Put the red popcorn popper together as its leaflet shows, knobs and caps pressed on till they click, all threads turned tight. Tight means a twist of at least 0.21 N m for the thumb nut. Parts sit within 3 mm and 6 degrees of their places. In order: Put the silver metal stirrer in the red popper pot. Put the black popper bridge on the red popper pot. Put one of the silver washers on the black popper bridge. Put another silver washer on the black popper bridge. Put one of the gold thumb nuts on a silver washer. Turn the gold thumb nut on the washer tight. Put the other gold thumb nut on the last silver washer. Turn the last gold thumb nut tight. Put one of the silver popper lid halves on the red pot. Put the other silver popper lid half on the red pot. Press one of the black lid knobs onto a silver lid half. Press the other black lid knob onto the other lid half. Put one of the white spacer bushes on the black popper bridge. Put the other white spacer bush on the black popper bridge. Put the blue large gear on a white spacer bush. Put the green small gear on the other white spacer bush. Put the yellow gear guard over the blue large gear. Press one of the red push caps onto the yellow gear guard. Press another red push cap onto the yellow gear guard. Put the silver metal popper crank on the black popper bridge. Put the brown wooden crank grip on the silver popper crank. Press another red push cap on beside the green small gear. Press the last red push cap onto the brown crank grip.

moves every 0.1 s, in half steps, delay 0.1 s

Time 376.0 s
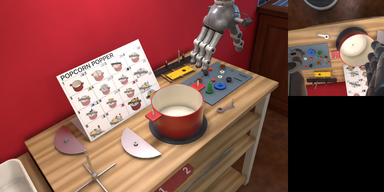C536 R554606446500600500412500452152t500408676i530590678m500590678r470590678e632492405

hold
B500500502
B500500508
B500500516
B501500524
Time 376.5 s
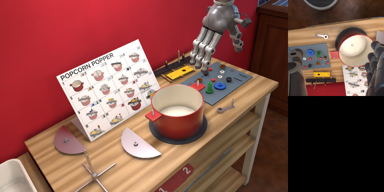C536 R553606445500600500413500451152t500408676i530590678m500590678r470590678e631492404

B501500531
R498500500 B501500539
B501500545
B502500551
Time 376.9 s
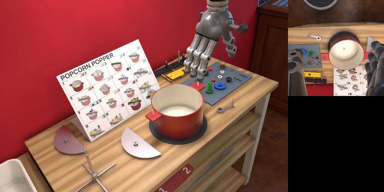C536 R544606432500600500419500442152t500408676i530590678m500590678r470590678e628492401

R500500498 B502500557
B501500563
B501500567
B502500571
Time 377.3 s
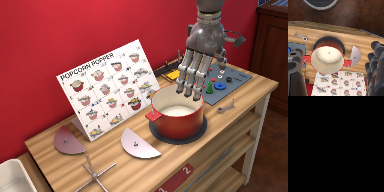C536 R534606410500600500431500428152t500408676i530590678m500590678r470590678e622492395

B502500575
R500500500 B502500578
B502500579
B502500580
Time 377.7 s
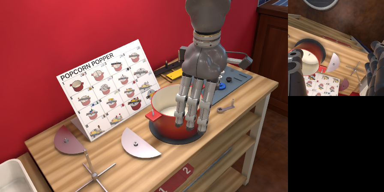C536 R528606383500600500447500415152t500408676i530590678m500590678r470590678e616492385

B502500581
B503500581
B503500580
B502500578
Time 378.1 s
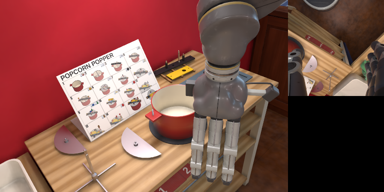C536 R528606345500600500473500404152t500408676i530590678m500590678r470590678e612492373

B502500576
B502500573
B502500568
B501500563
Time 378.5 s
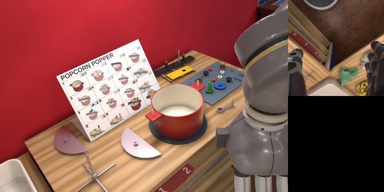C536 R535605318500600500493500400152t500408676i530590678m500590678r470590678e612492361

B501500558
B502500553
B502500547
R498500502 B501500540
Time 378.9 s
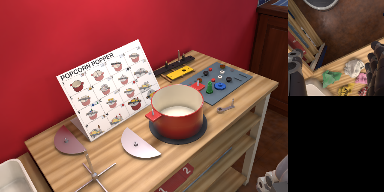C536 R547605293500600500513500401152t500408676i530590678m500590678r470590678e613492352

B501500532
B501500525
R498500502 B500500518
R497500504 B500500510
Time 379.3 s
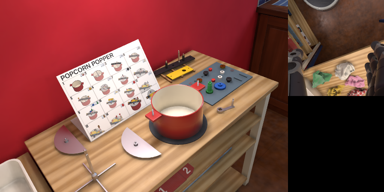C536 R554605283500600500523500403152t500408676i530590678m500590678r470590678e615492348

B502500503
B511500500
B525500499
B539500500
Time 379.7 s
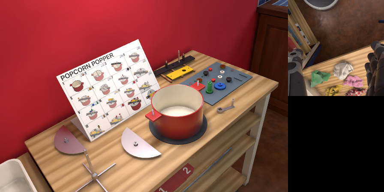C536 R552605282500600500524500403152t500408676i530590678m500590678r470590678e613492346

B549500500
R496502499 B555500501
B557500501
B555500500
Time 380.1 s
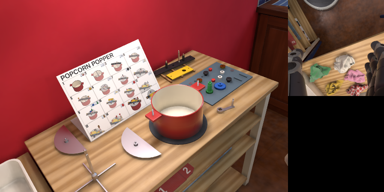C536 R533605277500600500524500403152t500408676i530590678m500590678r470590678e593492342

B549500500
B538500500
B525500500
B511500500
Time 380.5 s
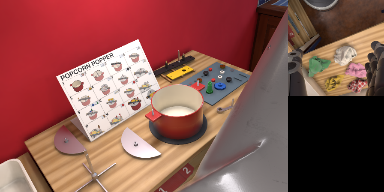C536 R510606271500600500524500403152t500408676i530590678m500590678r470590678e572492336

B502500496
B500500488
B501500479
B503500470
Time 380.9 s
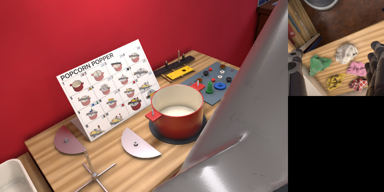C536 R508605273500600500522500402152t500408676i530590678m500590678r470590678e569492336

B504500462
R500500502 B505500455
B506500448
R498500502 B506500442
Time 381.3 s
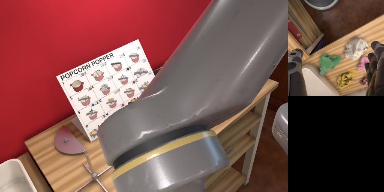C536 R497605285500600500511500401152t500408676i530590678m500590678r470590678e565492341

B507500437
B508500432
R500500502 B508500428
B508499424
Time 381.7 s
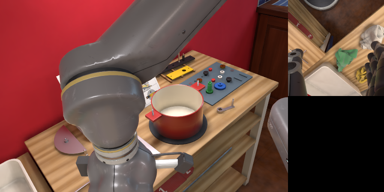C536 R481606312500600500489500401152t500408676i530590678m500590678r470590678e560492351

B508499421
B508499421
B509499421
B509499421
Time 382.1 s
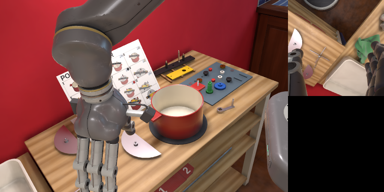C536 R470606346500600500465500406152t500408676i530590678m500590678r470590678e556492364

B508499422
B508499426
R502498500 B508499429
B507499433
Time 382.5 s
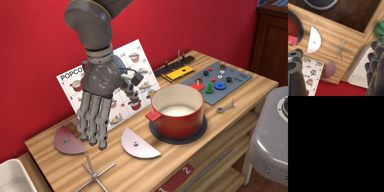C536 R468606380500600500444500417152t500408676i530590678m500590678r470590678e556492377

R500500500 B507499438
B506500444
B505500451
B504500458
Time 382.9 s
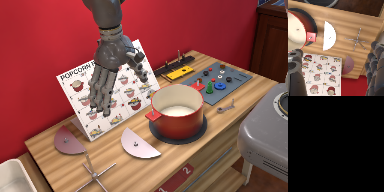C536 R472606407500600500430500429152t500408676i530590678m500590678r470590678e558492388

B504500465
R500500498 B503500473
B502500482
B501500491
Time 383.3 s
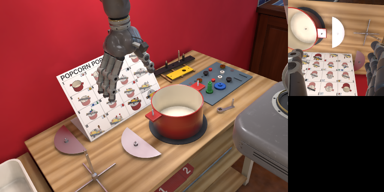C536 R476606421500600500423500436152t500408676i530590678m500590678r470590678e560492394

R498498498
hold
hold
R502500500
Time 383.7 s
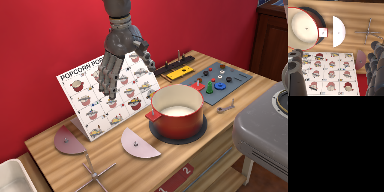C536 R476605421500600500422500437152t500408676i530590678m500590678r470590678e560492394

hold
hold
R500500500
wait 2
R500504500
R500516500e500516500
R500532500e500534500
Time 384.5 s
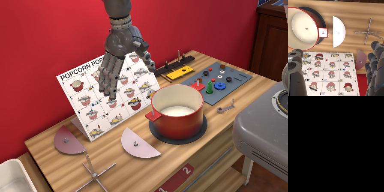C536 R476606421500600500422500437152t500408676i530590678m500590678r470590678e560492394

R500546500e500542500
R500548500e498542502
R500544500e500540502
R502540500e500540500
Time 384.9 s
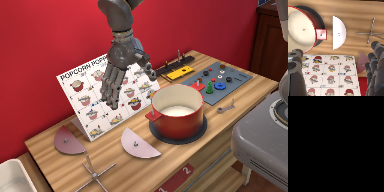C536 R476615421500600500422500437152t500408676i530590678m500590678r470590678e559500395

R502538500e500540498
R500534500e502540498
R500520500e505532497
hold
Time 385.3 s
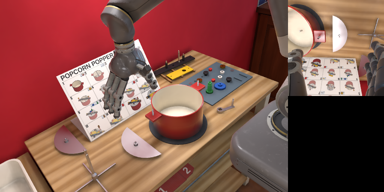C536 R476625421500600500422500437152t500408676i530590678m500590678r470590678e560509395

hold
hold
hold
R500502500
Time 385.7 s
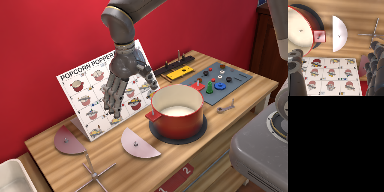C536 R476624421500600500422500437152t500408676i530590678m500590678r470590678e560511394

Ri500502499r500502499
Ri500510495r500510495
Ri500520490r500520490
Ri500523487r500523487
Ri500525484r500525484
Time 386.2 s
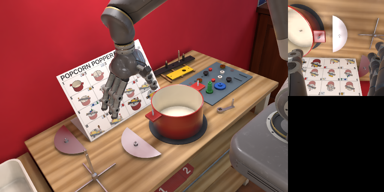C536 R476625421500600500422500437152t500408676i530603672m500590678r470603672e560511394

Ri500516489r500516489
Ri500511491r500511491
hold
hold
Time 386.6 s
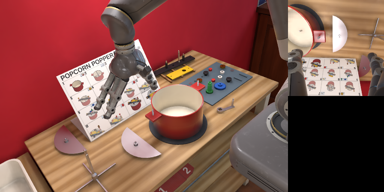C536 R476625421500600500422500437152t500407676i530623658m500590678r470623658e560511394

R491490492t500508500i500501499m500493500r500501499
R482480485t500512500m500488500
R475482477500500502500t500511500m500489500
R472490475t500509499m500490499
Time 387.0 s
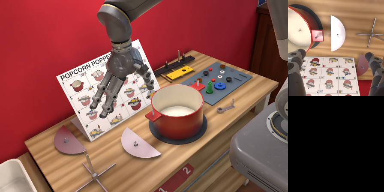C536 R474622420500600500422500437146t500414677i530625657m500583679r470625657e560511394

R472496475t500508499m500490499
R472500475498498502500t500507500m500489500
R470500473t500507500m500488500
R472500475t500507500m500488500
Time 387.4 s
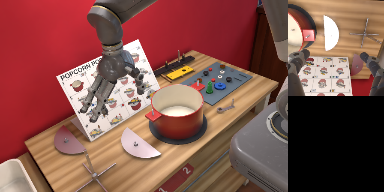C536 R467621413499600499423498437121t500425676i530625657m500569678r470625657e557512394

R472502475t500507500m500488500
R472504475498500502500t500508500m500488500
R472506475t500508499m500488500
R472506475t500509500m500488500
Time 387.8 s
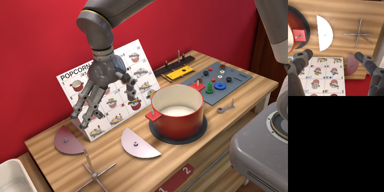C536 R460622408498600498423497437099t500432676i530625657m500555678r470625657e552514394

R472506473500500502500t500509500m500488500
R472506475499500504500t500510500m500488500
R472508475t500510500m500488500
R472508475498498502500t500510500m500488500
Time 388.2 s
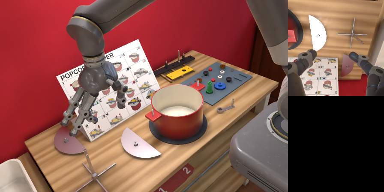C536 R454623402497600498423496437075t500442676i530625657m500541678r470625657e548516395

R472508475t500510500m500488500
R474510475t500511500m500495500
R474510475500500502500t500512500m500495500
R472512475t500512500m500497500
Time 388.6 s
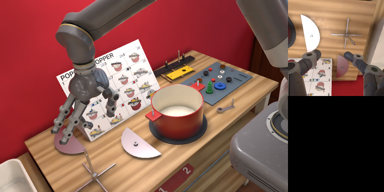C536 R448625397497600497423496436054t500452676i530625657m500529678r470625657e542519395

R472512477497500504500t500512500
R474514477t500513500
R475516479t500507498i500498502m500488497r500498502
R475518477t500503500i500501500m500499500r500501500
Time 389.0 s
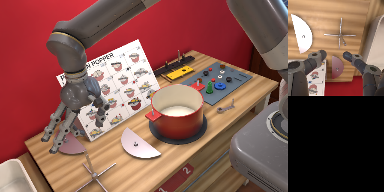C536 R441628391495600496423494436036t500467676i530625657m500527678r470625657e537522394

R475520477500498502500t500505499i500499501m500494499r500499501
R479524480t500502500i500500499m500506501r500500499
R484528485t500502500
R490528490i500503497r500503497
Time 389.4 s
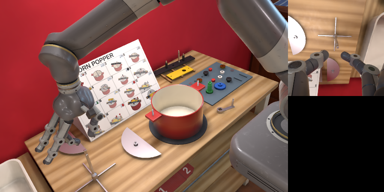C536 R436633386495600496424493435029t500471675i530622660m500523677r470622660e532526394

R495518495
R500506498498500502500i500505496r500505496
R502500500i500505496r500505496
R500498502i500503497r500503497
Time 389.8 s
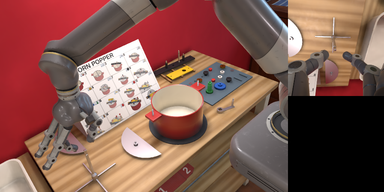C536 R435637385495600495424493436033t500471676i530622659m500527678r470622659e529528394

R500502502i500501499r500501499
R500518500i500501499r500501499
R498534500
R498540500
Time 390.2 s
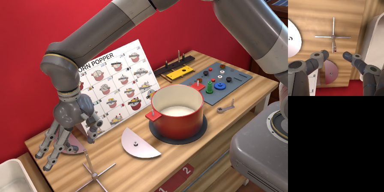C536 R435638385494600495424492436033t500471676i530623659m500527678r470623659e529528394

R498538500
R502528498
R502516500
R500508500
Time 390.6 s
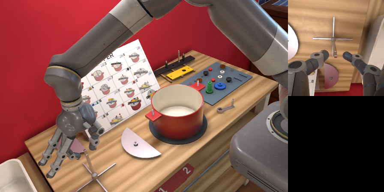C536 R435646385494600495424492436033t500471676i530623659m500527678r470623658e526531395

R500502500
hold
hold
Rt500504500m500496500
hold
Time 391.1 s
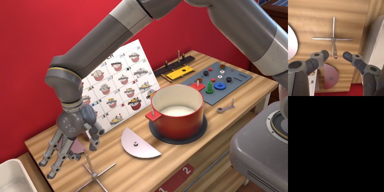C536 R435647385494600495424492436032t500471676i530623658m500527678r470623658e526531395

Rt500504500m500496500
Rt500504500m500496500
Rt500504500m500496500
Rt500504500m500496500
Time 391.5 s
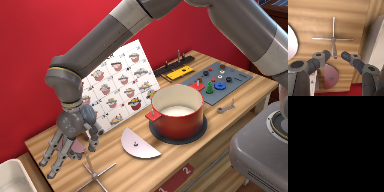C536 R435647385494600495424492436023t500475675i530623658m500522678r470623658e526531395

Rt500504500m500496500
Rt500504500m500496500
Rt500504500m500496500
Rt500504500m500496500
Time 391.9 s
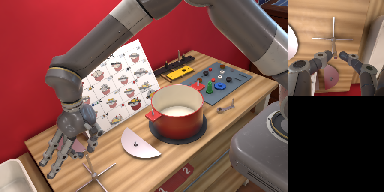C536 R435647385494600495424492436014t500480675i530623658m500517678r470623658e526531395

Rt500504500m500496500
Rt500504500m500496500
Rt500504500m500496500
Rt500501500m500496500
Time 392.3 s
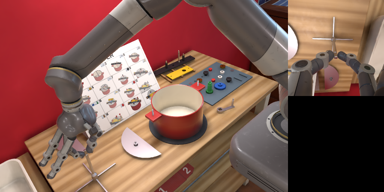C536 R435647385494600495424492436006t500484675i530623658m500513678r470623658e526531395

Rm500499500
Rt500508497i500499500m500487494r500499500
Rt500517492i500496503m500475486r500496503
Rt500523489i500493506m500467481r500493506
R502482500t500521489i500493505m500469482r500493505
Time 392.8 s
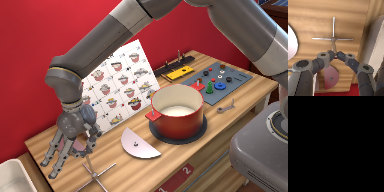C536 R435647385494600495424492436001t500486675i530617663m500510677r470617663e526532395

R504450503t500521489i500494504m500468482r500494504
R514420511i500495504r500495504
R530402524i500492505r500492505
R546402538i500492505r500492505
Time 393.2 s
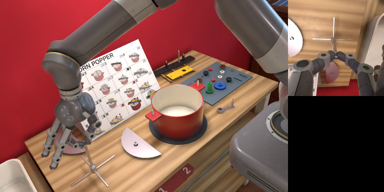C536 R436638386494600495424492436000t500487675i530611668m500510677r470611668e530527394

R561410549t500520490i500495503r500495503
R572420555i500496502r500496502
R577430560500502498500
R580438565i500497502r500497502
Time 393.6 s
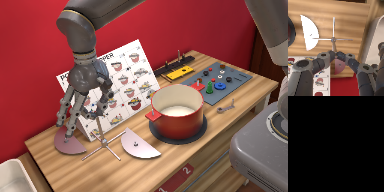C536 R451616398493600495424491436000t500487675i530603673m500510677r470603673e547517394

R584446567500500498500i500496502r500496502
R588452568
R589458570i500499500r500499500
R591464573i500499500r500499500
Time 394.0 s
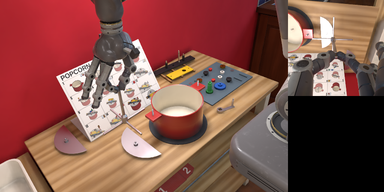C536 R470604412493600495424491436000t500487675i530599675m500510677r470599675e564509390

R591470575i500498501r500498501
R593476575
R595484575i500497501r500497501
R595494575
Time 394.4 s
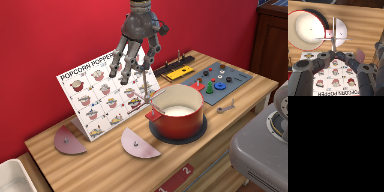C536 R487598427493600495424491436000t500487675i530598675m500510677r470598675e576506384

R593504575
R587522572
R577544562
R553554544
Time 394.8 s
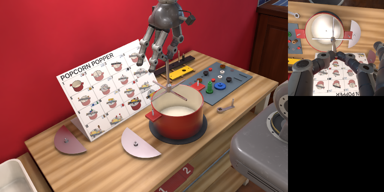C536 R510601444493600495424491436000t500487675i530595676m500510677r470595676e582505381

R528554523
R511540508
R502518500
hold
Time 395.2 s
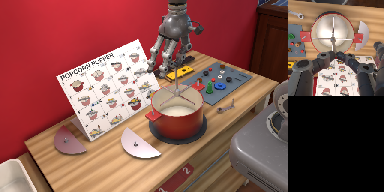C536 R516611449494600495424492436000t500487675i530595676m500510677r470595676e581505384

hold
hold
R500524500
R500548500
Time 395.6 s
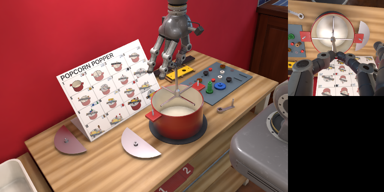C536 R516611449494600495424492436000t500487675i530595676m500510677r470595676e581505384

R500562502
R500568502498500500500
R500568502498502502500
R500564500
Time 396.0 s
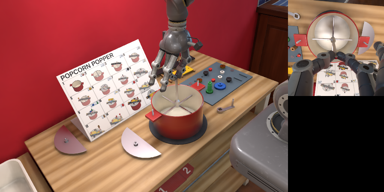C536 R515626449494600494423492436000t500487675i530595676m500510677r470595676e578506390

R500548500500500500500
R500532500
R500516500
hold
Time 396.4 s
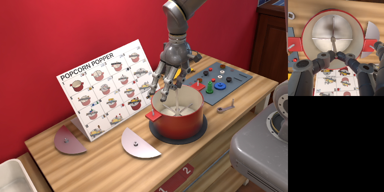C536 R515636449494600493423491437000t500487675i530595676m500510677r470595676e574508396

hold
hold
hold
R500502500
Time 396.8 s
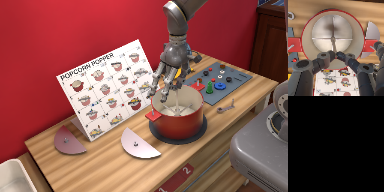C536 R515636449494600493423491437000t500487675i530595676m500510677r470595676e574508396

R498508500
R498510500
R500510500
R500508500
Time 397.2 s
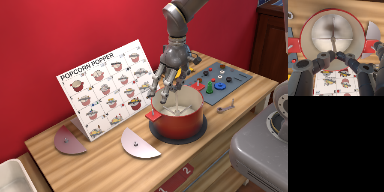C536 R515638449494600493423491436000t500487675i530595676m500510677r470595676e573509397

R500508500
R500510500
R502510500
R502510500
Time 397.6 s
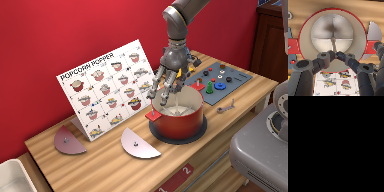C536 R515640449494600493423491437000t500487675i530595676m500510677r470595676e572509398

R500508500
R500508500
R500510500
R500510500
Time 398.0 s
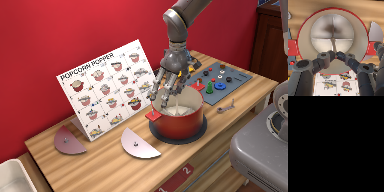C536 R515643449494600493423491436000t500487675i530595676m500510677r470595676e571509399

R500508500
R500508500
R502508500
R502506498
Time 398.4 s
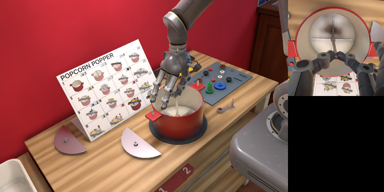C536 R515645449494600494423491436000t500487675i530595676m500510677r470595676e571510401

hold
R500500500
hold
Rt500516492i500499500m500474486r500499500
Rt500508499i500504498m500482493r500504498
Rt500477509i500514493m500517507r500514493
Rt500446509i500517491m500548509r500517491
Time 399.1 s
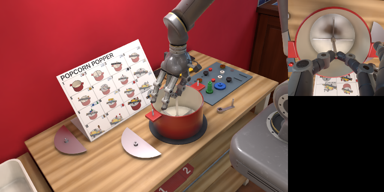C536 R515645449494600493423491436001t500486675i530595676m500510677r470595676e570510401

Rt500429502i500521487m500564505r500521487
R500502500t500447498i500516489m500566495r500516489
Rt500466493i500513490r500513490
Rt500480493i500507494m500523493r500507494
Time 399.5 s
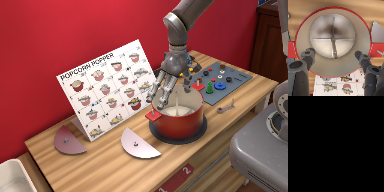C536 R515646449494600493423491437116t500428683i530618663m500568685r470618663e570510401

Rt500486495
R500496502t500495496m500499499
R501474516t500501500i500499500m500491503r500499500
R504450537502502502500t500500499i500500499m500497500r500500499
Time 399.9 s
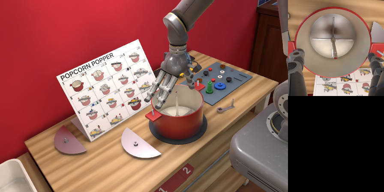C536 R515645449494600493423491436152t500410677i530624657m500589678r470624657e570510401

R506446570504502503500t500505502i500499500m500489503r500499500
R510454597504502501500t500513504i500494505m500478504r500494505
R509468613504504501500t500502500i500501500m500498500r500501500
R508478617506504501500t500496498i500502499m500510497r500502499
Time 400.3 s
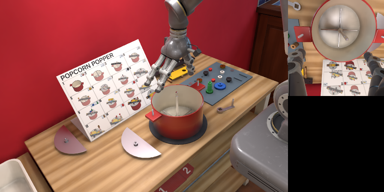C536 R517634464493600496423492437138t500415678i530622658m500577681r470622658e572510402

R510486617508504501500i500504497r500504497
R510492617508504501500
R510498617508506501500
R510502617508506501500
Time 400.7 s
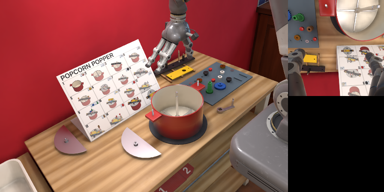C536 R519631490492600500421494439150t500412677i530625657m500586679r470625657e569516415

R510508617508504501500
R510514617508504501500
R510518617508504501500
R510522617508504501500
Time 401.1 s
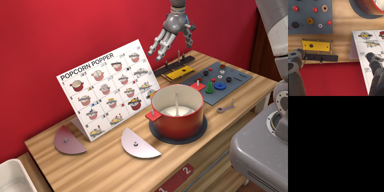C536 R521632513492600504419496442152t500411676i530625657m500586678r470625657e566526431

R509530613508504501500
R507538613508504501500
R508548609510504502500
R507558603510504502500
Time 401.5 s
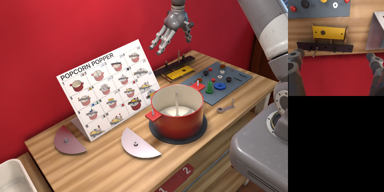C536 R524639542491599509417498445152t500411676i530625657m500586678r470625657e564543447

R505572588
R504584572506502501500
R503576543
R501556518
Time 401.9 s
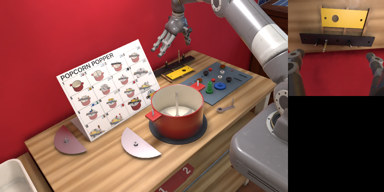C536 R526654562491599513416499446152t500411676i530625657m500586678r470625657e562567461

R497528506
hold
hold
hold
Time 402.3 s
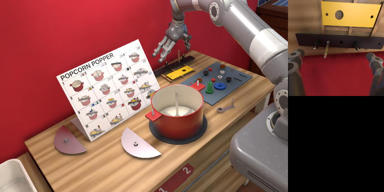C536 R526662565491599514415500447152t500411676i530625657m500586678r470625657e562573463

hold
R500500500
R500510500t500502501m500497501
R496528497t500508502i500497502m500488503r500497502
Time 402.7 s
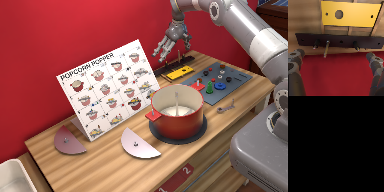C536 R526662565491599514415500447152t500411676i530625657m500586678r470625657e562573463

R496542497t500503501i500499500m500495502r500499500
R496544497t500509502i500497502m500486503r500498502
R500536498t500499499i500502498m500501499r500502498
R500522500502498500500t500505501i500497503m500492501r500496503
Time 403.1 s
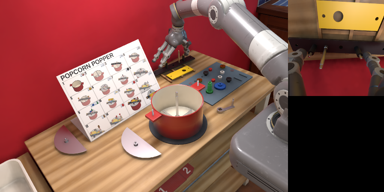C536 R525671564491599514415500447136t500417678i530622659m500576681r470623658e561576464

R500512500t500495498i500503498m500510497r500501499
Rt500496498r500503497
R500502500t500495498m500510497r500507494
Rt500498499m500504499
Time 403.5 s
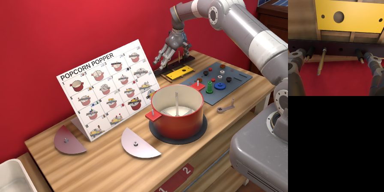C536 R525673564491598515416500446145t500414677i530625657m500583679r470620661e561577464

Rr500505496
Rt500508500m500492500
Rt500506500m500489500r500501499
hold
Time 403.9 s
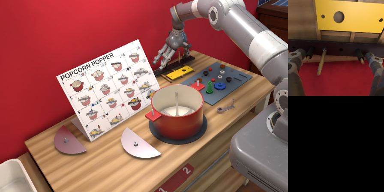C536 R525673564491598515416500446141t500417676i530625657m500581679r470625657e562577464

Rt500499500
Rt500501501i500499501m500495501r500499501
Rt500510503i500496504m500483503r500496504
Rt500519504i500492507m500470503r500493506
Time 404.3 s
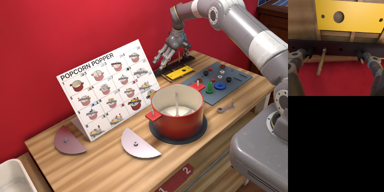C536 R525673564491598515416500446134t500418676i530625657m500575678r470625657e561577464

Rt500521504i500491508m500469502r500491507
R500482500t500523503i500492507m500467501r500490508
R500450500i500491507r500493505
R500412498i500493505r500497502
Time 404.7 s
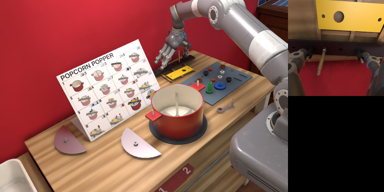C536 R525671564491598515416500446130t500420677i530615665m500573679r470611668e562576464

R500386498t500520502m500469501r500498501
R501376494t500518502i500497502m500471501r500497502
R500376486t500516502i500497502m500473501r500496503
R499380473t500515503m500476502r500495503
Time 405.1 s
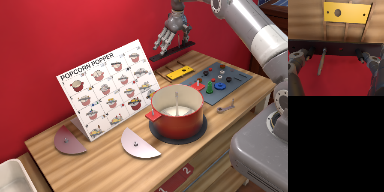C536 R525646563490598515416500446130t500421676i530609670m500574679r470608670e562566461

R498384455t500513503m500478502r500498501
R497396437498498500500t500512502m500481502r500501499e502408443
R497410422t500511502m500482502r500499500
R496426408498498500500m500484502r500497501
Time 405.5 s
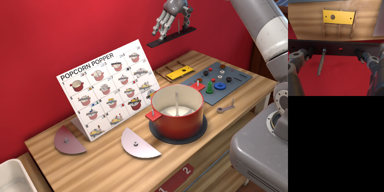C536 R524622552490598515416500445130t500420676i530607671m500574679r470606672e563548451

R496442394498496500500m500481502r500496502
R496458384498496500500t500516503m500475502r500495502
R493472379498496500500t500521503m500468501r500495502
R493486377498496500500t500522503m500467501r500495502
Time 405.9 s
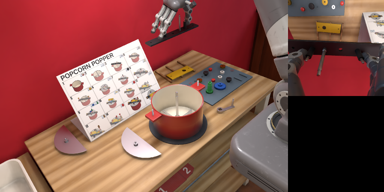C536 R523610529490598515418500443130t500420676i530607671m500573679r470600674e567526431

R493498375498496500500m500466501r500496502
R495506375498496500500
R495512377496496499500
R493518379496496499500
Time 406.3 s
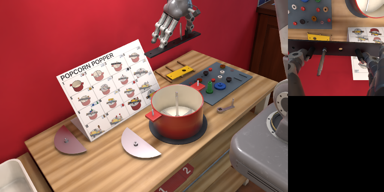C536 R521610501489598515420500440130t500420676i530607671m500573679r470596676e573513410

R493526379498496500500
R495532379498496500500t500521503m500468501r500499500
R494538383498496500500
R493544389498496500500
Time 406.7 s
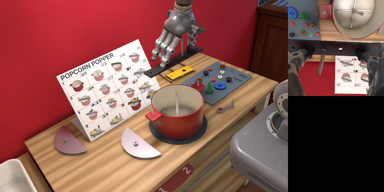C536 R520617474489598515421500438130t500420676i530607671m500573679r470595676e578507393

R494552395
R495554412498498500500
R497550445
R499538471498498500500
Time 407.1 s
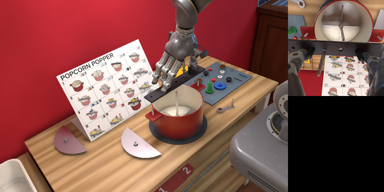C536 R518628453489598514423500437130t500420676i530607671m500573679r470594676e582505383

hold
R500502498
hold
hold
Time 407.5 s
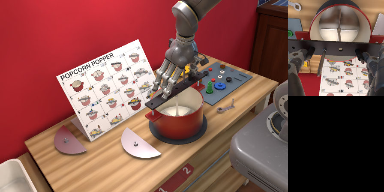C536 R518632451489598514423500436130t500420676i530607671m500573679r470594676e581505384

R500500502
R500504500500500502500
R500508500
R500510500
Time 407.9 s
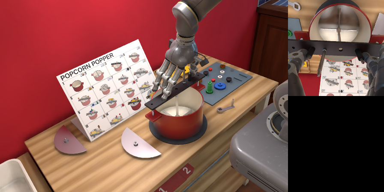C536 R518633451488598513423499436130t500420676i530607671m500573679r470594676e581505384

R500510500
R500510500
R500510500
R500510500
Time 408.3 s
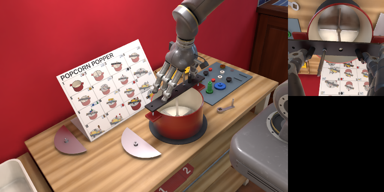C536 R518636451488598513423499436130t500420676i530607671m500573679r470594676e580506386

R500508500
R500508500
R500510500
R500510500
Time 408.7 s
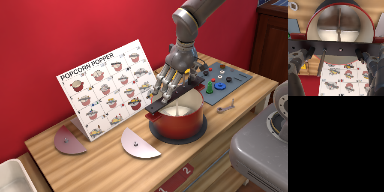C536 R518638451488598513423499436130t500420676i530607671m500573679r470594676e579506387

R500510500
R500510498
R502508498
R500508500
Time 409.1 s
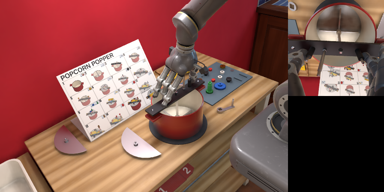C536 R518640451488598513423499436130t500420676i530607671m500573679r470594676e578506389

R500508502
R500510500
R500510500
R500510500
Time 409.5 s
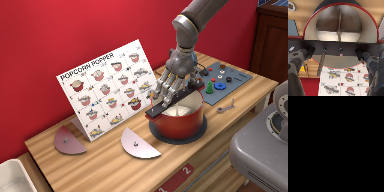C536 R518642451488598513423499436130t500420676i530607671m500573679r470594676e577507390

R500508500
hold
hold
hold
Rt500517503m500475502
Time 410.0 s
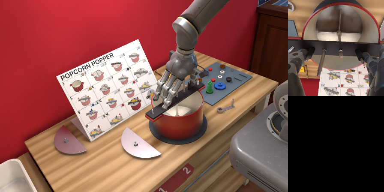C536 R518644451488598514423499436130t500420676i530607671m500573679r470594676e576507391

Rt500506501m500490501
Rt500499500m500501500
Rt500498500m500502500
Rt500497500m500502500
hold
R500498500
R500480500t500501500
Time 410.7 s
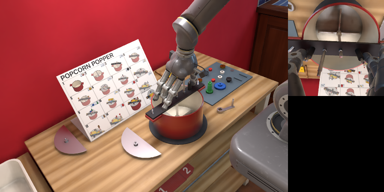C536 R518644451488598513423499436136t500417676i530607671m500576678r470594676e576507391

R500458500t500503500
R502454500t500502500i500503498m500503500r500506497
R500462500i500510493r500518491
R500478500t500499500i500513490m500503500r500520489
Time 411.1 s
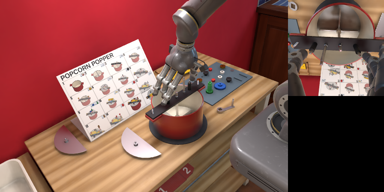C536 R518637451488598514423499436135t500419676i530607671m500577678r470595676e579506387

Ri500512490m500502500r500519488
Ri500509492r500513490
Rt500499500i500509492r500510492
R500498502t500501500i500508493m500497500r500508494
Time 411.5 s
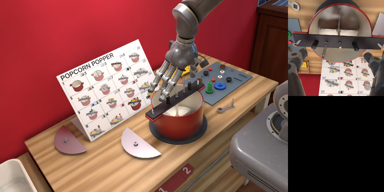C536 R518634451488598513423499436139t500418676i530617664m500580678r470617663e580506385

R507476509500506500500t500510500m500488500
R517454519500516500500t500512500
R533452534498530498500m500489500
R546466549496542497500t500507500m500489500
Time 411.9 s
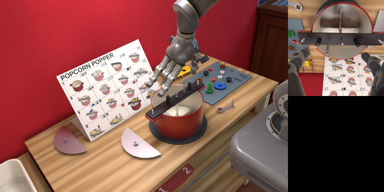C536 R520629453488598514420499441124t500425676i530621660m500571678r470624658e582505382

R551482560496548497500t500505500m500488500
R555494560496550497500t500505500m500489500
R555502560496550499500t500507500m500488500
R554506562498550500500t500508500m500488500
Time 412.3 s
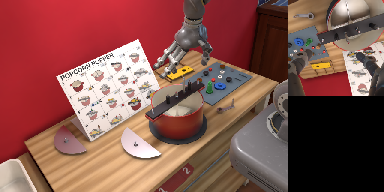C536 R531624465495599514404499473104t500432676i530621660m500559678r470624658e583505385

R553512560498550498500t500509499m500488496
R553514560496548497500t500509499m500488490
R555516560498548500500t500509499m500488484
R555520560498548502500t500509500m500488486
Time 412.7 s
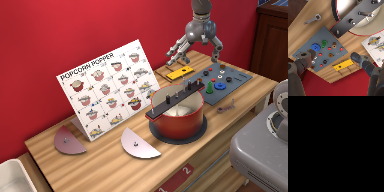C536 R543626478501599512401500511080t500440676i530621660m500544674r470624658e580507394

R553522558498548502500t500509499m500489491
R553524558498548500500t500512492m500489497
R553526558498548500500t500512488m500491499
R553526558498548502500t500513484
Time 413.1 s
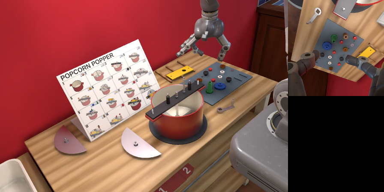C536 R555631492504600509412500548056t500451674i530621660m500530661r470624658e577510405

R551528558498546502500t500512488m500494500
R551530558500546502500t500509493m500495500
R549532555500546502500t500507498
R551532556499544504500t500505500
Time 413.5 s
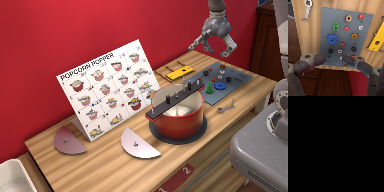C536 R566637503505600505432500573034t500465659i530621660m500523660r470624658e575516418

R551536556499544504500t500505501
R549538555500544502500t500507501
R548538553502544502500t500506500
R548540551502544502500t500505500
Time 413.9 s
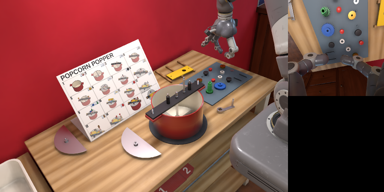C536 R577644515504600501462500592025t500471658i530621660m500520660r470624658e575525432

R550544551502542502500t500501499m500497499r500500499
R546548551501540504500t500502500m500500499r500501499
R544550548501538504500i500505496m500501500r500502498
R541554544502536502500r500503497
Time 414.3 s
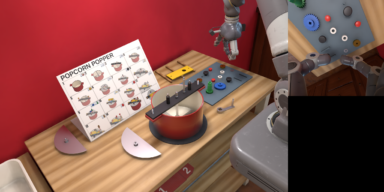C536 R589655528502600500499500600019t500476658i530621660m500519660r470621660e577535444

R536560541502534502500i500503497r500504496
R532564536502530502500
R524560524502520500500
R512550512504510501500
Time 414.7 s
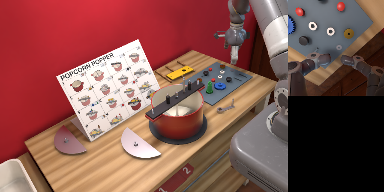C536 R597667537500600499523501597020t500477658i530625657m500520660r470621660e580549455

R503530505504504501500
hold
hold
hold
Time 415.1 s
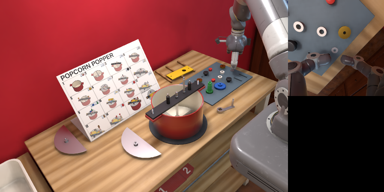C536 R600676539500600500530500595020t500477658i530625657m500520660r470621660e581553458

hold
hold
R496520501
R494540501
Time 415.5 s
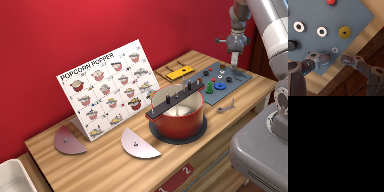C536 R599676539500600500530500595020t500477658i530625657m500520660r470621660e581553458

R496540499
R500524500
R502512498
R500504500
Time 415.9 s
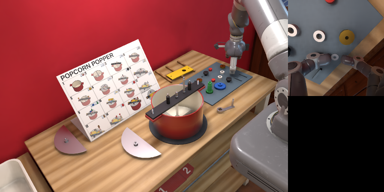C536 R599683539500600500530500595020t500478658i530625657m500520660r470621660e581557460

hold
hold
hold
hold
Rt500505500m500495500r500503497
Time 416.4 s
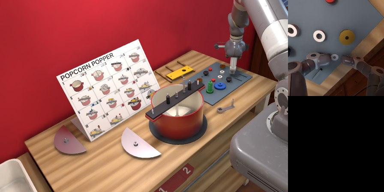C536 R599683539500600500530500595019t500478658i530625657m500520660r470621660e581557460

R500502498
R500500498m500495500
Rt500504500m500495500
Rt500503500m500495500
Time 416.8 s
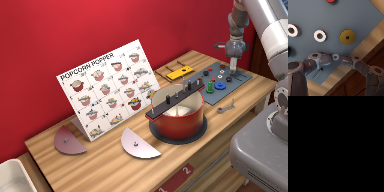C536 R599683539500600500530500595012t500481658i530625657m500516660r470621661e581557460

Rt500503500m500495500
Rt500500499i500499501m500498498
Rt500502498i500493506m500495497r500500499
Rr500496503
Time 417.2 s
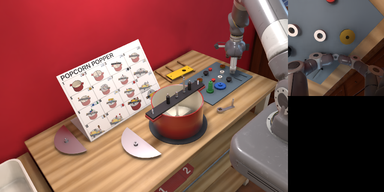C536 R599683539500600500530500595009t500482659i530625657m500514661r470620661e581557460

R500500500t500503498i500493506m500494497r500495504
Ri500492506r500496503
Ri500492506r500498501
Ri500492506
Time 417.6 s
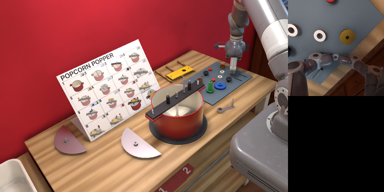C536 R599683539500600500530500595009t500482658i530617663m500514660r470612667e581557460

R498490498i500492505r500501499
R493462491
R481436479
R463422455i500495503
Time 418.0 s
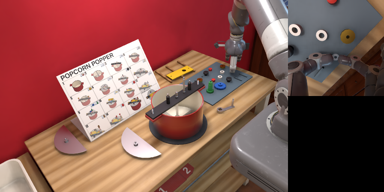C536 R598680538500600500530500595009t500482658i530607670m500514660r470606671e580554459

R446422436
R436428424i500495503
R431436419
R429442417498502500500
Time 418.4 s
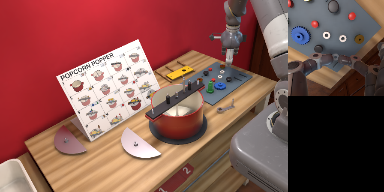C536 R587663526500600501530499595009t500482658i530602673m500514660r470606671e574537445

R430446415
R428450412
R428452412
R426454410496500499500
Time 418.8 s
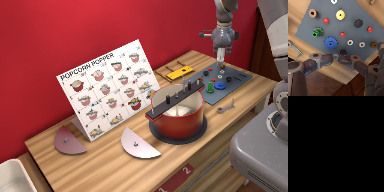C536 R571651507500600502531498595009t500482658i530601674m500514660r470606671e569522427

R424458410
R424464410498502500500
R424468410
R428478412
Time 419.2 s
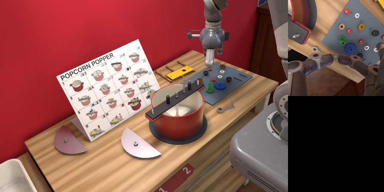C536 R555641487500600501532499595009t500482658i530601674m500514660r470606671e568513408

R436492424
R456512450
R476522474
R492514490
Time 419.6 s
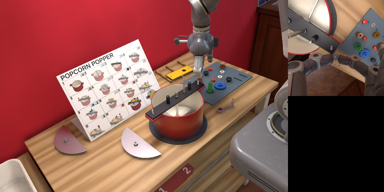C536 R541640471500600501532499595009t500482658i530601674m500514660r470606671e570510398

R498504498
hold
hold
R500512500
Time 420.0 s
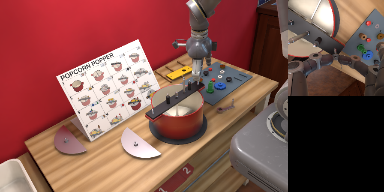C536 R540641470500600501532499595009t500482658i530601674m500514660r470606671e569510398

R500524498
R500526498
R500522500
R500518498
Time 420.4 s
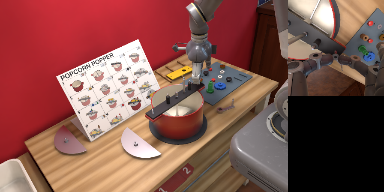C536 R540646470500600500532500595009t500482658i530601674m500514660r470606671e567511400

R500518500
R500518500
R500516500
R500510500
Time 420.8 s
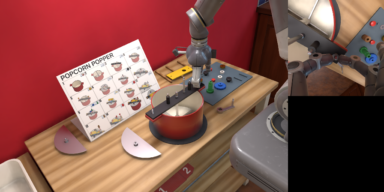C536 R540650469500600500532500595009t500482658i530601674m500514660r470606671e565512403

hold
hold
hold
Rt500503499m500495498r500504498
Rt500501499m500498499r500501499
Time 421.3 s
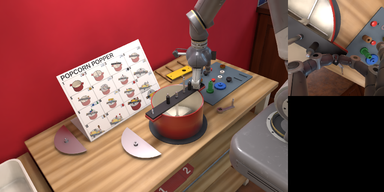C536 R540651469500600500532500595009t500482658i530601674m500514660r470606671e565512403

Rt500499500m500501500r500500499
Rt500498500m500502500r500498501
Rt500496500m500504500r500496503
Rt500496500i500509495m500505500r500504498
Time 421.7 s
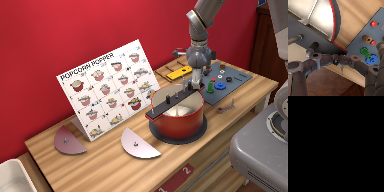C536 R540651469500600500532500595010t500481658i530601674m500515660r470606671e565512403

Ri500515490r500512491
Ri500516490r500510493
Ri500513490r500513489
Ri500511492r500511491
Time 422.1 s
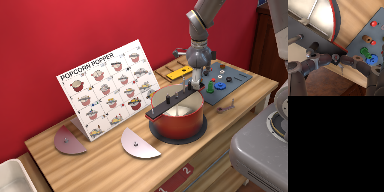C536 R540651469500600500532500595018t500478658i530613666m500519660r470612667e565512403

R500494500498502500500
R502466502498504500500i500505496r500509492
R501438508500512500500r500505496
R501426520500536500500i500501499r500505496
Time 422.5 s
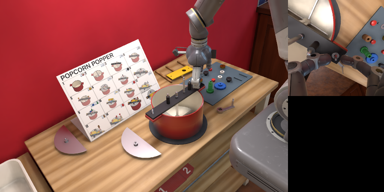C536 R540650469500600500533500594019t500478658i530623659m500520660r470620661e566512402

R500430536500558500500
R498448548500572500500
R499468551498580500500
R499482551498582500500
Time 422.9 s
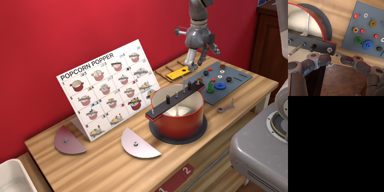C536 R540634476500600500562500579019t500477658i530624658m500520660r470624658e568510399

R499490551500580500500
R499498551500580500500
R499502551500580500500
R499508551502580500500
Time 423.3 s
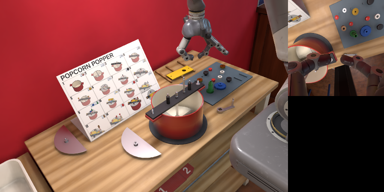C536 R540630488500600499598500519019t500477658i530624657m500520660r470623658e561514405

R499512551502580500500
R500516549500580500500
R499520551500580500500
R499526551502580498500
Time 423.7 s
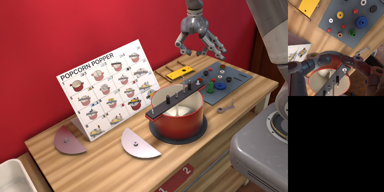C536 R540633499500600499590500457019t500477658i530624657m500520660r470623658e552520412

R502534549502582498500
R500544549500580500500
R500556549500576500500
R501580539502560500500
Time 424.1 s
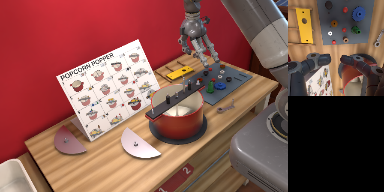C536 R540640511500600499547499412019t500477658i530624657m500520660r470623658e542531421

R500602524502540500500
R500612512502520500500
R501610504
R502588498
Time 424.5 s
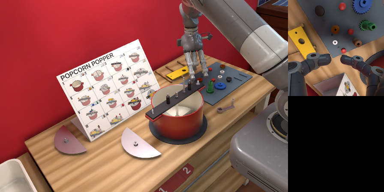C536 R540661517500600499515499401019t500477658i530624657m500520660r470623658e534546431

R501560496
R501530496
R500508498
hold
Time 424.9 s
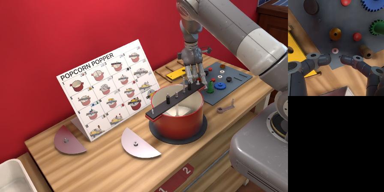C536 R540676517500600499515499401019t500477658i530624657m500520660r470623658e531553435

hold
R500522500
R500542500
R500538500
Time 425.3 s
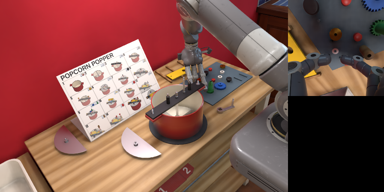C536 R540676517500600500516500401019t500477658i530624657m500520660r470623658e531553435

R500524500
R500510498
hold
hold
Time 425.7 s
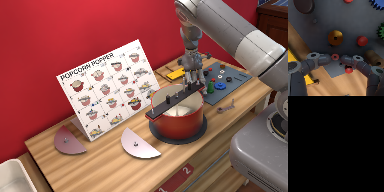C536 R540683517500600500516500401019t500478658i530624657m500520660r470623658e531557437

R500502500t500504500m500496500
Rt500505500m500495500
hold
Rt500504500m500495500
R500500498t500504500m500495500
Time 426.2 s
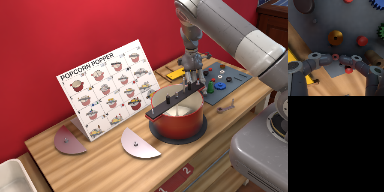C536 R540683517500600500516500401012t500481658i530624657m500516660r470623658e531557437

Rm500495500
Rt500500499m500498499r500501499
R500502500t500501498i500495504m500496497r500499501
Rt500502498i500493506m500495497r500494505
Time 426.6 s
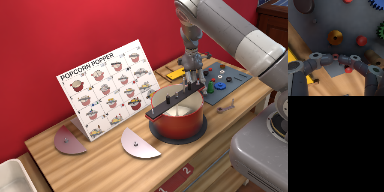C536 R540683517500600500516500401009t500482658i530624657m500514661r470623659e531556437

Rt500504498i500493506m500494497r500492506
Ri500492506r500492506
Ri500492506r500492506
Rr500492505
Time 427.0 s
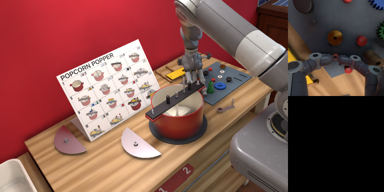C536 R540683517500600499516499401009t500482658i530618662m500514660r470615665e531557437

R500496500i500492506r500492505
R500468500
R498434500i500492505r500494503
R497404493i500492505r500494503
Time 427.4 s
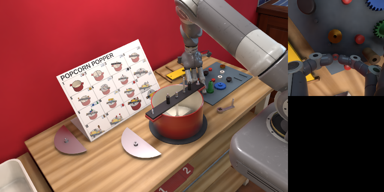C536 R540681517500600499516499401009t500482658i530613667m500514660r470607670e531555436

R494388489500498500500i500493504
R489382480500494500500i500492504r500497502
R485382471500492500500
R479388460498490500500
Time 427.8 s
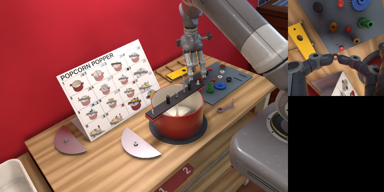C536 R538654513499600501519501402009t500482658i530603672m500514660r470601673e533542426

R472396449498488498500
R465406435498486498500
R458416424498482500500
R452432413498480500500
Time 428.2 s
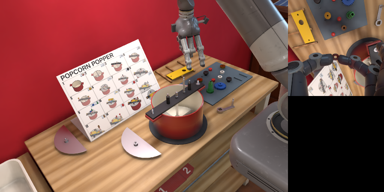C536 R531631501500600501528501404009t500482658i530600673m500514660r470600674e538528411

R448448404498478500500
R443466397498476498500
R441480394498474498500e543464438
R441494394498474500500
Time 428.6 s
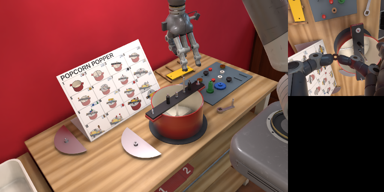C536 R519621479500600501545501410009t500482658i530600673m500514660r470600674e546517393

R443506393498476500500
R443518393498476500500
R443524397498474500500
R444532399498476500500
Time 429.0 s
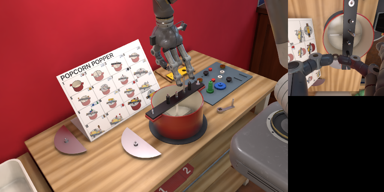C536 R506623456499600501561501421009t500482658i530600673m500514660r470600674e555511382

R446542401498478500500
R449552406498478500500
R455558417500480500500
R469554444500486500500
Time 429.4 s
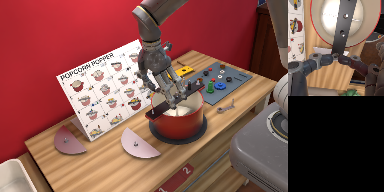C536 R494633434500600500574500433009t500482658i530600673m500514660r470600674e554511376

R485546469498492502500
R494526489
hold
hold
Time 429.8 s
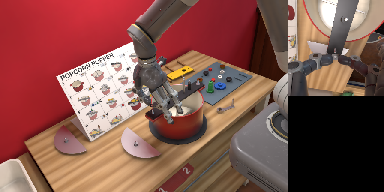C536 R491642428500600500578500437009t500482658i530600673m500514660r470600674e549513374

hold
hold
R500512500
R500524500
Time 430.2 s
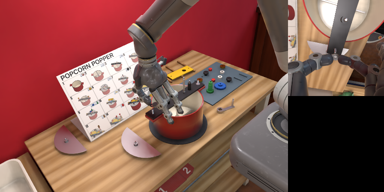C536 R491642428500600500578500437009t500482658i530600673m500514660r470600674e549513374

R498526500
R498522502
R500518500
R502518500
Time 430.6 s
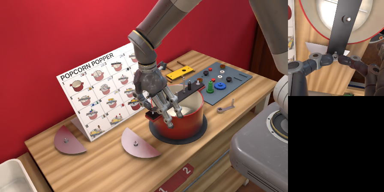C536 R491647428500600500578500437009t500482658i530600673m500514660r470600674e545515374

R500518500
R500516500
hold
R500502500
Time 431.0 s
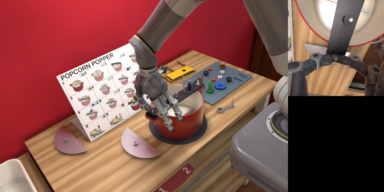C536 R491651428500600500578500437009t500482658i530600673m500514660r470600674e543516375

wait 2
Rt500502499m500497498
Rt500499500m500499500
Rt500498500m500502500
Rt500497500m500503500
Rt500494500i500504498m500507500r500504498
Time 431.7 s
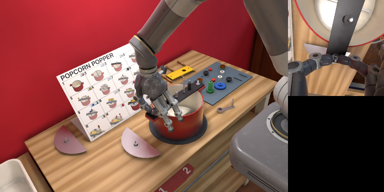C536 R491651428500600500578500437010t500481658i530600673m500514660r470600674e542517375

Rt500490500i500513493m500512500r500514491
Ri500519488r500516490
Ri500517488r500516489
Ri500512491r500512490
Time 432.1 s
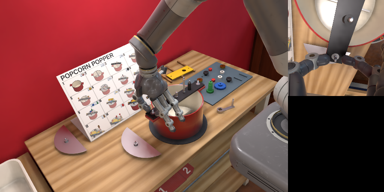C536 R491651428500600500578500437024t500475658i530608670m500522660r470607670e542517375

Rt500499500i500507494r500508493
Ri500504497r500506495
Ri500502498
R502484500
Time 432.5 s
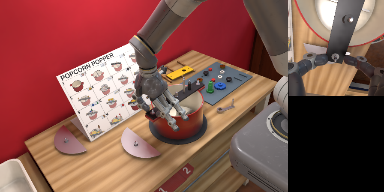C536 R491651428500600500578500437033t500471658i530623659m500527660r470622659e542517375

R502452502
R510426512500492500500i500503497
R525412531500480500500
R542420552500466498500
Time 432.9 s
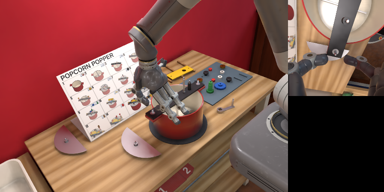C536 R491644429500600500578500438033t500471658i530621660m500527660r470625657e549513375

R556438573500456498500
R567458585500448500500
R572476590500444500500
R573488592500442498500
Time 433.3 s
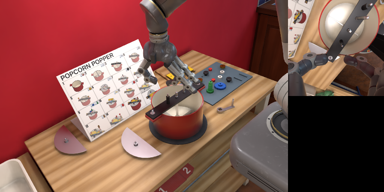C536 R504627444499600500595501467033t500471658i530622659m500527660r470625657e562509380

R573498592500442498500
R573504592500442498500
R573510592502440500500
R571516592502440500500
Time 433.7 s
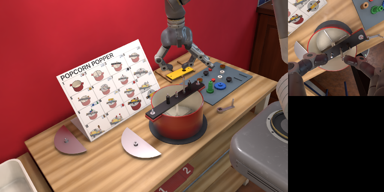C536 R518626462500600499600500506033t500471658i530623659m500527660r470625657e561510388

R572520590502442498500
R571522592502444500500
R572524590500444500500
R572528588502444500500
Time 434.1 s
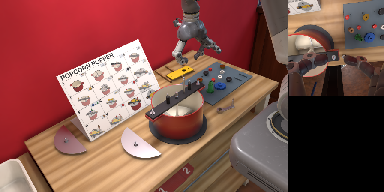C536 R534630482500600500587500550033t500471658i530623659m500527660r470625657e558514401

R570530587502444500500
R570532587502444500500
R570538587502444500500
R568542587502444500500
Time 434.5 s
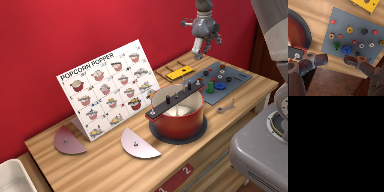C536 R553637504500600499553501585033t500471658i530623659m500527660r470625657e558521418

R567542585502446500500
R567546585502446500500
R565550582502448500500
R563556580504450501500
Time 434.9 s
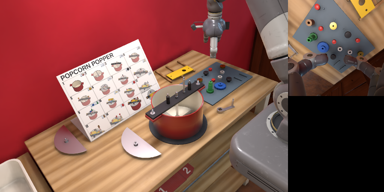C536 R568647523500600499513501599033t500471658i530623659m500527660r470625657e565531437

R562560578504450501500
R556568573502452500500
R550576565502458500500
R536574551502470498500
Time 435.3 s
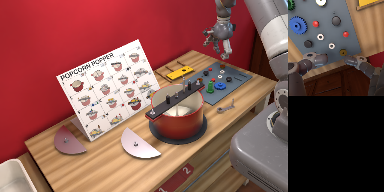C536 R581658538500600499479501598033t500471658i530623659m500527660r470625657e574547453

R519560530504482499500
R504538511504492501500
R500516502
hold
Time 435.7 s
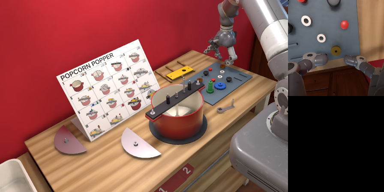C536 R588674548500600499460501592033t500471658i530623659m500527660r470625657e580559461

hold
hold
hold
R498516502500498500500
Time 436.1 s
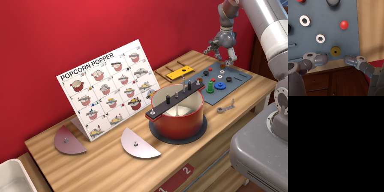C536 R588674548500600500460500592033t500471658i530623659m500527660r470625657e579559461

R498532502
R500534500
R500520500
R500508500
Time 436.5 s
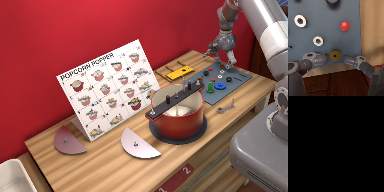C536 R588680548500600500459500591033t500471658i530623659m500527660r470625657e580562462

hold
hold
hold
Rt500504500i500502498m500496500
Rt500505500m500495500
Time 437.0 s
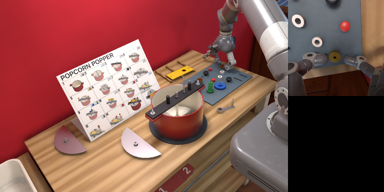C536 R588681548500600500459500591033t500471658i530623659m500527660r470625657e580562463

Rm500495500
Rt500504500m500495500
Rm500495500
Rt500503500m500495500
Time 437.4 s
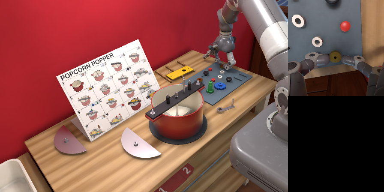C536 R588681548500600500459500591024t500475658i530622660m500522660r470625657e580562463

Rt500503500m500495500
Rt500500499m500498498r500499501
Rt500502498i500499500m500495497r500496503
Ri500495504m500494496r500493506
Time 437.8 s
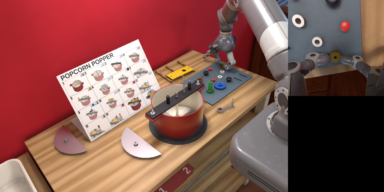C536 R588681548500600500459500591020t500476658i530621660m500519660r470624657e580562463

Rt500504498i500492506m500494498r500493506
Ri500493505r500492506
R498494498i500496503m500494498r500492506
R494468489i500499501r500492506
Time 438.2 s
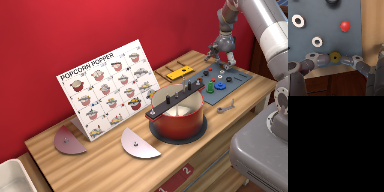C536 R588681548500600500459500591020t500476658i530608670m500519660r470615665e580562463

R486440475500498500500r500492505
R470424452500494500500r500492505
R455422429500492500500e469410436
R448426416500492500500r500493504
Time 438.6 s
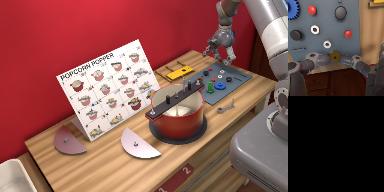C536 R584670542500600500457499590020t500476658i530608670m500519660r470607670e577551457

R447432410500492500500
R445438407498492500500
R443444405498490500500i500499500r500497501
R442448403498490500500
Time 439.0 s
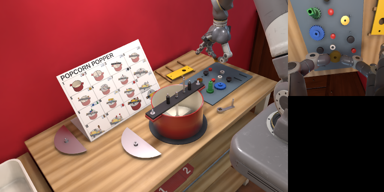C536 R572655523499600502451498587020t500476658i530609670m500519660r470601674e572531439

R442448403498490500500r500497501
R442452403498490500500i500495503r500496502
R440456400498490500500i500493504
R438460398498490500500
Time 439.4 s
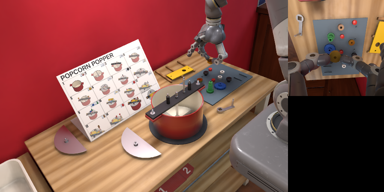C536 R558642499499600502444498583020t500476658i530605671m500519660r470597676e571518419

R438464398498490502500
R442474403498492502500
R446484412498492500500i500498501
R460504436498494500500
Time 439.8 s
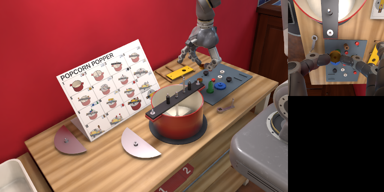C536 R544635477498600503438497579020t500476658i530600674m500519660r470595677e574510401

R476520463498496500500
R490518486
hold
R500500500
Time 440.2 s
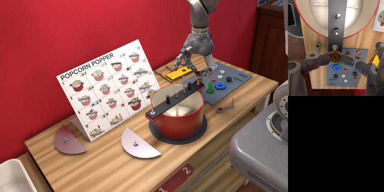C536 R540638470499600502436498577020t500476658i530599675m500519660r470595677e574509397

hold
R500502500
R500510500
R500520500502500498500
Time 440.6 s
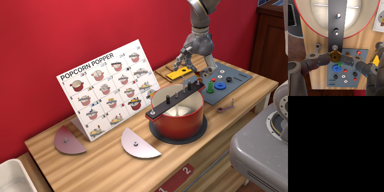C536 R540639470499600502436498577020t500476658i530599675m500519660r470595677e574509397

R498524500
R498524500500500498500
R500520500500500498500
R500516502
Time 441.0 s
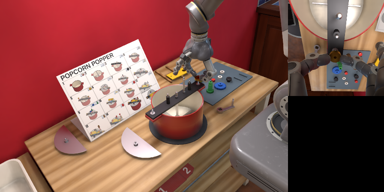C536 R540644470500600503436498577020t500476658i530599675m500519660r470595677e572510400

R500516500
R500516500
R500510500
hold
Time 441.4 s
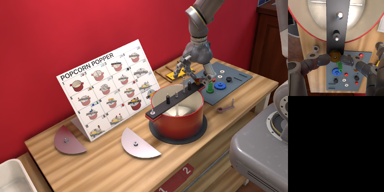C536 R540647470501600503436498577020t500476658i530599675m500519660r470595677e570511402

hold
R500500500
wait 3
Rt500503499i500499500m500496499
Rt500501500i500499500m500499500
Rt500499500i500501500m500501500
Rt500497500i500501500m500503500
Rt500495500m500505500
Rt500495500i500504498m500507500r500505497
Rt500498500i500513492r500517491
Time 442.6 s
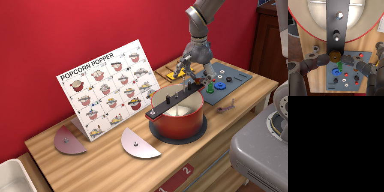C536 R540647470500600503436498577024t500474658i530599675m500521660r470595677e570511402

Ri500514491r500517491
Ri500513491r500516490
Ri500513491r500511492
R506500503i500512491r500509493
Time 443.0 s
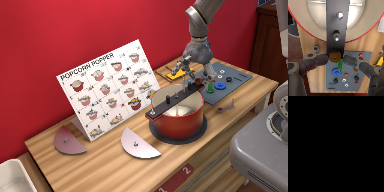C536 R540647470500600503436498577031t500471658i530611668m500526660r470611668e570511402

R518502511496500501500r500510492
R528508515494500501500
R526518515i500502498r500504496
R509520516
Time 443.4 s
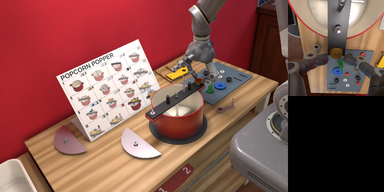C536 R543648471500600500436500577031t500471658i530623658m500526660r470623659e570511404

R478510523r500502498
R462502518r500504496
R477500492
R487500471
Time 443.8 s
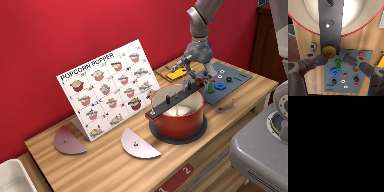C536 R541651476500600500436500577033t500470658i530624657m500526660r470621660e567514409

R477502470t500503499
R469500482t500504499r500505496
R462500499
R467500500t500506498r500503497
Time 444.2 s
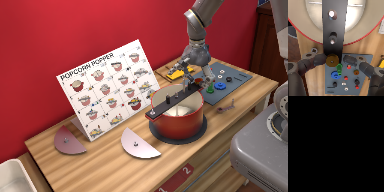C536 R537651470500600500436500577035t500468659i530624657m500526660r470622659e567513406

R487498480t500508498
R515498462t500508497
R540498456t500503499
R543500475t500499500
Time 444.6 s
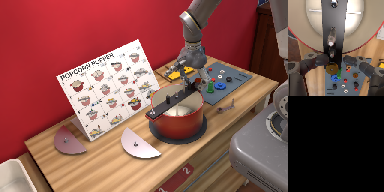C536 R534651467500600500436500577031t500472658i530624657m500526660r470625656e567512403

R525500508
R513502529t500498501
R523502532m500495498
R533500520t500499500m500494498
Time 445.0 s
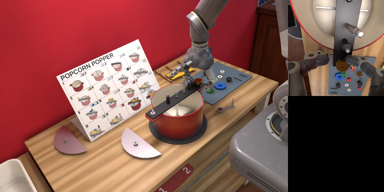C536 R540650464500600501435499576034t500473658i530624657m500530661r470625656e570511402

R541502499m500492498
R533502498m500490497
R511502518m500486496
R483500538m500487495
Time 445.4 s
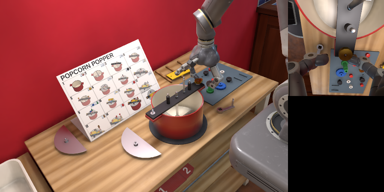C536 R547650468500600500436500577037t500472658i530624657m500533662r470625656e572511403

R460500542m500495498
R457500525m500502501
R477500492m500505502
R485500471
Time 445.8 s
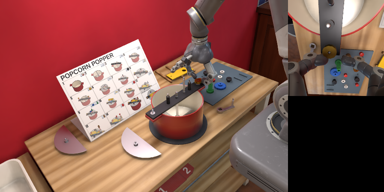C536 R541651476501600500436501577029t500470658i530624657m500522658r470625656e567514409

R477502470t500504499
R468500484
R462500499t500504499
R467500500t500506498
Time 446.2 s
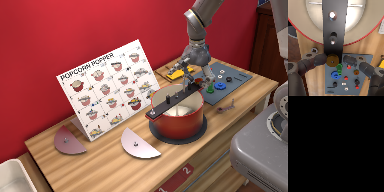C536 R537651470500600500436500577034t500468659i530624657m500526660r470625656e567513406

R487500482
R517500462t500508498
R542498457t500503499
R543498475t500499500
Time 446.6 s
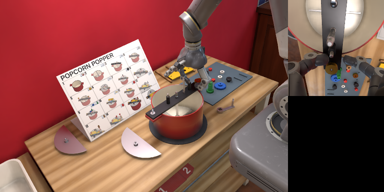C536 R535651466500600500436500577030t500473657i530624657m500526660r470625656e567512403

R523500508
R513502529
R523502530m500495499
R531500518m500494499
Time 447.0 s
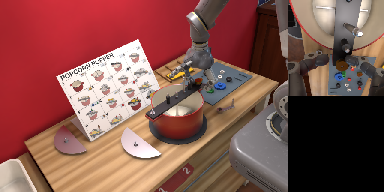C536 R540650465500600501435500576034t500473657i530624657m500530661r470625656e570511402

R538502501m500492498
R535502498m500490497
R513502518m500487496
R483502538m500487496
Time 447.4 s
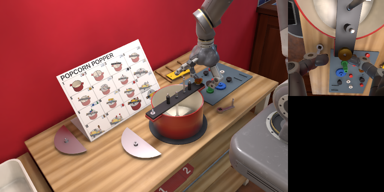C536 R547650468500600500436500577038t500472657i530624657m500533662r470625656e572511403

R458502541m500494498
R457500525m500502501
R477498492m500504501
R484498473
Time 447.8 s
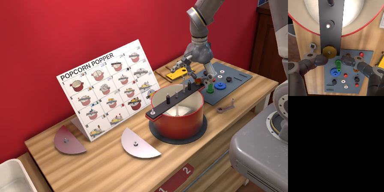C536 R541651475501600500436501577029t500470658i530624657m500521659r470625656e567514409

R477502470m500503501
R469500482t500504499
R462500499
R467500500t500506499
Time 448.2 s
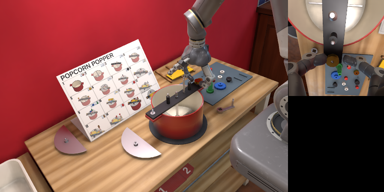C536 R538651470500600500436500577033t500469658i530624657m500525660r470625656e567513406

R489500482t500507498
R517498462t500507498
R542498457t500502499
R543500475t500499500
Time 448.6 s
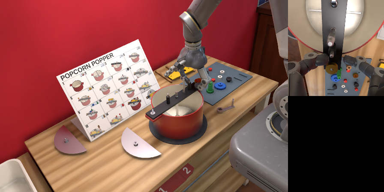C536 R534651467500600500436500577030t500473658i530624657m500526660r470625656e568512403

R523500508
R513502529t500498500m500497499
R521502532
R531500520t500499500m500494498
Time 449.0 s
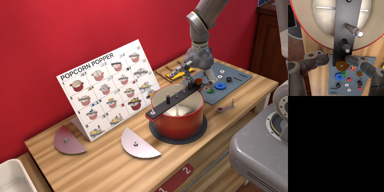C536 R540651465500600501435500576034t500473658i530624657m500530661r470625656e570511402

R540502501
R535502498m500490497
R511502518m500487496
R483500538m500487496
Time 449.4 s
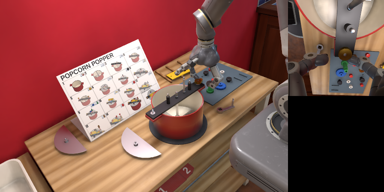C536 R547651468500600500436500577038t500472658i530624657m500533662r470625656e572511403

R460500542m500494498
R457500525m500502501
R477500492m500504502
R484500473m500505502
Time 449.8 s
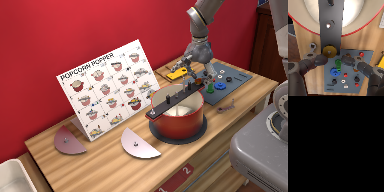C536 R541651476501600500436501577029t500469658i530624657m500521658r470625656e567514409

R477502470t500504499
R469500482t500504499
R462500499t500505499
R467500500
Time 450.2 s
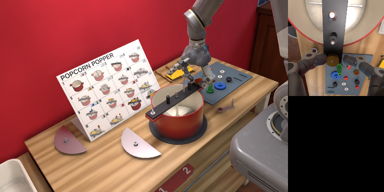C536 R537651470500600500436500577034t500468659i530624657m500526660r470625656e567513406

R489500482t500507498
R508498467t500507498
R511498473t500503499
Rt500499500
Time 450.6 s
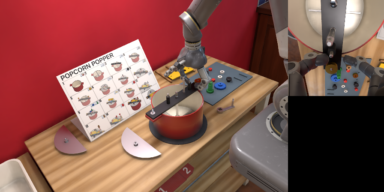C536 R534651467500600500436500577031t500472658i530624657m500526660r470625656e567512404

hold
hold
R524498488
R542500481500498500500t500499500
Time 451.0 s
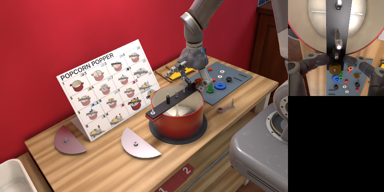C536 R535651465500600500436500577030t500473658i530624657m500526660r470625656e568512403

R530500501
R512500524
R519502534m500495498
R528500525m500494498
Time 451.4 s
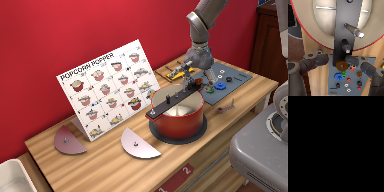C536 R540651465500600501435500576035t500472658i530624657m500530661r470625656e570511402

R536500504
R535500496m500492497
R516502513m500490496
R490502535m500488496
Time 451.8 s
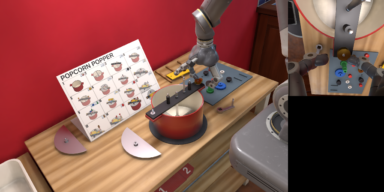C536 R546650469500600500435500576038t500472658i530624657m500532662r470625656e572511403

R464500543
R456500533m500501501
R471500501m500504502
R484500475
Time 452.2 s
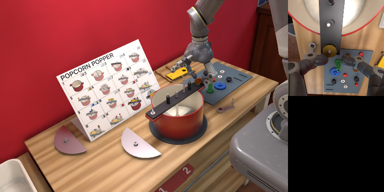C536 R541651476500600500435501576028t500470658i530624657m500522658r470625656e567514409

R477500468t500503499
R468500474t500504499
R461500493500500500500t500505499
R462500506t500507498
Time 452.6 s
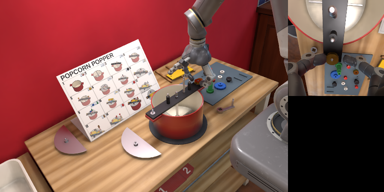C536 R538650471500600500435500576035t500468659i530624657m500525660r470625656e567513406

R481500491t500508498
R510500467t500510497
R536500457
R546498467t500500499
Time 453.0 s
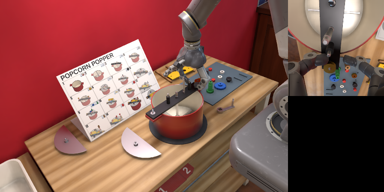C536 R534651467500600500435500576029t500473658i530624657m500526660r470625656e567512404

R529500499t500497501
R512502524
R519502532
R528500523m500496499
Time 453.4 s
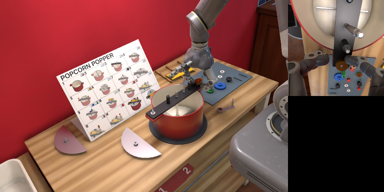C536 R539650464500600500434500575032t500473657i530624657m500529661r470625656e570511403

R536500504m500494498
R535502496m500492497
R518502513m500489497
R492502535m500488496
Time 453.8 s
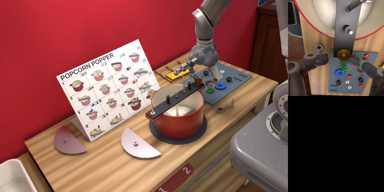C536 R546650469500600500435500576038t500472658i530624657m500533662r470625656e572511404

R466500543m500492497
R454500533m500501500
R469500501
R484500475m500504502
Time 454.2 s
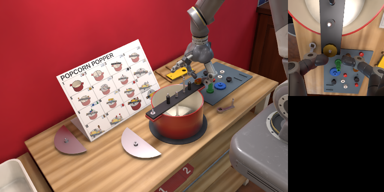C536 R541651476500600499435501576028t500470659i530624657m500522658r470625656e567514409

R479500468
R470500476t500504499
R463500494t500505498
R463500504t500506497
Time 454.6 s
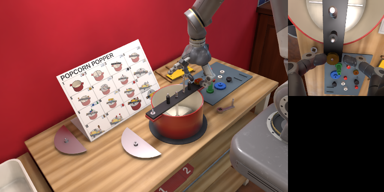C536 R539650471500600500435500576034t500468659i530624657m500525660r470625656e567513407

R482500489t500508497
R508500467t500508497
R536498457
R546498467t500499500
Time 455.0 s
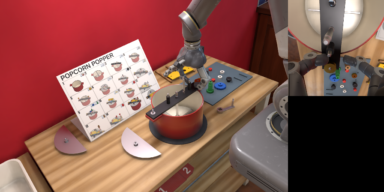C536 R534651467500600500435500576029t500473657i530624657m500525660r470625656e567512404

R531500499t500498501
R512502524t500497501
R519502532
R530502526m500496499
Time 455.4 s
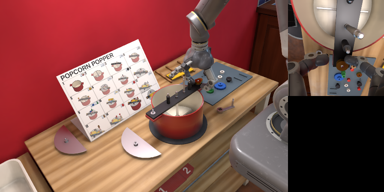C536 R539650465500600500434500575033t500473658i530624657m500529661r470625656e570511403

R539502509
R539502499m500491497
R518500513m500489496
R498500532m500486495
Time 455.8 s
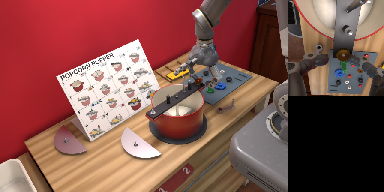C536 R546650469500600500435500576039t500472658i530624657m500534662r470625656e571511404

R488494532500492500500
R487488516500480500500m500500501
R484488499500464500500m500504502
R475492490502448500500
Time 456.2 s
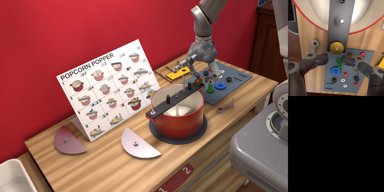C536 R545649474500600500430500571027t500471658i530624657m500521658r470625656e570512407

R474498483505438507500
R481502479506434513500
R493504484504440511500
R499508494501452504500
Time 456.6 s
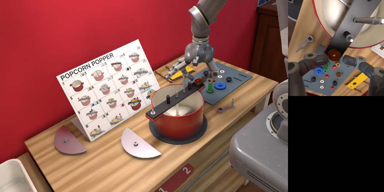C536 R539648471495600502406495532031t500472658i530624657m500525660r470625656e573511405

R498510500500472500500
R500510500
R500506500
hold
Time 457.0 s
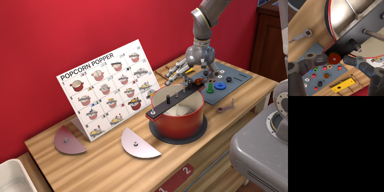C536 R539650470493600501401493509031t500471658i530624657m500525660r470625656e574511406

Rt500501500
hold
Rm500496500
R502500500m500495500
hold
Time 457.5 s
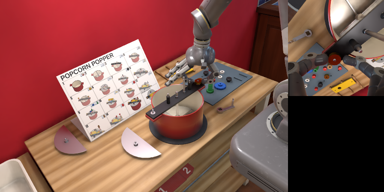C536 R539651470493600501401493510029t500471658i530624657m500524660r470625656e574511406

Rm500495500
Rm500499500
Rt500508497i500497503m500489495r500496504
R502500500500504500500t500515493i500493506m500478487r500493506
R502500500500524500500t500520490m500471481r500493506
R500500500500544500500i500492506r500492506
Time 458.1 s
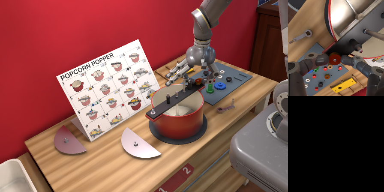C536 R540651470493600501401493511022t500474657i530622659m500520659r470623659e574511406

R500498500500552500500t500519491i500492506m500471482r500492506
R502498500500554500500i500492506r500492506
R502498500500554500500i500492505r500492505
R500498500500554500500i500492505r500492505
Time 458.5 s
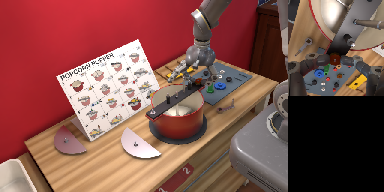C536 R540651470494600503410493542020t500475657i530614666m500519659r470614665e572511405

R500498500500554500500t500518490i500492505r500492505e486500489
R500498500500552500500i500492505r500492505
R500500500500540500500i500492504r500492505
R500500500500526500500
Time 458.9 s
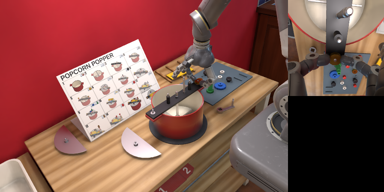C536 R540651470496600505438494578020t500476657i530604672m500519659r470604672e570511403

R500498500500518500500
R500498500502518500500i500496502r500499500
R500500500500494500500
hold
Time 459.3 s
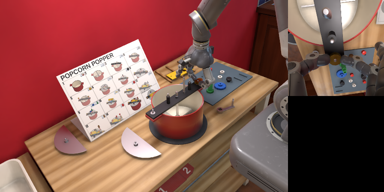C536 R540651470497600506450493586020t500476657i530598675m500519659r470598675e569511402

Rr500498500
hold
R500500500500502500500r500497501
R500500500500512500500
R500498500502534500500
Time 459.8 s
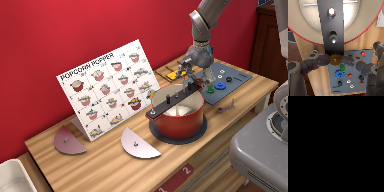C536 R540651470497600505446494584020t500476657i530595677m500519659r470596676e569511403

R500498500502552500500
R500500500500556500500
R500500500500556500500
R500498500500558500500
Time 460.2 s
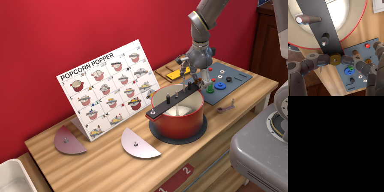C536 R540651470499600507476493597020t500476657i530595677m500519659r470595676e567511402

R500498500500548500500
R500500502500524500500
hold
hold
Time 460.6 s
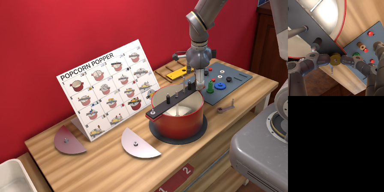C536 R540651470501600507506493600020t500476657i530595677m500519659r470595676e565512401

Rt500511495m500482491
Rt500501500m500497500
Rt500499500m500501500
R500500500t500498500m500502500
Rt500497499m500503499
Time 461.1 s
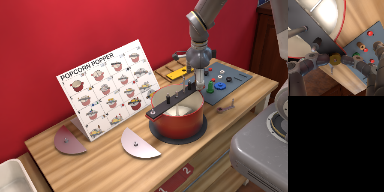C536 R540651470501600507506493600023t500474658i530595677m500520660r470595676e565512401

R500500500500502500500t500495500i500507497m500506499r500507497
Ri500517491m500506500r500518490
Ri500521487r500520489
Rt500501500i500519487m500502500r500518488
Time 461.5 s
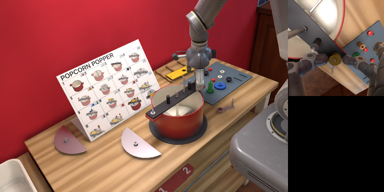C536 R540651470501600507508493599030t500471657i530598675m500524659r470598675e565512401

Ri500512491r500514490
R502488502i500510492r500509492
R503464507500498500500r500506495
R506452521500490500500m500500501r500503497
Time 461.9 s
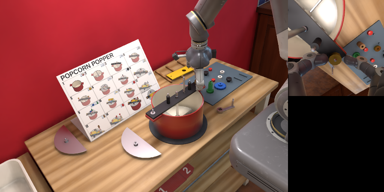C536 R540650471501600507508493599034t500471657i530620661m500527660r470621660e566511400

R512462549500480500500i500502498r500502498
R517486576500470500500
R522512597500462500500i500501499
R524530606500458500500
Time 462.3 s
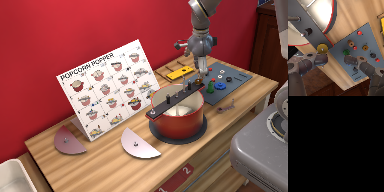C536 R543642481500600507493493599034t500471657i530624658m500528660r470624657e568511402

R525544604500458500500
R524556597502460500500
R521566591502462500500
R518576582502466502500
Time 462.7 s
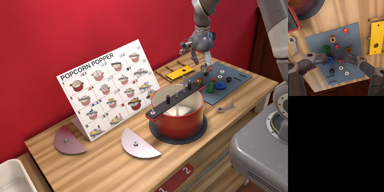C536 R548651503498600506462494592033t500471657i530625657m500527660r470624657e564521423

R516586570502472502500
R512582549502480500500
R506566525504490501500
R500544510504496501500
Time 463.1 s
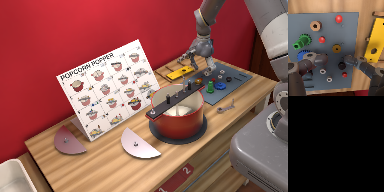C536 R552669519496600504442494582033t500471657i530625657m500527660r470624657e565535441

R500520502
hold
hold
hold
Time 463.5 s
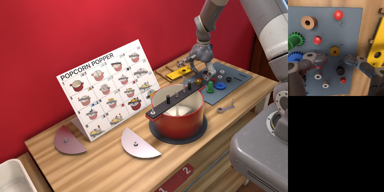C536 R552675520496600506441493580033t500471657i530625657m500527660r470624657e565539444

hold
R500518500500498500500
R500534500500496500500
R500532500
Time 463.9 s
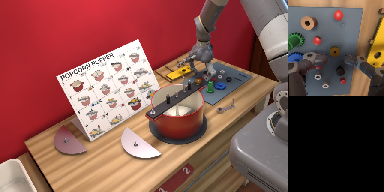C536 R552676520496600506440493580033t500471657i530625657m500527660r470624657e565539445

R500518500500498500500
R500508500
hold
hold
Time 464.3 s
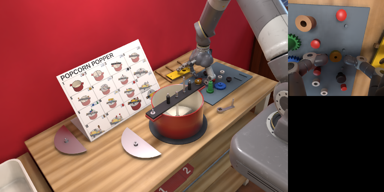C536 R552681520496600505439493579033t500471657i530625657m500527660r470624657e565542447

hold
Rt500504501m500495500
hold
Rt500504500m500494499
Rt500504500m500494500
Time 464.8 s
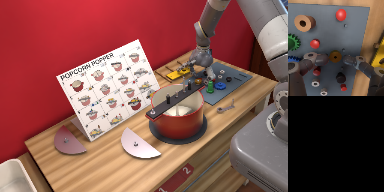C536 R552681520496600506439493579028t500473658i530625657m500524660r470624657e565542447

Rm500495500
Rt500503500m500495500
Rt500499499m500499499
Rt500501499i500497502m500496498r500497503
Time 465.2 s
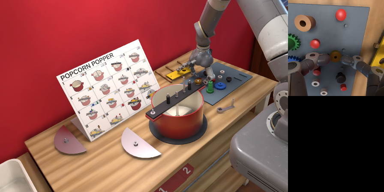C536 R552681520496600506439493579021t500476659i530625657m500520661r470624657e565542447

Rt500502498i500493506m500495497r500494505
Rt500503499i500493506m500495498r500493506
R500494500i500492506m500495498r500492506
R500468498t500503499i500492506m500494498r500492506
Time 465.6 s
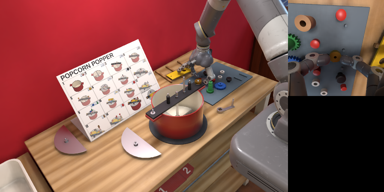C536 R552681520496600506439493579020t500475658i530619661m500519660r470620661e565542447

R499438496t500504498i500492506m500494498r500492506
R492410486i500492505r500492505
R484394477t500505498i500492505r500492505
R474394463i500492505m500494497r500492505
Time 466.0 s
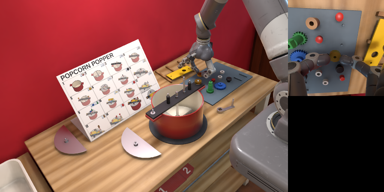C536 R551669519496600506439493579019t500476658i530610668m500518660r470611668e566535441

R466400449498500500500i500492505r500492505
R458412438i500492504r500492505
R453422429i500494503r500492504
R447434420496498497500i500495502
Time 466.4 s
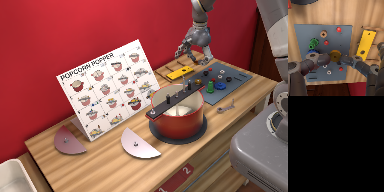C536 R544646508496600506439492579019t500476658i530601674m500518660r470601673e567522425

R442442415i500496502
R438452412r500498501
R439460408
R437468406496498499500
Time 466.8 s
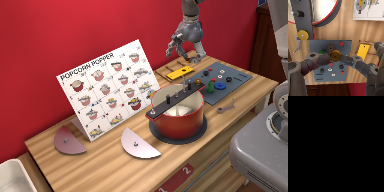C536 R532633490496600505438494579019t500476658i530595676m500518660r470596676e568513408

R436474404
R435482406
R436488404498498498500
R436494404
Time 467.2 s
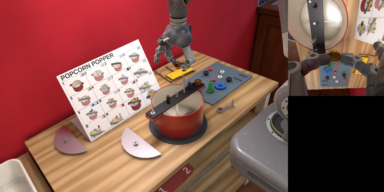C536 R517627469497600504438495578019t500476658i530595676m500518660r470595676e570509396

R436498404496498499500
R436506404
R435514406
R438526410498498500500
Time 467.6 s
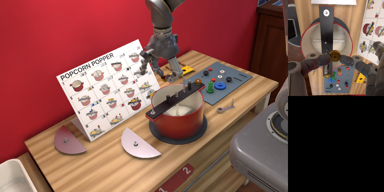C536 R503627447498600503437496577019t500476658i530595676m500518660r470595676e569508390

R449538420
R466544448
R482540475
R493524493
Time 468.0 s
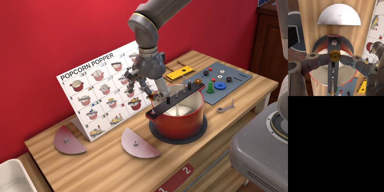C536 R491635430499600503436497577019t500476658i530595676m500518660r470595676e564509389

hold
R502500500
hold
hold
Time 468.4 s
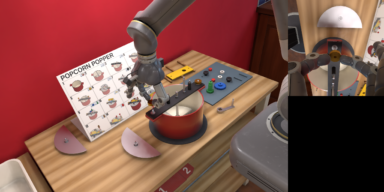C536 R490638429498600502436497577019t500476658i530595677m500518660r470595676e562510390

hold
R500510500503500494500
R500522500506500491500
R498526500506500491500
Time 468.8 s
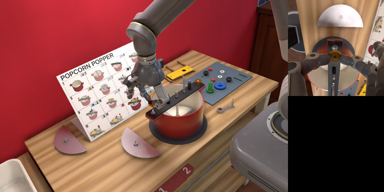C536 R491640429501600504436498577019t500476658i530595677m500518660r470595676e561510390

R500522500503500492500
R502518500503500496500
R500516500
R500516500
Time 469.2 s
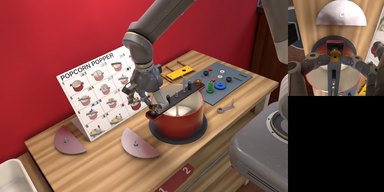C536 R491645429505600506436499577019t500476658i530595677m500518660r470595676e556512392

R500516500
hold
hold
hold
Rt500502499m500497499
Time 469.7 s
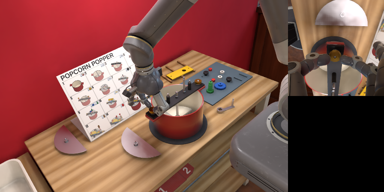C536 R491647429505600506436498577019t500476658i530595677m500518660r470595676e554513392

Rt500501500m500499500
Rt500498500m500502500
Rt500497500m500503500
R500502500t500495500m500505500
Rt500495500i500509496m500507500r500508496
Rt500498500i500517491r500517491
Ri500523486r500523486
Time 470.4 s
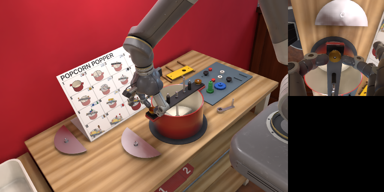C536 R491647429505600506436498577027t500472658i530596676m500522660r470596676e554513392

Ri500519487r500519487
Ri500512491
R507500505496500501500i500508493r500508493
R522502514490500508500
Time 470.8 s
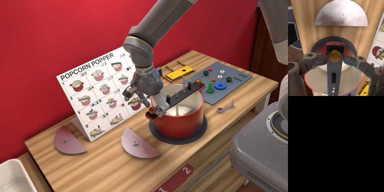C536 R491647429505600506436498577031t500471658i530619662m500526660r470619662e554513392

R529508517488500510500i500504497r500504497
R526516515r500502498
R504518515
R472512522500500500500
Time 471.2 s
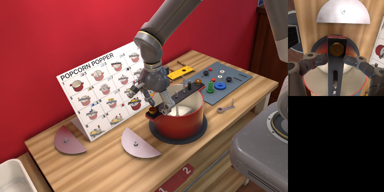C536 R496649432500600500436500577031t500471658i530624657m500526660r470624657e557512395

R465502514
R482500489
R485498471t500502499
R475500469t500503499
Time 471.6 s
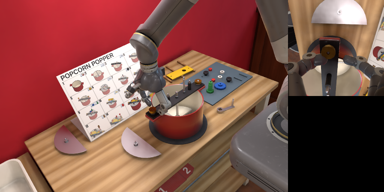C536 R492651434500600499436501577034t500469659i530625657m500526660r470624657e554514397

R466500484t500504499
R459498503t500505498
R470498499t500507498
R494500477t500509497
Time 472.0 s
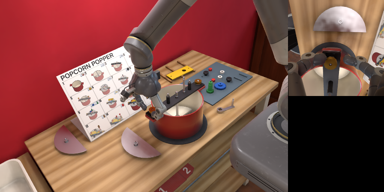C536 R486651430500600500436500577036t500466660i530625657m500526660r470624657e551515396

R521498459t500508497
R542498457t500503499
R540500481t500499501
R520500516t500497501
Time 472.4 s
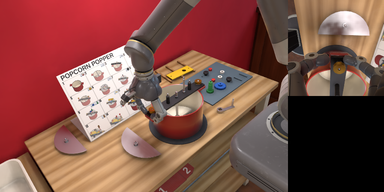C536 R488650424500600500436500577028t500474657i530625657m500526660r470624657e554513393

R517502531
R527502531m500494498
R536500514m500493498
R541502497m500491497
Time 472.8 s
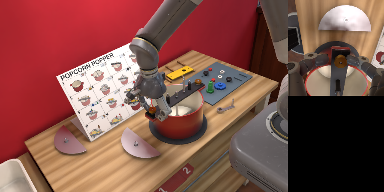C536 R492650427500600500435500576037t500472658i530625657m500532661r470624657e556513394

R530502501m500488497
R506500525m500486496
R477500541m500488496
R456502541m500497499
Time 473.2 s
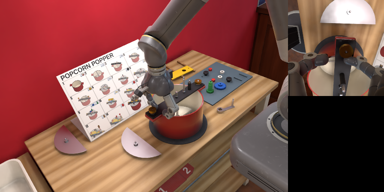C536 R498650430500600500436500577030t500472658i530625657m500525660r470624657e558512394

R462502520m500503501
R482500487m500505502
R485498471m500505502
R477500472t500503499
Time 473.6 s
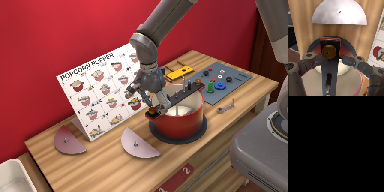C536 R492651434500600499436501577031t500469658i530625657m500523659r470624657e554514397

R468500486t500504499
R461498501
R472498497
R494500477t500508498
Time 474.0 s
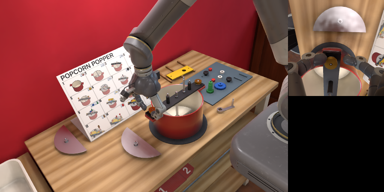C536 R487651430500600500436500577035t500468659i530625657m500526660r470624657e551515396

R523500461t500507498
R544498459t500502499
R540498481t500499500
R520500514t500498500
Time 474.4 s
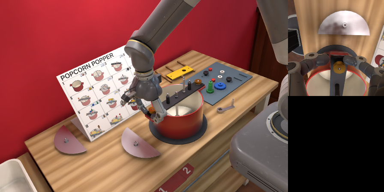C536 R489650423500600500436500577029t500474657i530625657m500527660r470624657e554513393

R517504529m500494498
R527502531
R534500514t500499500m500492497
R541502497m500490497
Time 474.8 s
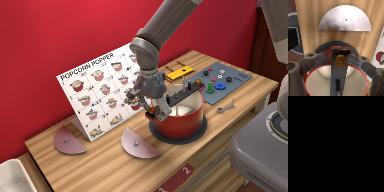C536 R492650426500600500435500576036t500473657i530625657m500532662r470624657e556513394

R530502501m500488496
R506500525m500486495
R477500541m500488496
R458502541m500497499
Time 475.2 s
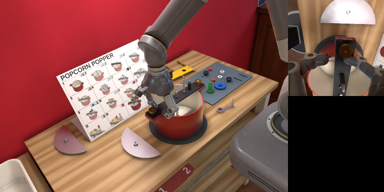C536 R498650430500600500436500577029t500472657i530625657m500524659r470624657e558512394

R462502518m500503502
R482500487m500506502
R485498471m500505502
R477500472t500503499
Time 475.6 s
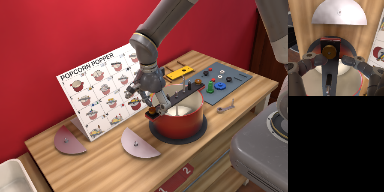C536 R492651434500600499436501577030t500469658i530625657m500523659r470624657e554514397

R468500486
R463498502t500504499
R472498497t500505499
R494500477t500508498
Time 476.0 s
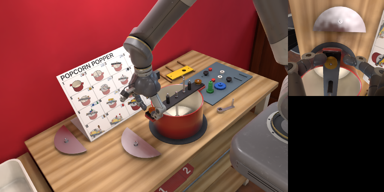C536 R486651430500600500436500577035t500467659i530625657m500526660r470624657e551515396

R521500459t500507498
R542498459t500502499
R540498482t500499500
R520500514
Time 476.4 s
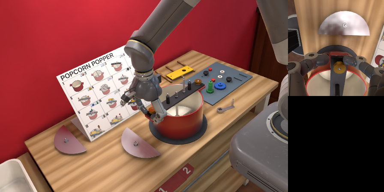C536 R489650423500600500436500577029t500474657i530625657m500526660r470624657e554513393

R517502531
R527502531t500499500m500495498
R538502517m500493498
R541500497m500490497
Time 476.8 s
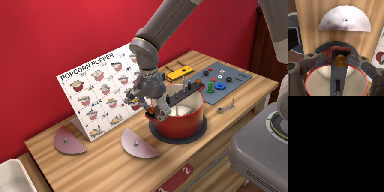C536 R492650427500600500435500576037t500473658i530625657m500532662r470624657e556513394

R530500501m500488496
R506502525m500486495
R477502541m500489496
R456500541m500497499
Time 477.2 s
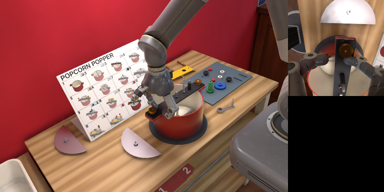C536 R498650430500600500436500577029t500472658i530625657m500524659r470624657e558512394

R462500520m500503502
R482500487m500505502
R485498471
R477500472m500503501
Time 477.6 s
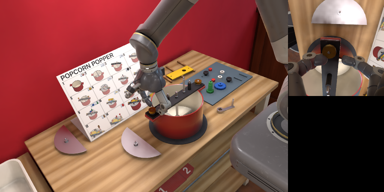C536 R492650434500600499436501577031t500470658i530625657m500523659r470624657e554514397

R468500486t500503499
R463500504t500504499
R472500497
R494500475t500508498
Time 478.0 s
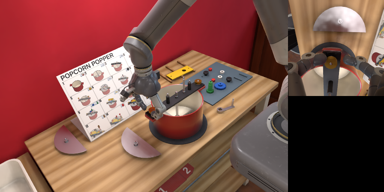C536 R486651430500600500436500577036t500467659i530625657m500526660r470624657e551515396

R510498467t500507497
R510498479t500502499
Rt500499500
hold
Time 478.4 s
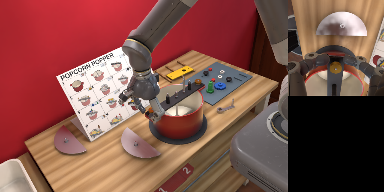C536 R486650425500600500436500577029t500474657i530625657m500526660r470624657e552514394

hold
R520498487500502500500
R536500480
R529500499500502500500
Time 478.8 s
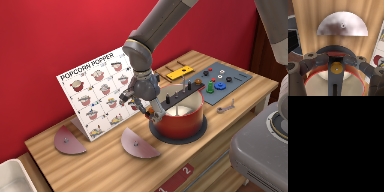C536 R487651424500600500437500577030t500472658i530625657m500526660r470624657e553514393

R514500525
R519502534m500495498
R528500525m500494498
R538500505m500493498
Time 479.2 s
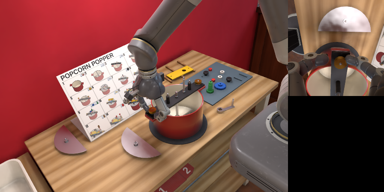C536 R491650427500600500437500577035t500472658i530625657m500530661r470624657e555513394

R537500496
R520502514m500489496
R492500535m500488496
R466500543
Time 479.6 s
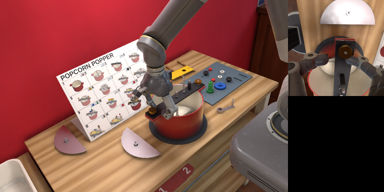C536 R497650428500600500437500578036t500472658i530625657m500531662r470624657e558512394

R457502535m500501501
R471500503m500504501
R484498477m500504502
R477500468
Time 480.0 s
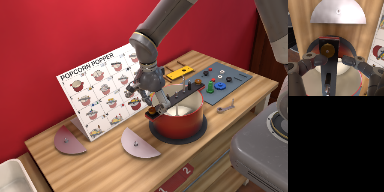C536 R492650435501600499437501578031t500469658i530625657m500523659r470624657e553515398

R470500476t500504499
R462500495e477508494
R462500506t500506498
R480500488t500508498
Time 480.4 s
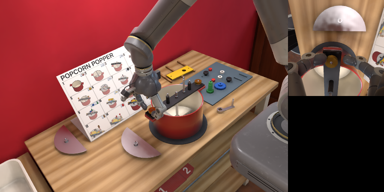C536 R487651430500600500437501578036t500467659i530625657m500526660r470624657e551515396

R508500467t500509497
R536498457
R544498467t500500499
R529500497t500498501
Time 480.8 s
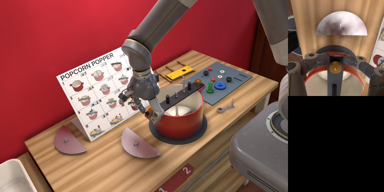C536 R487650424500600500437500578028t500474657i530625657m500526660r470624657e552514393

R516502523t500497501m500498499
R521502532m500495498
R528502523m500494498
R536502504
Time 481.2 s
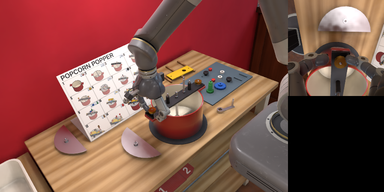C536 R491650427500600500437500577035t500473658i530625657m500531661r470624657e555513393

R537500496m500492497
R520500514m500489496
R494500535m500487496
R466502543
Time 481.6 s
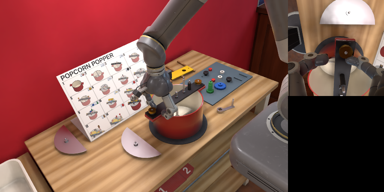C536 R497650428500600500437500578036t500472658i530625657m500531661r470624657e558512393

R455502535m500501501
R471500503m500504502
R484498477
R479500468t500503499m500503501
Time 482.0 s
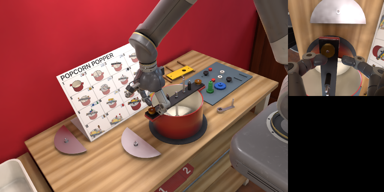C536 R491651436501600499437501578030t500469659i530625657m500522659r470624657e553515397

R470500476t500504498
R463500494t500505498
R462498506t500506498
R481498491t500508498
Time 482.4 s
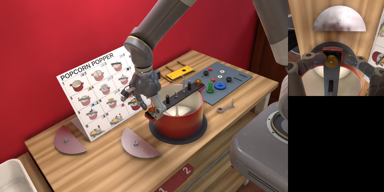C536 R486651430500600500437500578035t500467659i530625657m500526660r470624657e551515395

R508500467t500509497
R534500457
R544498467t500500499
R531498497t500498501
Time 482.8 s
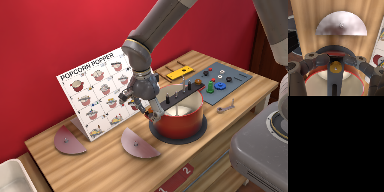C536 R486651426500600500437500578029t500474657i530625657m500526660r470624657e552514393

R516502523t500497501
R519502530m500495498
R528500523m500494498
R535500506m500493498
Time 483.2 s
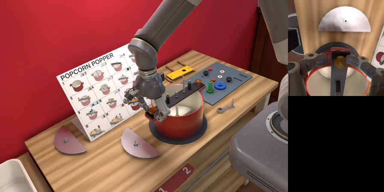C536 R491650427500600500437500577035t500473657i530625657m500531661r470624657e555513393

R537502496m500491497
R520502514m500489496
R494500535m500488496
R466500543m500493498
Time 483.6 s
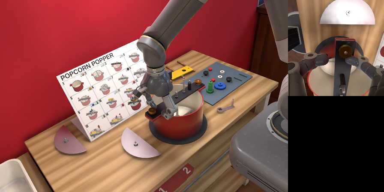C536 R497650428500600500437500578035t500472658i530624657m500531661r470624657e558512393

R456502533m500501501
R471500503m500504502
R484498477
R479500470
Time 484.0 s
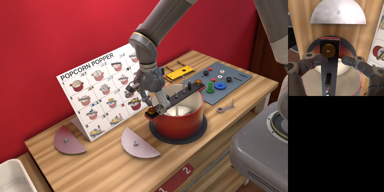C536 R491651435501600499437501578030t500469658i530625657m500522659r470624657e553515397

R471500479t500504499
R465500494m500501500
R463500504t500506498
R478500488
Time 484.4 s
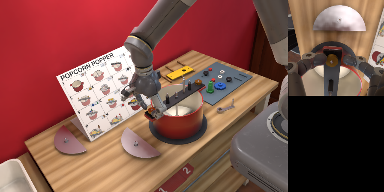C536 R487651430500600500437500578035t500467659i530625657m500525660r470624657e551515395

R500498467500498500500t500509497
R514492468500486500500t500508497
R513486482500470502500t500501500
R516490501500444500500t500498501
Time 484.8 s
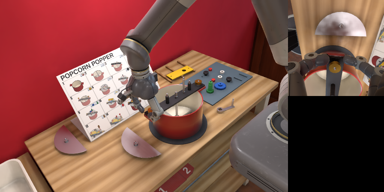C536 R485650425500600500434500575029t500474657i530625657m500526660r470624657e551514393

R520492516500422500500
R517496517501416506500
R513500520502416511500
R509504518502418511500t500499500
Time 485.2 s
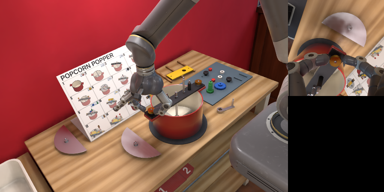C536 R489648427498600500405498530030t500473658i530625657m500526660r470624657e557513395

R505508509501422506500
R500510502500438500500
R498510498500470500500
R500506498500494500500
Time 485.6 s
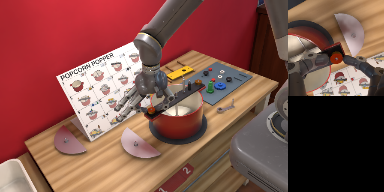C536 R490650429493600498404493474031t500472658i530625657m500526660r470624657e559513399

R502502500
hold
hold
hold
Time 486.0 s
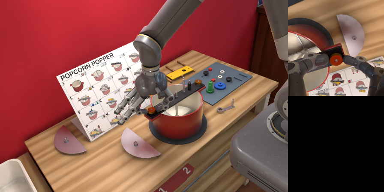C536 R490650429493600498405493471031t500472658i530625657m500526660r470624657e559513400

R498500502500502500500t500505500m500495500
R495500503500504500500
Rm500495500
Rt500499500m500495500
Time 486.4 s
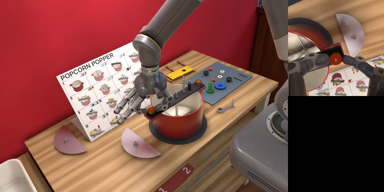C536 R489651430493600498404493472025t500474658i530625657m500523660r470624657e559513400

Rt500502499m500495498r500499501
R498500500500504500500t500509495i500496504m500483491r500496504
R500500500500522500500t500517491i500493506m500474484r500493506
R500500500500540500500t500519489i500493506m500472481r500492506
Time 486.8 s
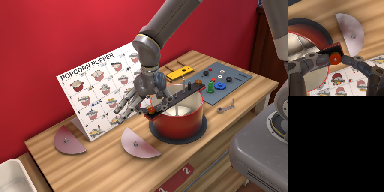C536 R489650430493600498404493474022t500475658i530624658m500520660r470624658e558513400

R500500500500550500500t500520490i500492506m500471482r500492506
R500498500500552500500i500492506r500492506
R500498502500550500500i500492506r500492505
R500498500500550500500i500492505r500492505
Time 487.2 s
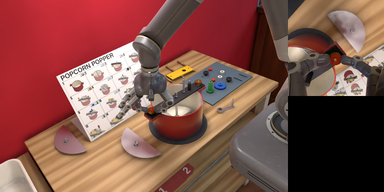C536 R489651430493600501401493509020t500476657i530615665m500519659r470614665e557513397

R500498500500550500500i500492505r500492505
R500498502500548500500i500493504r500492505
R500498500500536500500i500493504r500492505
R498498500500524500500i500494503r500491504
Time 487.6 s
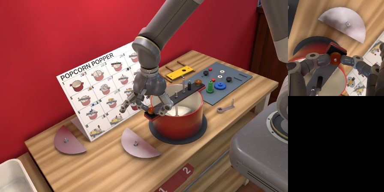C536 R489651430494600503411494545020t500476657i530606671m500519659r470605671e556513395

R500500500500500500500i500495503r500493503
Ri500496502r500495502
hold
hold
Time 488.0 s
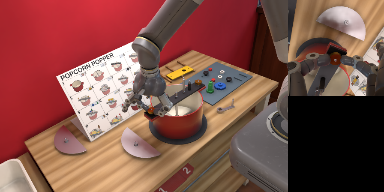C536 R489651430494600503413494549020t500476657i530599675m500519659r470596675e556513395

Ri500498501
hold
R500500500500514500500
R500498500500534500500
R500498500500546500500
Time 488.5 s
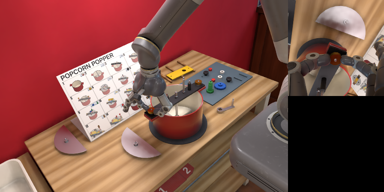C536 R489651430495600503417494555020t500476657i530597676m500520659r470595676e556513394

R500500500500550502500
R500500500500552500500
R500498500500550500500
R500498500502550500500
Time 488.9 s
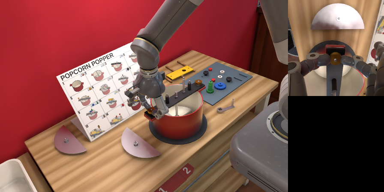C536 R490651430496600505442494581020t500476657i530597676m500520659r470595676e555513392

R500500500502550500500
R500500500500538500500
R500500502500520500500
hold
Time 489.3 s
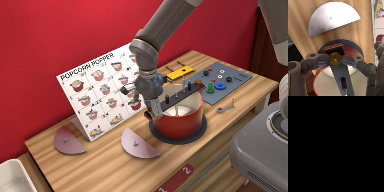C536 R490651430498600507468493594021t500476657i530597676m500520660r470595676e553513390

hold
Rt500514493m500477488
Rt500504498m500492497
R500500500t500499500m500500501
R500500500t500498500m500502500
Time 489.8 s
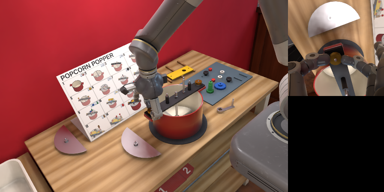C536 R490650430497600507468493595022t500475658i530597676m500521660r470595676e553513390

Rt500497500m500502500
Rm500501499
hold
hold
R500494500
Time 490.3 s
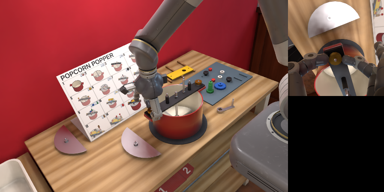C536 R490651430498600507470493595028t500472658i530597676m500523660r470595676e553513390

R498472498498496500500
R491456494498488500500
R478468488498470500500t500501500i500509495m500501500r500510495
R463494481496452497500i500516490r500517491
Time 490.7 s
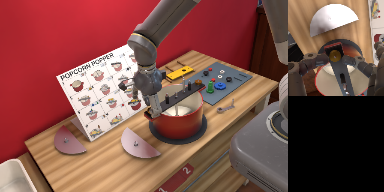C536 R489645429497600506466493594028t500472658i530596676m500523660r470595676e556512389

R449520477497438495500i500517490r500517491
R444540474497428495500i500516489r500516489
R444558470495426495500i500513490r500514489
R448572473496434497500i500510492r500511491
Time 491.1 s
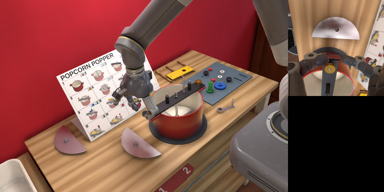C536 R478648424498600502428497569028t500473658i530614666m500524660r470613666e549515393

R465582482498458500500i500507494
R485584491498480500500r500504497
R496570497
R500550500
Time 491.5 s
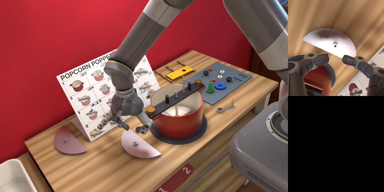C536 R470666420501600500408501539028t500473658i530624658m500524660r470624658e535525399

R502524500
hold
hold
hold
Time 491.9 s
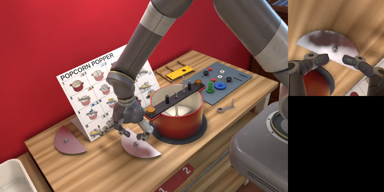C536 R470672420500600500408500539028t500473658i530624657m500524660r470625657e532528401

R502514500t500504500m500496500
R502530500t500504499i500498502m500494497r500498502
R500536500t500503500i500501500m500497500r500499500
R500530500t500504498i500498502m500494497r500499501
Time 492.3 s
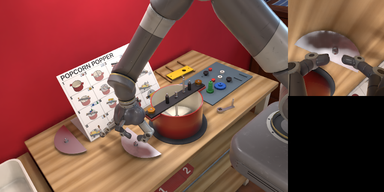C536 R471676420500600500408500540023t500475657i530624657m500521660r470625657e530530402

R502522500t500508497i500493505m500488495r500496504
R502516500t500499500i500499500m500499500r500502498
Rt500499502i500505496m500504503r500503497
Ri500505496m500508504
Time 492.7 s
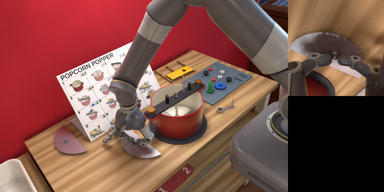C536 R471681420500600500408500540009t500480655i530616664m500513656r470621660e527533403

Rt500497503i500503497
Rt500496503i500505496
Rt500502503m500496500
Rt500503502m500495500
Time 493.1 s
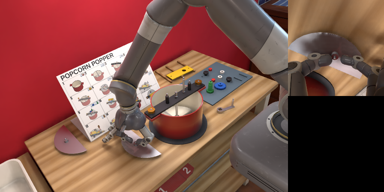C536 R470681420500600500408500540017t500480656i530619662m500520660r470625657e527533403

hold
Rt500503502m500495500
Rm500495500
Rm500495500
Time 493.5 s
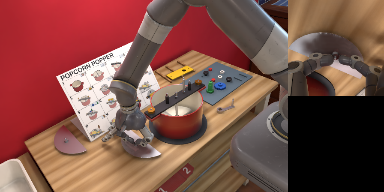C536 R471681420500600500408500540009t500483656i530623659m500515660r470625657e527533403

Rt500502502m500500499
Rt500499501i500501499m500497498r500499501
Rt500501499i500498502m500493496r500493506
Rt500502498i500494505m500489494
Ri500491507m500490495r500492506
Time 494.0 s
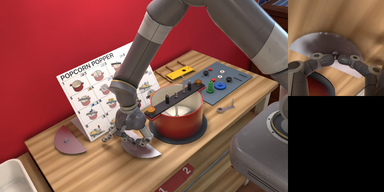C536 R470681420500600500408500540006t500484656i530621660m500513660r470622660e527533403

Rt500504499i500491507r500492506
R502496498i500494505r500492506
R502472498i500497502r500492505
R500442500i500498501m500490495r500492505
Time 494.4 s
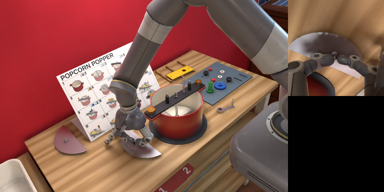C536 R471680420500600500408500540005t500484656i530610669m500512660r470612667e527533403

R500410500t500504499i500498501r500492505
R502394502t500504499i500497502m500495498r500492505
R503392505500504500500t500501502i500517487m500501503r500518487
R504432503t500503502m500500503
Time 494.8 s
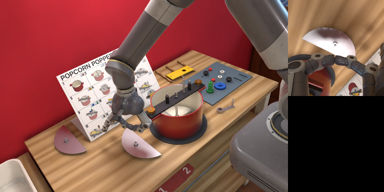C536 R471660420499600500408499540000t500487656i530607670m500506657r470603672e537523399

Rr500519486
R498502502t500500501m500500501
Rt500502499i500501499m500496498r500499500
Ri500497502r500496503
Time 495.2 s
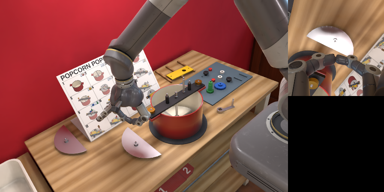C536 R471654421500600500409500541000t500488658i530623658m500508661r470624658e542520397

Ri500496503r500494505
R500514498t500500499i500499501m500500499r500497503
R499534494t500494500i500505496m500507500r500501499
R499554494t500488500i500509492m500514500r500505496
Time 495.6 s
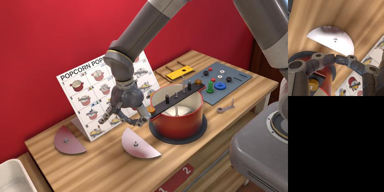C536 R471656420500600500409500541000t500487658i530617664m500508660r470619662e541520397

R501570496t500488500i500505496m500515500r500506495
R500566498t500491500i500504496
R500548500r500501499
R500526500i500502498
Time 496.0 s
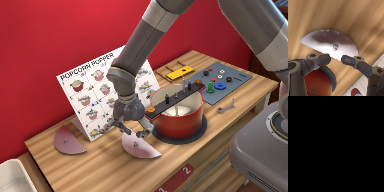C536 R471669420500600500409500541022t500476658i530623659m500521660r470625657e534526400

hold
hold
hold
R500524502
R500546502500498500500
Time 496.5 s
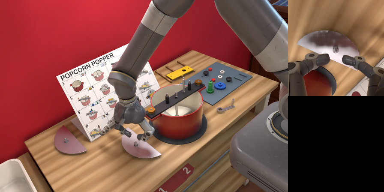C536 R471672419500600500409500541026t500474658i530625657m500523660r470625657e532528401

R500544500
R500528500
R502512500
R502504500
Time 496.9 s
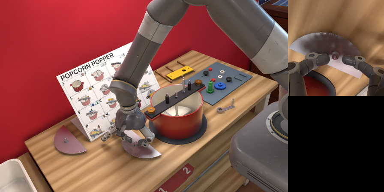C536 R471681420500600500409500540026t500474658i530625657m500523660r470625657e527532403

hold
hold
Rt500506500m500496500
Rm500495500
Rt500506500
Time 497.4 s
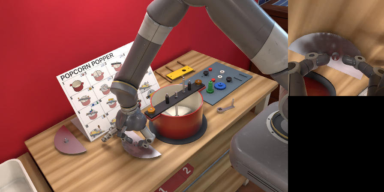C536 R471681420500600500409500540025t500475658i530625657m500523660r470625657e527533403

Rt500504500m500495500
Rt500503500m500495500
Rt500503500m500495500
Rt500498500m500495500
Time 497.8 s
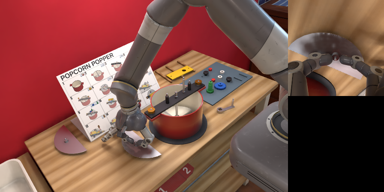C536 R471681420500600500409500540013t500481658i530625657m500517660r470625657e527533403

Rt500500499m500498499
Rt500502498i500496503m500496497r500497503
Ri500493506r500494505
Rt500504498i500493506m500496498r500494505
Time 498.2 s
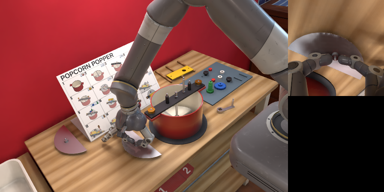C536 R471681420500600500409500540010t500481658i530623659m500514659r470624658e527533403

R500500500i500493505r500495504
R500494500i500493505r500495504
R500470500i500494504r500494504
R500440500i500495503m500495498r500495504
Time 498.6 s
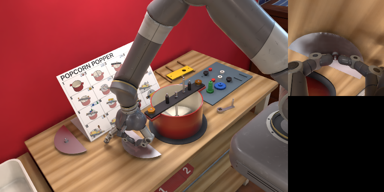C536 R471680420500600500409500540010t500481658i530614665m500514660r470617664e528532403

R500410500t500504498i500494504r500495504
R500392500t500505498i500494504m500493497r500493504
R503386505500504498500i500494504r500496503
R508388512500512498500t500506497i500493504m500491496r500497502
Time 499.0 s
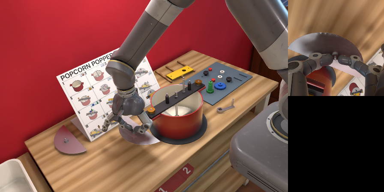C536 R471660420499600500409499541009t500482658i530608669m500514660r470609669e538523399

R522396528498532500500i500492504m500490495r500494503
R537408545498550502500t500507497i500492504r500496503
R550424561498564502500i500494503r500495503
R557442569497574504500i500495502r500495502
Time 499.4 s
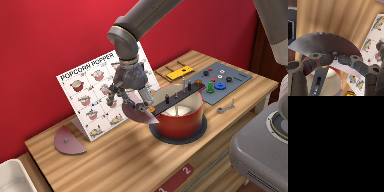C536 R477638427498600500424499565009t500482658i530599674m500514660r470606672e551514393

R557460571497578504500i500497502r500499500
R559472571497578504500i500498501r500499500
R559482571499576504500r500496502
R557492571500576502500
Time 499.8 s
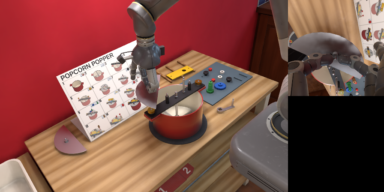C536 R490629443495600500475499597009t500482659i530596676m500514660r470602673e561510392

R557506571502576502500
R553522568502574502500r500497501
R544542552502558502500
R532556536502540502500r500497501
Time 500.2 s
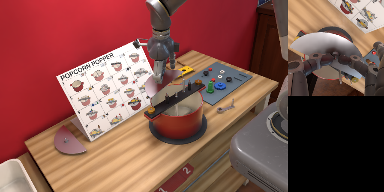C536 R501631457493600503526499597009t500482659i530595676m500514660r470597675e564510394

R515556519502520500500
R505548505502506500500
R500528500
hold
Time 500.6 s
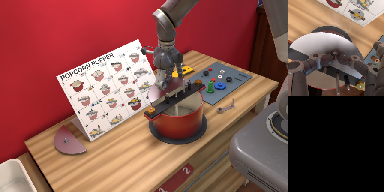C536 R506644462493600505545499589009t500482659i530595676m500514660r470595676e559513398

hold
hold
hold
R500506500498500498500
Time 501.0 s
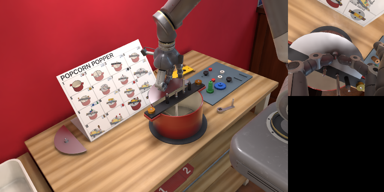C536 R506644462493600505544498590009t500482659i530595676m500514660r470595676e559513399

R500512498496500497500
R500514500494498497500
R500512500496498497500
R502510498498500498500
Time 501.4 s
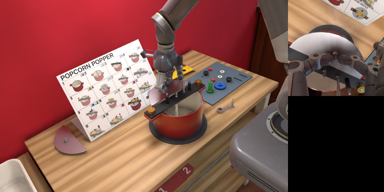C536 R506647462495600502543500590009t500482659i530595676m500514660r470595676e557514400

R503508496
R500508498496500497500
R500506502494500497500
R500506502493500495500
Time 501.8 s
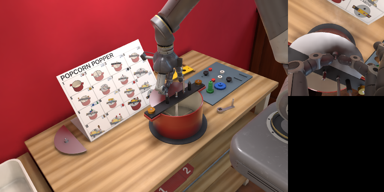C536 R506649461497600500544501590009t500482659i530595676m500514660r470595676e555515402

R500506502493500495500
R498506502495500495500
R500506502495500495500
hold
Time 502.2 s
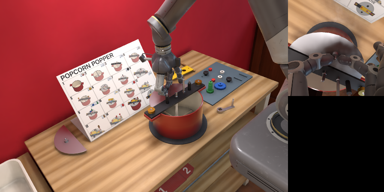C536 R506650462501600496544504590009t500482659i530595676m500514660r470595676e552517405

hold
R500500500
hold
Rt500505497m500492497
Rt500502499m500497499
Rt500499500m500501500
Rt500498500m500502500
Rt500496500m500504500
Rt500493500i500507497m500508500r500507497
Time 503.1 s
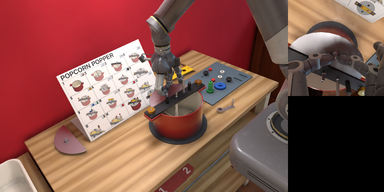C536 R506651462502600495544504590010t500481659i530595676m500515660r470595676e551518405

Rt500493499i500518490m500508500r500517491
Rt500495499i500520488r500520488
Ri500518488r500519487
Rt500499500i500513490r500515489
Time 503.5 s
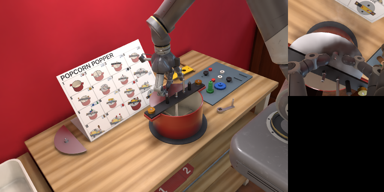C536 R506651462502600495544504590024t500475658i530609669m500522660r470608670e551518405

R500496500i500510493r500510492
R495474495i500507495r500506495
R484452485500496500500r500503497
R463446467500472498500
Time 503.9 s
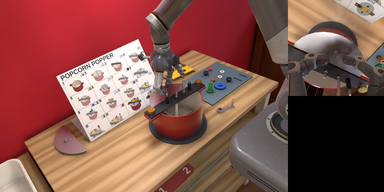C536 R505647461501600495543504590027t500474658i530624657m500523660r470623658e552517404

R441450453500446498500
R433464452501430496500i500501499
R435472456501422496500
R435478462500420498500i500502498
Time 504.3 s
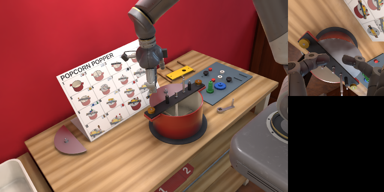C536 R492637451505600497501503600027t500474658i530623659m500524660r470624657e553515399

R435482466500418498500
R432486468500418498500
R432488470502420498500
R432488472502418498500
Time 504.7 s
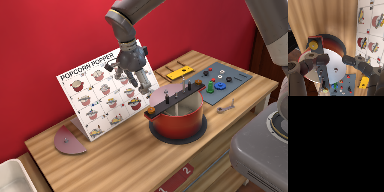C536 R479633445507600501448503585027t500474658i530623659m500524660r470624657e548517399

R429488474502418498500
R425490477502420500500
R423492476502420500500
R421492478504418503500
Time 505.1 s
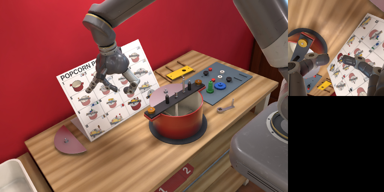C536 R461631439505600508405503531027t500474658i530623659m500524660r470624657e542521400

R416494479504418503500
R414496483502418502500
R409498486502418502500
R405500488501420504500
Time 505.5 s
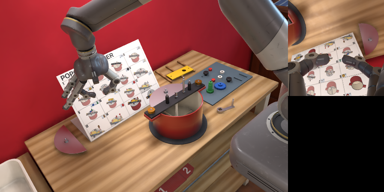C536 R444629435499599511403502475027t500474658i530623659m500524660r470624657e534527403

R399502487501420504500
R394506490501422504500
R392510491501428504500
R410514494501448504500
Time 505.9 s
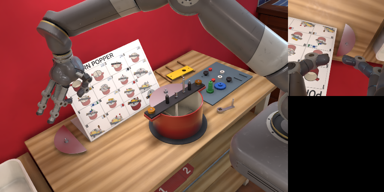C536 R418630432491599508442501419027t500474658i530623659m500524660r470624657e522540407

R430516496501468504500
R438516497501476504500
R441518498500480502500
R451532500500488502500
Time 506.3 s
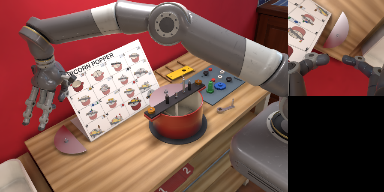C536 R402633431488599505465500406027t500474658i530623659m500524660r470624657e509558407

R462542499
R474556500
R486584502
R494606501
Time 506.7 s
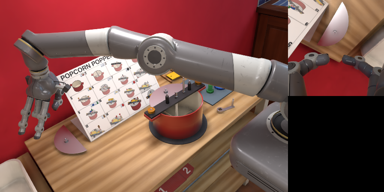C536 R395645430487599504468500405027t500474658i530623659m500524660r470624657e500577404

R500612502
R500602500
R500578500
R500548500
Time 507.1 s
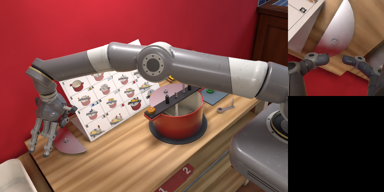C536 R395668431487599504468500405027t500474658i530623659m500524660r470624657e499585406

R500520500
hold
hold
hold
R512522502500498500500
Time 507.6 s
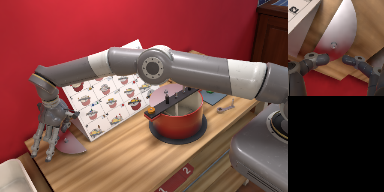C536 R394673431487599504468500405027t500474658i530623659m500524660r470624657e499587406

R520544503500496500500
R514542502
R504528499
R502514498
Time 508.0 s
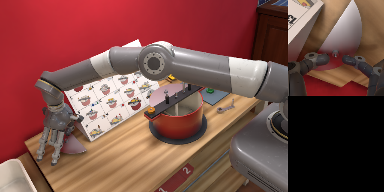C536 R397680431487599504470500405027t500474658i530623659m500524660r470624657e500586409

hold
R500498502
hold
hold
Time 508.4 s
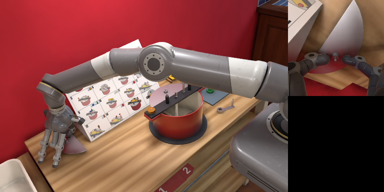C536 R397681431486599504470500405027t500474658i530623659m500524660r470624657e500586409

Rt500505500i500502498m500495500
hold
Rt500505500m500495500
Rt500504500m500495500
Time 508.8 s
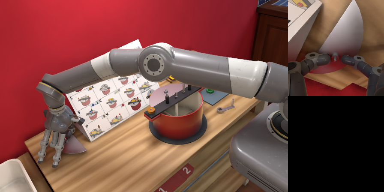C536 R397681431486599504470500405023t500475658i530622659m500522660r470624657e500587409

Rt500503500m500495500
Rt500503500m500495500
Rt500504500m500495500
Rt500500499m500499499
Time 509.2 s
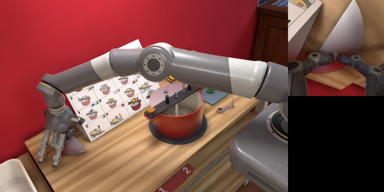C536 R397681431486599504470500405011t500480659i530622660m500515661r470624657e500587409

Rt500501498i500502498m500496497r500498502
Rt500502498i500499501m500495497r500496504
Rt500503498i500497502m500494497r500495505
Ri500497502m500495499r500493506
R500494500i500497502r500493505
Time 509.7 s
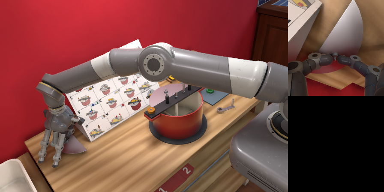C536 R397681431486599504470500405010t500480658i530620661m500514659r470622660e500587409

R496466497i500495504r500496503
R491434494t500504498i500493505m500495497r500496503
R489402494t500505498i500493505m500494497r500493504
R493384495i500494504m500493496r500493505
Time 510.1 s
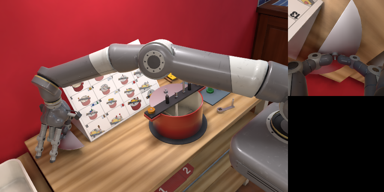C536 R396671430486599504470500405009t500480658i530613666m500513660r470615665e500584408

R496376497t500506497i500494504m500492496r500493504
R502374498500500498500i500493504m500491495r500492505
R506374499t500507497i500493504m500490495
R512376500i500494504r500492504
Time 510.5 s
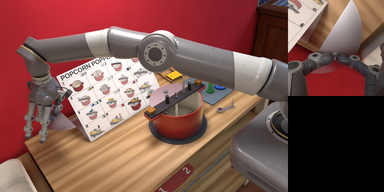C536 R395644430486599504470500405009t500481658i530606671m500513660r470605671e501576404

R522378502i500493504r500493503
R532380502
R542382501t500507496i500497501r500496502
R552388503i500498501r500497502
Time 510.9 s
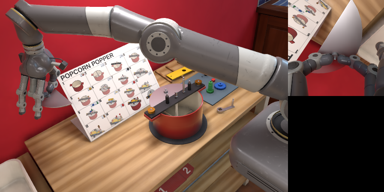C536 R400617430486599504470500405009t500481659i530599675m500513661r470598675e503567402

R564396505500504498500
R572402504500510500500i500497501
R581410504500524500500e578400505
R587418503498540500500
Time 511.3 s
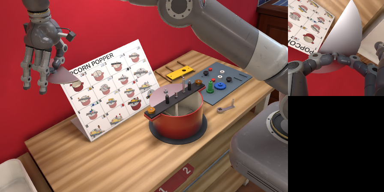C536 R414594431486599506464500407009t500481659i530596676m500513661r470595676e516545403

R593430504498560500500
R597440505500576500500
R593452504500582500500
R586464505498584500500
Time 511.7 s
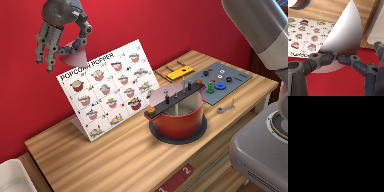C536 R435579431489599511424499435009t500481659i530595676m500513661r470595676e535525400

R578474505498586498500
R574480505500586498500
R572488504500584500500
R570492504500584500500
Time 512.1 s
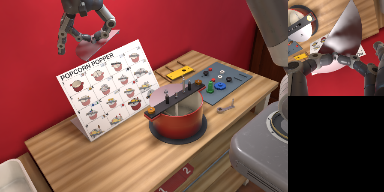C536 R452574432497599516400498494009t500481659i530595676m500513661r470595676e547516393

R566496505500584498500
R564500505500584498500
R564504505500584498500
R562506505502584500500
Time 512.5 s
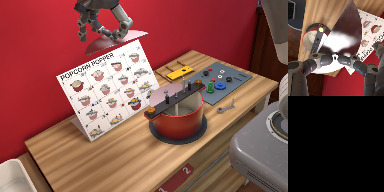C536 R466573433506599515413497549009t500481659i530595676m500513661r470595676e555512389

R560510504502584500500
R560514504500584498500
R560516506500584498500
R560520506500584498500
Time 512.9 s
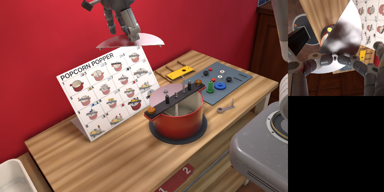C536 R480576434514599510461496592009t500481659i530595676m500513661r470595676e561510387

R558522504500584498500
R558528506500584498500
R558532506500582500500
R558536506500582498500
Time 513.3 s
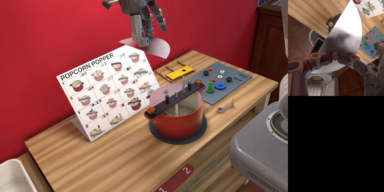C536 R495582435517598498533496594009t500481659i530595676m500513661r470595676e567508386

R558542506500584498500
R556550506500584498500
R556556504500584498500
R556564506500584500500
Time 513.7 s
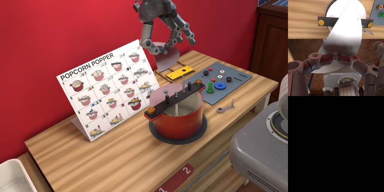C536 R508593436514598488584495555009t500481659i530595676m500513661r470595676e573506385

R554578505500582500500
R554592505500580498500
R546604504500570498500
R538612503500560500500
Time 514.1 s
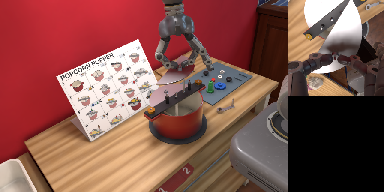C536 R519612437504598481600495495009t500481659i530595676m500513661r470595676e579506384

R528616501500542500500
R518614501502526500500
R510594502502514500500
R504566501502506500500
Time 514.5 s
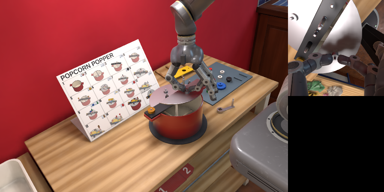C536 R525638437499598480594494466009t500481659i530595676m500513661r470595676e573507389

R502536500
hold
hold
hold
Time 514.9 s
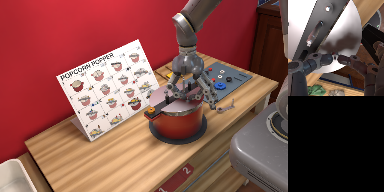C536 R525644437498598481593495465009t500481659i530595676m500513661r470595676e568509392

hold
R498508500498500498500
R498514500499502496500
R498514500499502496500
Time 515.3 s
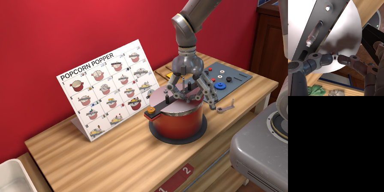C536 R525645437499598480593494465009t500481659i530595676m500513661r470595676e568509393

R500512500
R502510502
R500508502502502500500
R500506500504502503500
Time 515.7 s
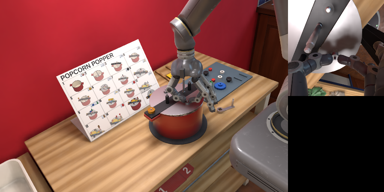C536 R525648437501598480593492464009t500481659i530595676m500513661r470595676e565510395

R500504498505500505500
R502506498507500505500
R502506498509500506500
R502504498507500505500
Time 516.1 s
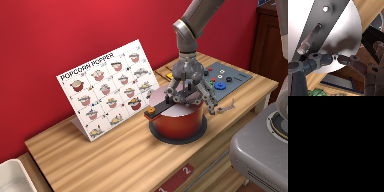C536 R525650437497599485593497463009t500481659i530595676m500513661r470595676e566509394

R502504498503500505500
R500502500502500502500
hold
hold
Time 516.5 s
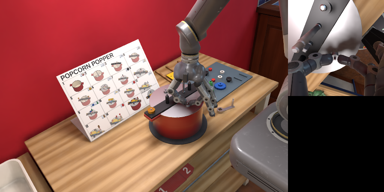C536 R525651437495599487593500463009t500481659i530595676m500513661r470595676e568509392

hold
Rt500504498m500495497
Rt500500501m500499500
Rt500498500m500502500
Rt500497500m500503500
R500502500t500495500m500505500
Rt500490500i500513493m500512500r500513493
Ri500520489m500512500r500517491
Ri500522486r500521487
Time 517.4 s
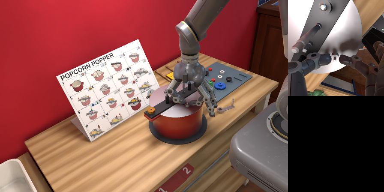C536 R525651437495599487593500463019t500476659i530597675m500518661r470597676e568509392

Rt500497499i500517488r500516489
Ri500511491r500513490
Ri500507494r500509493
Ri500504497
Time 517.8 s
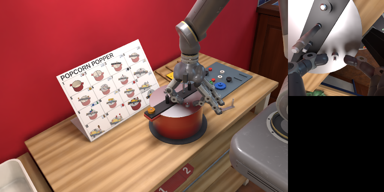C536 R525651437495599487593500463034t500471658i530620661m500527661r470619662e568509392

R500482500i500502498r500502498
R500448500i500501499r500501499
R505420509
R510404524500498498500r500503497
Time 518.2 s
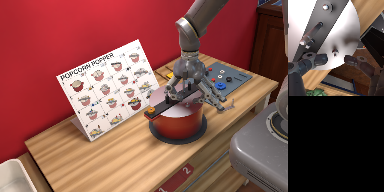C536 R525648437495599487593500463034t500470658i530624657m500528661r470623658e572507390

R518414550500496498500i500503497
R529440580503494496500i500503497
R537472602503494496500i500503497
R542500611503494496500i500503497
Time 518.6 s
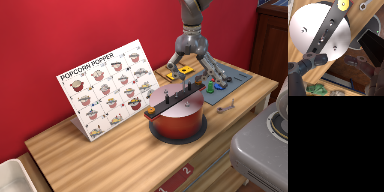C536 R528629445496599489594500465034t500470658i530620661m500528661r470623659e579506386

R543520613503494494500i500503497
R542530611505494495500i500506495
R542540609505494497500
R542546607505494497500
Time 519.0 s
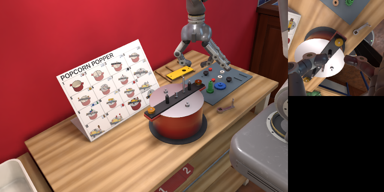C536 R538630472500600491595497470034t500470658i530618663m500528661r470623659e569510399

R540552606507494497500
R539556604507494497500
R539560602507494497500
R539564600507494497500
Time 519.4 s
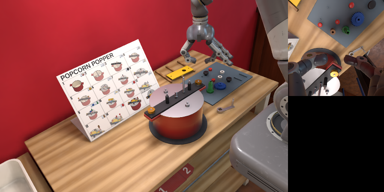C536 R548641495503600493597496475034t500470658i530624657m500528661r470622659e560520418

R538568598506494499500
R536570596506494499500
R535574591504494499500
R532578585504496499500
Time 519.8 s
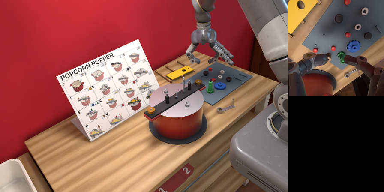C536 R556655517505600496598495479034t500470658i530624657m500528661r470622659e558534437

R527574570506496499500
R518562546
R508540524
R501518508
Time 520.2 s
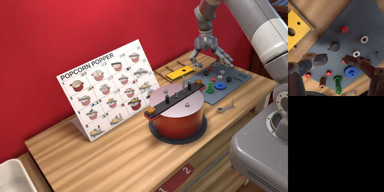C536 R563671532506600498598494482034t500470658i530624657m500528661r470622659e559549450

hold
R498500500502500498500
R500500500
hold
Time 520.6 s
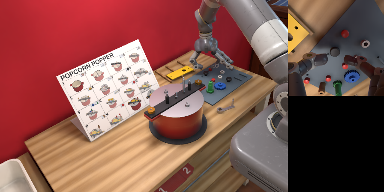C536 R563673534506600499598494482034t500470658i530624657m500528661r470622659e559551451

R500512500
R500534500
R498544498
R500534500
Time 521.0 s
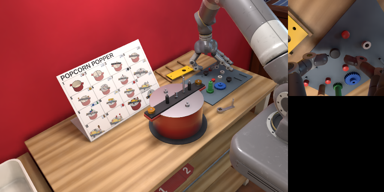C536 R563677534506600499598493482034t500470658i530624657m500528661r470622659e558553452

R500518498
R500506500
hold
hold
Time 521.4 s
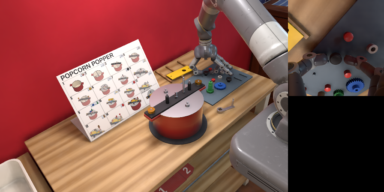C536 R563682533506600499598493482034t500470658i530624657m500528661r470622659e558555454

hold
Rt500505500m500494499r500502498
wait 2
Rt500503500m500495500
Rt500503500m500495500
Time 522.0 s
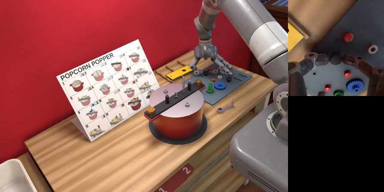C536 R563682534506600499598493482025t500474658i530624657m500523660r470622660e558555454

Rt500499499m500498499
Rt500503497i500497502m500493496r500500499
Rt500506496i500494505m500488493r500496503
R499484494t500508496i500492507m500487493r500493505
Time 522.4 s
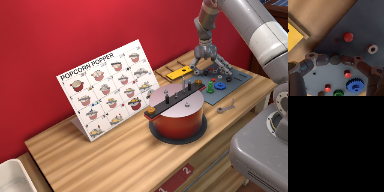C536 R563682534506600499598493482022t500474657i530622659m500520659r470620661e558555454

R495454485500498500500t500509496i500492506m500486494r500494505
R486428465500496500500i500492506r500496503
R476414439500496500500t500509497i500492506r500498501
R471412422498494500500i500492505r500498501
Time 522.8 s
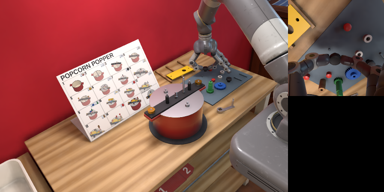C536 R560670528506600500598494484020t500475657i530613666m500519659r470610669e557547448

R468416415498492500500i500492505r500498501
R467424411498492500500t500509496r500495503
R465428407498492500500i500494503r500494503
R464430404498492500500i500494503
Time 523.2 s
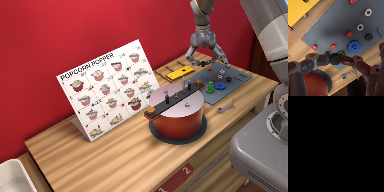C536 R554654511506600500599494489020t500476657i530605671m500519659r470608670e557529430

R464434402498492500500i500494503r500496502
R462438402496492499500i500494503r500495502
R461440400496492497500i500495502r500495503
R459444397498492498500
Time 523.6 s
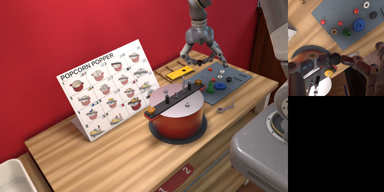C536 R546639490505600501600495495020t500476657i530599675m500519659r470601673e562515409

R460450394498492500500i500497501r500495502
R460458392496492499500r500498500
R458466391496490499500
R456482389498490500500r500499500
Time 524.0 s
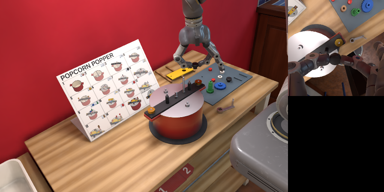C536 R535627464506600501600494502020t500476657i530595676m500519659r470595676e572508391

R456500389498492500500
R462528402498492500500
R470558428498494500500
R482572454498496500500
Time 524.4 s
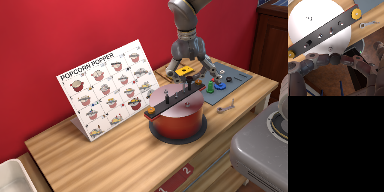C536 R527628443506600502599494508020t500476657i530595676m500519659r470595676e581505382

R492566478
R497544493
R500518500
hold
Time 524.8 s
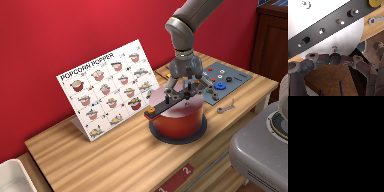C536 R525642437506600501599494510020t500476657i530594676m500519659r470594676e573507385

R502500500
hold
R500504500
R500512500502500498500
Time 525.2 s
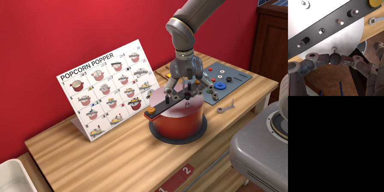C536 R525642437506600501599494510020t500476657i530594676m500519659r470594676e573507385

R500518500504500499500
R500518500504500499500
R502516500
R502514500
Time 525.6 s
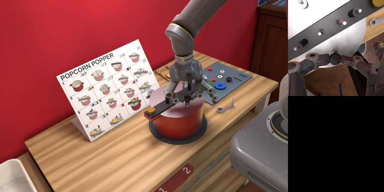C536 R525646437507600503599493510020t500476657i530594676m500519659r470594676e571507386

R500512500
hold
hold
hold
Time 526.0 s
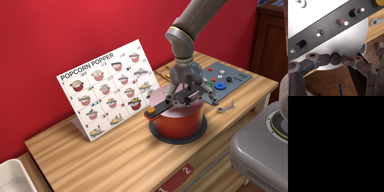C536 R525648437507600503599493510020t500476657i530594676m500519659r470594676e569508387

R500510500t500511495i500501499m500483491r500501500
R500518500t500517491i500502499m500474484r500502499
R500522500t500518491m500472483
R502528500i500501500r500501500
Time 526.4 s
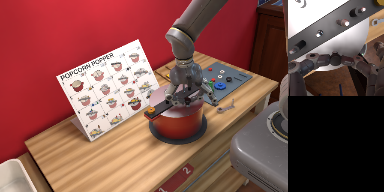C536 R525649437507600504599493510019t500477655i530595676m500519658r470595676e568508387

R502532500t500517493i500499501m500471485r500499501
R502532498m500471486
R502532498
R502528498
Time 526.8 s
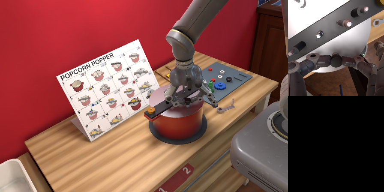C536 R524650437506600504599494510019t500478652i530595676m500521655r470595676e567508388

R504514499t500515497m500471488
R504502499
R502498498
R502496498t500516493m500471485
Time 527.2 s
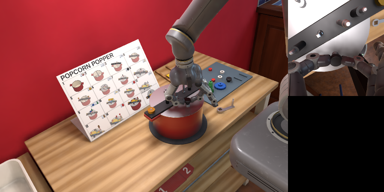C536 R525649437507600504599493510019t500477655i530595676m500520657r470595676e568508388

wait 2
R500500500
hold
Rt500513494m500477488
Rt500505498m500491497
Rt500499500m500500501
Rt500498500m500501500
Rt500497499m500502499
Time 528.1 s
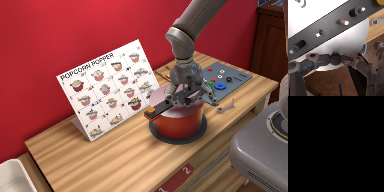C536 R525649437507600503599493510020t500476656i530595676m500520659r470595676e569508387

Rt500496500m500503499
Rt500494501i500514492m500506500r500515492
Ri500519489m500507501r500520488
Rt500498501i500520488m500504501r500521487
Rt500500501i500518488r500516489
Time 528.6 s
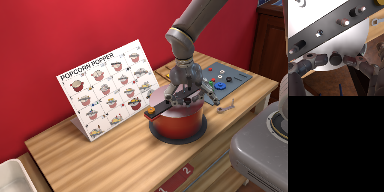C536 R525649437507600503599493510033t500470657i530605671m500526659r470606671e569508387

R500496502i500512491r500512491
R502470502500498500500i500508493
R507440507500496500500r500503497
R522426524500486500500i500504496r500502498
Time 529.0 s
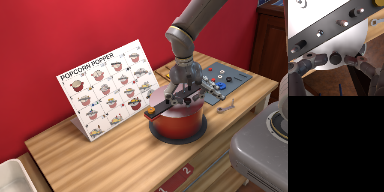C536 R525646437507600503599493510035t500470658i530621660m500528660r470623659e571507386

R539430547500476500500i500503497
R553448568498464498500i500503497r500504496
R565470582498456498500r500504496
R570490589498454500500i500503497
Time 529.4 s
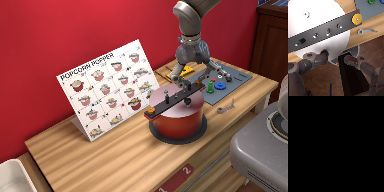C536 R533631447506600505596493528034t500470658i530619662m500528660r470622660e582505383

R571504592498452500500i500503497
R572516590500452498500i500503497r500504496
R570524587500452498500i500503497
R570530587500452498500i500504496
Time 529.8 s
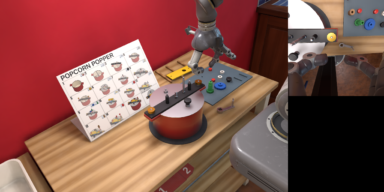C536 R547631464504600505582494557034t500470658i530617664m500528660r470622659e579506389

R568536587502454500500
R567542585502456500500i500506495
R567546583502456498500
R563552580500456498500
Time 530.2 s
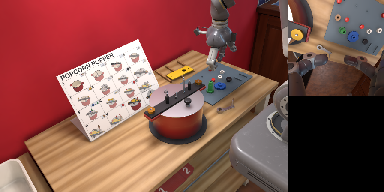C536 R564639486502600505553494585034t500470658i530616665m500528660r470622659e572511404

R562558578500458500500i500505496
R556566575502460500500i500505496
R553574568502462500500i500505496
R547582559502468500500i500505496
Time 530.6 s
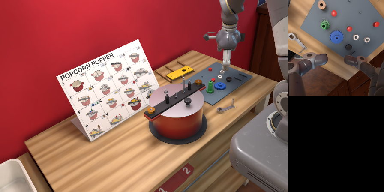C536 R578652503501600505523495597034t500470658i530620661m500528660r470622659e573520424

R536584549502474500500
R521572530502484500500
R508554514502492500500i500502498
R499528504
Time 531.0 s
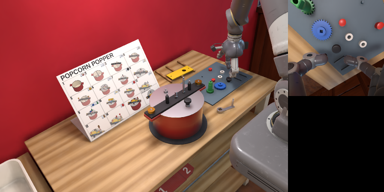C536 R587670514500600505503495600034t500470658i530623659m500528660r470622659e577531440

hold
hold
hold
hold
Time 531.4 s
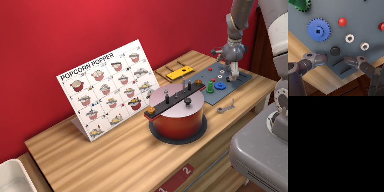C536 R588673514500600505502495600034t500470658i530623659m500528660r470622659e578533442

R498500500
hold
R498500500
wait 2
R500522502
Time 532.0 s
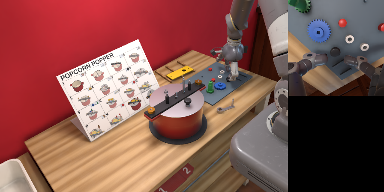C536 R587673514500600506502494600034t500470658i530623659m500528660r470622659e578533442

R500544502
R502542502
R502526500502500500500
R500512498
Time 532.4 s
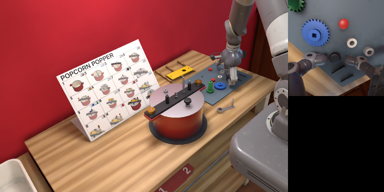C536 R587680515500600505502495600034t500470658i530623659m500528660r470622659e578537446

hold
hold
hold
hold
hold
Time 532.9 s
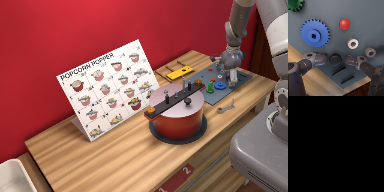C536 R587682515500600506502494600034t500470658i530623659m500528660r470622659e578538447

R502500500
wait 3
Rt500505500i500502498m500495500r500503497
hold
hold
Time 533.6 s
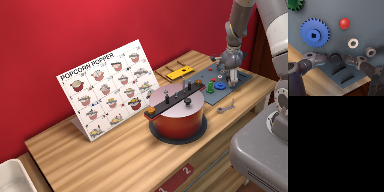C536 R587682515500600506502494600033t500471658i530623659m500527660r470622659e578538447

Rt500503500m500495500r500503497
Rt500503500m500495500
Rt500498500m500500501
Rt500501498i500501499m500495497r500502498
Rt500505496i500498502m500490494r500499501
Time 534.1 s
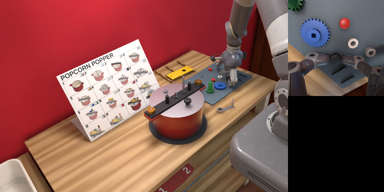C536 R587682515500600506502494600024t500475658i530622660m500522661r470621661e578538447

Rt500508495i500494505m500486492r500495504
Rt500508496i500492507m500488494r500493506
R498482500t500509497i500491507m500487495r500492506
R496454497i500493505r500493505
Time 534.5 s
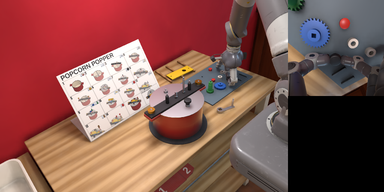C536 R587682515500600506502494600021t500475656i530616664m500520658r470616664e578538447

R482428487500502500500i500495504r500495503
R460414473500506500500m500486494
R440412461498508498500
R431418454498508498500
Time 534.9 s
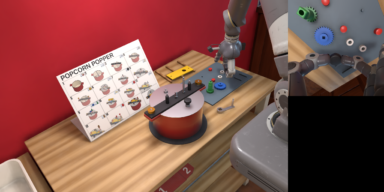C536 R583668512500600507504493600021t500476657i530609670m500520659r470605672e576529437

R423426450498510500500
R422432448498510500500
R418438447498510500500
R414440447498510500500
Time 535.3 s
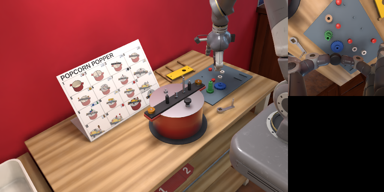C536 R564649500501600507512493599021t500476657i530606671m500520659r470603674e570518420

R414444445498512500500
R415448443498512500500
R413454442498510500500
R409458442498510500500
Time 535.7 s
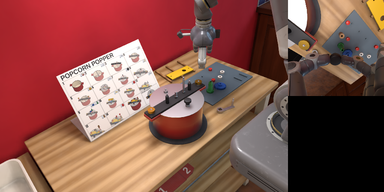C536 R545636487502600507521493598021t500476657i530606671m500520659r470603674e568512406

R407464441498512500500
R407470439500512502500
R405482439500512502500
R407498437498512500500
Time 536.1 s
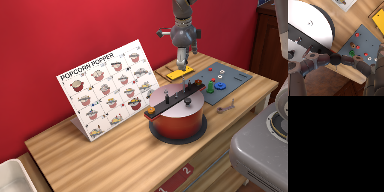C536 R524629474502600507530493595021t500476657i530606671m500520659r470603674e567510397

R414522445498510500500
R432546458500508500500
R458558472500506502500
R480556486
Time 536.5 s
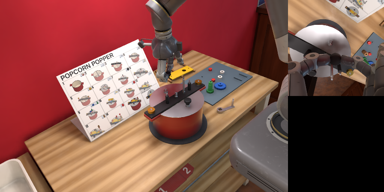C536 R508634464503600506537493593021t500476657i530606671m500520659r470603674e560512395

R494540497
hold
R502502500
hold
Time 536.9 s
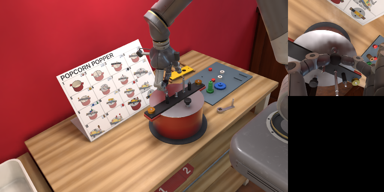C536 R505642462503600506538494592021t500476657i530606672m500520659r470603674e555514398

hold
R500510500
R500518500500500498500
R500518500
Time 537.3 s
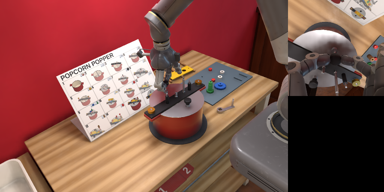C536 R506644462503600506538494592021t500476657i530606672m500520659r470603674e555514398

R500516500
R500514498
R500512500
R500508500
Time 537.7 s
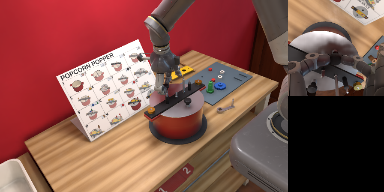C536 R505647462503600506538493592021t500476657i530606672m500520659r470603674e552515399

hold
hold
R500510500t500511495m500483491r500506496
R500518500t500517491i500503498m500474484
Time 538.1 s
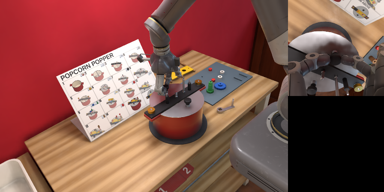C536 R505648462503600506538493592021t500476657i530606672m500520659r470603674e552516399

R500522500t500518491i500502498m500472483
R500528500
R502532500
R502534500r500504497
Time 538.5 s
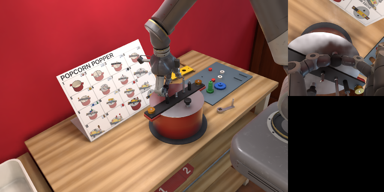C536 R505650462503600506538493592019t500478654i530604673m500520656r470604673e551516400

hold
hold
R502516500
R502502500
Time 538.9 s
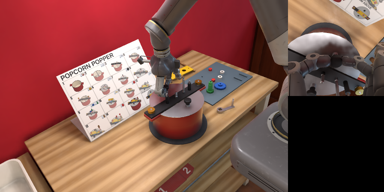C536 R505650462502600506538493592019t500478653i530602674m500520655r470602674e551516400

R502498500
R502496500
hold
R500498502
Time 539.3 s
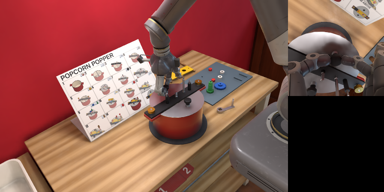C536 R505649462503600506538493592019t500477656i530602674m500520658r470602674e552516400

hold
R500500500
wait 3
Rt500509496i500503498m500484493r500503498
Rt500499500i500501500m500499500r500501500
Rt500498500m500501500
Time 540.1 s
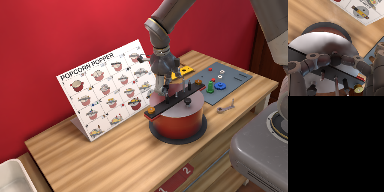C536 R505649462503600506538493592020t500477656i530602674m500520659r470601674e552516400

Rt500497500i500501499m500502500
hold
Rm500501500
R502484500i500502499r500504498
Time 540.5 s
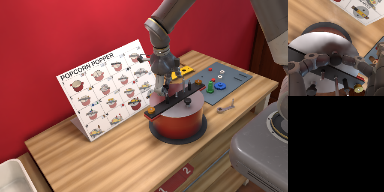C536 R505649462503600506538493592025t500474656i530602674m500522659r470602674e552516400

R506450503i500501500
R520428516500494500500i500506496m500501500r500507495
R541428535498488500500t500500501i500513491r500508495
R561448555498482500500i500511493r500515489
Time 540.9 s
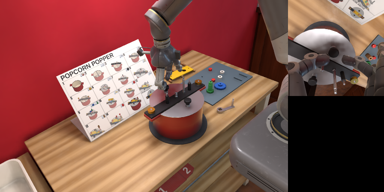C536 R506641462503600506537493593026t500474656i530604673m500523659r470605672e557513397

R579472571498476500500t500500501i500512491r500513491
R590496578496472499500i500508493m500501501r500508494
R594514579496472501500i500505496r500505496
R592526579498472502500i500506495r500507494
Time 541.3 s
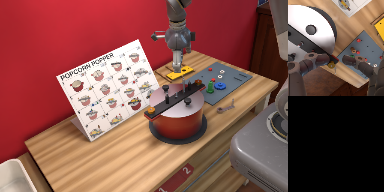C536 R524632478502600505519495598027t500473657i530616665m500524659r470617664e564512401

R590534578500472500500r500507493
R586542576498474500500i500505496r500506495
R585548574498474500500i500505496
R585554574500474500500i500505496
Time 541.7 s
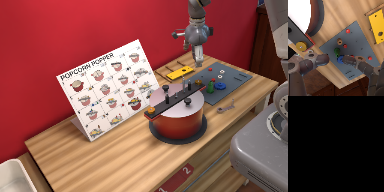C536 R542638493500600503500497600028t500473657i530619662m500524660r470622659e566516414

R583556571500476500500i500503497
R580562567500476500500
R578568566500476500500
R573576561500478500500
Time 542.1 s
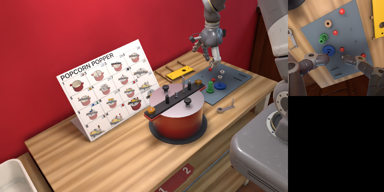C536 R563652511500600500478499598028t500473657i530624658m500524660r470625657e570525431

R563582556500480498500
R547578543502486498500
R528566525502492500500
R512542510502496500500
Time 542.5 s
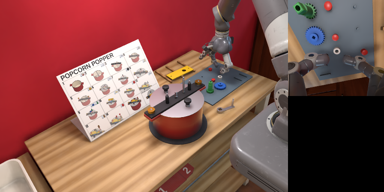C536 R576668522500600499465501594028t500473657i530625657m500524660r470625657e575538446

R502516502
hold
hold
hold
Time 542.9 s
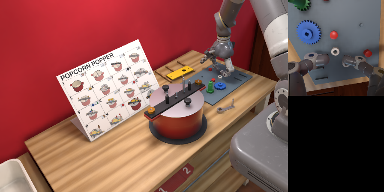C536 R579675524500600500462500593028t500473657i530625657m500524660r470625657e576542450

R500518498
R498534498
R498534500
R500520502
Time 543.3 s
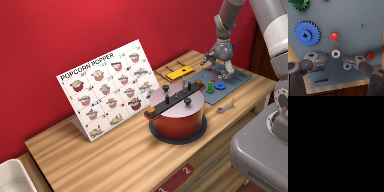C536 R579678524500600500462500593028t500473657i530625657m500524660r470625657e576543451

R502508498
hold
R500500500
hold
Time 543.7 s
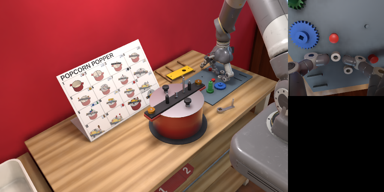C536 R579682524500600500462500593028t500473657i530625657m500524660r470625657e576545452

Rt500504501m500496500
Rt500505501m500495500
Rt500505500m500495500
Rt500504500m500495500
Rt500503500m500495500
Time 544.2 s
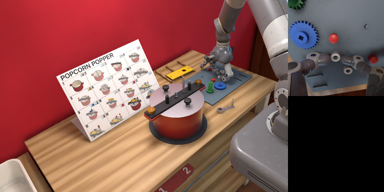C536 R579682524500600500462500593019t500478658i530625657m500520660r470625657e576545452

Rt500503500m500495500
Rt500499499m500499499
R500500500t500501498i500496503m500496497r500498502
Ri500493506m500495497r500494505
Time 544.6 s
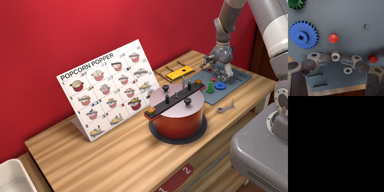C536 R579682524500600500462500593016t500479658i530624657m500517660r470625657e576545452

Rt500503499i500493506m500495498r500492507
R498494500t500503499i500492506r500492507
R495470493i500492506m500495499r500492506
R487446483t500504498i500492506m500495498r500492506
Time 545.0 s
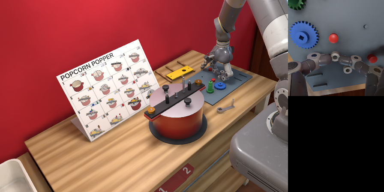C536 R578681524500600500462500593013t500479658i530616664m500515659r470617664e576545452

R472428465i500492505r500493505
R458420448500500500500i500492505r500493505
R450422437i500492505m500494497r500495503
R445426432i500492505
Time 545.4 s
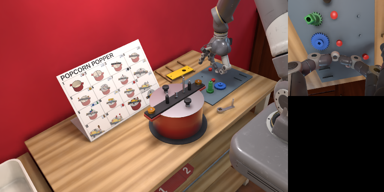C536 R571665515500600501463499593013t500479658i530606670m500515660r470608670e574533441

R443430431i500492504
R443434429500502500500r500497502
R442436425r500496502
R440438425i500496501
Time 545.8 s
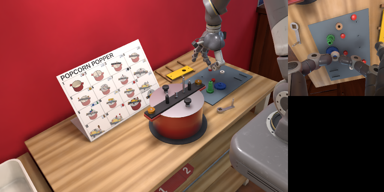C536 R560651502500600502463498593013t500479658i530598675m500515660r470606671e571520424

R438440426
R438442424i500498501r500497501
R436444422
R436448422500502500500r500496502
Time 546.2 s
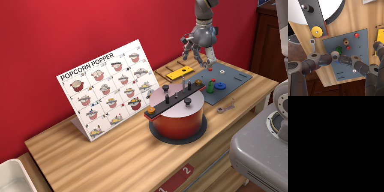C536 R545636483500600502464498593013t500479658i530595676m500515660r470600674e572512406

R436452422r500496502
R436454422
R438464424
R445478432
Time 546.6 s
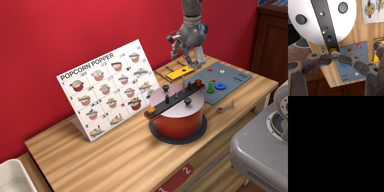C536 R531625465500600503464497593013t500479658i530595676m500515660r470596676e576507392

R461500453
R478516474500500502500
R492514490
hold
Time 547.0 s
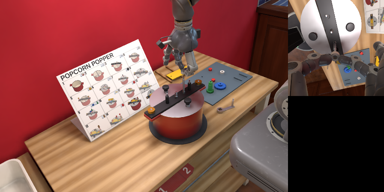C536 R523626456499600503464497593013t500479658i530595676m500515660r470596676e577506388

R500500500
hold
R500502502498500500500
R500512502499500496500
R500524502499500494500
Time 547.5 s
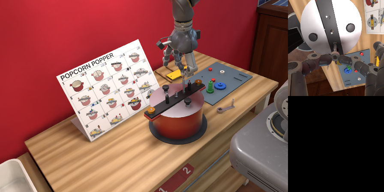C536 R523626456499600503464497593013t500479658i530595676m500515660r470596676e577506388

R498526502499500496500
R500524500
R502530498502500500500
R502544498504500503500
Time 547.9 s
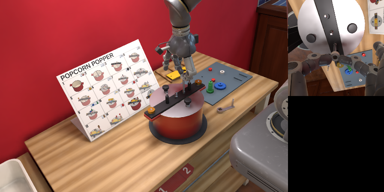C536 R523631456503600501465500594013t500479658i530595676m500515660r470596676e574507392

R500554500503500505500
R500558500505500505500
R500550500
R500536500504500503500
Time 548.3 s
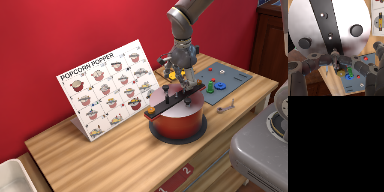C536 R523643456500600504465496593013t500479658i530595676m500515660r470596676e570509395

R500524500
R502518498
R500510500
hold
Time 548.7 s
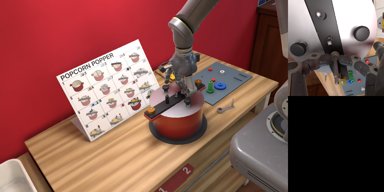C536 R523649456499600506465494593013t500479658i530595676m500515660r470596676e567510398

R500500500
hold
Rt500503499m500496498r500499500
Rt500501500m500498500
Rt500499500m500501500r500501500
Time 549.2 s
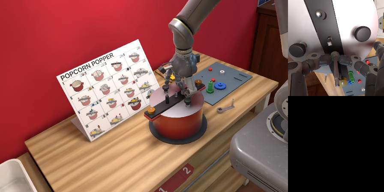C536 R523650456499600506465494593013t500479658i530595676m500515660r470596676e567510398

Rt500497500m500502500r500501500
Rt500496500m500504500
Rt500494500i500510495m500508500r500509495
Rt500496500i500517491r500516491
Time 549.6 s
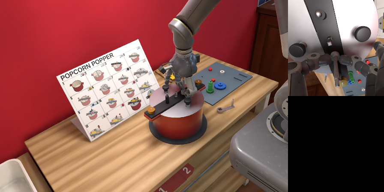C536 R523650456499600506465494593016t500477658i530595676m500517660r470596676e567510398

Ri500517490r500517490
Ri500516489r500516489
Ri500515489r500512491
R500494500r500511491
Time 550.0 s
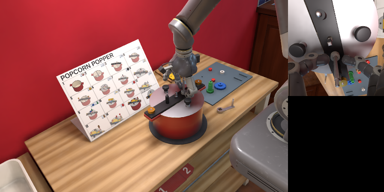C536 R523650456499600506465494593027t500474658i530612667m500524660r470613666e567510398

R500466500i500507494
R502436500
R505420505
R510422514i500502499r500501499
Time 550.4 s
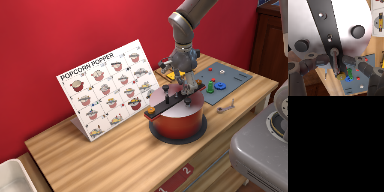C536 R523644456499600506464494593027t500473658i530623658m500524660r470623658e571508394

R528446539498502500500
R548476563496504499500
R563504584496506499500
R569522593498506500500
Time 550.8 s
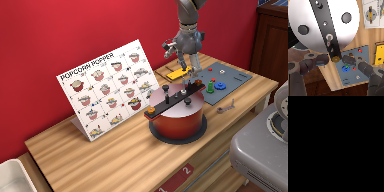C536 R528630462499600506465494594027t500473658i530625657m500524660r470624657e576507392

R571534593498506500500
R571538592
R569544591500504498500
R568548589500506498500
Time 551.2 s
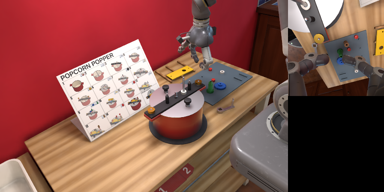C536 R545637485499600503469497595027t500473658i530625657m500524660r470625657e572511406

R566550589500506500500
R566552589500506500500
R566554587500504500500
R565558584502504500500
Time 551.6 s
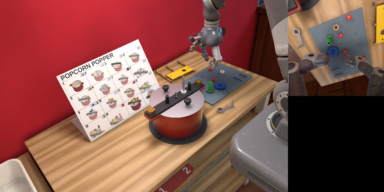C536 R558646502500600501473499596027t500473658i530625657m500524660r470625657e571521425

R565560584502506500500
R563564582500506500500
R557568579500504500500
R552570572502504500500
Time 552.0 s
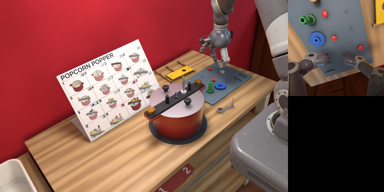C536 R575661523500600500477500597027t500473658i530625657m500524660r470625657e574535443

R538560551
R519546530502502500500
R506524513
hold
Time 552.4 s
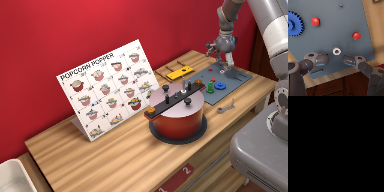C536 R584675535500600499479501598027t500473658i530625657m500524660r470625657e578549455

hold
hold
hold
hold
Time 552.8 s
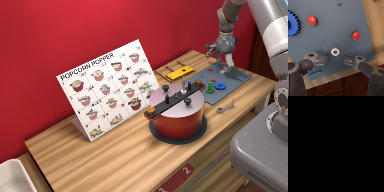C536 R584676536500600500480500598027t500473658i530625657m500524660r470625657e578549455

R500518500
R500534500
R500534500
R500520500
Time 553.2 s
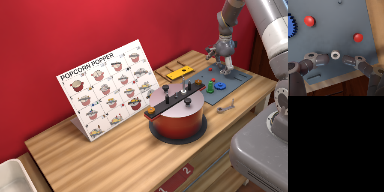C536 R584679535500600500480500598027t500473658i530625657m500524660r470625657e578551457

R500508498
hold
hold
Rt500504500m500496500
Rt500505500m500495500
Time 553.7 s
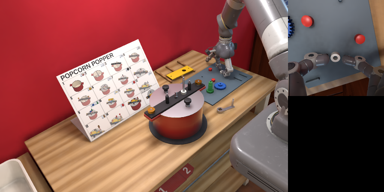C536 R584682535500600500480500598027t500473658i530625657m500524660r470625657e578553458

Rt500505500
Rt500504500m500495500
Rt500503500m500495500
Rt500503500m500495500
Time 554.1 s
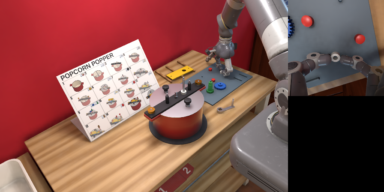C536 R584682535500600500480500598017t500478658i530625657m500518660r470625657e578553457

Rt500499500m500499500
Rt500500499i500498501m500498498r500499501
Rt500502498i500494505m500496497r500493506
R500500500i500493506
R498494500t500503499i500492506m500496499r500493506
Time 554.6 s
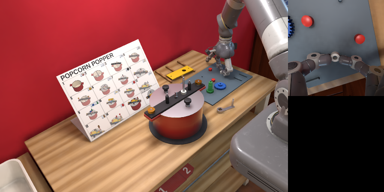C536 R584682535500600500480500598014t500479658i530622659m500516659r470623658e578553457

R495470493i500492506m500495499r500492506
R487442483t500503499i500492506r500492506
R472424463t500504499i500492505m500494498r500492506
R457416446i500492505r500492505
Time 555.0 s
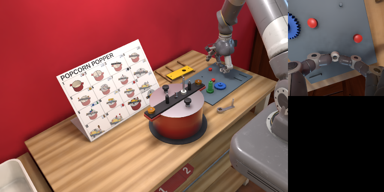C536 R583678535500600500480500598013t500479658i530614665m500515660r470615665e578548454

R446418434i500492505r500492505
R442424427500500500500t500504498i500492505
R438432424i500492505r500494503
R438436422i500493504r500495503
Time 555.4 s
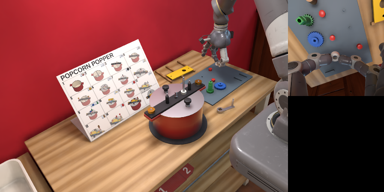C536 R572658520499600501480499598013t500479658i530604672m500515660r470605672e573531439

R436438422498502500500
R435440420i500497501r500496502
R433444417
R433448415498500500500
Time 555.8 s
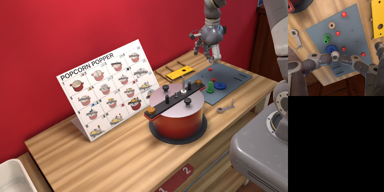C536 R558644503499600502481498598013t500479658i530597676m500515660r470600674e570519421

R431452415i500498501r500498500
R431454415
R430458415500500500500r500498501
R430462413
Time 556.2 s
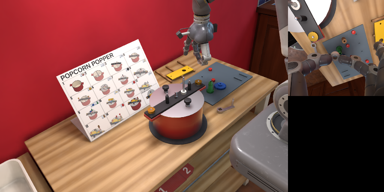C536 R543632484500600502481498598013t500479658i530595676m500515660r470596676e572511404

R430466411
R428474410498502500500
R430490413
R433508417
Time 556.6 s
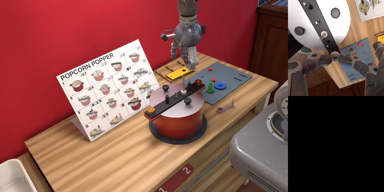C536 R527625464500600503481497598013t500479658i530594677m500515660r470595676e575507391

R448532438
R466552460
R485558481
R497550495500500502500
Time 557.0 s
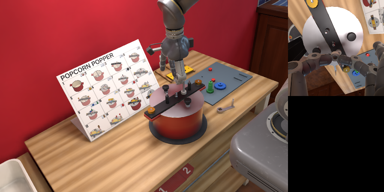C536 R515631450500600503482497598013t500479658i530594677m500515660r470595676e573507390

R502530500
hold
hold
hold
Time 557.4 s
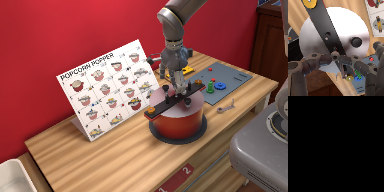C536 R515638450500600502482498598013t500479658i530594677m500515660r470595676e569508392

R498512502499500496500
R498526502497500491500
R498528502
R502524500
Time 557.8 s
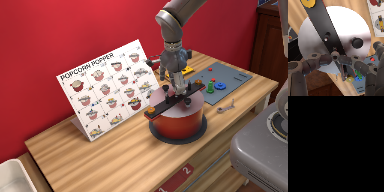C536 R514641450503600501482499598013t500479658i530594677m500515660r470595676e567509394

R504524499505500505500
R502526498509500508500
R500524498507500505500
R500520498
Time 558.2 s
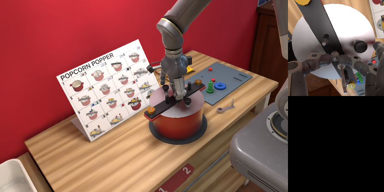C536 R515646450501600504482497598013t500479658i530594677m500515660r470595676e565510396

R500512500
hold
hold
Rt500502499m500497499
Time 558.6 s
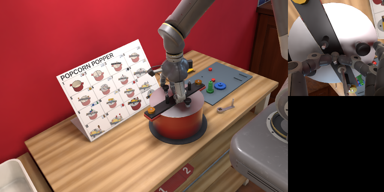C536 R515650450500600506482494598013t500479658i530594677m500515660r470595676e564511396

Rt500499500m500499500
Rt500498500m500502500
Rt500497500m500503500
Rt500496500m500505500
Rt500496500i500509496m500507500r500508496
Rt500498500i500517491r500517491
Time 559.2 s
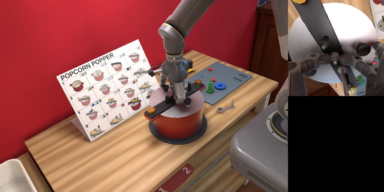C536 R515650450500600506482494598019t500476658i530595677m500519660r470595676e564511396

Ri500518489r500517490
Ri500515490r500515490
Ri500513490
R500482500i500512491r500508494
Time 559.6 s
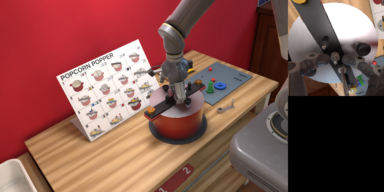C536 R515650450500600506482494598025t500475658i530612667m500523660r470611668e564511396

R500452500r500508494
R509426508i500505496
R519410518r500505496
R537416535r500505495
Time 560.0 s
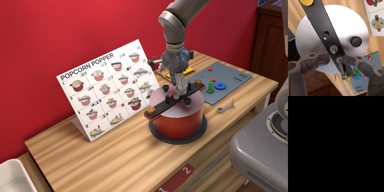C536 R516638451500600506482494598025t500475658i530624657m500523660r470619662e569508392

R558442555r500505495
R571474569496502499500r500505496
R578504576
R580526579496502497500
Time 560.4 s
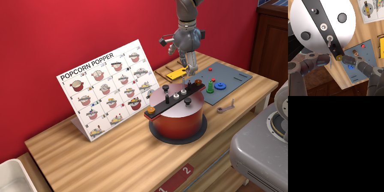C536 R529627463499600505482495598025t500475658i530624657m500523660r470621660e577507389

R580540575
R579548573498502500500
R575556570
R573562570
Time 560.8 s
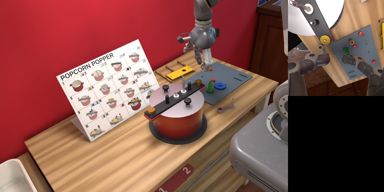C536 R545635478500600502483498599025t500475658i530624657m500523660r470625657e574509400

R570566565500502500500
R566570562
R564574562500500500500
R559578557
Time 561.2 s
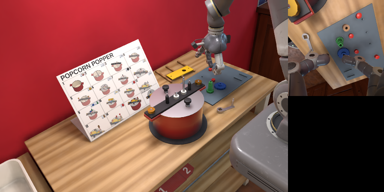C536 R562652494500600501484499599025t500475658i530624657m500523660r470625657e571516417

R554584550500502500500
R540576537
R523562522
R508538510
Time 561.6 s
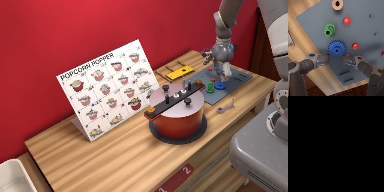C536 R573669504500600499485501599025t500475658i530624657m500523660r470625657e572528435

R502514502
hold
hold
hold
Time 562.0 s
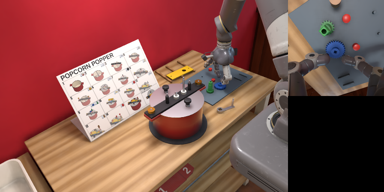C536 R574672505500600500485500599025t500475658i530624657m500523660r470625657e572530438

R500520500
R500538500
R500534502
R500520500
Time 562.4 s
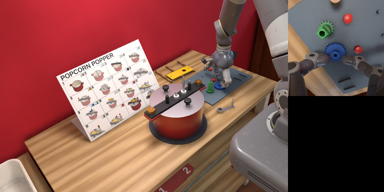C536 R574678505500600500485500599025t500475658i530624657m500523660r470625657e572532440

R500508498
hold
hold
R500500500t500505500m500495500
hold
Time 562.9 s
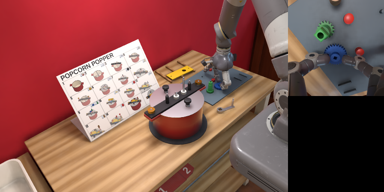C536 R574680505500600500485500599025t500475658i530624657m500523660r470625657e572534442

Rm500495500
Rt500504500m500495500
Rm500495500
Rt500499499m500498498r500499501
Rt500501498i500497502m500495497r500496504
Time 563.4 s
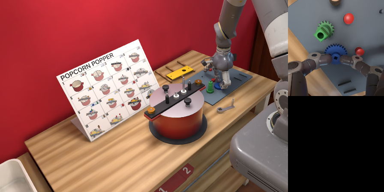C536 R574679505500600500485500599016t500479658i530624657m500518661r470625657e572534442

Ri500494505r500493506
Rt500503499i500492506m500495499r500492507
R500500500i500492506r500493506
R500482500i500492506m500495498r500494504
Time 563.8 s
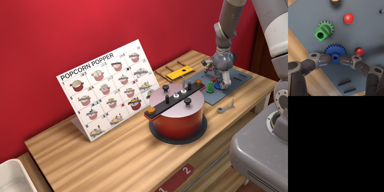C536 R574679505500600500485500599015t500479658i530619661m500517659r470618663e572534442

R500454500t500504498i500492505r500494504
R493426495500498500500i500492505m500494497r500495504
R481408482500492500500t500505498i500492505r500492505
R467402468500488500500i500492505
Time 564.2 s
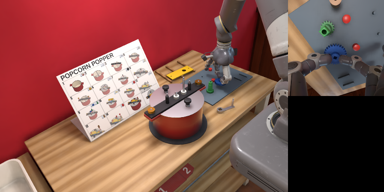C536 R573670504500600500484500599014t500479658i530609668m500516660r470611668e572529436

R455406456500484500500i500492505r500495503
R444414446498478500500t500504498i500492504r500496502
R437420440498476500500i500493503r500496502
R434426438500476500500
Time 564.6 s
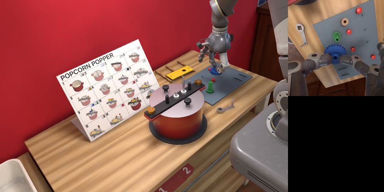C536 R564649495499600501472499596014t500479658i530601674m500517660r470604672e573517419

R430432435500474500500i500497502r500496502
R428436433498472500500
R426440432498472500500
R425444430498472500500r500497501
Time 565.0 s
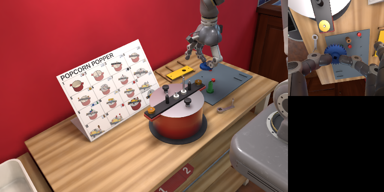C536 R549634481499600502454498589014t500479658i530596676m500516660r470600674e576510402

R423448428500470500500
R420456425500470500500
R418466423498470500500r500498501
R423484428498470500500
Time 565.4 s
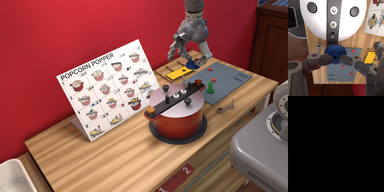C536 R532622465499600503435497576014t500479658i530595677m500516660r470597676e579506390

R430508435500474502500
R447536452500480502500
R468564472498488502500
R484572487498494502500
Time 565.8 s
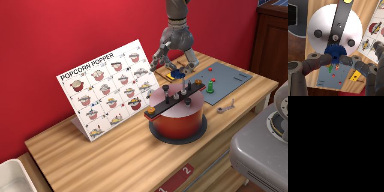C536 R517622452498600503422497563014t500479658i530595677m500516660r470595676e577506387

R496564497
R502540500
R502516498
hold
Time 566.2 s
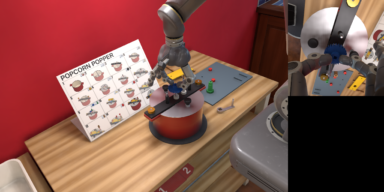C536 R514636449498600501419498559014t500479658i530595677m500516660r470595676e572508393

hold
hold
R502502502502498498500
R500506500503496496500
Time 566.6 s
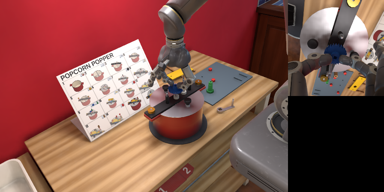C536 R514637449498600501419497559014t500479658i530595677m500516660r470595676e572508393

R498510500503496496500
R500510500503496496500
R500510498
R500508498
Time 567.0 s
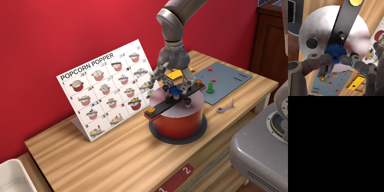C536 R514639449500600503418498557014t500479658i530595677m500516660r470595676e570508394

R500508500
R500510500
R500510500500498500500
R500508500
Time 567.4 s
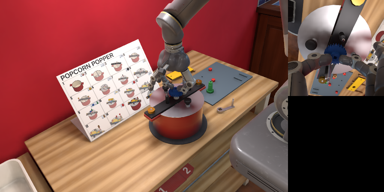C536 R514641449501600504418499557014t500479658i530595677m500516660r470595676e569509395

R500510500498496500500
R502510500498494502500
R500510500498492502500
R500508500498490500500
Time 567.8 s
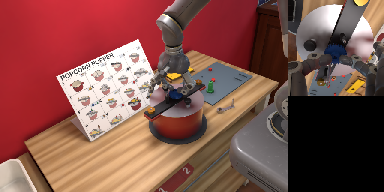C536 R514643449500600502416499554014t500479658i530595677m500516660r470595676e568509396

R500506502498492500500
hold
R502502500
hold
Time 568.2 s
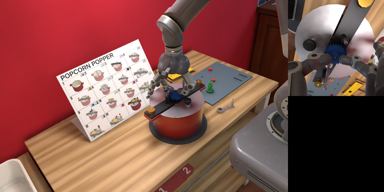C536 R514644449500600501413500549014t500479658i530595677m500516660r470595676e568510397

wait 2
Rt500502499m500497499
Rt500499500m500499500
Rt500498500m500502500
Rt500497500m500503500
Rt500496500m500505500
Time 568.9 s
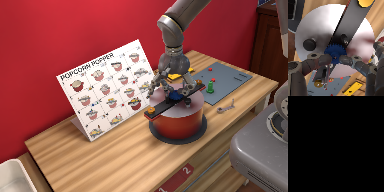C536 R514645449500600501413500549016t500478658i530595677m500517660r470595676e568510397

Rt500494500i500508496m500507500r500508496
Rt500496500i500517491m500506500r500517491
Ri500521487r500523486
Ri500519487r500520487
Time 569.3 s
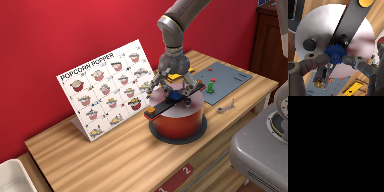C536 R514645449500600501413500549027t500473658i530606671m500524660r470606671e568510397

Ri500511491r500511491
R500482500i500509492r500508493
R502450502i500508493
R514428513500502500500i500503497r500505496
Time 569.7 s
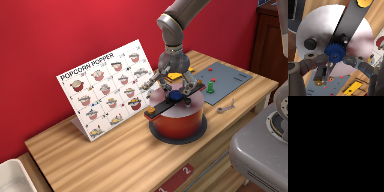C536 R514643449500600501413500549029t500473658i530618663m500525660r470618663e568510397

R531424530500506500500i500503497r500505496
R548444553500508502500i500505496r500505496
R567476572500510502500
R577508582500510502500
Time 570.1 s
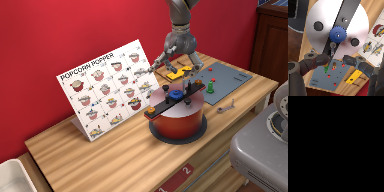C536 R521628456499600502415498552029t500473658i530618663m500525660r470623659e576507391

R579532585500512502500
R577548582502512500500
R574558578502510500500i500503497
R571566573502510500500
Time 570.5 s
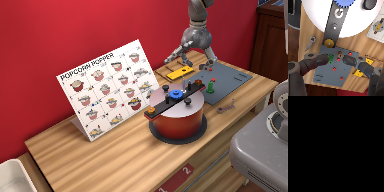C536 R538634474498600502420497560029t500473658i530623659m500525660r470625657e575509400

R569572573504510503500
R562580565504508503500
R555586558504508501500
R543582544502506500500
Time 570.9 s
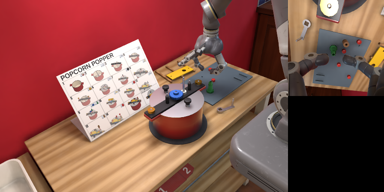C536 R555652492496600502425496566029t500473658i530622659m500525660r470625657e573516416

R524568526502504500500
R510544510
R502518500
hold
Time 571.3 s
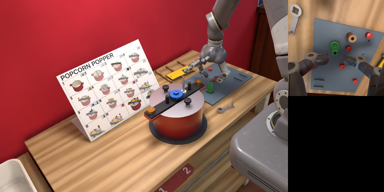C536 R560665497496600503427495568029t500473658i530622659m500525660r470625657e573523429

hold
R498520500
R498540500
R500546500
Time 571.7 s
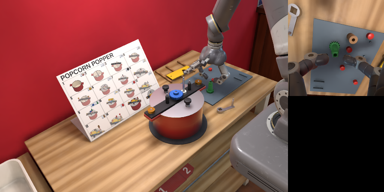C536 R560667497496600504427495568029t500473658i530622659m500525660r470625657e573524430

R500542500
R500532500
R500520500
R500508500
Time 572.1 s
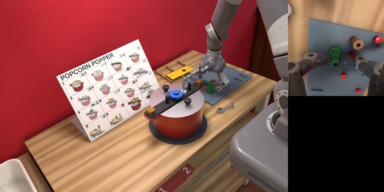C536 R560676497496600503427495568029t500473658i530622659m500525660r470625657e571528435

hold
hold
R500500500t500505500i500502498m500495500
hold
Rt500505500m500495500
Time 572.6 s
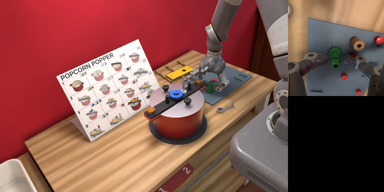C536 R560677497496600504427495568028t500473658i530622659m500524660r470625657e571529436

Rt500504500i500503497m500495500
Rm500495500
Rt500498500m500499500
Rt500501498i500502498m500496497r500497502
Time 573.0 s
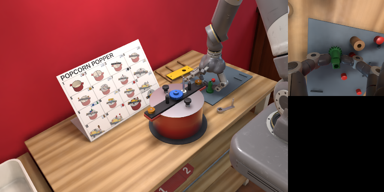C536 R560677497496600504427495568019t500478658i530621660m500519660r470625657e571529436

Rt500504497i500499501m500492495r500493506
Rt500506496i500495504m500489494r500493506
Ri500493506m500491496r500492506
R498484498t500507497i500492506m500490496r500492506
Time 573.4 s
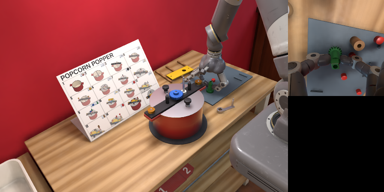C536 R560677497496600504427495568016t500478657i530619662m500517659r470620661e571529436

R496454497i500493505r500492506
R490426488500502500500i500495503r500492505
R480408476500504500500r500492505
R470402464500506500500i500501499r500492505
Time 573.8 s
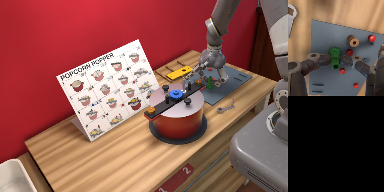C536 R559668496496600504427495568015t500478657i530607671m500517659r470611668e572524429

R461404455500508500500r500492505
R456408450498510500500r500492505
R451416445498512500500
R445422440498512500500
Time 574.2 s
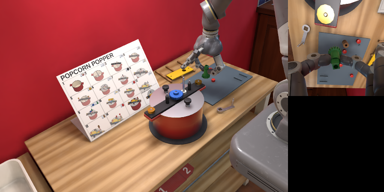C536 R552649488496600505430494572015t500478657i530603673m500517659r470602673e573513411

R442424435498512500500
R439430433498512500500
R437436430498512500500
R439444431498514500500
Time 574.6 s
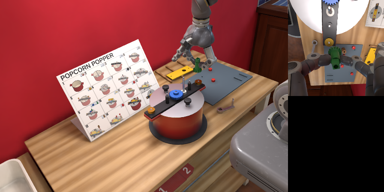C536 R540631474496600505438494578015t500478657i530603673m500517659r470598675e577507394

R441454433498514500500
R451476445498510500500
R467502466498506500500
R485514483
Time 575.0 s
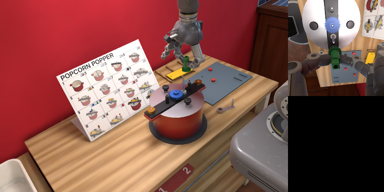C536 R525620458497600505446494584015t500478657i530603673m500517659r470598675e581506385

hold
R498500498500500502500
hold
R500500502
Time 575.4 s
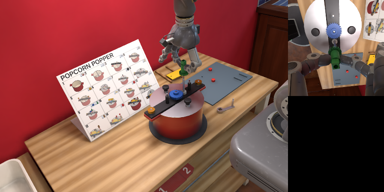C536 R523621456497600505448495585015t500478657i530603673m500517659r470598675e580506385

hold
hold
hold
R500500502
hold
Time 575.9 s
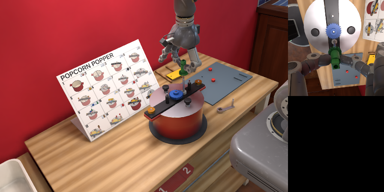C536 R523622456497600505448494585015t500478657i530603673m500517659r470598675e580506385

hold
hold
R500512500500508498500
R500524500500516498500
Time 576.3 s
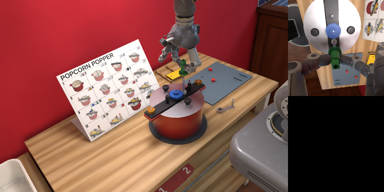C536 R523622456497600505448494585015t500478657i530603673m500517659r470598675e580506385

R498524500500512498500
R500520500
R502528500
R502538500
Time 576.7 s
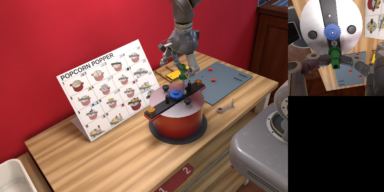C536 R523627456499600505454495589015t500478657i530603673m500517659r470598675e578506388

R500548500
R500552500
R500544500
R500530500
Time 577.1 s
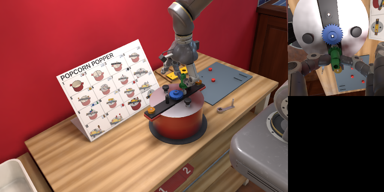C536 R523638456499600505454495589015t500478657i530603673m500517659r470598675e574508392

R500520500
R500516500
hold
hold
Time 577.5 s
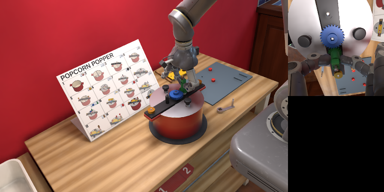C536 R523643456499600505454495589015t500478657i530603673m500517659r470598675e571509395

hold
hold
R500500500
hold
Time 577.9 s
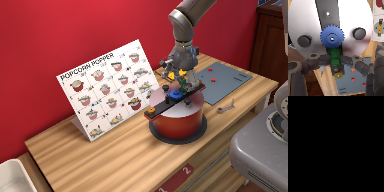C536 R523643456499600505454495589015t500478657i530603673m500517659r470598675e571509395

R500500498
hold
hold
Rt500505498i500504498m500492496
Rt500502499i500501499m500497499
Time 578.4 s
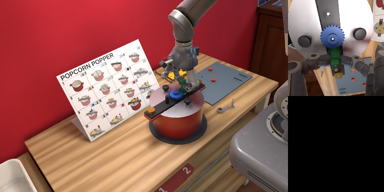C536 R523643456499600505454495589015t500478657i530603673m500517659r470598675e571509395

Rt500499500i500501500m500501500
Rt500498500i500499501m500502500
Rt500496500i500496503m500503500
Rt500495500m500504500
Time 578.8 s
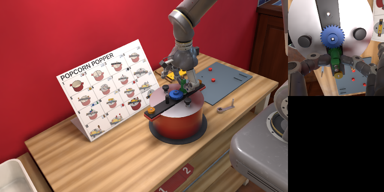C536 R523643456499600505454495589018t500477657i530604673m500519660r470598675e571509395

Rt500487502i500510493m500514500r500513492
Rt500484506i500510493m500518505r500519487
Rt500488504i500518487r500520487
Ri500513491r500516489
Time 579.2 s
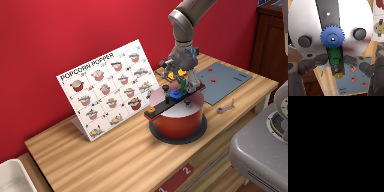C536 R523643456499600505454495589039t500467659i530605672m500530661r470607670e571509395

R500494500m500503502r500510492
R500468500i500514489
R502440502i500509492r500503497
R503430517r500505496
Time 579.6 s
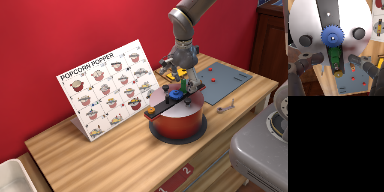C536 R523640456499600505454495589054t500461662i530618663m500538665r470621660e573508393

R503436541t500499501
R505462576500498500500r500504496
R509490601r500501499
R511514614498498500500
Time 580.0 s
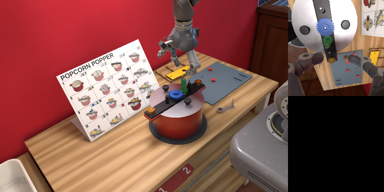C536 R524627465498600506454494588055t500460663i530624657m500538665r470625657e575507393

R510530615500496500500
R511540614
R511544612502498502500
R510550609502496502500
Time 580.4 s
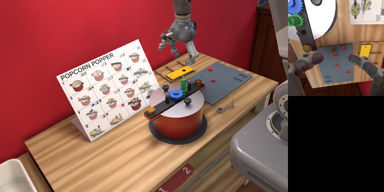C536 R526632490499600504452496587055t500460663i530624657m500538665r470625657e566515410

R510554609
R508558605502498500500
R509560601504496501500
R509564601
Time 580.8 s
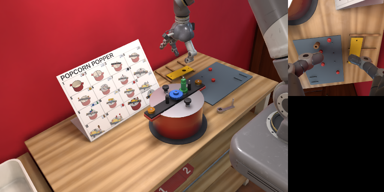C536 R529644514498600503450496586055t500460663i530624657m500538665r470625657e561528431

R507568599502498502500
R506572592502498502500
R508574585
R506564560504498501500
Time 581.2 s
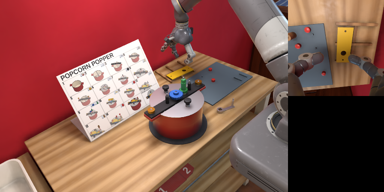C536 R531658536498600503448496585055t500460663i530624657m500538665r470625657e559547449

R502550535
R500526514
hold
hold
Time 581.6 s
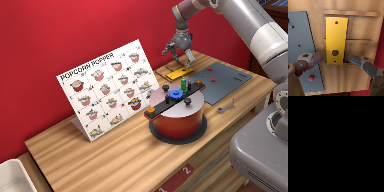C536 R532669545498600504447495585055t500460663i530624657m500538665r470625657e559559456

hold
hold
hold
R498520498500498500500
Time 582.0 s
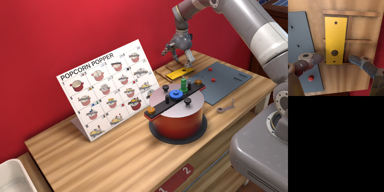C536 R532669545497600505447494585055t500460663i530624657m500538665r470625657e559558456

R496540497
R498550498
R498546500
R500534500
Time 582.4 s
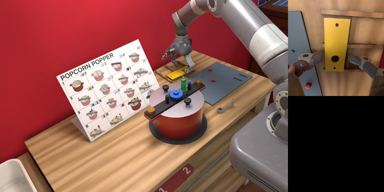C536 R531677545497600505446495584055t500460663i530624657m500538665r470625657e558562457

R500522498
R500508500
hold
hold
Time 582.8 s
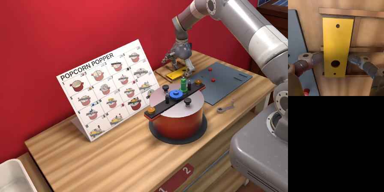C536 R531682545497600505446494584055t500460663i530624657m500538665r470625657e558565459

hold
Rt500505495m500495495
hold
Rm500495495
Rm500496498
Rt500499503m500499500
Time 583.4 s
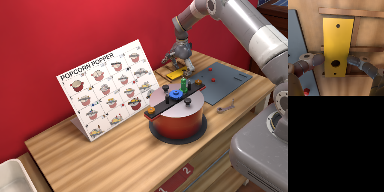C536 R531682545497600505446494584047t500464659i530624657m500534661r470625657e558565459

Rt500501504i500495504m500494499r500496504
Rt500505502i500493506m500489496r500493506
Rt500504501i500492506m500492497r500493506
Rt500504498i500492506m500491496r500492506
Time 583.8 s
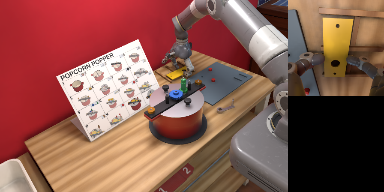C536 R531681545497600505446494584046t500464660i530622659m500533661r470623658e558565459

R500502500t500505496i500492506r500493505
R499486496i500493505r500494505
R498458487t500506496i500493505r500493505
R497428469500498500500i500493504m500490496
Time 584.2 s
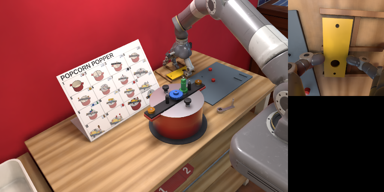C536 R531680544498600505446495584046t500463660i530612667m500533660r470613666e558564458

R495412444i500494504m500489496r500498501
R491412425500498500500t500507497i500494503m500488496r500498501
R489418413t500508497i500495503r500497502
R488422407498498500500t500509496i500495503m500487495r500495503
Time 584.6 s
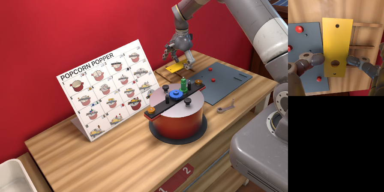C536 R530663533497600506445494584046t500463659i530605671m500533660r470609669e559546448

R488428405496496499500i500495502m500486495r500495503
R489432401i500495502r500496502
R487436398498498500500i500496502r500496502
R488438396498496500500i500497501r500496502
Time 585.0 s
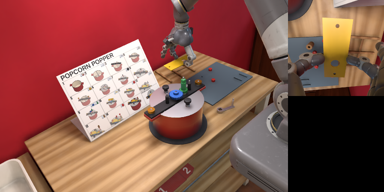C536 R527647512497600505444494582046t500463659i530598675m500533661r470604672e561527430

R488442394i500498501r500495502
R488446394
R486448392498496498500r500496502
R487452390r500496501
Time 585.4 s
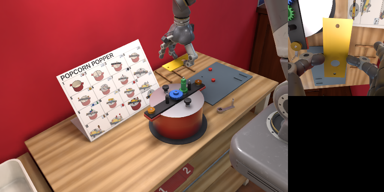C536 R524635492496600505442493581046t500463659i530595676m500533661r470599674e567514410

R487456388496496499500
R487468390
R488482396498498500500
R490502419498498498500
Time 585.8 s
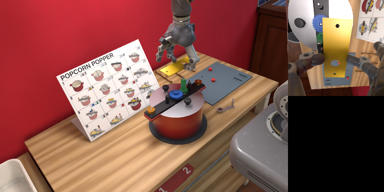C536 R521625468496600505440494580046t500463659i530595676m500533661r470594676e575507392

R494522452
R497528481
hold
R500502498
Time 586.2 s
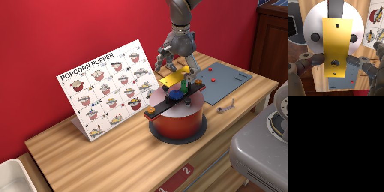C536 R519628453497600505439495579046t500463659i530595676m500533661r470594676e578506387

hold
hold
R500510502496498499500
R498518502494498499500
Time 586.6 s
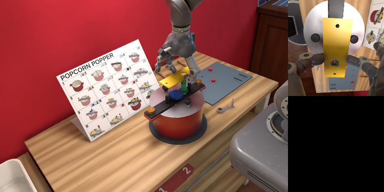C536 R519628453497600504439495579046t500463659i530595676m500533661r470594676e578506388

R498524502
R500526500
R502526498
R500522500
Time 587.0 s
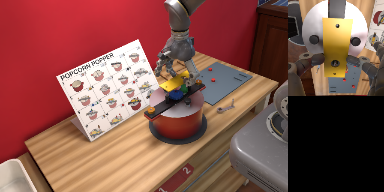C536 R519632453498600501438498579046t500463659i530595676m500533661r470594676e575507391

R500512502
hold
hold
hold
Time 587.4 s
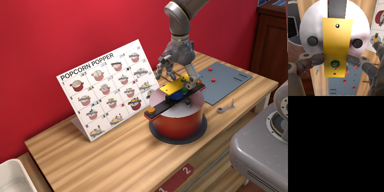C536 R519636453498600502439497579046t500463659i530595676m500533661r470594676e573508393

R500500500
R500502500
R500506500500500498500
R500510500
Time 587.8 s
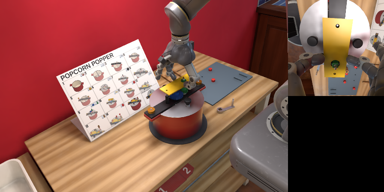C536 R519636453498600502439497579046t500463659i530595676m500533661r470594676e573508393

R500510500
R500508500
R500508500
R500510500
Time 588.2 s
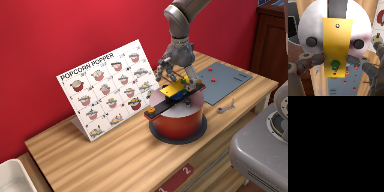C536 R519638453498600502439498579046t500463659i530595676m500533661r470594676e572508394

R500510500
R500508500
R500508500
R500510500
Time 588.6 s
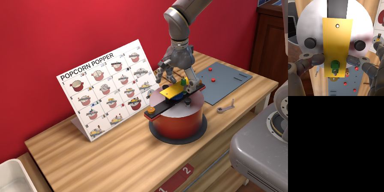C536 R519640453498600502439498579046t500463659i530595676m500533661r470594676e571508395

R500510498
R502506498
R500502500
hold
hold
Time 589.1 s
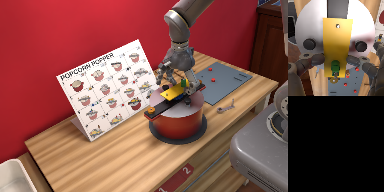C536 R519642453498600502439498579046t500464659i530595676m500533661r470594676e570509396

Rt500505498m500492498
Rt500501500m500499500
Rt500498502m500502500
Rt500497504m500503501
hold
Ri500502499m500503503r500502499
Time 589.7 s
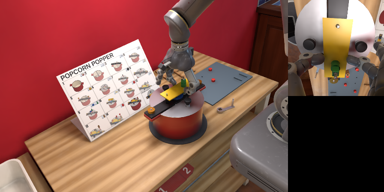C536 R519642453498600502439498579049t500462660i530595676m500534661r470594676e570509396

Ri500504498m500503503r500504498
hold
R502482502
R503450505
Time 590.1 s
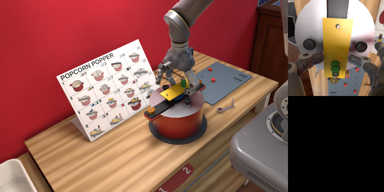C536 R519642453498600502439498579054t500461663i530598674m500538664r470597674e570509396

R513436518t500501499i500510495m500499500r500510495
R527446541t500500499i500515491r500517491
R541474568498502500500i500516490r500516491
R553506590i500515489r500516489
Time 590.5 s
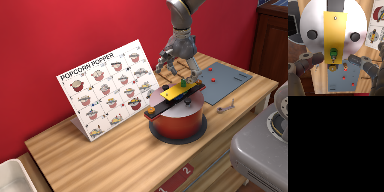C536 R522631457498600502439497579054t500461663i530606670m500538664r470605670e575507392

R558534597498500498500i500511492r500512491
R557550595i500508494r500509493
R555562591i500505496r500505496
R554570586
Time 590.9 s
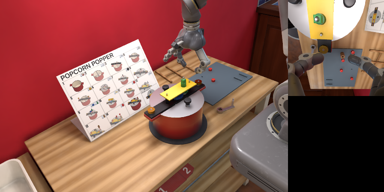C536 R535637478499600500439499579053t500461662i530622659m500538664r470622659e571511405

R552578584
R548586577500502498500i500501499r500501499
R543592568
R536598561
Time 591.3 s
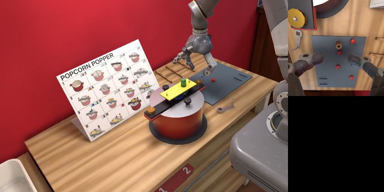C536 R546654496500600499439501579054t500461662i530624657m500538664r470624657e568521424

R527590545
R514572525
R503544509
R500518502
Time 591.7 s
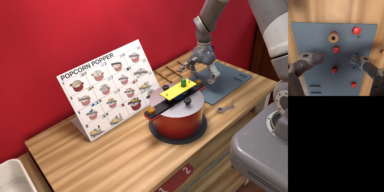C536 R553673507500600499439501580054t500461662i530624657m500538664r470625657e567533439

hold
hold
hold
R498504498t500508496m500491496
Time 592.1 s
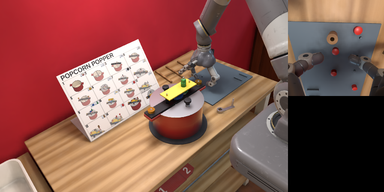C536 R553675507500600500439500580054t500461662i530624657m500538664r470625657e567534440

R498506498t500512496m500488496
R500508500
R500508500m500493498
R500508500m500495499
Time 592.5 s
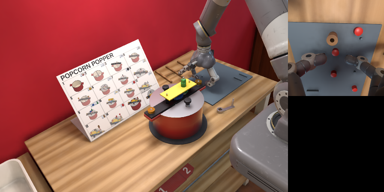C536 R553676507500600500439500580035t500469658i530624657m500528661r470625657e566535441

R500508500t500503500m500500499
R500508500t500505500i500499501m500498499r500498501
R500508500t500502500i500501500m500499500r500501500
R500508500t500500499i500499501m500496499r500499501
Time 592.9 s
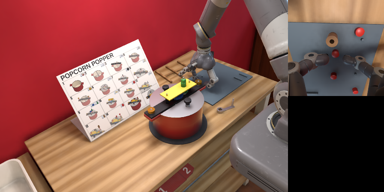C536 R553678507500600500439500580028t500474658i530624657m500525659r470624657e566536442

R500508500t500503498i500494505m500491497r500496503
R500508500t500501500i500499501m500498500r500500501
R500508500t500500501i500505496m500502502r500501499
R500508500i500505496m500505502
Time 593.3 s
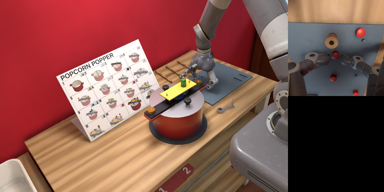C536 R553680507500600500439500580019t500476657i530618663m500518658r470621659e566537443

R500508500i500504496
Rr500501499
Ri500503497
Ri500504496
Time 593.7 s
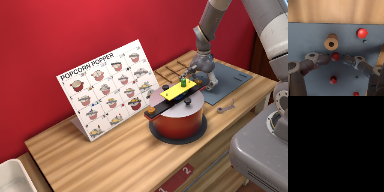C536 R553682507500600500439500580025t500475658i530622660m500523660r470624657e566538444

hold
Rt500505500i500503497m500496500
Rm500495500
hold
Rt500504500m500495500
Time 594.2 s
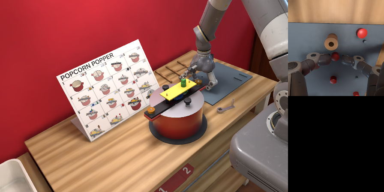C536 R553682507500600500439500580018t500478658i530621661m500520660r470625657e566538444

Rm500495500
Rt500503500m500495500
Rt500499500m500499500
Rt500501498i500503498m500497498r500497503
Ri500499501m500496497r500494505
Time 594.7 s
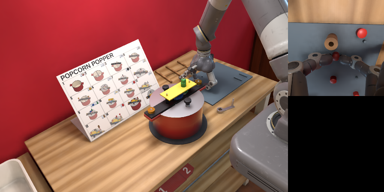C536 R553682507500600500439500580013t500481658i530620661m500516661r470625657e566538443

Rt500503498i500496503m500495497r500493506
R500494498i500494505m500496499r500492506
R498468498i500494505r500492506
R495440493i500494504r500492506
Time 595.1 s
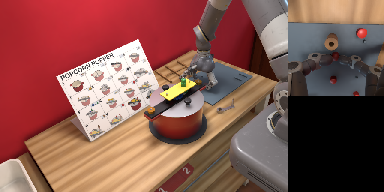C536 R553681507500600500439500580011t500481657i530618663m500515659r470618662e566537443

R485416479t500503499i500497502r500492505
R476402463i500498501r500492505
R464400451500500500500i500496503r500493504
R457408442
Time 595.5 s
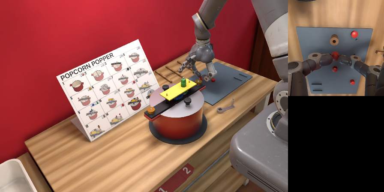C536 R549664502500600501439499580011t500481658i530613667m500515660r470608669e567527432

R453416433
R449422428
R446426426t500503499i500501499m500496498r500499501
R442432423500500500500
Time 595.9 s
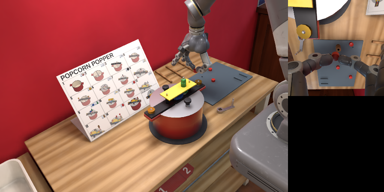C536 R541647490500600501440499580011t500481658i530609670m500515660r470604671e568516414

R441438419
R439442416i500498501m500495498
R437448416498502502500
R436456414
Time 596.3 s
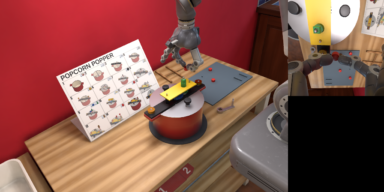C536 R528632473499600502440498580011t500481658i530610669m500515660r470604672e572509398

R434468409t500504498i500497502
R434484409500500500500
R444512423
R459534444
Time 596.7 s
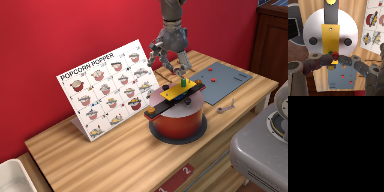C536 R512623451499600503440497580010t500481658i530606671m500515660r470604672e575507389

R475546467
R490546486
R497528495
hold
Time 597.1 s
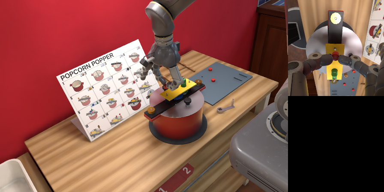C536 R505632442499600502440498580010t500481658i530605671m500515660r470604672e571508390

R500500500
hold
R502502502
R500510502495500495500
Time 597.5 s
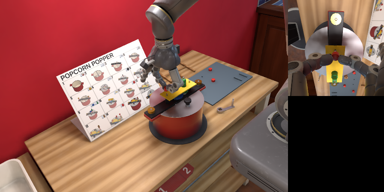C536 R505633442499600502440498580010t500481658i530605671m500515660r470604672e570508391

R500518500492500490500
R498522502492500490500
R498520502493500493500
R500516500
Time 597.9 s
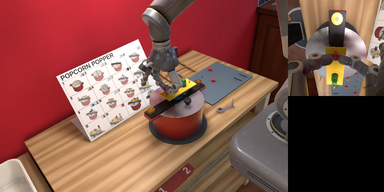C536 R505637442504600497440505580010t500481658i530605671m500515660r470604672e566510395

R500514500
hold
hold
hold
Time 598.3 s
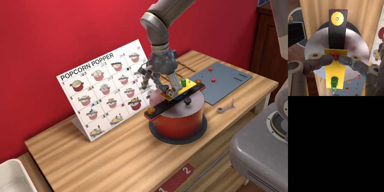C536 R505639442506600496441507580010t500481658i530605671m500515660r470604672e563511397

R500510500
R500518500i500503498r500505497
R500524500i500506495m500496499r500508495
R500530500t500504499i500508494m500495499r500510494
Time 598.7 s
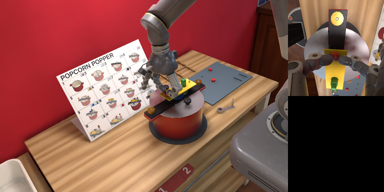C536 R505640442505600496440506580011t500481657i530606671m500515659r470604672e563511397

R500534500i500508494r500508494
R500538500i500506496r500506496
Ri500504497r500504497
R500532500
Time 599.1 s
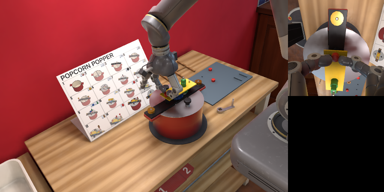C536 R505641442505600496441506580012t500480654i530614665m500515656r470614665e562511398

R500516502
R500502502
R500498502i500500501m500492498r500499501
R500496500m500494499r500499500
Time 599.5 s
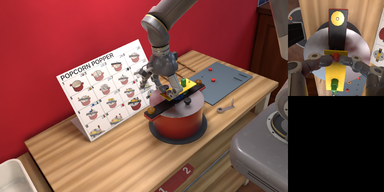C536 R505641442505600496440507580012t500481655i530616663m500516659r470617664e563511397

Ri500500501
R500500500i500500499r500501499
Ri500503497
hold
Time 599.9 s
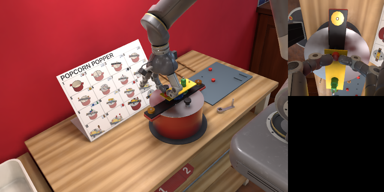C536 R505640442506600496440507580011t500481658i530617664m500515660r470616664e563511397

Rt500503499i500505496m500496498
Rt500501499i500503498m500499499
Rt500499500i500501499m500501500r500499500
Rt500497500m500502500
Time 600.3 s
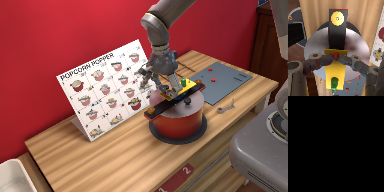C536 R505640442506600496440507580011t500481658i530616664m500515660r470617663e563511397

Rt500496500m500504500
Rt500495500m500505500
Rt500495500i500507494m500507500r500504497
Ri500506496m500505500r500505497
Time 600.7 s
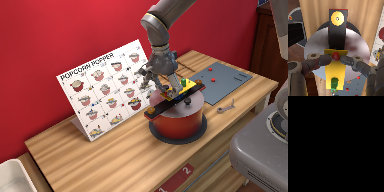C536 R505640442506600496440507580017t500478658i530612668m500519660r470616663e563511397

Rm500503500r500507495
Ri500511491
R500494500i500507494r500503497
R502470502i500507494
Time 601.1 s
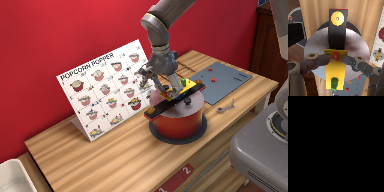C536 R505640442506600496441507580025t500475657i530620661m500523660r470623658e563511397

R507444507
R522434524
R537442543
R554466566500502500500
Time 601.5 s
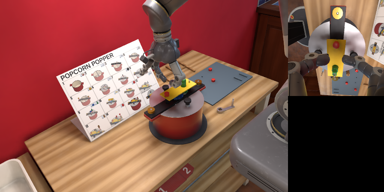C536 R509628446505600496440506580026t500474658i530625657m500523660r470624657e568509393

R567492583502502500500
R570512587502502502500
R570526587
R570536585502502500500
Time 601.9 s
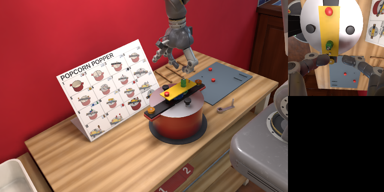C536 R521627461504600496441505581026t500474658i530625657m500523660r470624657e571509396

R569542583
R567546581504500503500
R565550580
R566554578504502503500
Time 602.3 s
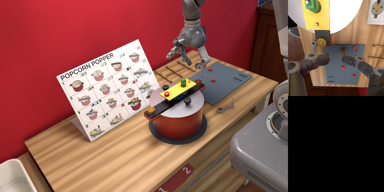C536 R537636480503600497442504581026t500474658i530625657m500523660r470624657e570512407

R564556578
R562560576
R560564573504502501500
R559568571
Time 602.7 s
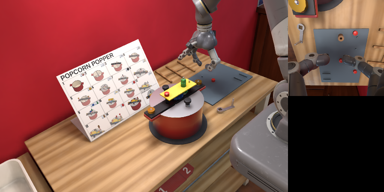C536 R553650500502600498443503582026t500474658i530625657m500523660r470624657e570520423

R557570569504502503500
R552574564
R545576555
R530566538
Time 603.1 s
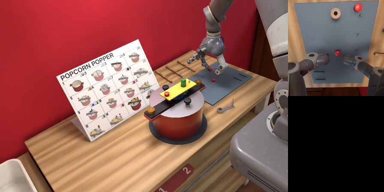C536 R564664513500600499444501583026t500474658i530625657m500523660r470624657e572531439

R513548520
R503524507
hold
hold
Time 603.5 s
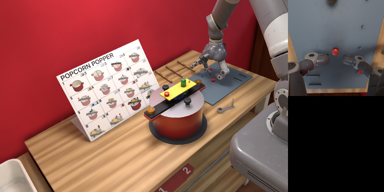C536 R569675518500600499444501583026t500474658i530625657m500523660r470624657e574539447

hold
hold
R500518500
R500534500502502502500
R500532500
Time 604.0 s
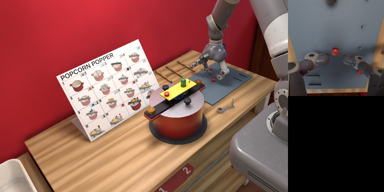C536 R569676518500600500444500583026t500474658i530625657m500523660r470624657e574539447

R500520500500500500500
hold
hold
hold
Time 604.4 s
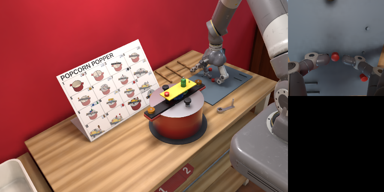C536 R568682518500600500444500583026t500474658i530625657m500523660r470624657e574542449

hold
R500500500t500505500m500495500
hold
Rm500495500
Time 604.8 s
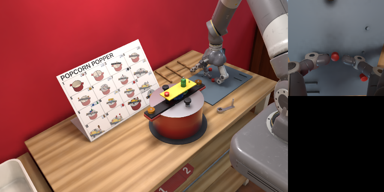C536 R569682518500600500444500583022t500476658i530625657m500522660r470624657e574542449

Rt500503500m500495500
Rt500503500m500495500
Rm500495500
Rt500499500m500498500
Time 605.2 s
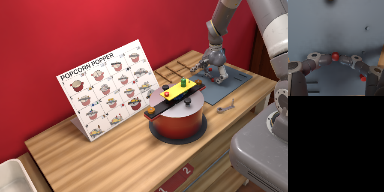C536 R569682518500600500444500583013t500480658i530625657m500516661r470624657e574542449

Rt500500499i500499501m500497498r500499501
Rt500502498i500496504m500495497r500496504
Ri500493506r500494505
Rt500503499i500492507r500492506
R500500500i500493506m500496499r500492506
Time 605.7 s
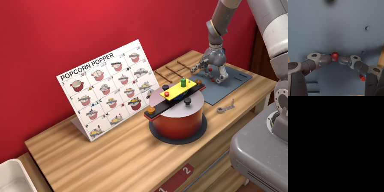C536 R569682518500600500444500583011t500480657i530621660m500514659r470621660e574542449

R497484495t500503499i500494505r500492506
R492454488r500493505
R482428473t500504499i500496503m500495498r500492505
R468414452i500496502r500492505
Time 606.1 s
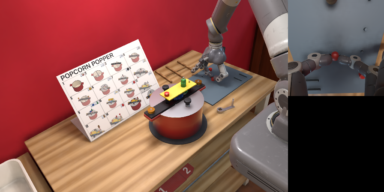C536 R568677517500600500444500583011t500480658i530614666m500514660r470612666e574539447

R456412436500502500500i500496503r500492505
R450416426t500505498i500497502m500494498r500492504
R449422422i500494503r500492504
R447426420500500500500i500497502m500494497r500492504
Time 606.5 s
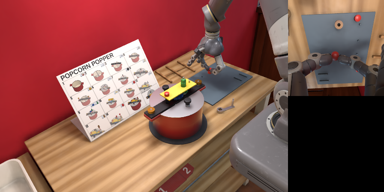C536 R559658504499600501445499583011t500480658i530610669m500514660r470603672e572524430

R443430417500502502500i500497502
R442432415i500495502
R442438415i500498501
R440442412i500499501
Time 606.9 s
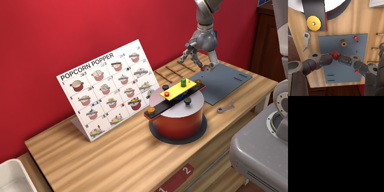C536 R547642486498600502445497584011t500481658i530605672m500514661r470595676e573513410

R440450412500502500500i500496502
R444462415i500498501
R455484431i500501499
R471510458i500500499
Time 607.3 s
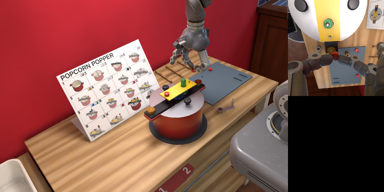C536 R535632469498600503446496584011t500481658i530601674m500514661r470595676e577507394

R485518481
R495510495i500497501
Ri500495502
R500500500
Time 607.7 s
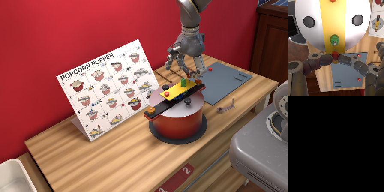C536 R530633461499600503446497584011t500481658i530600674m500514661r470595676e576507392

hold
R500506500498500500500
R500514500496500497500
R500520502495500495500
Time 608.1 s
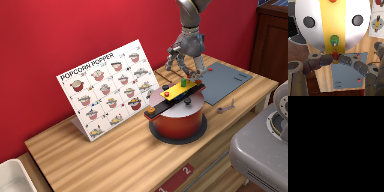C536 R530634461499600502446498584011t500481658i530596675m500514661r470595676e576507393

R498520502495500495500
R500518500
R500516500
R500512500
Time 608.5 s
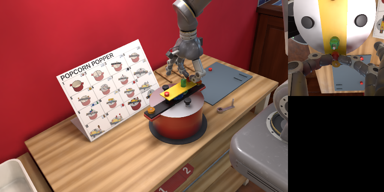C536 R529638461502600499446502584011t500481658i530596676m500514661r470595676e573509397

hold
hold
R500510500t500506497i500501499m500491496r500502499
R500518500t500512493i500505498m500482490r500506497
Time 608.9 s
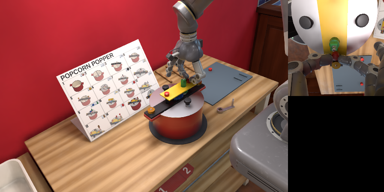C536 R529639461502600499446502584011t500481658i530596676m500514660r470595676e572509398

R500526500t500518489m500473483
R500532500t500518490i500503499m500473483r500503499
R500536498i500499501m500472483r500499501
R500540498i500497501m500471483
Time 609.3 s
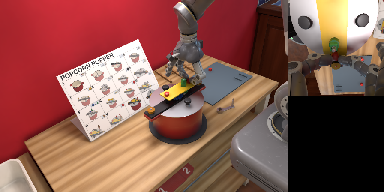C536 R529640461501600499446501584011t500480657i530600674m500515659r470600674e571509399

hold
R500536498t500520491i500497501m500470483r500497501
R500524498
R500510498i500498501r500497501
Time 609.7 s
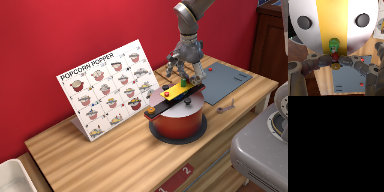C536 R529641461501600500446501584012t500480655i530598675m500515657r470598675e571509399

R500504498
R500500498
Rt500520489i500498501m500470480
hold
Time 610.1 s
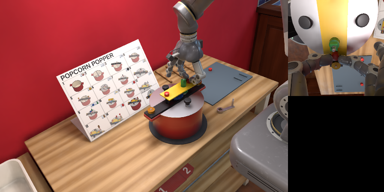C536 R529640461501600499446502584011t500481658i530596676m500514660r470595676e572509398

hold
R500500500
hold
Rt500519487m500469478
hold
Rt500512493m500480488
Rt500502499m500496498
Rt500499500m500501500
Rt500497500m500503500
Rt500496500m500504500
Rt500493500i500506497m500508500r500505498
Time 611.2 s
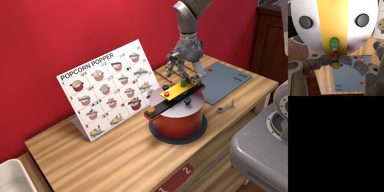C536 R529640461502600499446502584013t500480658i530595676m500515660r470595676e572509398

Rt500487500i500516491m500515500r500515492
Rt500483503i500520489m500521506r500517491
Rt500482512i500520488m500521515r500516490
Rt500472517i500515489m500525516r500516489
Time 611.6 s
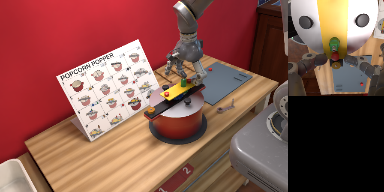C536 R529640461502600499446502584042t500467660i530611668m500532664r470610669e572509398

Rt500476514i500510492m500519510r500512490
Rm500515505r500509493
Ri500504497
Rm500504501r500502498
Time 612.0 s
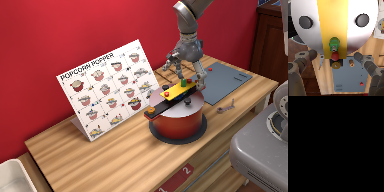C536 R529640461502600499446502584092t500440677i530624658m500556678r470624658e572509398

hold
hold
R502492500500502500500
R506468501500508500500i500502498r500503497
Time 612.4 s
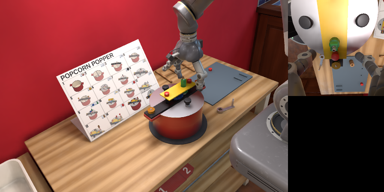C536 R529640461502600499446502584095t500440676i530623658m500558678r470620661e572509398

R514456500500518500500r500503497
R530466501502536502500r500503497
R546486502502556502500r500503497
R556504504502568500500r500506494
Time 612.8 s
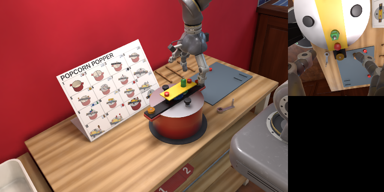C536 R533633461501600499460501592094t500440676i530623659m500558678r470618662e576507393

R560518504504574501500
R560530502504576501500r500507494
R560536502504576499500
R560542504502576498500r500503497
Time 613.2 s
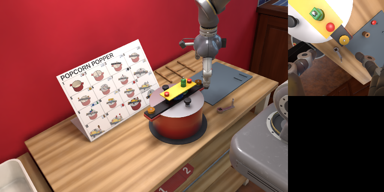C536 R548637462500600502523498597094t500440676i530623659m500558678r470620661e580506390

R560550504502576498500r500503497
R560556504505576497500
R559564502505574497500r500505496
R554576503503570496500
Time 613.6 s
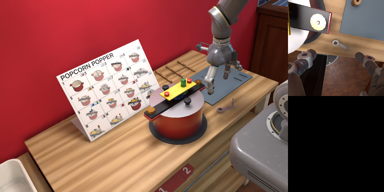C536 R561649463503600503573495568094t500440676i530623659m500558678r470621661e579507395

R546578504503558496500
R528564503502536498500r500501499
R514542500502516498500
R504518499
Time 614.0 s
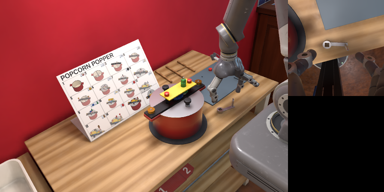C536 R570664464506600502593494536094t500440676i530623659m500558678r470625657e572512407

hold
hold
R500500500
R500510500
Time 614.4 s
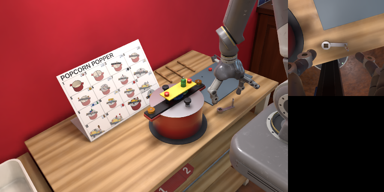C536 R570665463506600503593493535094t500440676i530623659m500558678r470625657e571513409

R498530500
R498548500
R500554500500498500500
R500548500
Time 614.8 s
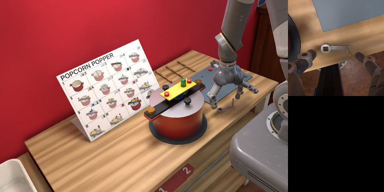C536 R570673463507600503593493536094t500440676i530623659m500558678r470625657e568516414

R500534500
R500520500
R500508500
hold
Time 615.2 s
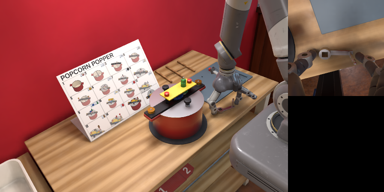C536 R570680463507600503593493537094t500440676i530623659m500558678r470625657e566520422

hold
Rt500505500i500502498m500495500
hold
hold
Rm500495500
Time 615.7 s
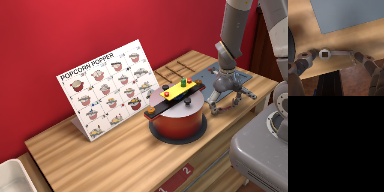C536 R570680463506600503593494537090t500441676i530622659m500555678r470625657e566520422

Rm500495500
Rt500505500m500495500
Rt500505500m500495499
Rt500505500m500495497
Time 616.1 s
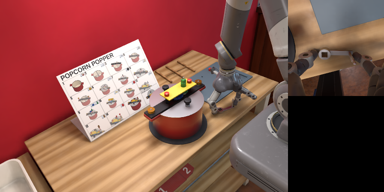C536 R570680463506600503593494537083t500443676i530622659m500550678r470625657e566520422

Rt500505500m500495496
Rt500504500i500502498m500496500r500499501
Rt500508500i500499501m500491501r500495504
Rt500512500i500495504m500486501r500493506
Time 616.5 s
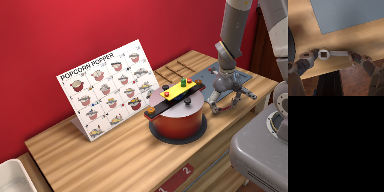C536 R570680463506600503593493537079t500445675i530622659m500547675r470625657e566520422

Ri500492507r500493506
R500500500t500513499i500491507m500484498r500492506
R500488500t500512499i500492506m500484498r500492506
R500462500i500494504r500492506
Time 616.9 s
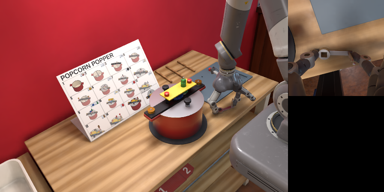C536 R570680463506600503593493537077t500447676i530615665m500547678r470617664e566520422

R500434500i500497502r500492505
R496408499r500492505
R490394498498498500500
R480392499498496500500r500494504
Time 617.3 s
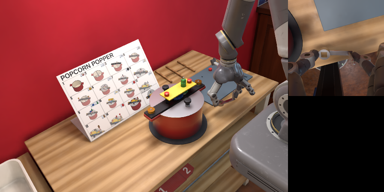C536 R569666463506600503593493537077t500447676i530606672m500547678r470607671e570513409

R470394499498494500500
R458396497498492500500
R446402495500490500500i500502499r500499500
R434410495500488498500r500501499
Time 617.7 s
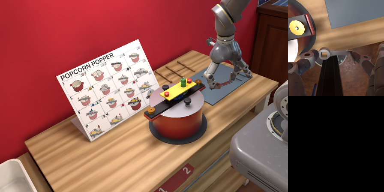C536 R565645463506600503592494540077t500447676i530606672m500547678r470602674e580506391

R422420495498484498500
R410434493498482500500r500498501
R406450492498482500500
R406470490498482500500
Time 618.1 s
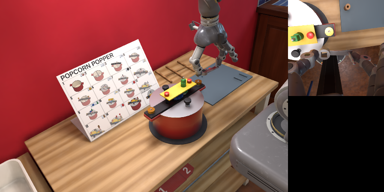C536 R547624461506600504586493551077t500447676i530608671m500547678r470602673e584505384

R418492492498484502500
R446514495500490502500
R476522498
R492514499500498502500
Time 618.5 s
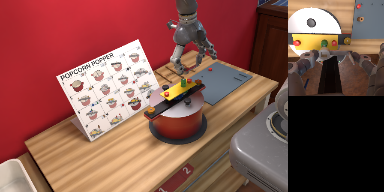C536 R530621460506600504580493559077t500447676i530608671m500547678r470599675e578506387

hold
hold
hold
R500504500
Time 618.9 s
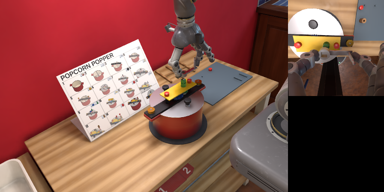C536 R528624460505600504579493561077t500447676i530608671m500547678r470599675e577506388

R500508500502500500500
R502510500
R502510500502500500500
R502512500
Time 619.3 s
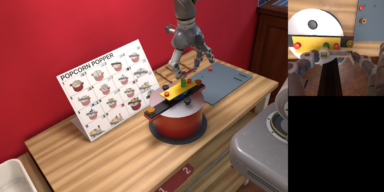C536 R528625460505600505579493561077t500447676i530608671m500547678r470599675e576506388

R500512500502500500500
R500510500
R500510500
R500510500
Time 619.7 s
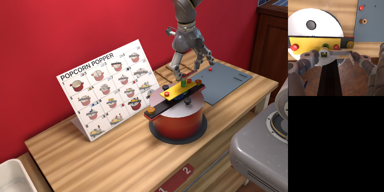C536 R529627460505600506579492560077t500447676i530608671m500547678r470599675e576507388

R500512500
R500512500
R500510500
R500510500
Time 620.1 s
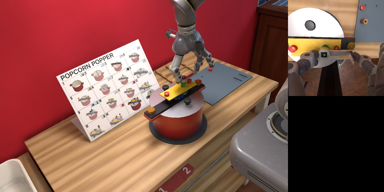C536 R529630460505600506579492560077t500447676i530608671m500547678r470599675e575507389

R500510500
R500506500
hold
hold
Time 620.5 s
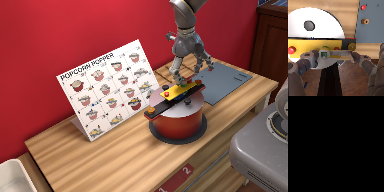C536 R529632460505600506579492560077t500447676i530608671m500547678r470599675e574507390

Rt500506500m500491500
Rt500501500m500499500
Rt500499500m500501500
Rt500497500m500502500
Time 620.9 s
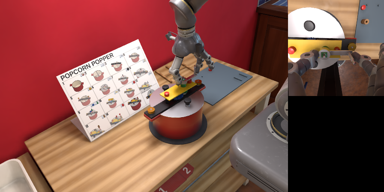C536 R529632460505600506579492560078t500447676i530608671m500548678r470599675e574507390

Rt500497500m500502500
hold
R502490500t500498500
R502468500t500501500
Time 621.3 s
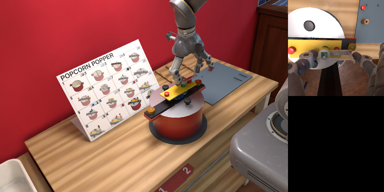C536 R529632460505600506579492560083t500444676i530608671m500550678r470599675e574507390

R500452500i500502499m500502500r500503498
R500454500i500508495r500511493
R498468500i500508494r500515491
R500486500r500516489
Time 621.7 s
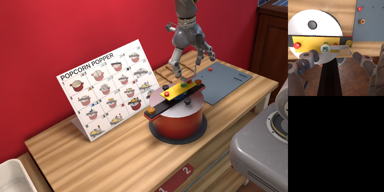C536 R529623460505600507579492560084t500445676i530611668m500552678r470605671e578506387

Ri500510492r500514490
R500500500i500509492r500510492
Rr500507494
R503496509t500508498i500505496m500492497r500504496
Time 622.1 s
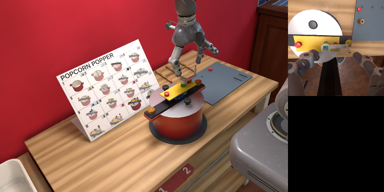C536 R529622460505600506579492560084t500445676i530621660m500552678r470622660e578506386

R512490526t500512491m500488490r500503497
R524496551498500500500t500512490m500488488
R532520573498498500500t500512486m500487485
R536544585t500512488m500489490
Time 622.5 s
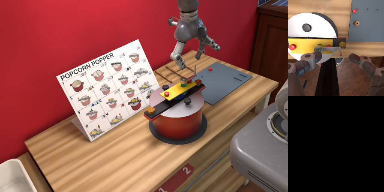C536 R532621468505600506579493561060t500456668i530625657m500539668r470621660e577506389

R538560588498498500500m500489494
R537570581t500506495m500497498
R532580573500498502500t500503499m500496500
R528588562t500503501
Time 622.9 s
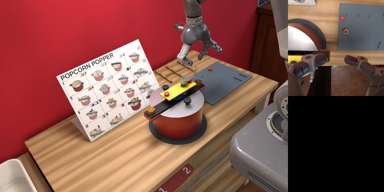C536 R540633484505600504578494562038t500467657i530625657m500529660r470621660e567512404

R523596553502498500500t500493506m500498500
R519602542t500501500i500498502m500494498r500502498
R513604529t500502499i500499500m500498499r500504497
R507592516t500507497i500498502m500495498r500502498e487540554
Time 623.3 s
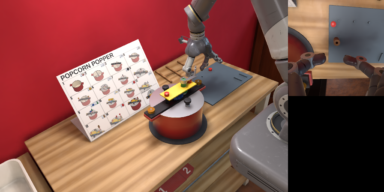C536 R546657497505600503577494563035t500466659i530624657m500525660r470621661e560522421

R503570507t500508497i500494505m500494497r500498502
R500544502t500503500i500504496m500502501r500502498
R498520498i500504496
hold
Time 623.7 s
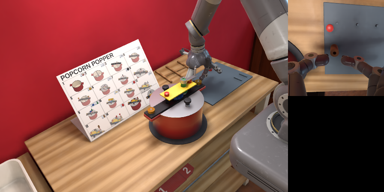C536 R546670499505600503577494563025t500473657i530620661m500521658r470621660e558529430

Rt500499501
hold
R500510500
R500532500
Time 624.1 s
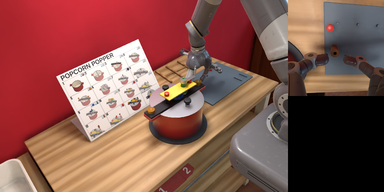C536 R546671499505600504577494563030t500472658i530625657m500526660r470624657e557529430

R500544500
R500538500
R500522500
hold
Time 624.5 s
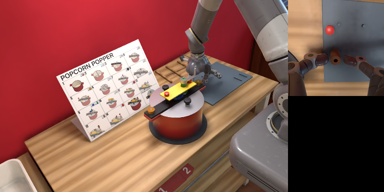C536 R546679499505600504577494563030t500472658i530625656m500526660r470624657e556533434

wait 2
Rt500504500m500497500
Rt500506500m500495500
hold
Rt500504500m500495500
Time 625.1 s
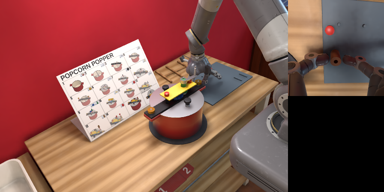C536 R546679499505600504577494563026t500475658i530625656m500524660r470624657e556534435

Rt500503500m500495500
Rm500495500
Rt500499499i500499501m500498499r500499501
Rt500501498i500494505m500495497r500494505
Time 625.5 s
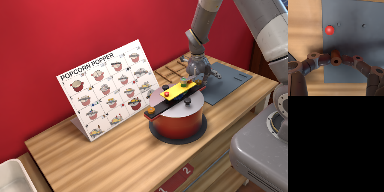C536 R546679499505600504577494563018t500478658i530625656m500519661r470624657e556534435

R500498500t500504497i500493506m500492495r500493506
R500474500i500493506r500492506
R500444498t500506498i500492506m500491497r500492506
R499416494500498500500t500506498i500492506m500492497r500492506
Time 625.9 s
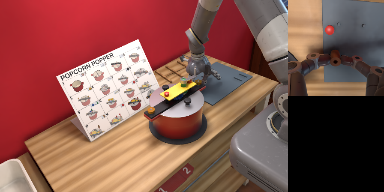C536 R546677499505600504577494563017t500478657i530619662m500518659r470618662e556532434

R498398489500494502500i500492506r500492505
R495390483498492502500i500492505r500492505
R494390475498488500500i500492505m500491496r500492505
R489394468498484500500i500492505r500492505
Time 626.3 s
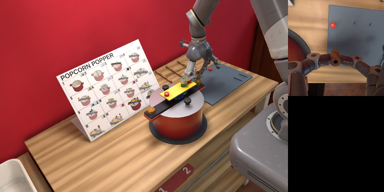C536 R545656496503600504575495566016t500478657i530610668m500518659r470608669e562521421

R489396459498482502500i500492505r500492505
R486400451497478504500i500492504r500493504
R484404442497472504500
R481414434497468504500
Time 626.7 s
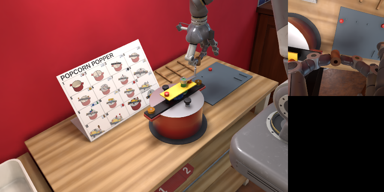C536 R543635489502600505567496574016t500478657i530602673m500518659r470601674e570511405

R478424427495466503500i500497501
R480446428495466503500
R481472436495468503500
R485502457496478501500
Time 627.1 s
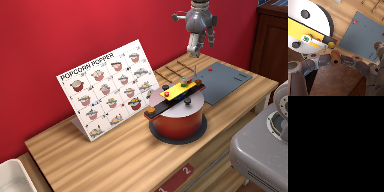C536 R538616472497600503544498590016t500478657i530596676m500518659r470598676e580506389

R492524478498490502500
R497522491498496500500
R500508498
hold
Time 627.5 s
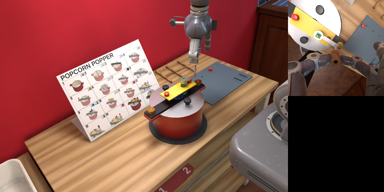C536 R536618466496600502534500594016t500478657i530595676m500518659r470598676e582506387

hold
R501512504498500502500
R503522507496500501500
R501524504496500501500
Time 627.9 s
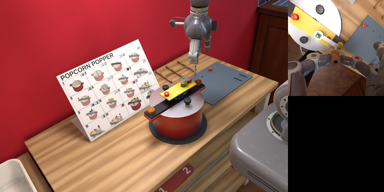C536 R537620466496600501534501594016t500478657i530595676m500518659r470598676e581506388

R500524502
R500530498
R498536498
R498536498
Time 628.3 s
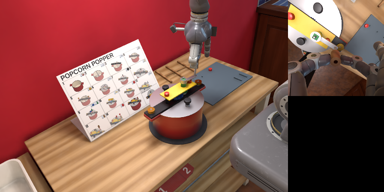C536 R537625466495600499534503594016t500478657i530595676m500518659r470598676e579507391

R498530498
R498524498
R500518500
R500510500
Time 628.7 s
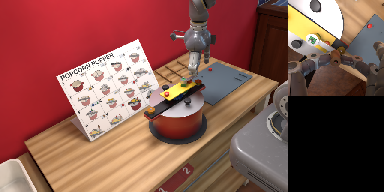C536 R536633466495600499534503594016t500478657i530595676m500518659r470598676e576508394

hold
hold
Rt500503499m500495498
Rt500500499m500499500
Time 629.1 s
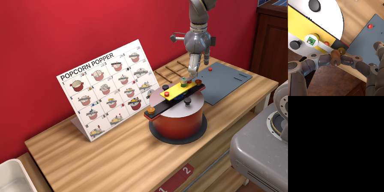C536 R536634466495600499534503594016t500478657i530595676m500518659r470598676e576508395

Rt500498500m500501500
Rt500497500m500503500
Rt500497500
hold
Rt500499500i500505497m500502500r500505497
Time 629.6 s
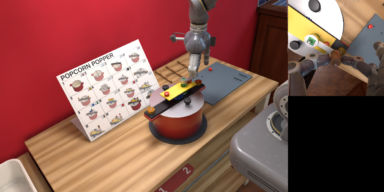C536 R536634466495600499534503594022t500475657i530595676m500521660r470598676e576508395

Ri500516491r500515491
R502482502i500520488r500520487
R503454507i500518489m500501500r500519487
R510440522i500512491r500514490
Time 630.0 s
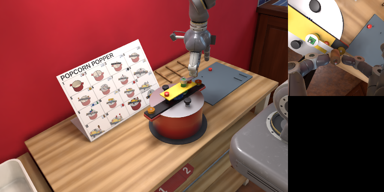C536 R536631466495600499534503594024t500475657i530611667m500522660r470612667e576507394

R520446548500500498500i500509493r500509493
R531468576i500507494
R540496598i500504497r500502498
R547518606500500498500i500503498
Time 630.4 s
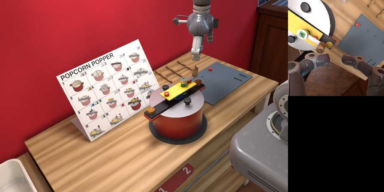C536 R542622479496600499534502594025t500475657i530622659m500523660r470624658e577508395

R547532606i500502499
R545542603500500498500i500502499r500503497
R543550601
R542556599502500498500
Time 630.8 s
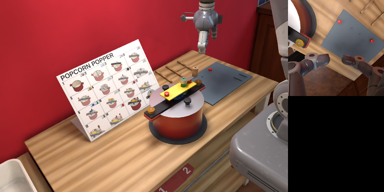C536 R551628499497600498534503594025t500475657i530625657m500523660r470621660e571515414

R541562594
R539566592504500499500
R537572590r500504496
R536578585502500498500
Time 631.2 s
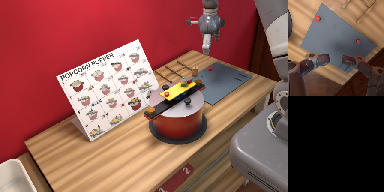C536 R561643523498600498533502594025t500475657i530625657m500523660r470622660e569528434

R535584579
R528590570504500499500r500503497
R524596559
R517588544r500503497
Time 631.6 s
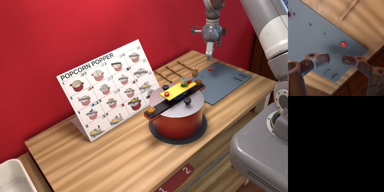C536 R568659538499600498533502594025t500475657i530625657m500523660r470622660e570545451

R508572524
R503544509
R500518502r500503497
hold
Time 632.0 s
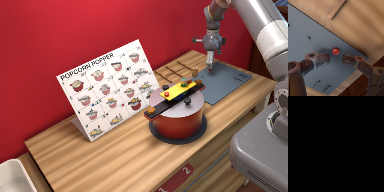C536 R571675545500600499533501594025t500475657i530625657m500523660r470621660e572557459

hold
Rr500503497
hold
R498502500
R500516500r500503497
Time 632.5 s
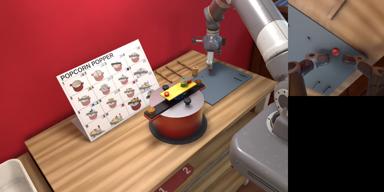C536 R571676545500600500533500594025t500475657i530625657m500523660r470619662e572557459

R500532500
R500530500r500506494
R500520500r500507494
hold
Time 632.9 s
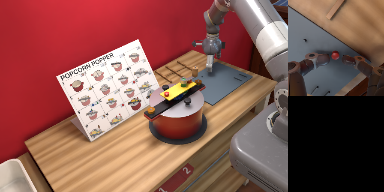C536 R571681545500600500533500594025t500475657i530625657m500523660r470618663e571560460

R500502500r500503497
Rr500503497
hold
Rt500504500m500496500
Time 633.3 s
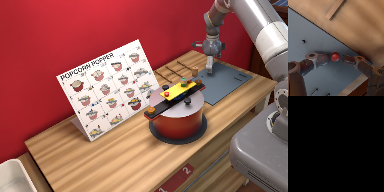C536 R571682545500600500533500594025t500475657i530625657m500523660r470621661e571561461

Rt500505500m500495500
hold
Rt500504500m500495500
Rm500495500
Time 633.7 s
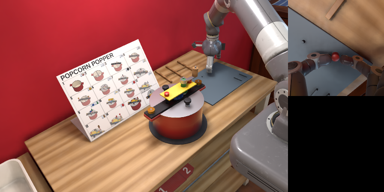C536 R571682545500600500533500594016t500479657i530625657m500518660r470621660e571561461

Rt500503500m500495500
Rt500499500m500499500
Rt500501499i500498502m500497498r500502498
Ri500494505m500496497r500498502
Rt500503498i500492507m500495497r500495504
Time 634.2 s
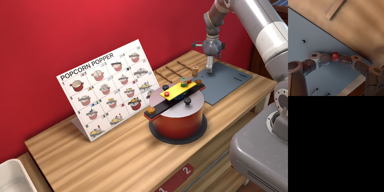C536 R571682545500600500533500594013t500479658i530624658m500516660r470621661e571561461

R498494498t500503499i500492507m500495498r500495504
R497468493i500493506r500495503
R494440487m500497499r500496503
R483416469t500503499r500495503
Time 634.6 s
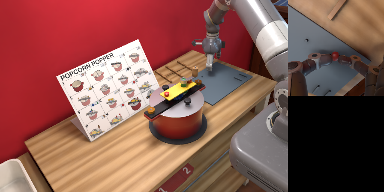C536 R570677544500600500533500594011t500480658i530615665m500514659r470614666e571558459

R472406449m500496499r500493504
R467408435500500498500r500495503
R462416426t500504499r500494503e490420429
R457422421
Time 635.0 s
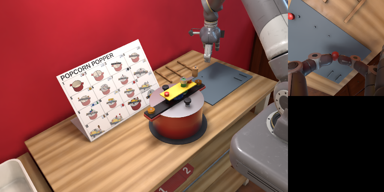C536 R564657532500600501533499594011t500480658i530612668m500514660r470608669e569541448

R455426417
R454432413
R453436411498500500500
R453438411
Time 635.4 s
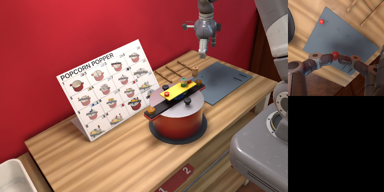C536 R554641514500600502534498594010t500481658i530612668m500514660r470604671e567525430

R451442408
R451446406498500498500
R449448406
R448452404
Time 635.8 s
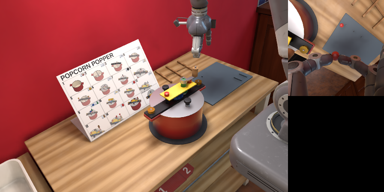C536 R543628493501600502534498594010t500481658i530612668m500514660r470604671e569514411

R448458402
R446466399500498500500
R446474399
R451490408
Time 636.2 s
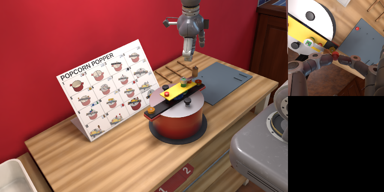C536 R533620474500600503533497594010t500481658i530612668m500514660r470604671e575508394

R457508421
R472528449
R486536475
R495526493
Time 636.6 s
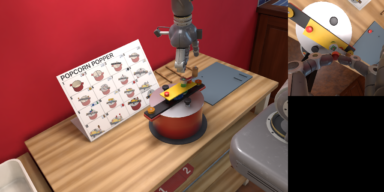C536 R524622457501600503533497594010t500481658i530611668m500514660r470604671e578506387

hold
hold
hold
R500510500499500496500
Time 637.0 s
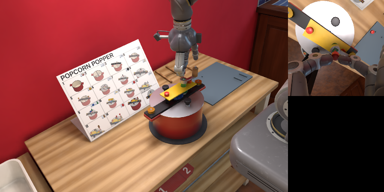C536 R523625456501600502533497594010t500481658i530611668m500514660r470604671e577507388

R500520500497500493500
R498522502497500493500
R498518502497500495500
R500516500498500498500
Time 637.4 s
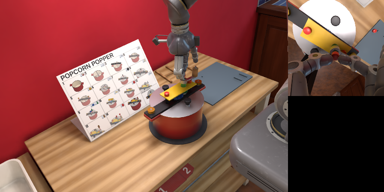C536 R523628456505600501533498594010t500481658i530611668m500514660r470604671e573507391

R502514500
R500510500
hold
hold
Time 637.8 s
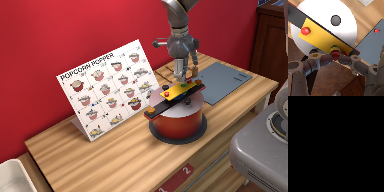C536 R523631456506600500533498594010t500481658i530611668m500514660r470604671e572508392

R500510500t500503497i500502498r500501500
R500520500i500505496r500506497
R500524500t500503498i500507495r500509495
R500528500t500503500i500509493m500494499r500509494
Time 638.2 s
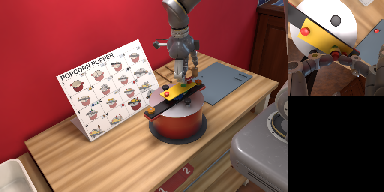C536 R523632456505600500533498594011t500481657i530610669m500515659r470606670e571508393

R498532500r500507495
R498536502i500504496
R500536502i500501499r500503498
R500532502i500499501
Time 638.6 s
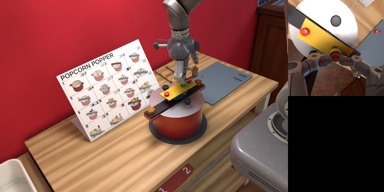C536 R523633456505600501533498594012t500480655i530618662m500516656r470615665e571508393

R500520502
R500506500
R498500500i500500499
R498498500i500502498
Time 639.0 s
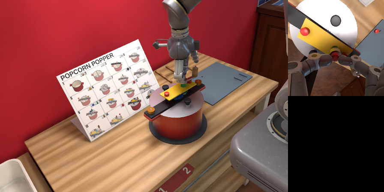C536 R523632456505600500533498594012t500480656i530618663m500515658r470617663e571508393

Ri500501499
Ri500500501m500494498
hold
hold
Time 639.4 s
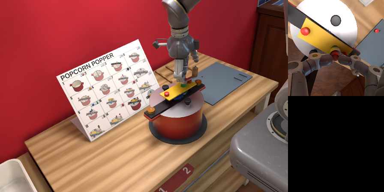C536 R523632456505600500533498594011t500481658i530619662m500514660r470617663e571508392

R500500500i500500499
hold
hold
Ri500501500m500494497
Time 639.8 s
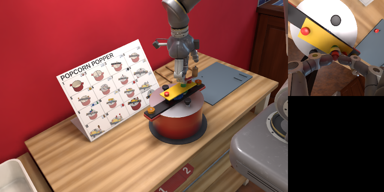C536 R523632456505600500533498594011t500481658i530617662m500514660r470617663e572508392

Rt500502499i500500501m500496498
Rt500501500i500499501m500499500
Rt500499500i500499500m500501500
Rt500497500i500501498m500503500
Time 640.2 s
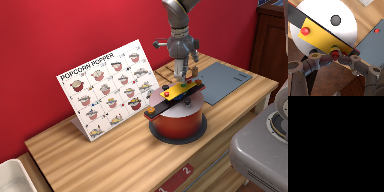C536 R523632456505600500533498594011t500481658i530618663m500514660r470617663e571508392

Rt500495500i500500499m500504500
Rt500493500i500501499m500509500r500501499
Rt500496500i500503498m500507500r500504496
Ri500504497r500506495
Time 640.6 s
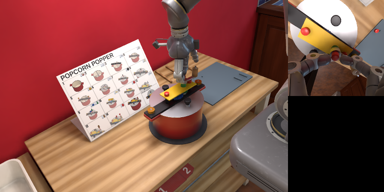C536 R523632456506600500533498594021t500476658i530618662m500520660r470617663e571508392

Ri500505497r500506495
Ri500504497
R500490502500502500500r500502498
R501468504500504500500
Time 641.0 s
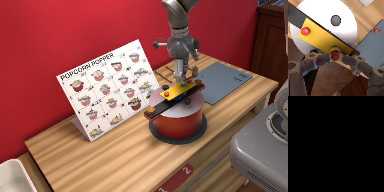C536 R523632456506600500533498594026t500475658i530624658m500523660r470623658e571508392

R504456515500510500500r500501499
R508468538500524500500
R512496561500540502500
R516532582500552502500
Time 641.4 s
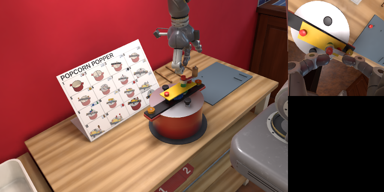C536 R524624462505600500546498589026t500474658i530624657m500523660r470624657e573508392

R521556591502558502500
R519568591502560502500
R520576587504558503500
R518582582504554503500
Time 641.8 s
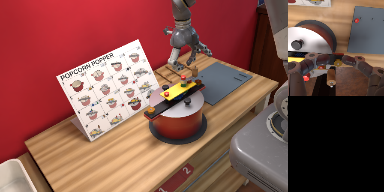C536 R528635479503600497576499565026t500474658i530624657m500523660r470624657e563514406

R517586578504552503500
R516590574504550503500
R515592567506544503500
R514594559506540501500
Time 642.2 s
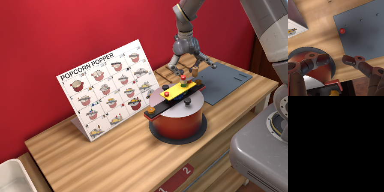C536 R532656499501600498597500525026t500474658i530624657m500523660r470624657e554525423

R512588547504532501500
R505572527504520503500
R502548513504508503500
R500520502502502500500
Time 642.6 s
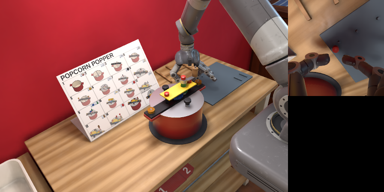C536 R534673507500600499600500505026t500474658i530624657m500523660r470624657e548538435

hold
R500500500
hold
R500506500
R500522500
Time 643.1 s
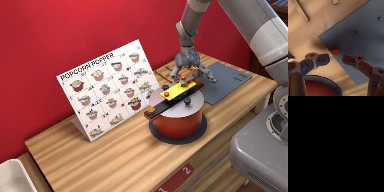C536 R534675508500600500600500504026t500474658i530624657m500523660r470624657e548540436

R500532500
R500528500
R500518500502500500500
hold
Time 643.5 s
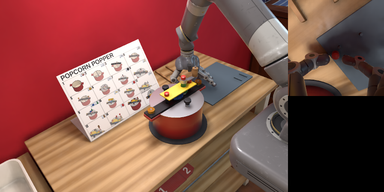C536 R534680508500600499600500504026t500474658i530624657m500523660r470624657e547543438

hold
hold
Rt500503500m500497500
Rt500505500m500495500
Rm500495500
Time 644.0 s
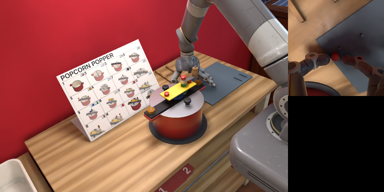C536 R534682508500600500600500504024t500475658i530624657m500522660r470624657e546543438

Rt500504500m500495500
Rt500503500m500495500
Rt500503500m500495500
Rt500503500m500495500
Rt500500499m500498498r500499501
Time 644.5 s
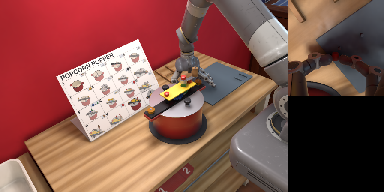C536 R534682508500600500600500504013t500480658i530624657m500516661r470624657e547543438

Rt500501498i500495504m500495497r500495504
Ri500493506r500493506
R500498500t500503498i500493506m500495498r500492506
R500476498t500504498i500492506m500495498r500492506
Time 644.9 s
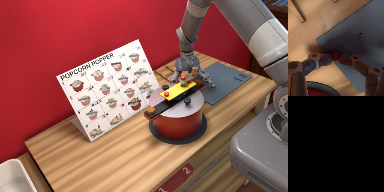C536 R534682508500600500600500504012t500480658i530620661m500515659r470620661e547543438

R501450494i500492506r500492506
R503422480i500492506r500492505
R502406468498500500500i500492505r500492505
R501400460498500502500i500492505r500492505
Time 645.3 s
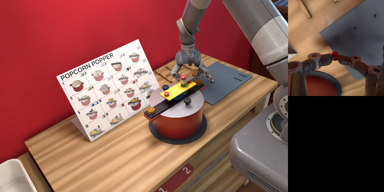C536 R534668505500600501600500504012t500480658i530611668m500515660r470610668e548536433

R504400452496500501500i500494504r500492505
R506402444i500493504r500492504
R504406442496500499500r500491504
R503408438i500497501r500493504
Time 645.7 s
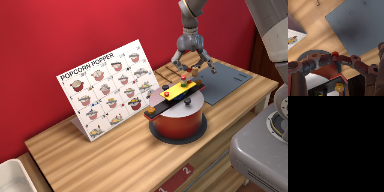C536 R535649495499600500600501504012t500480658i530604672m500515660r470602672e555522418

R505410436496502501500i500498501r500495503
R506414432i500497501
R506418428496500501500
R504430430494500501500
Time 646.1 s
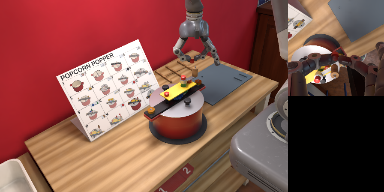C536 R536629481497600498600503503012t500480658i530600674m500515660r470595676e566511401

R505448436i500497501
R502480456
R500508474496500499500
R500516488
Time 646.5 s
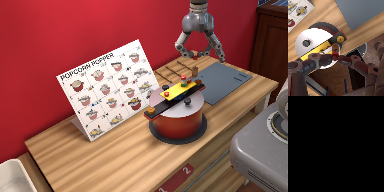C536 R537618467497600496600504503012t500480658i530595676m500515660r470595676e577507389

hold
hold
hold
R502510500498500500500
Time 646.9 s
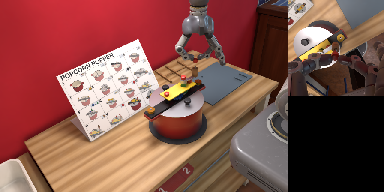C536 R537620466497600495600503503012t500480658i530595676m500515660r470595676e577507389

R502520500
R502522502498500502500
R500520500
R500516500
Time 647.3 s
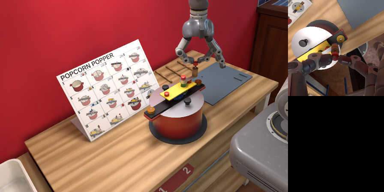C536 R537623466496600494600504503012t500480658i530595676m500515660r470595676e575507391

R500514498
R500508500
hold
hold
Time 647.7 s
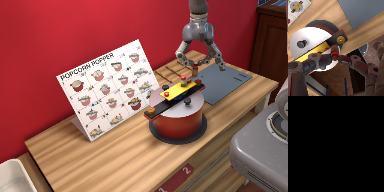C536 R537626466496600494600504503012t500480658i530595676m500515660r470595676e574508392

hold
R498508500t500509496i500505498m500488494r500505497
R498514500t500515492i500507497m500478487r500507497
R498514498t500518489i500504498m500473482r500505498
R498516498t500519489i500499500m500472482r500501500
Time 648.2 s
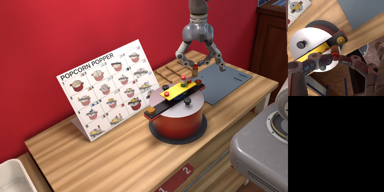C536 R537627466496600494600504503012t500480657i530598675m500515660r470598675e574508393

R498516498m500471481r500497501
Ri500497501m500470480r500497501
Rt500519489i500498501r500497501
Ri500498501r500497501
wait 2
R498518498
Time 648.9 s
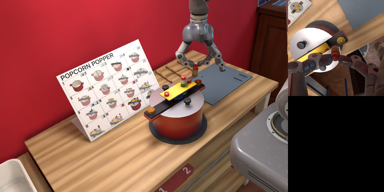C536 R537627466496600494600504503012t500480657i530596676m500515659r470596676e574508393

R499520496
R499524496
hold
hold
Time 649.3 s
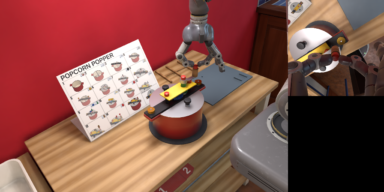C536 R537628466496600494600505503012t500480657i530596676m500515659r470595676e574508393

hold
R501512496
R500502498
R500498498
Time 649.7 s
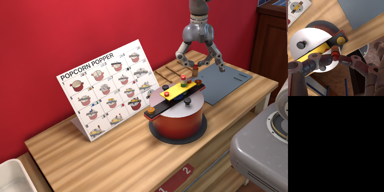C536 R537627466496600494600504503012t500480657i530596676m500515659r470595676e574508393

R500494498
R500494500
R500496500
hold
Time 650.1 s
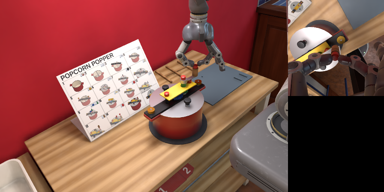C536 R537626466496600494600504503011t500480658i530596676m500514660r470595676e574508392

hold
Rt500515491m500477485
Rt500505497m500491496
Rt500499500m500501500
Rt500498500m500502500
Rt500496500m500504500
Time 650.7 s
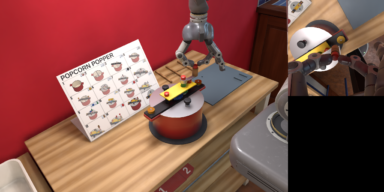C536 R537626466496600494600504503011t500480658i530596676m500514660r470595676e574508392

Rt500494500i500505498m500507500r500505498
Rt500487500i500515492m500515500r500517491
Rt500490500i500517490r500520489
Ri500516490r500519488
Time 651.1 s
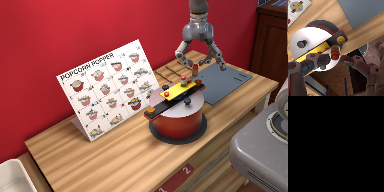C536 R537626466496600494600504503024t500474658i530600674m500521660r470600674e574508392

Ri500515489r500514489
R500496500i500511492r500510492
R500470500i500509493
R502440498r500504497
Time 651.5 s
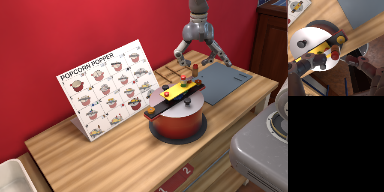C536 R537626466496600494600504503040t500467658i530620661m500531660r470621660e574508392

R509428485
R518428469
R532440445
R546454421
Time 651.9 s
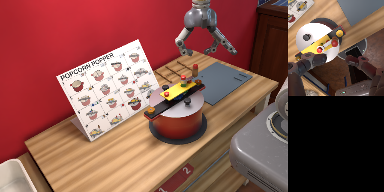C536 R539611463496600494600504503041t500467658i530625657m500531660r470625657e583505385

R552460410
R549464415
R532476445
R515490474
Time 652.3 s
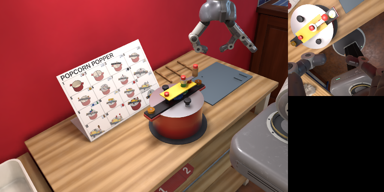C536 R548602447495600495600505503041t500467658i530625657m500531660r470625657e604506368

R506496489
R506496489e492500486
R506494487e478500474
R506496487e469500468
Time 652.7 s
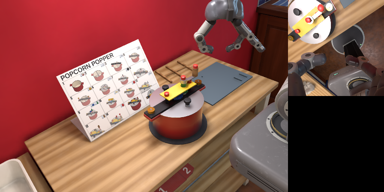C536 R552600440496600494600504503041t500467658i530625657m500531660r470625657e607507364

R506498489e469500470
Re478500484
hold
hold
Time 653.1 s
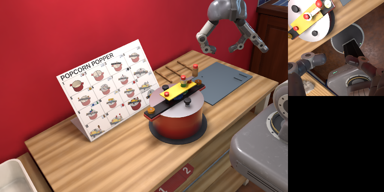C536 R553599438496600494600504503041t500467658i530625657m500531660r470625657e601507358

hold
hold
hold
hold
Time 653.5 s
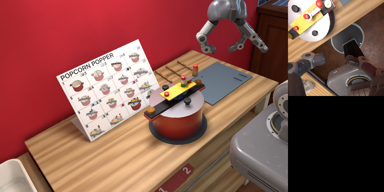C536 R553599438496600494600504503041t500467658i530625657m500531660r470625657e601507358

hold
hold
hold
hold
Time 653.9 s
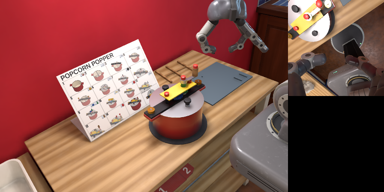C536 R553599438496600494600504503041t500467658i530625657m500531660r470625657e601507358

hold
hold
hold
hold
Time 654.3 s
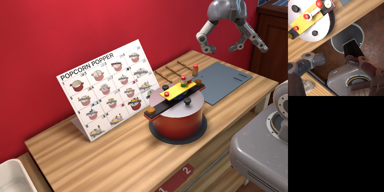C536 R553599438496600494600504503041t500467658i530625657m500531660r470625657e601507358

done
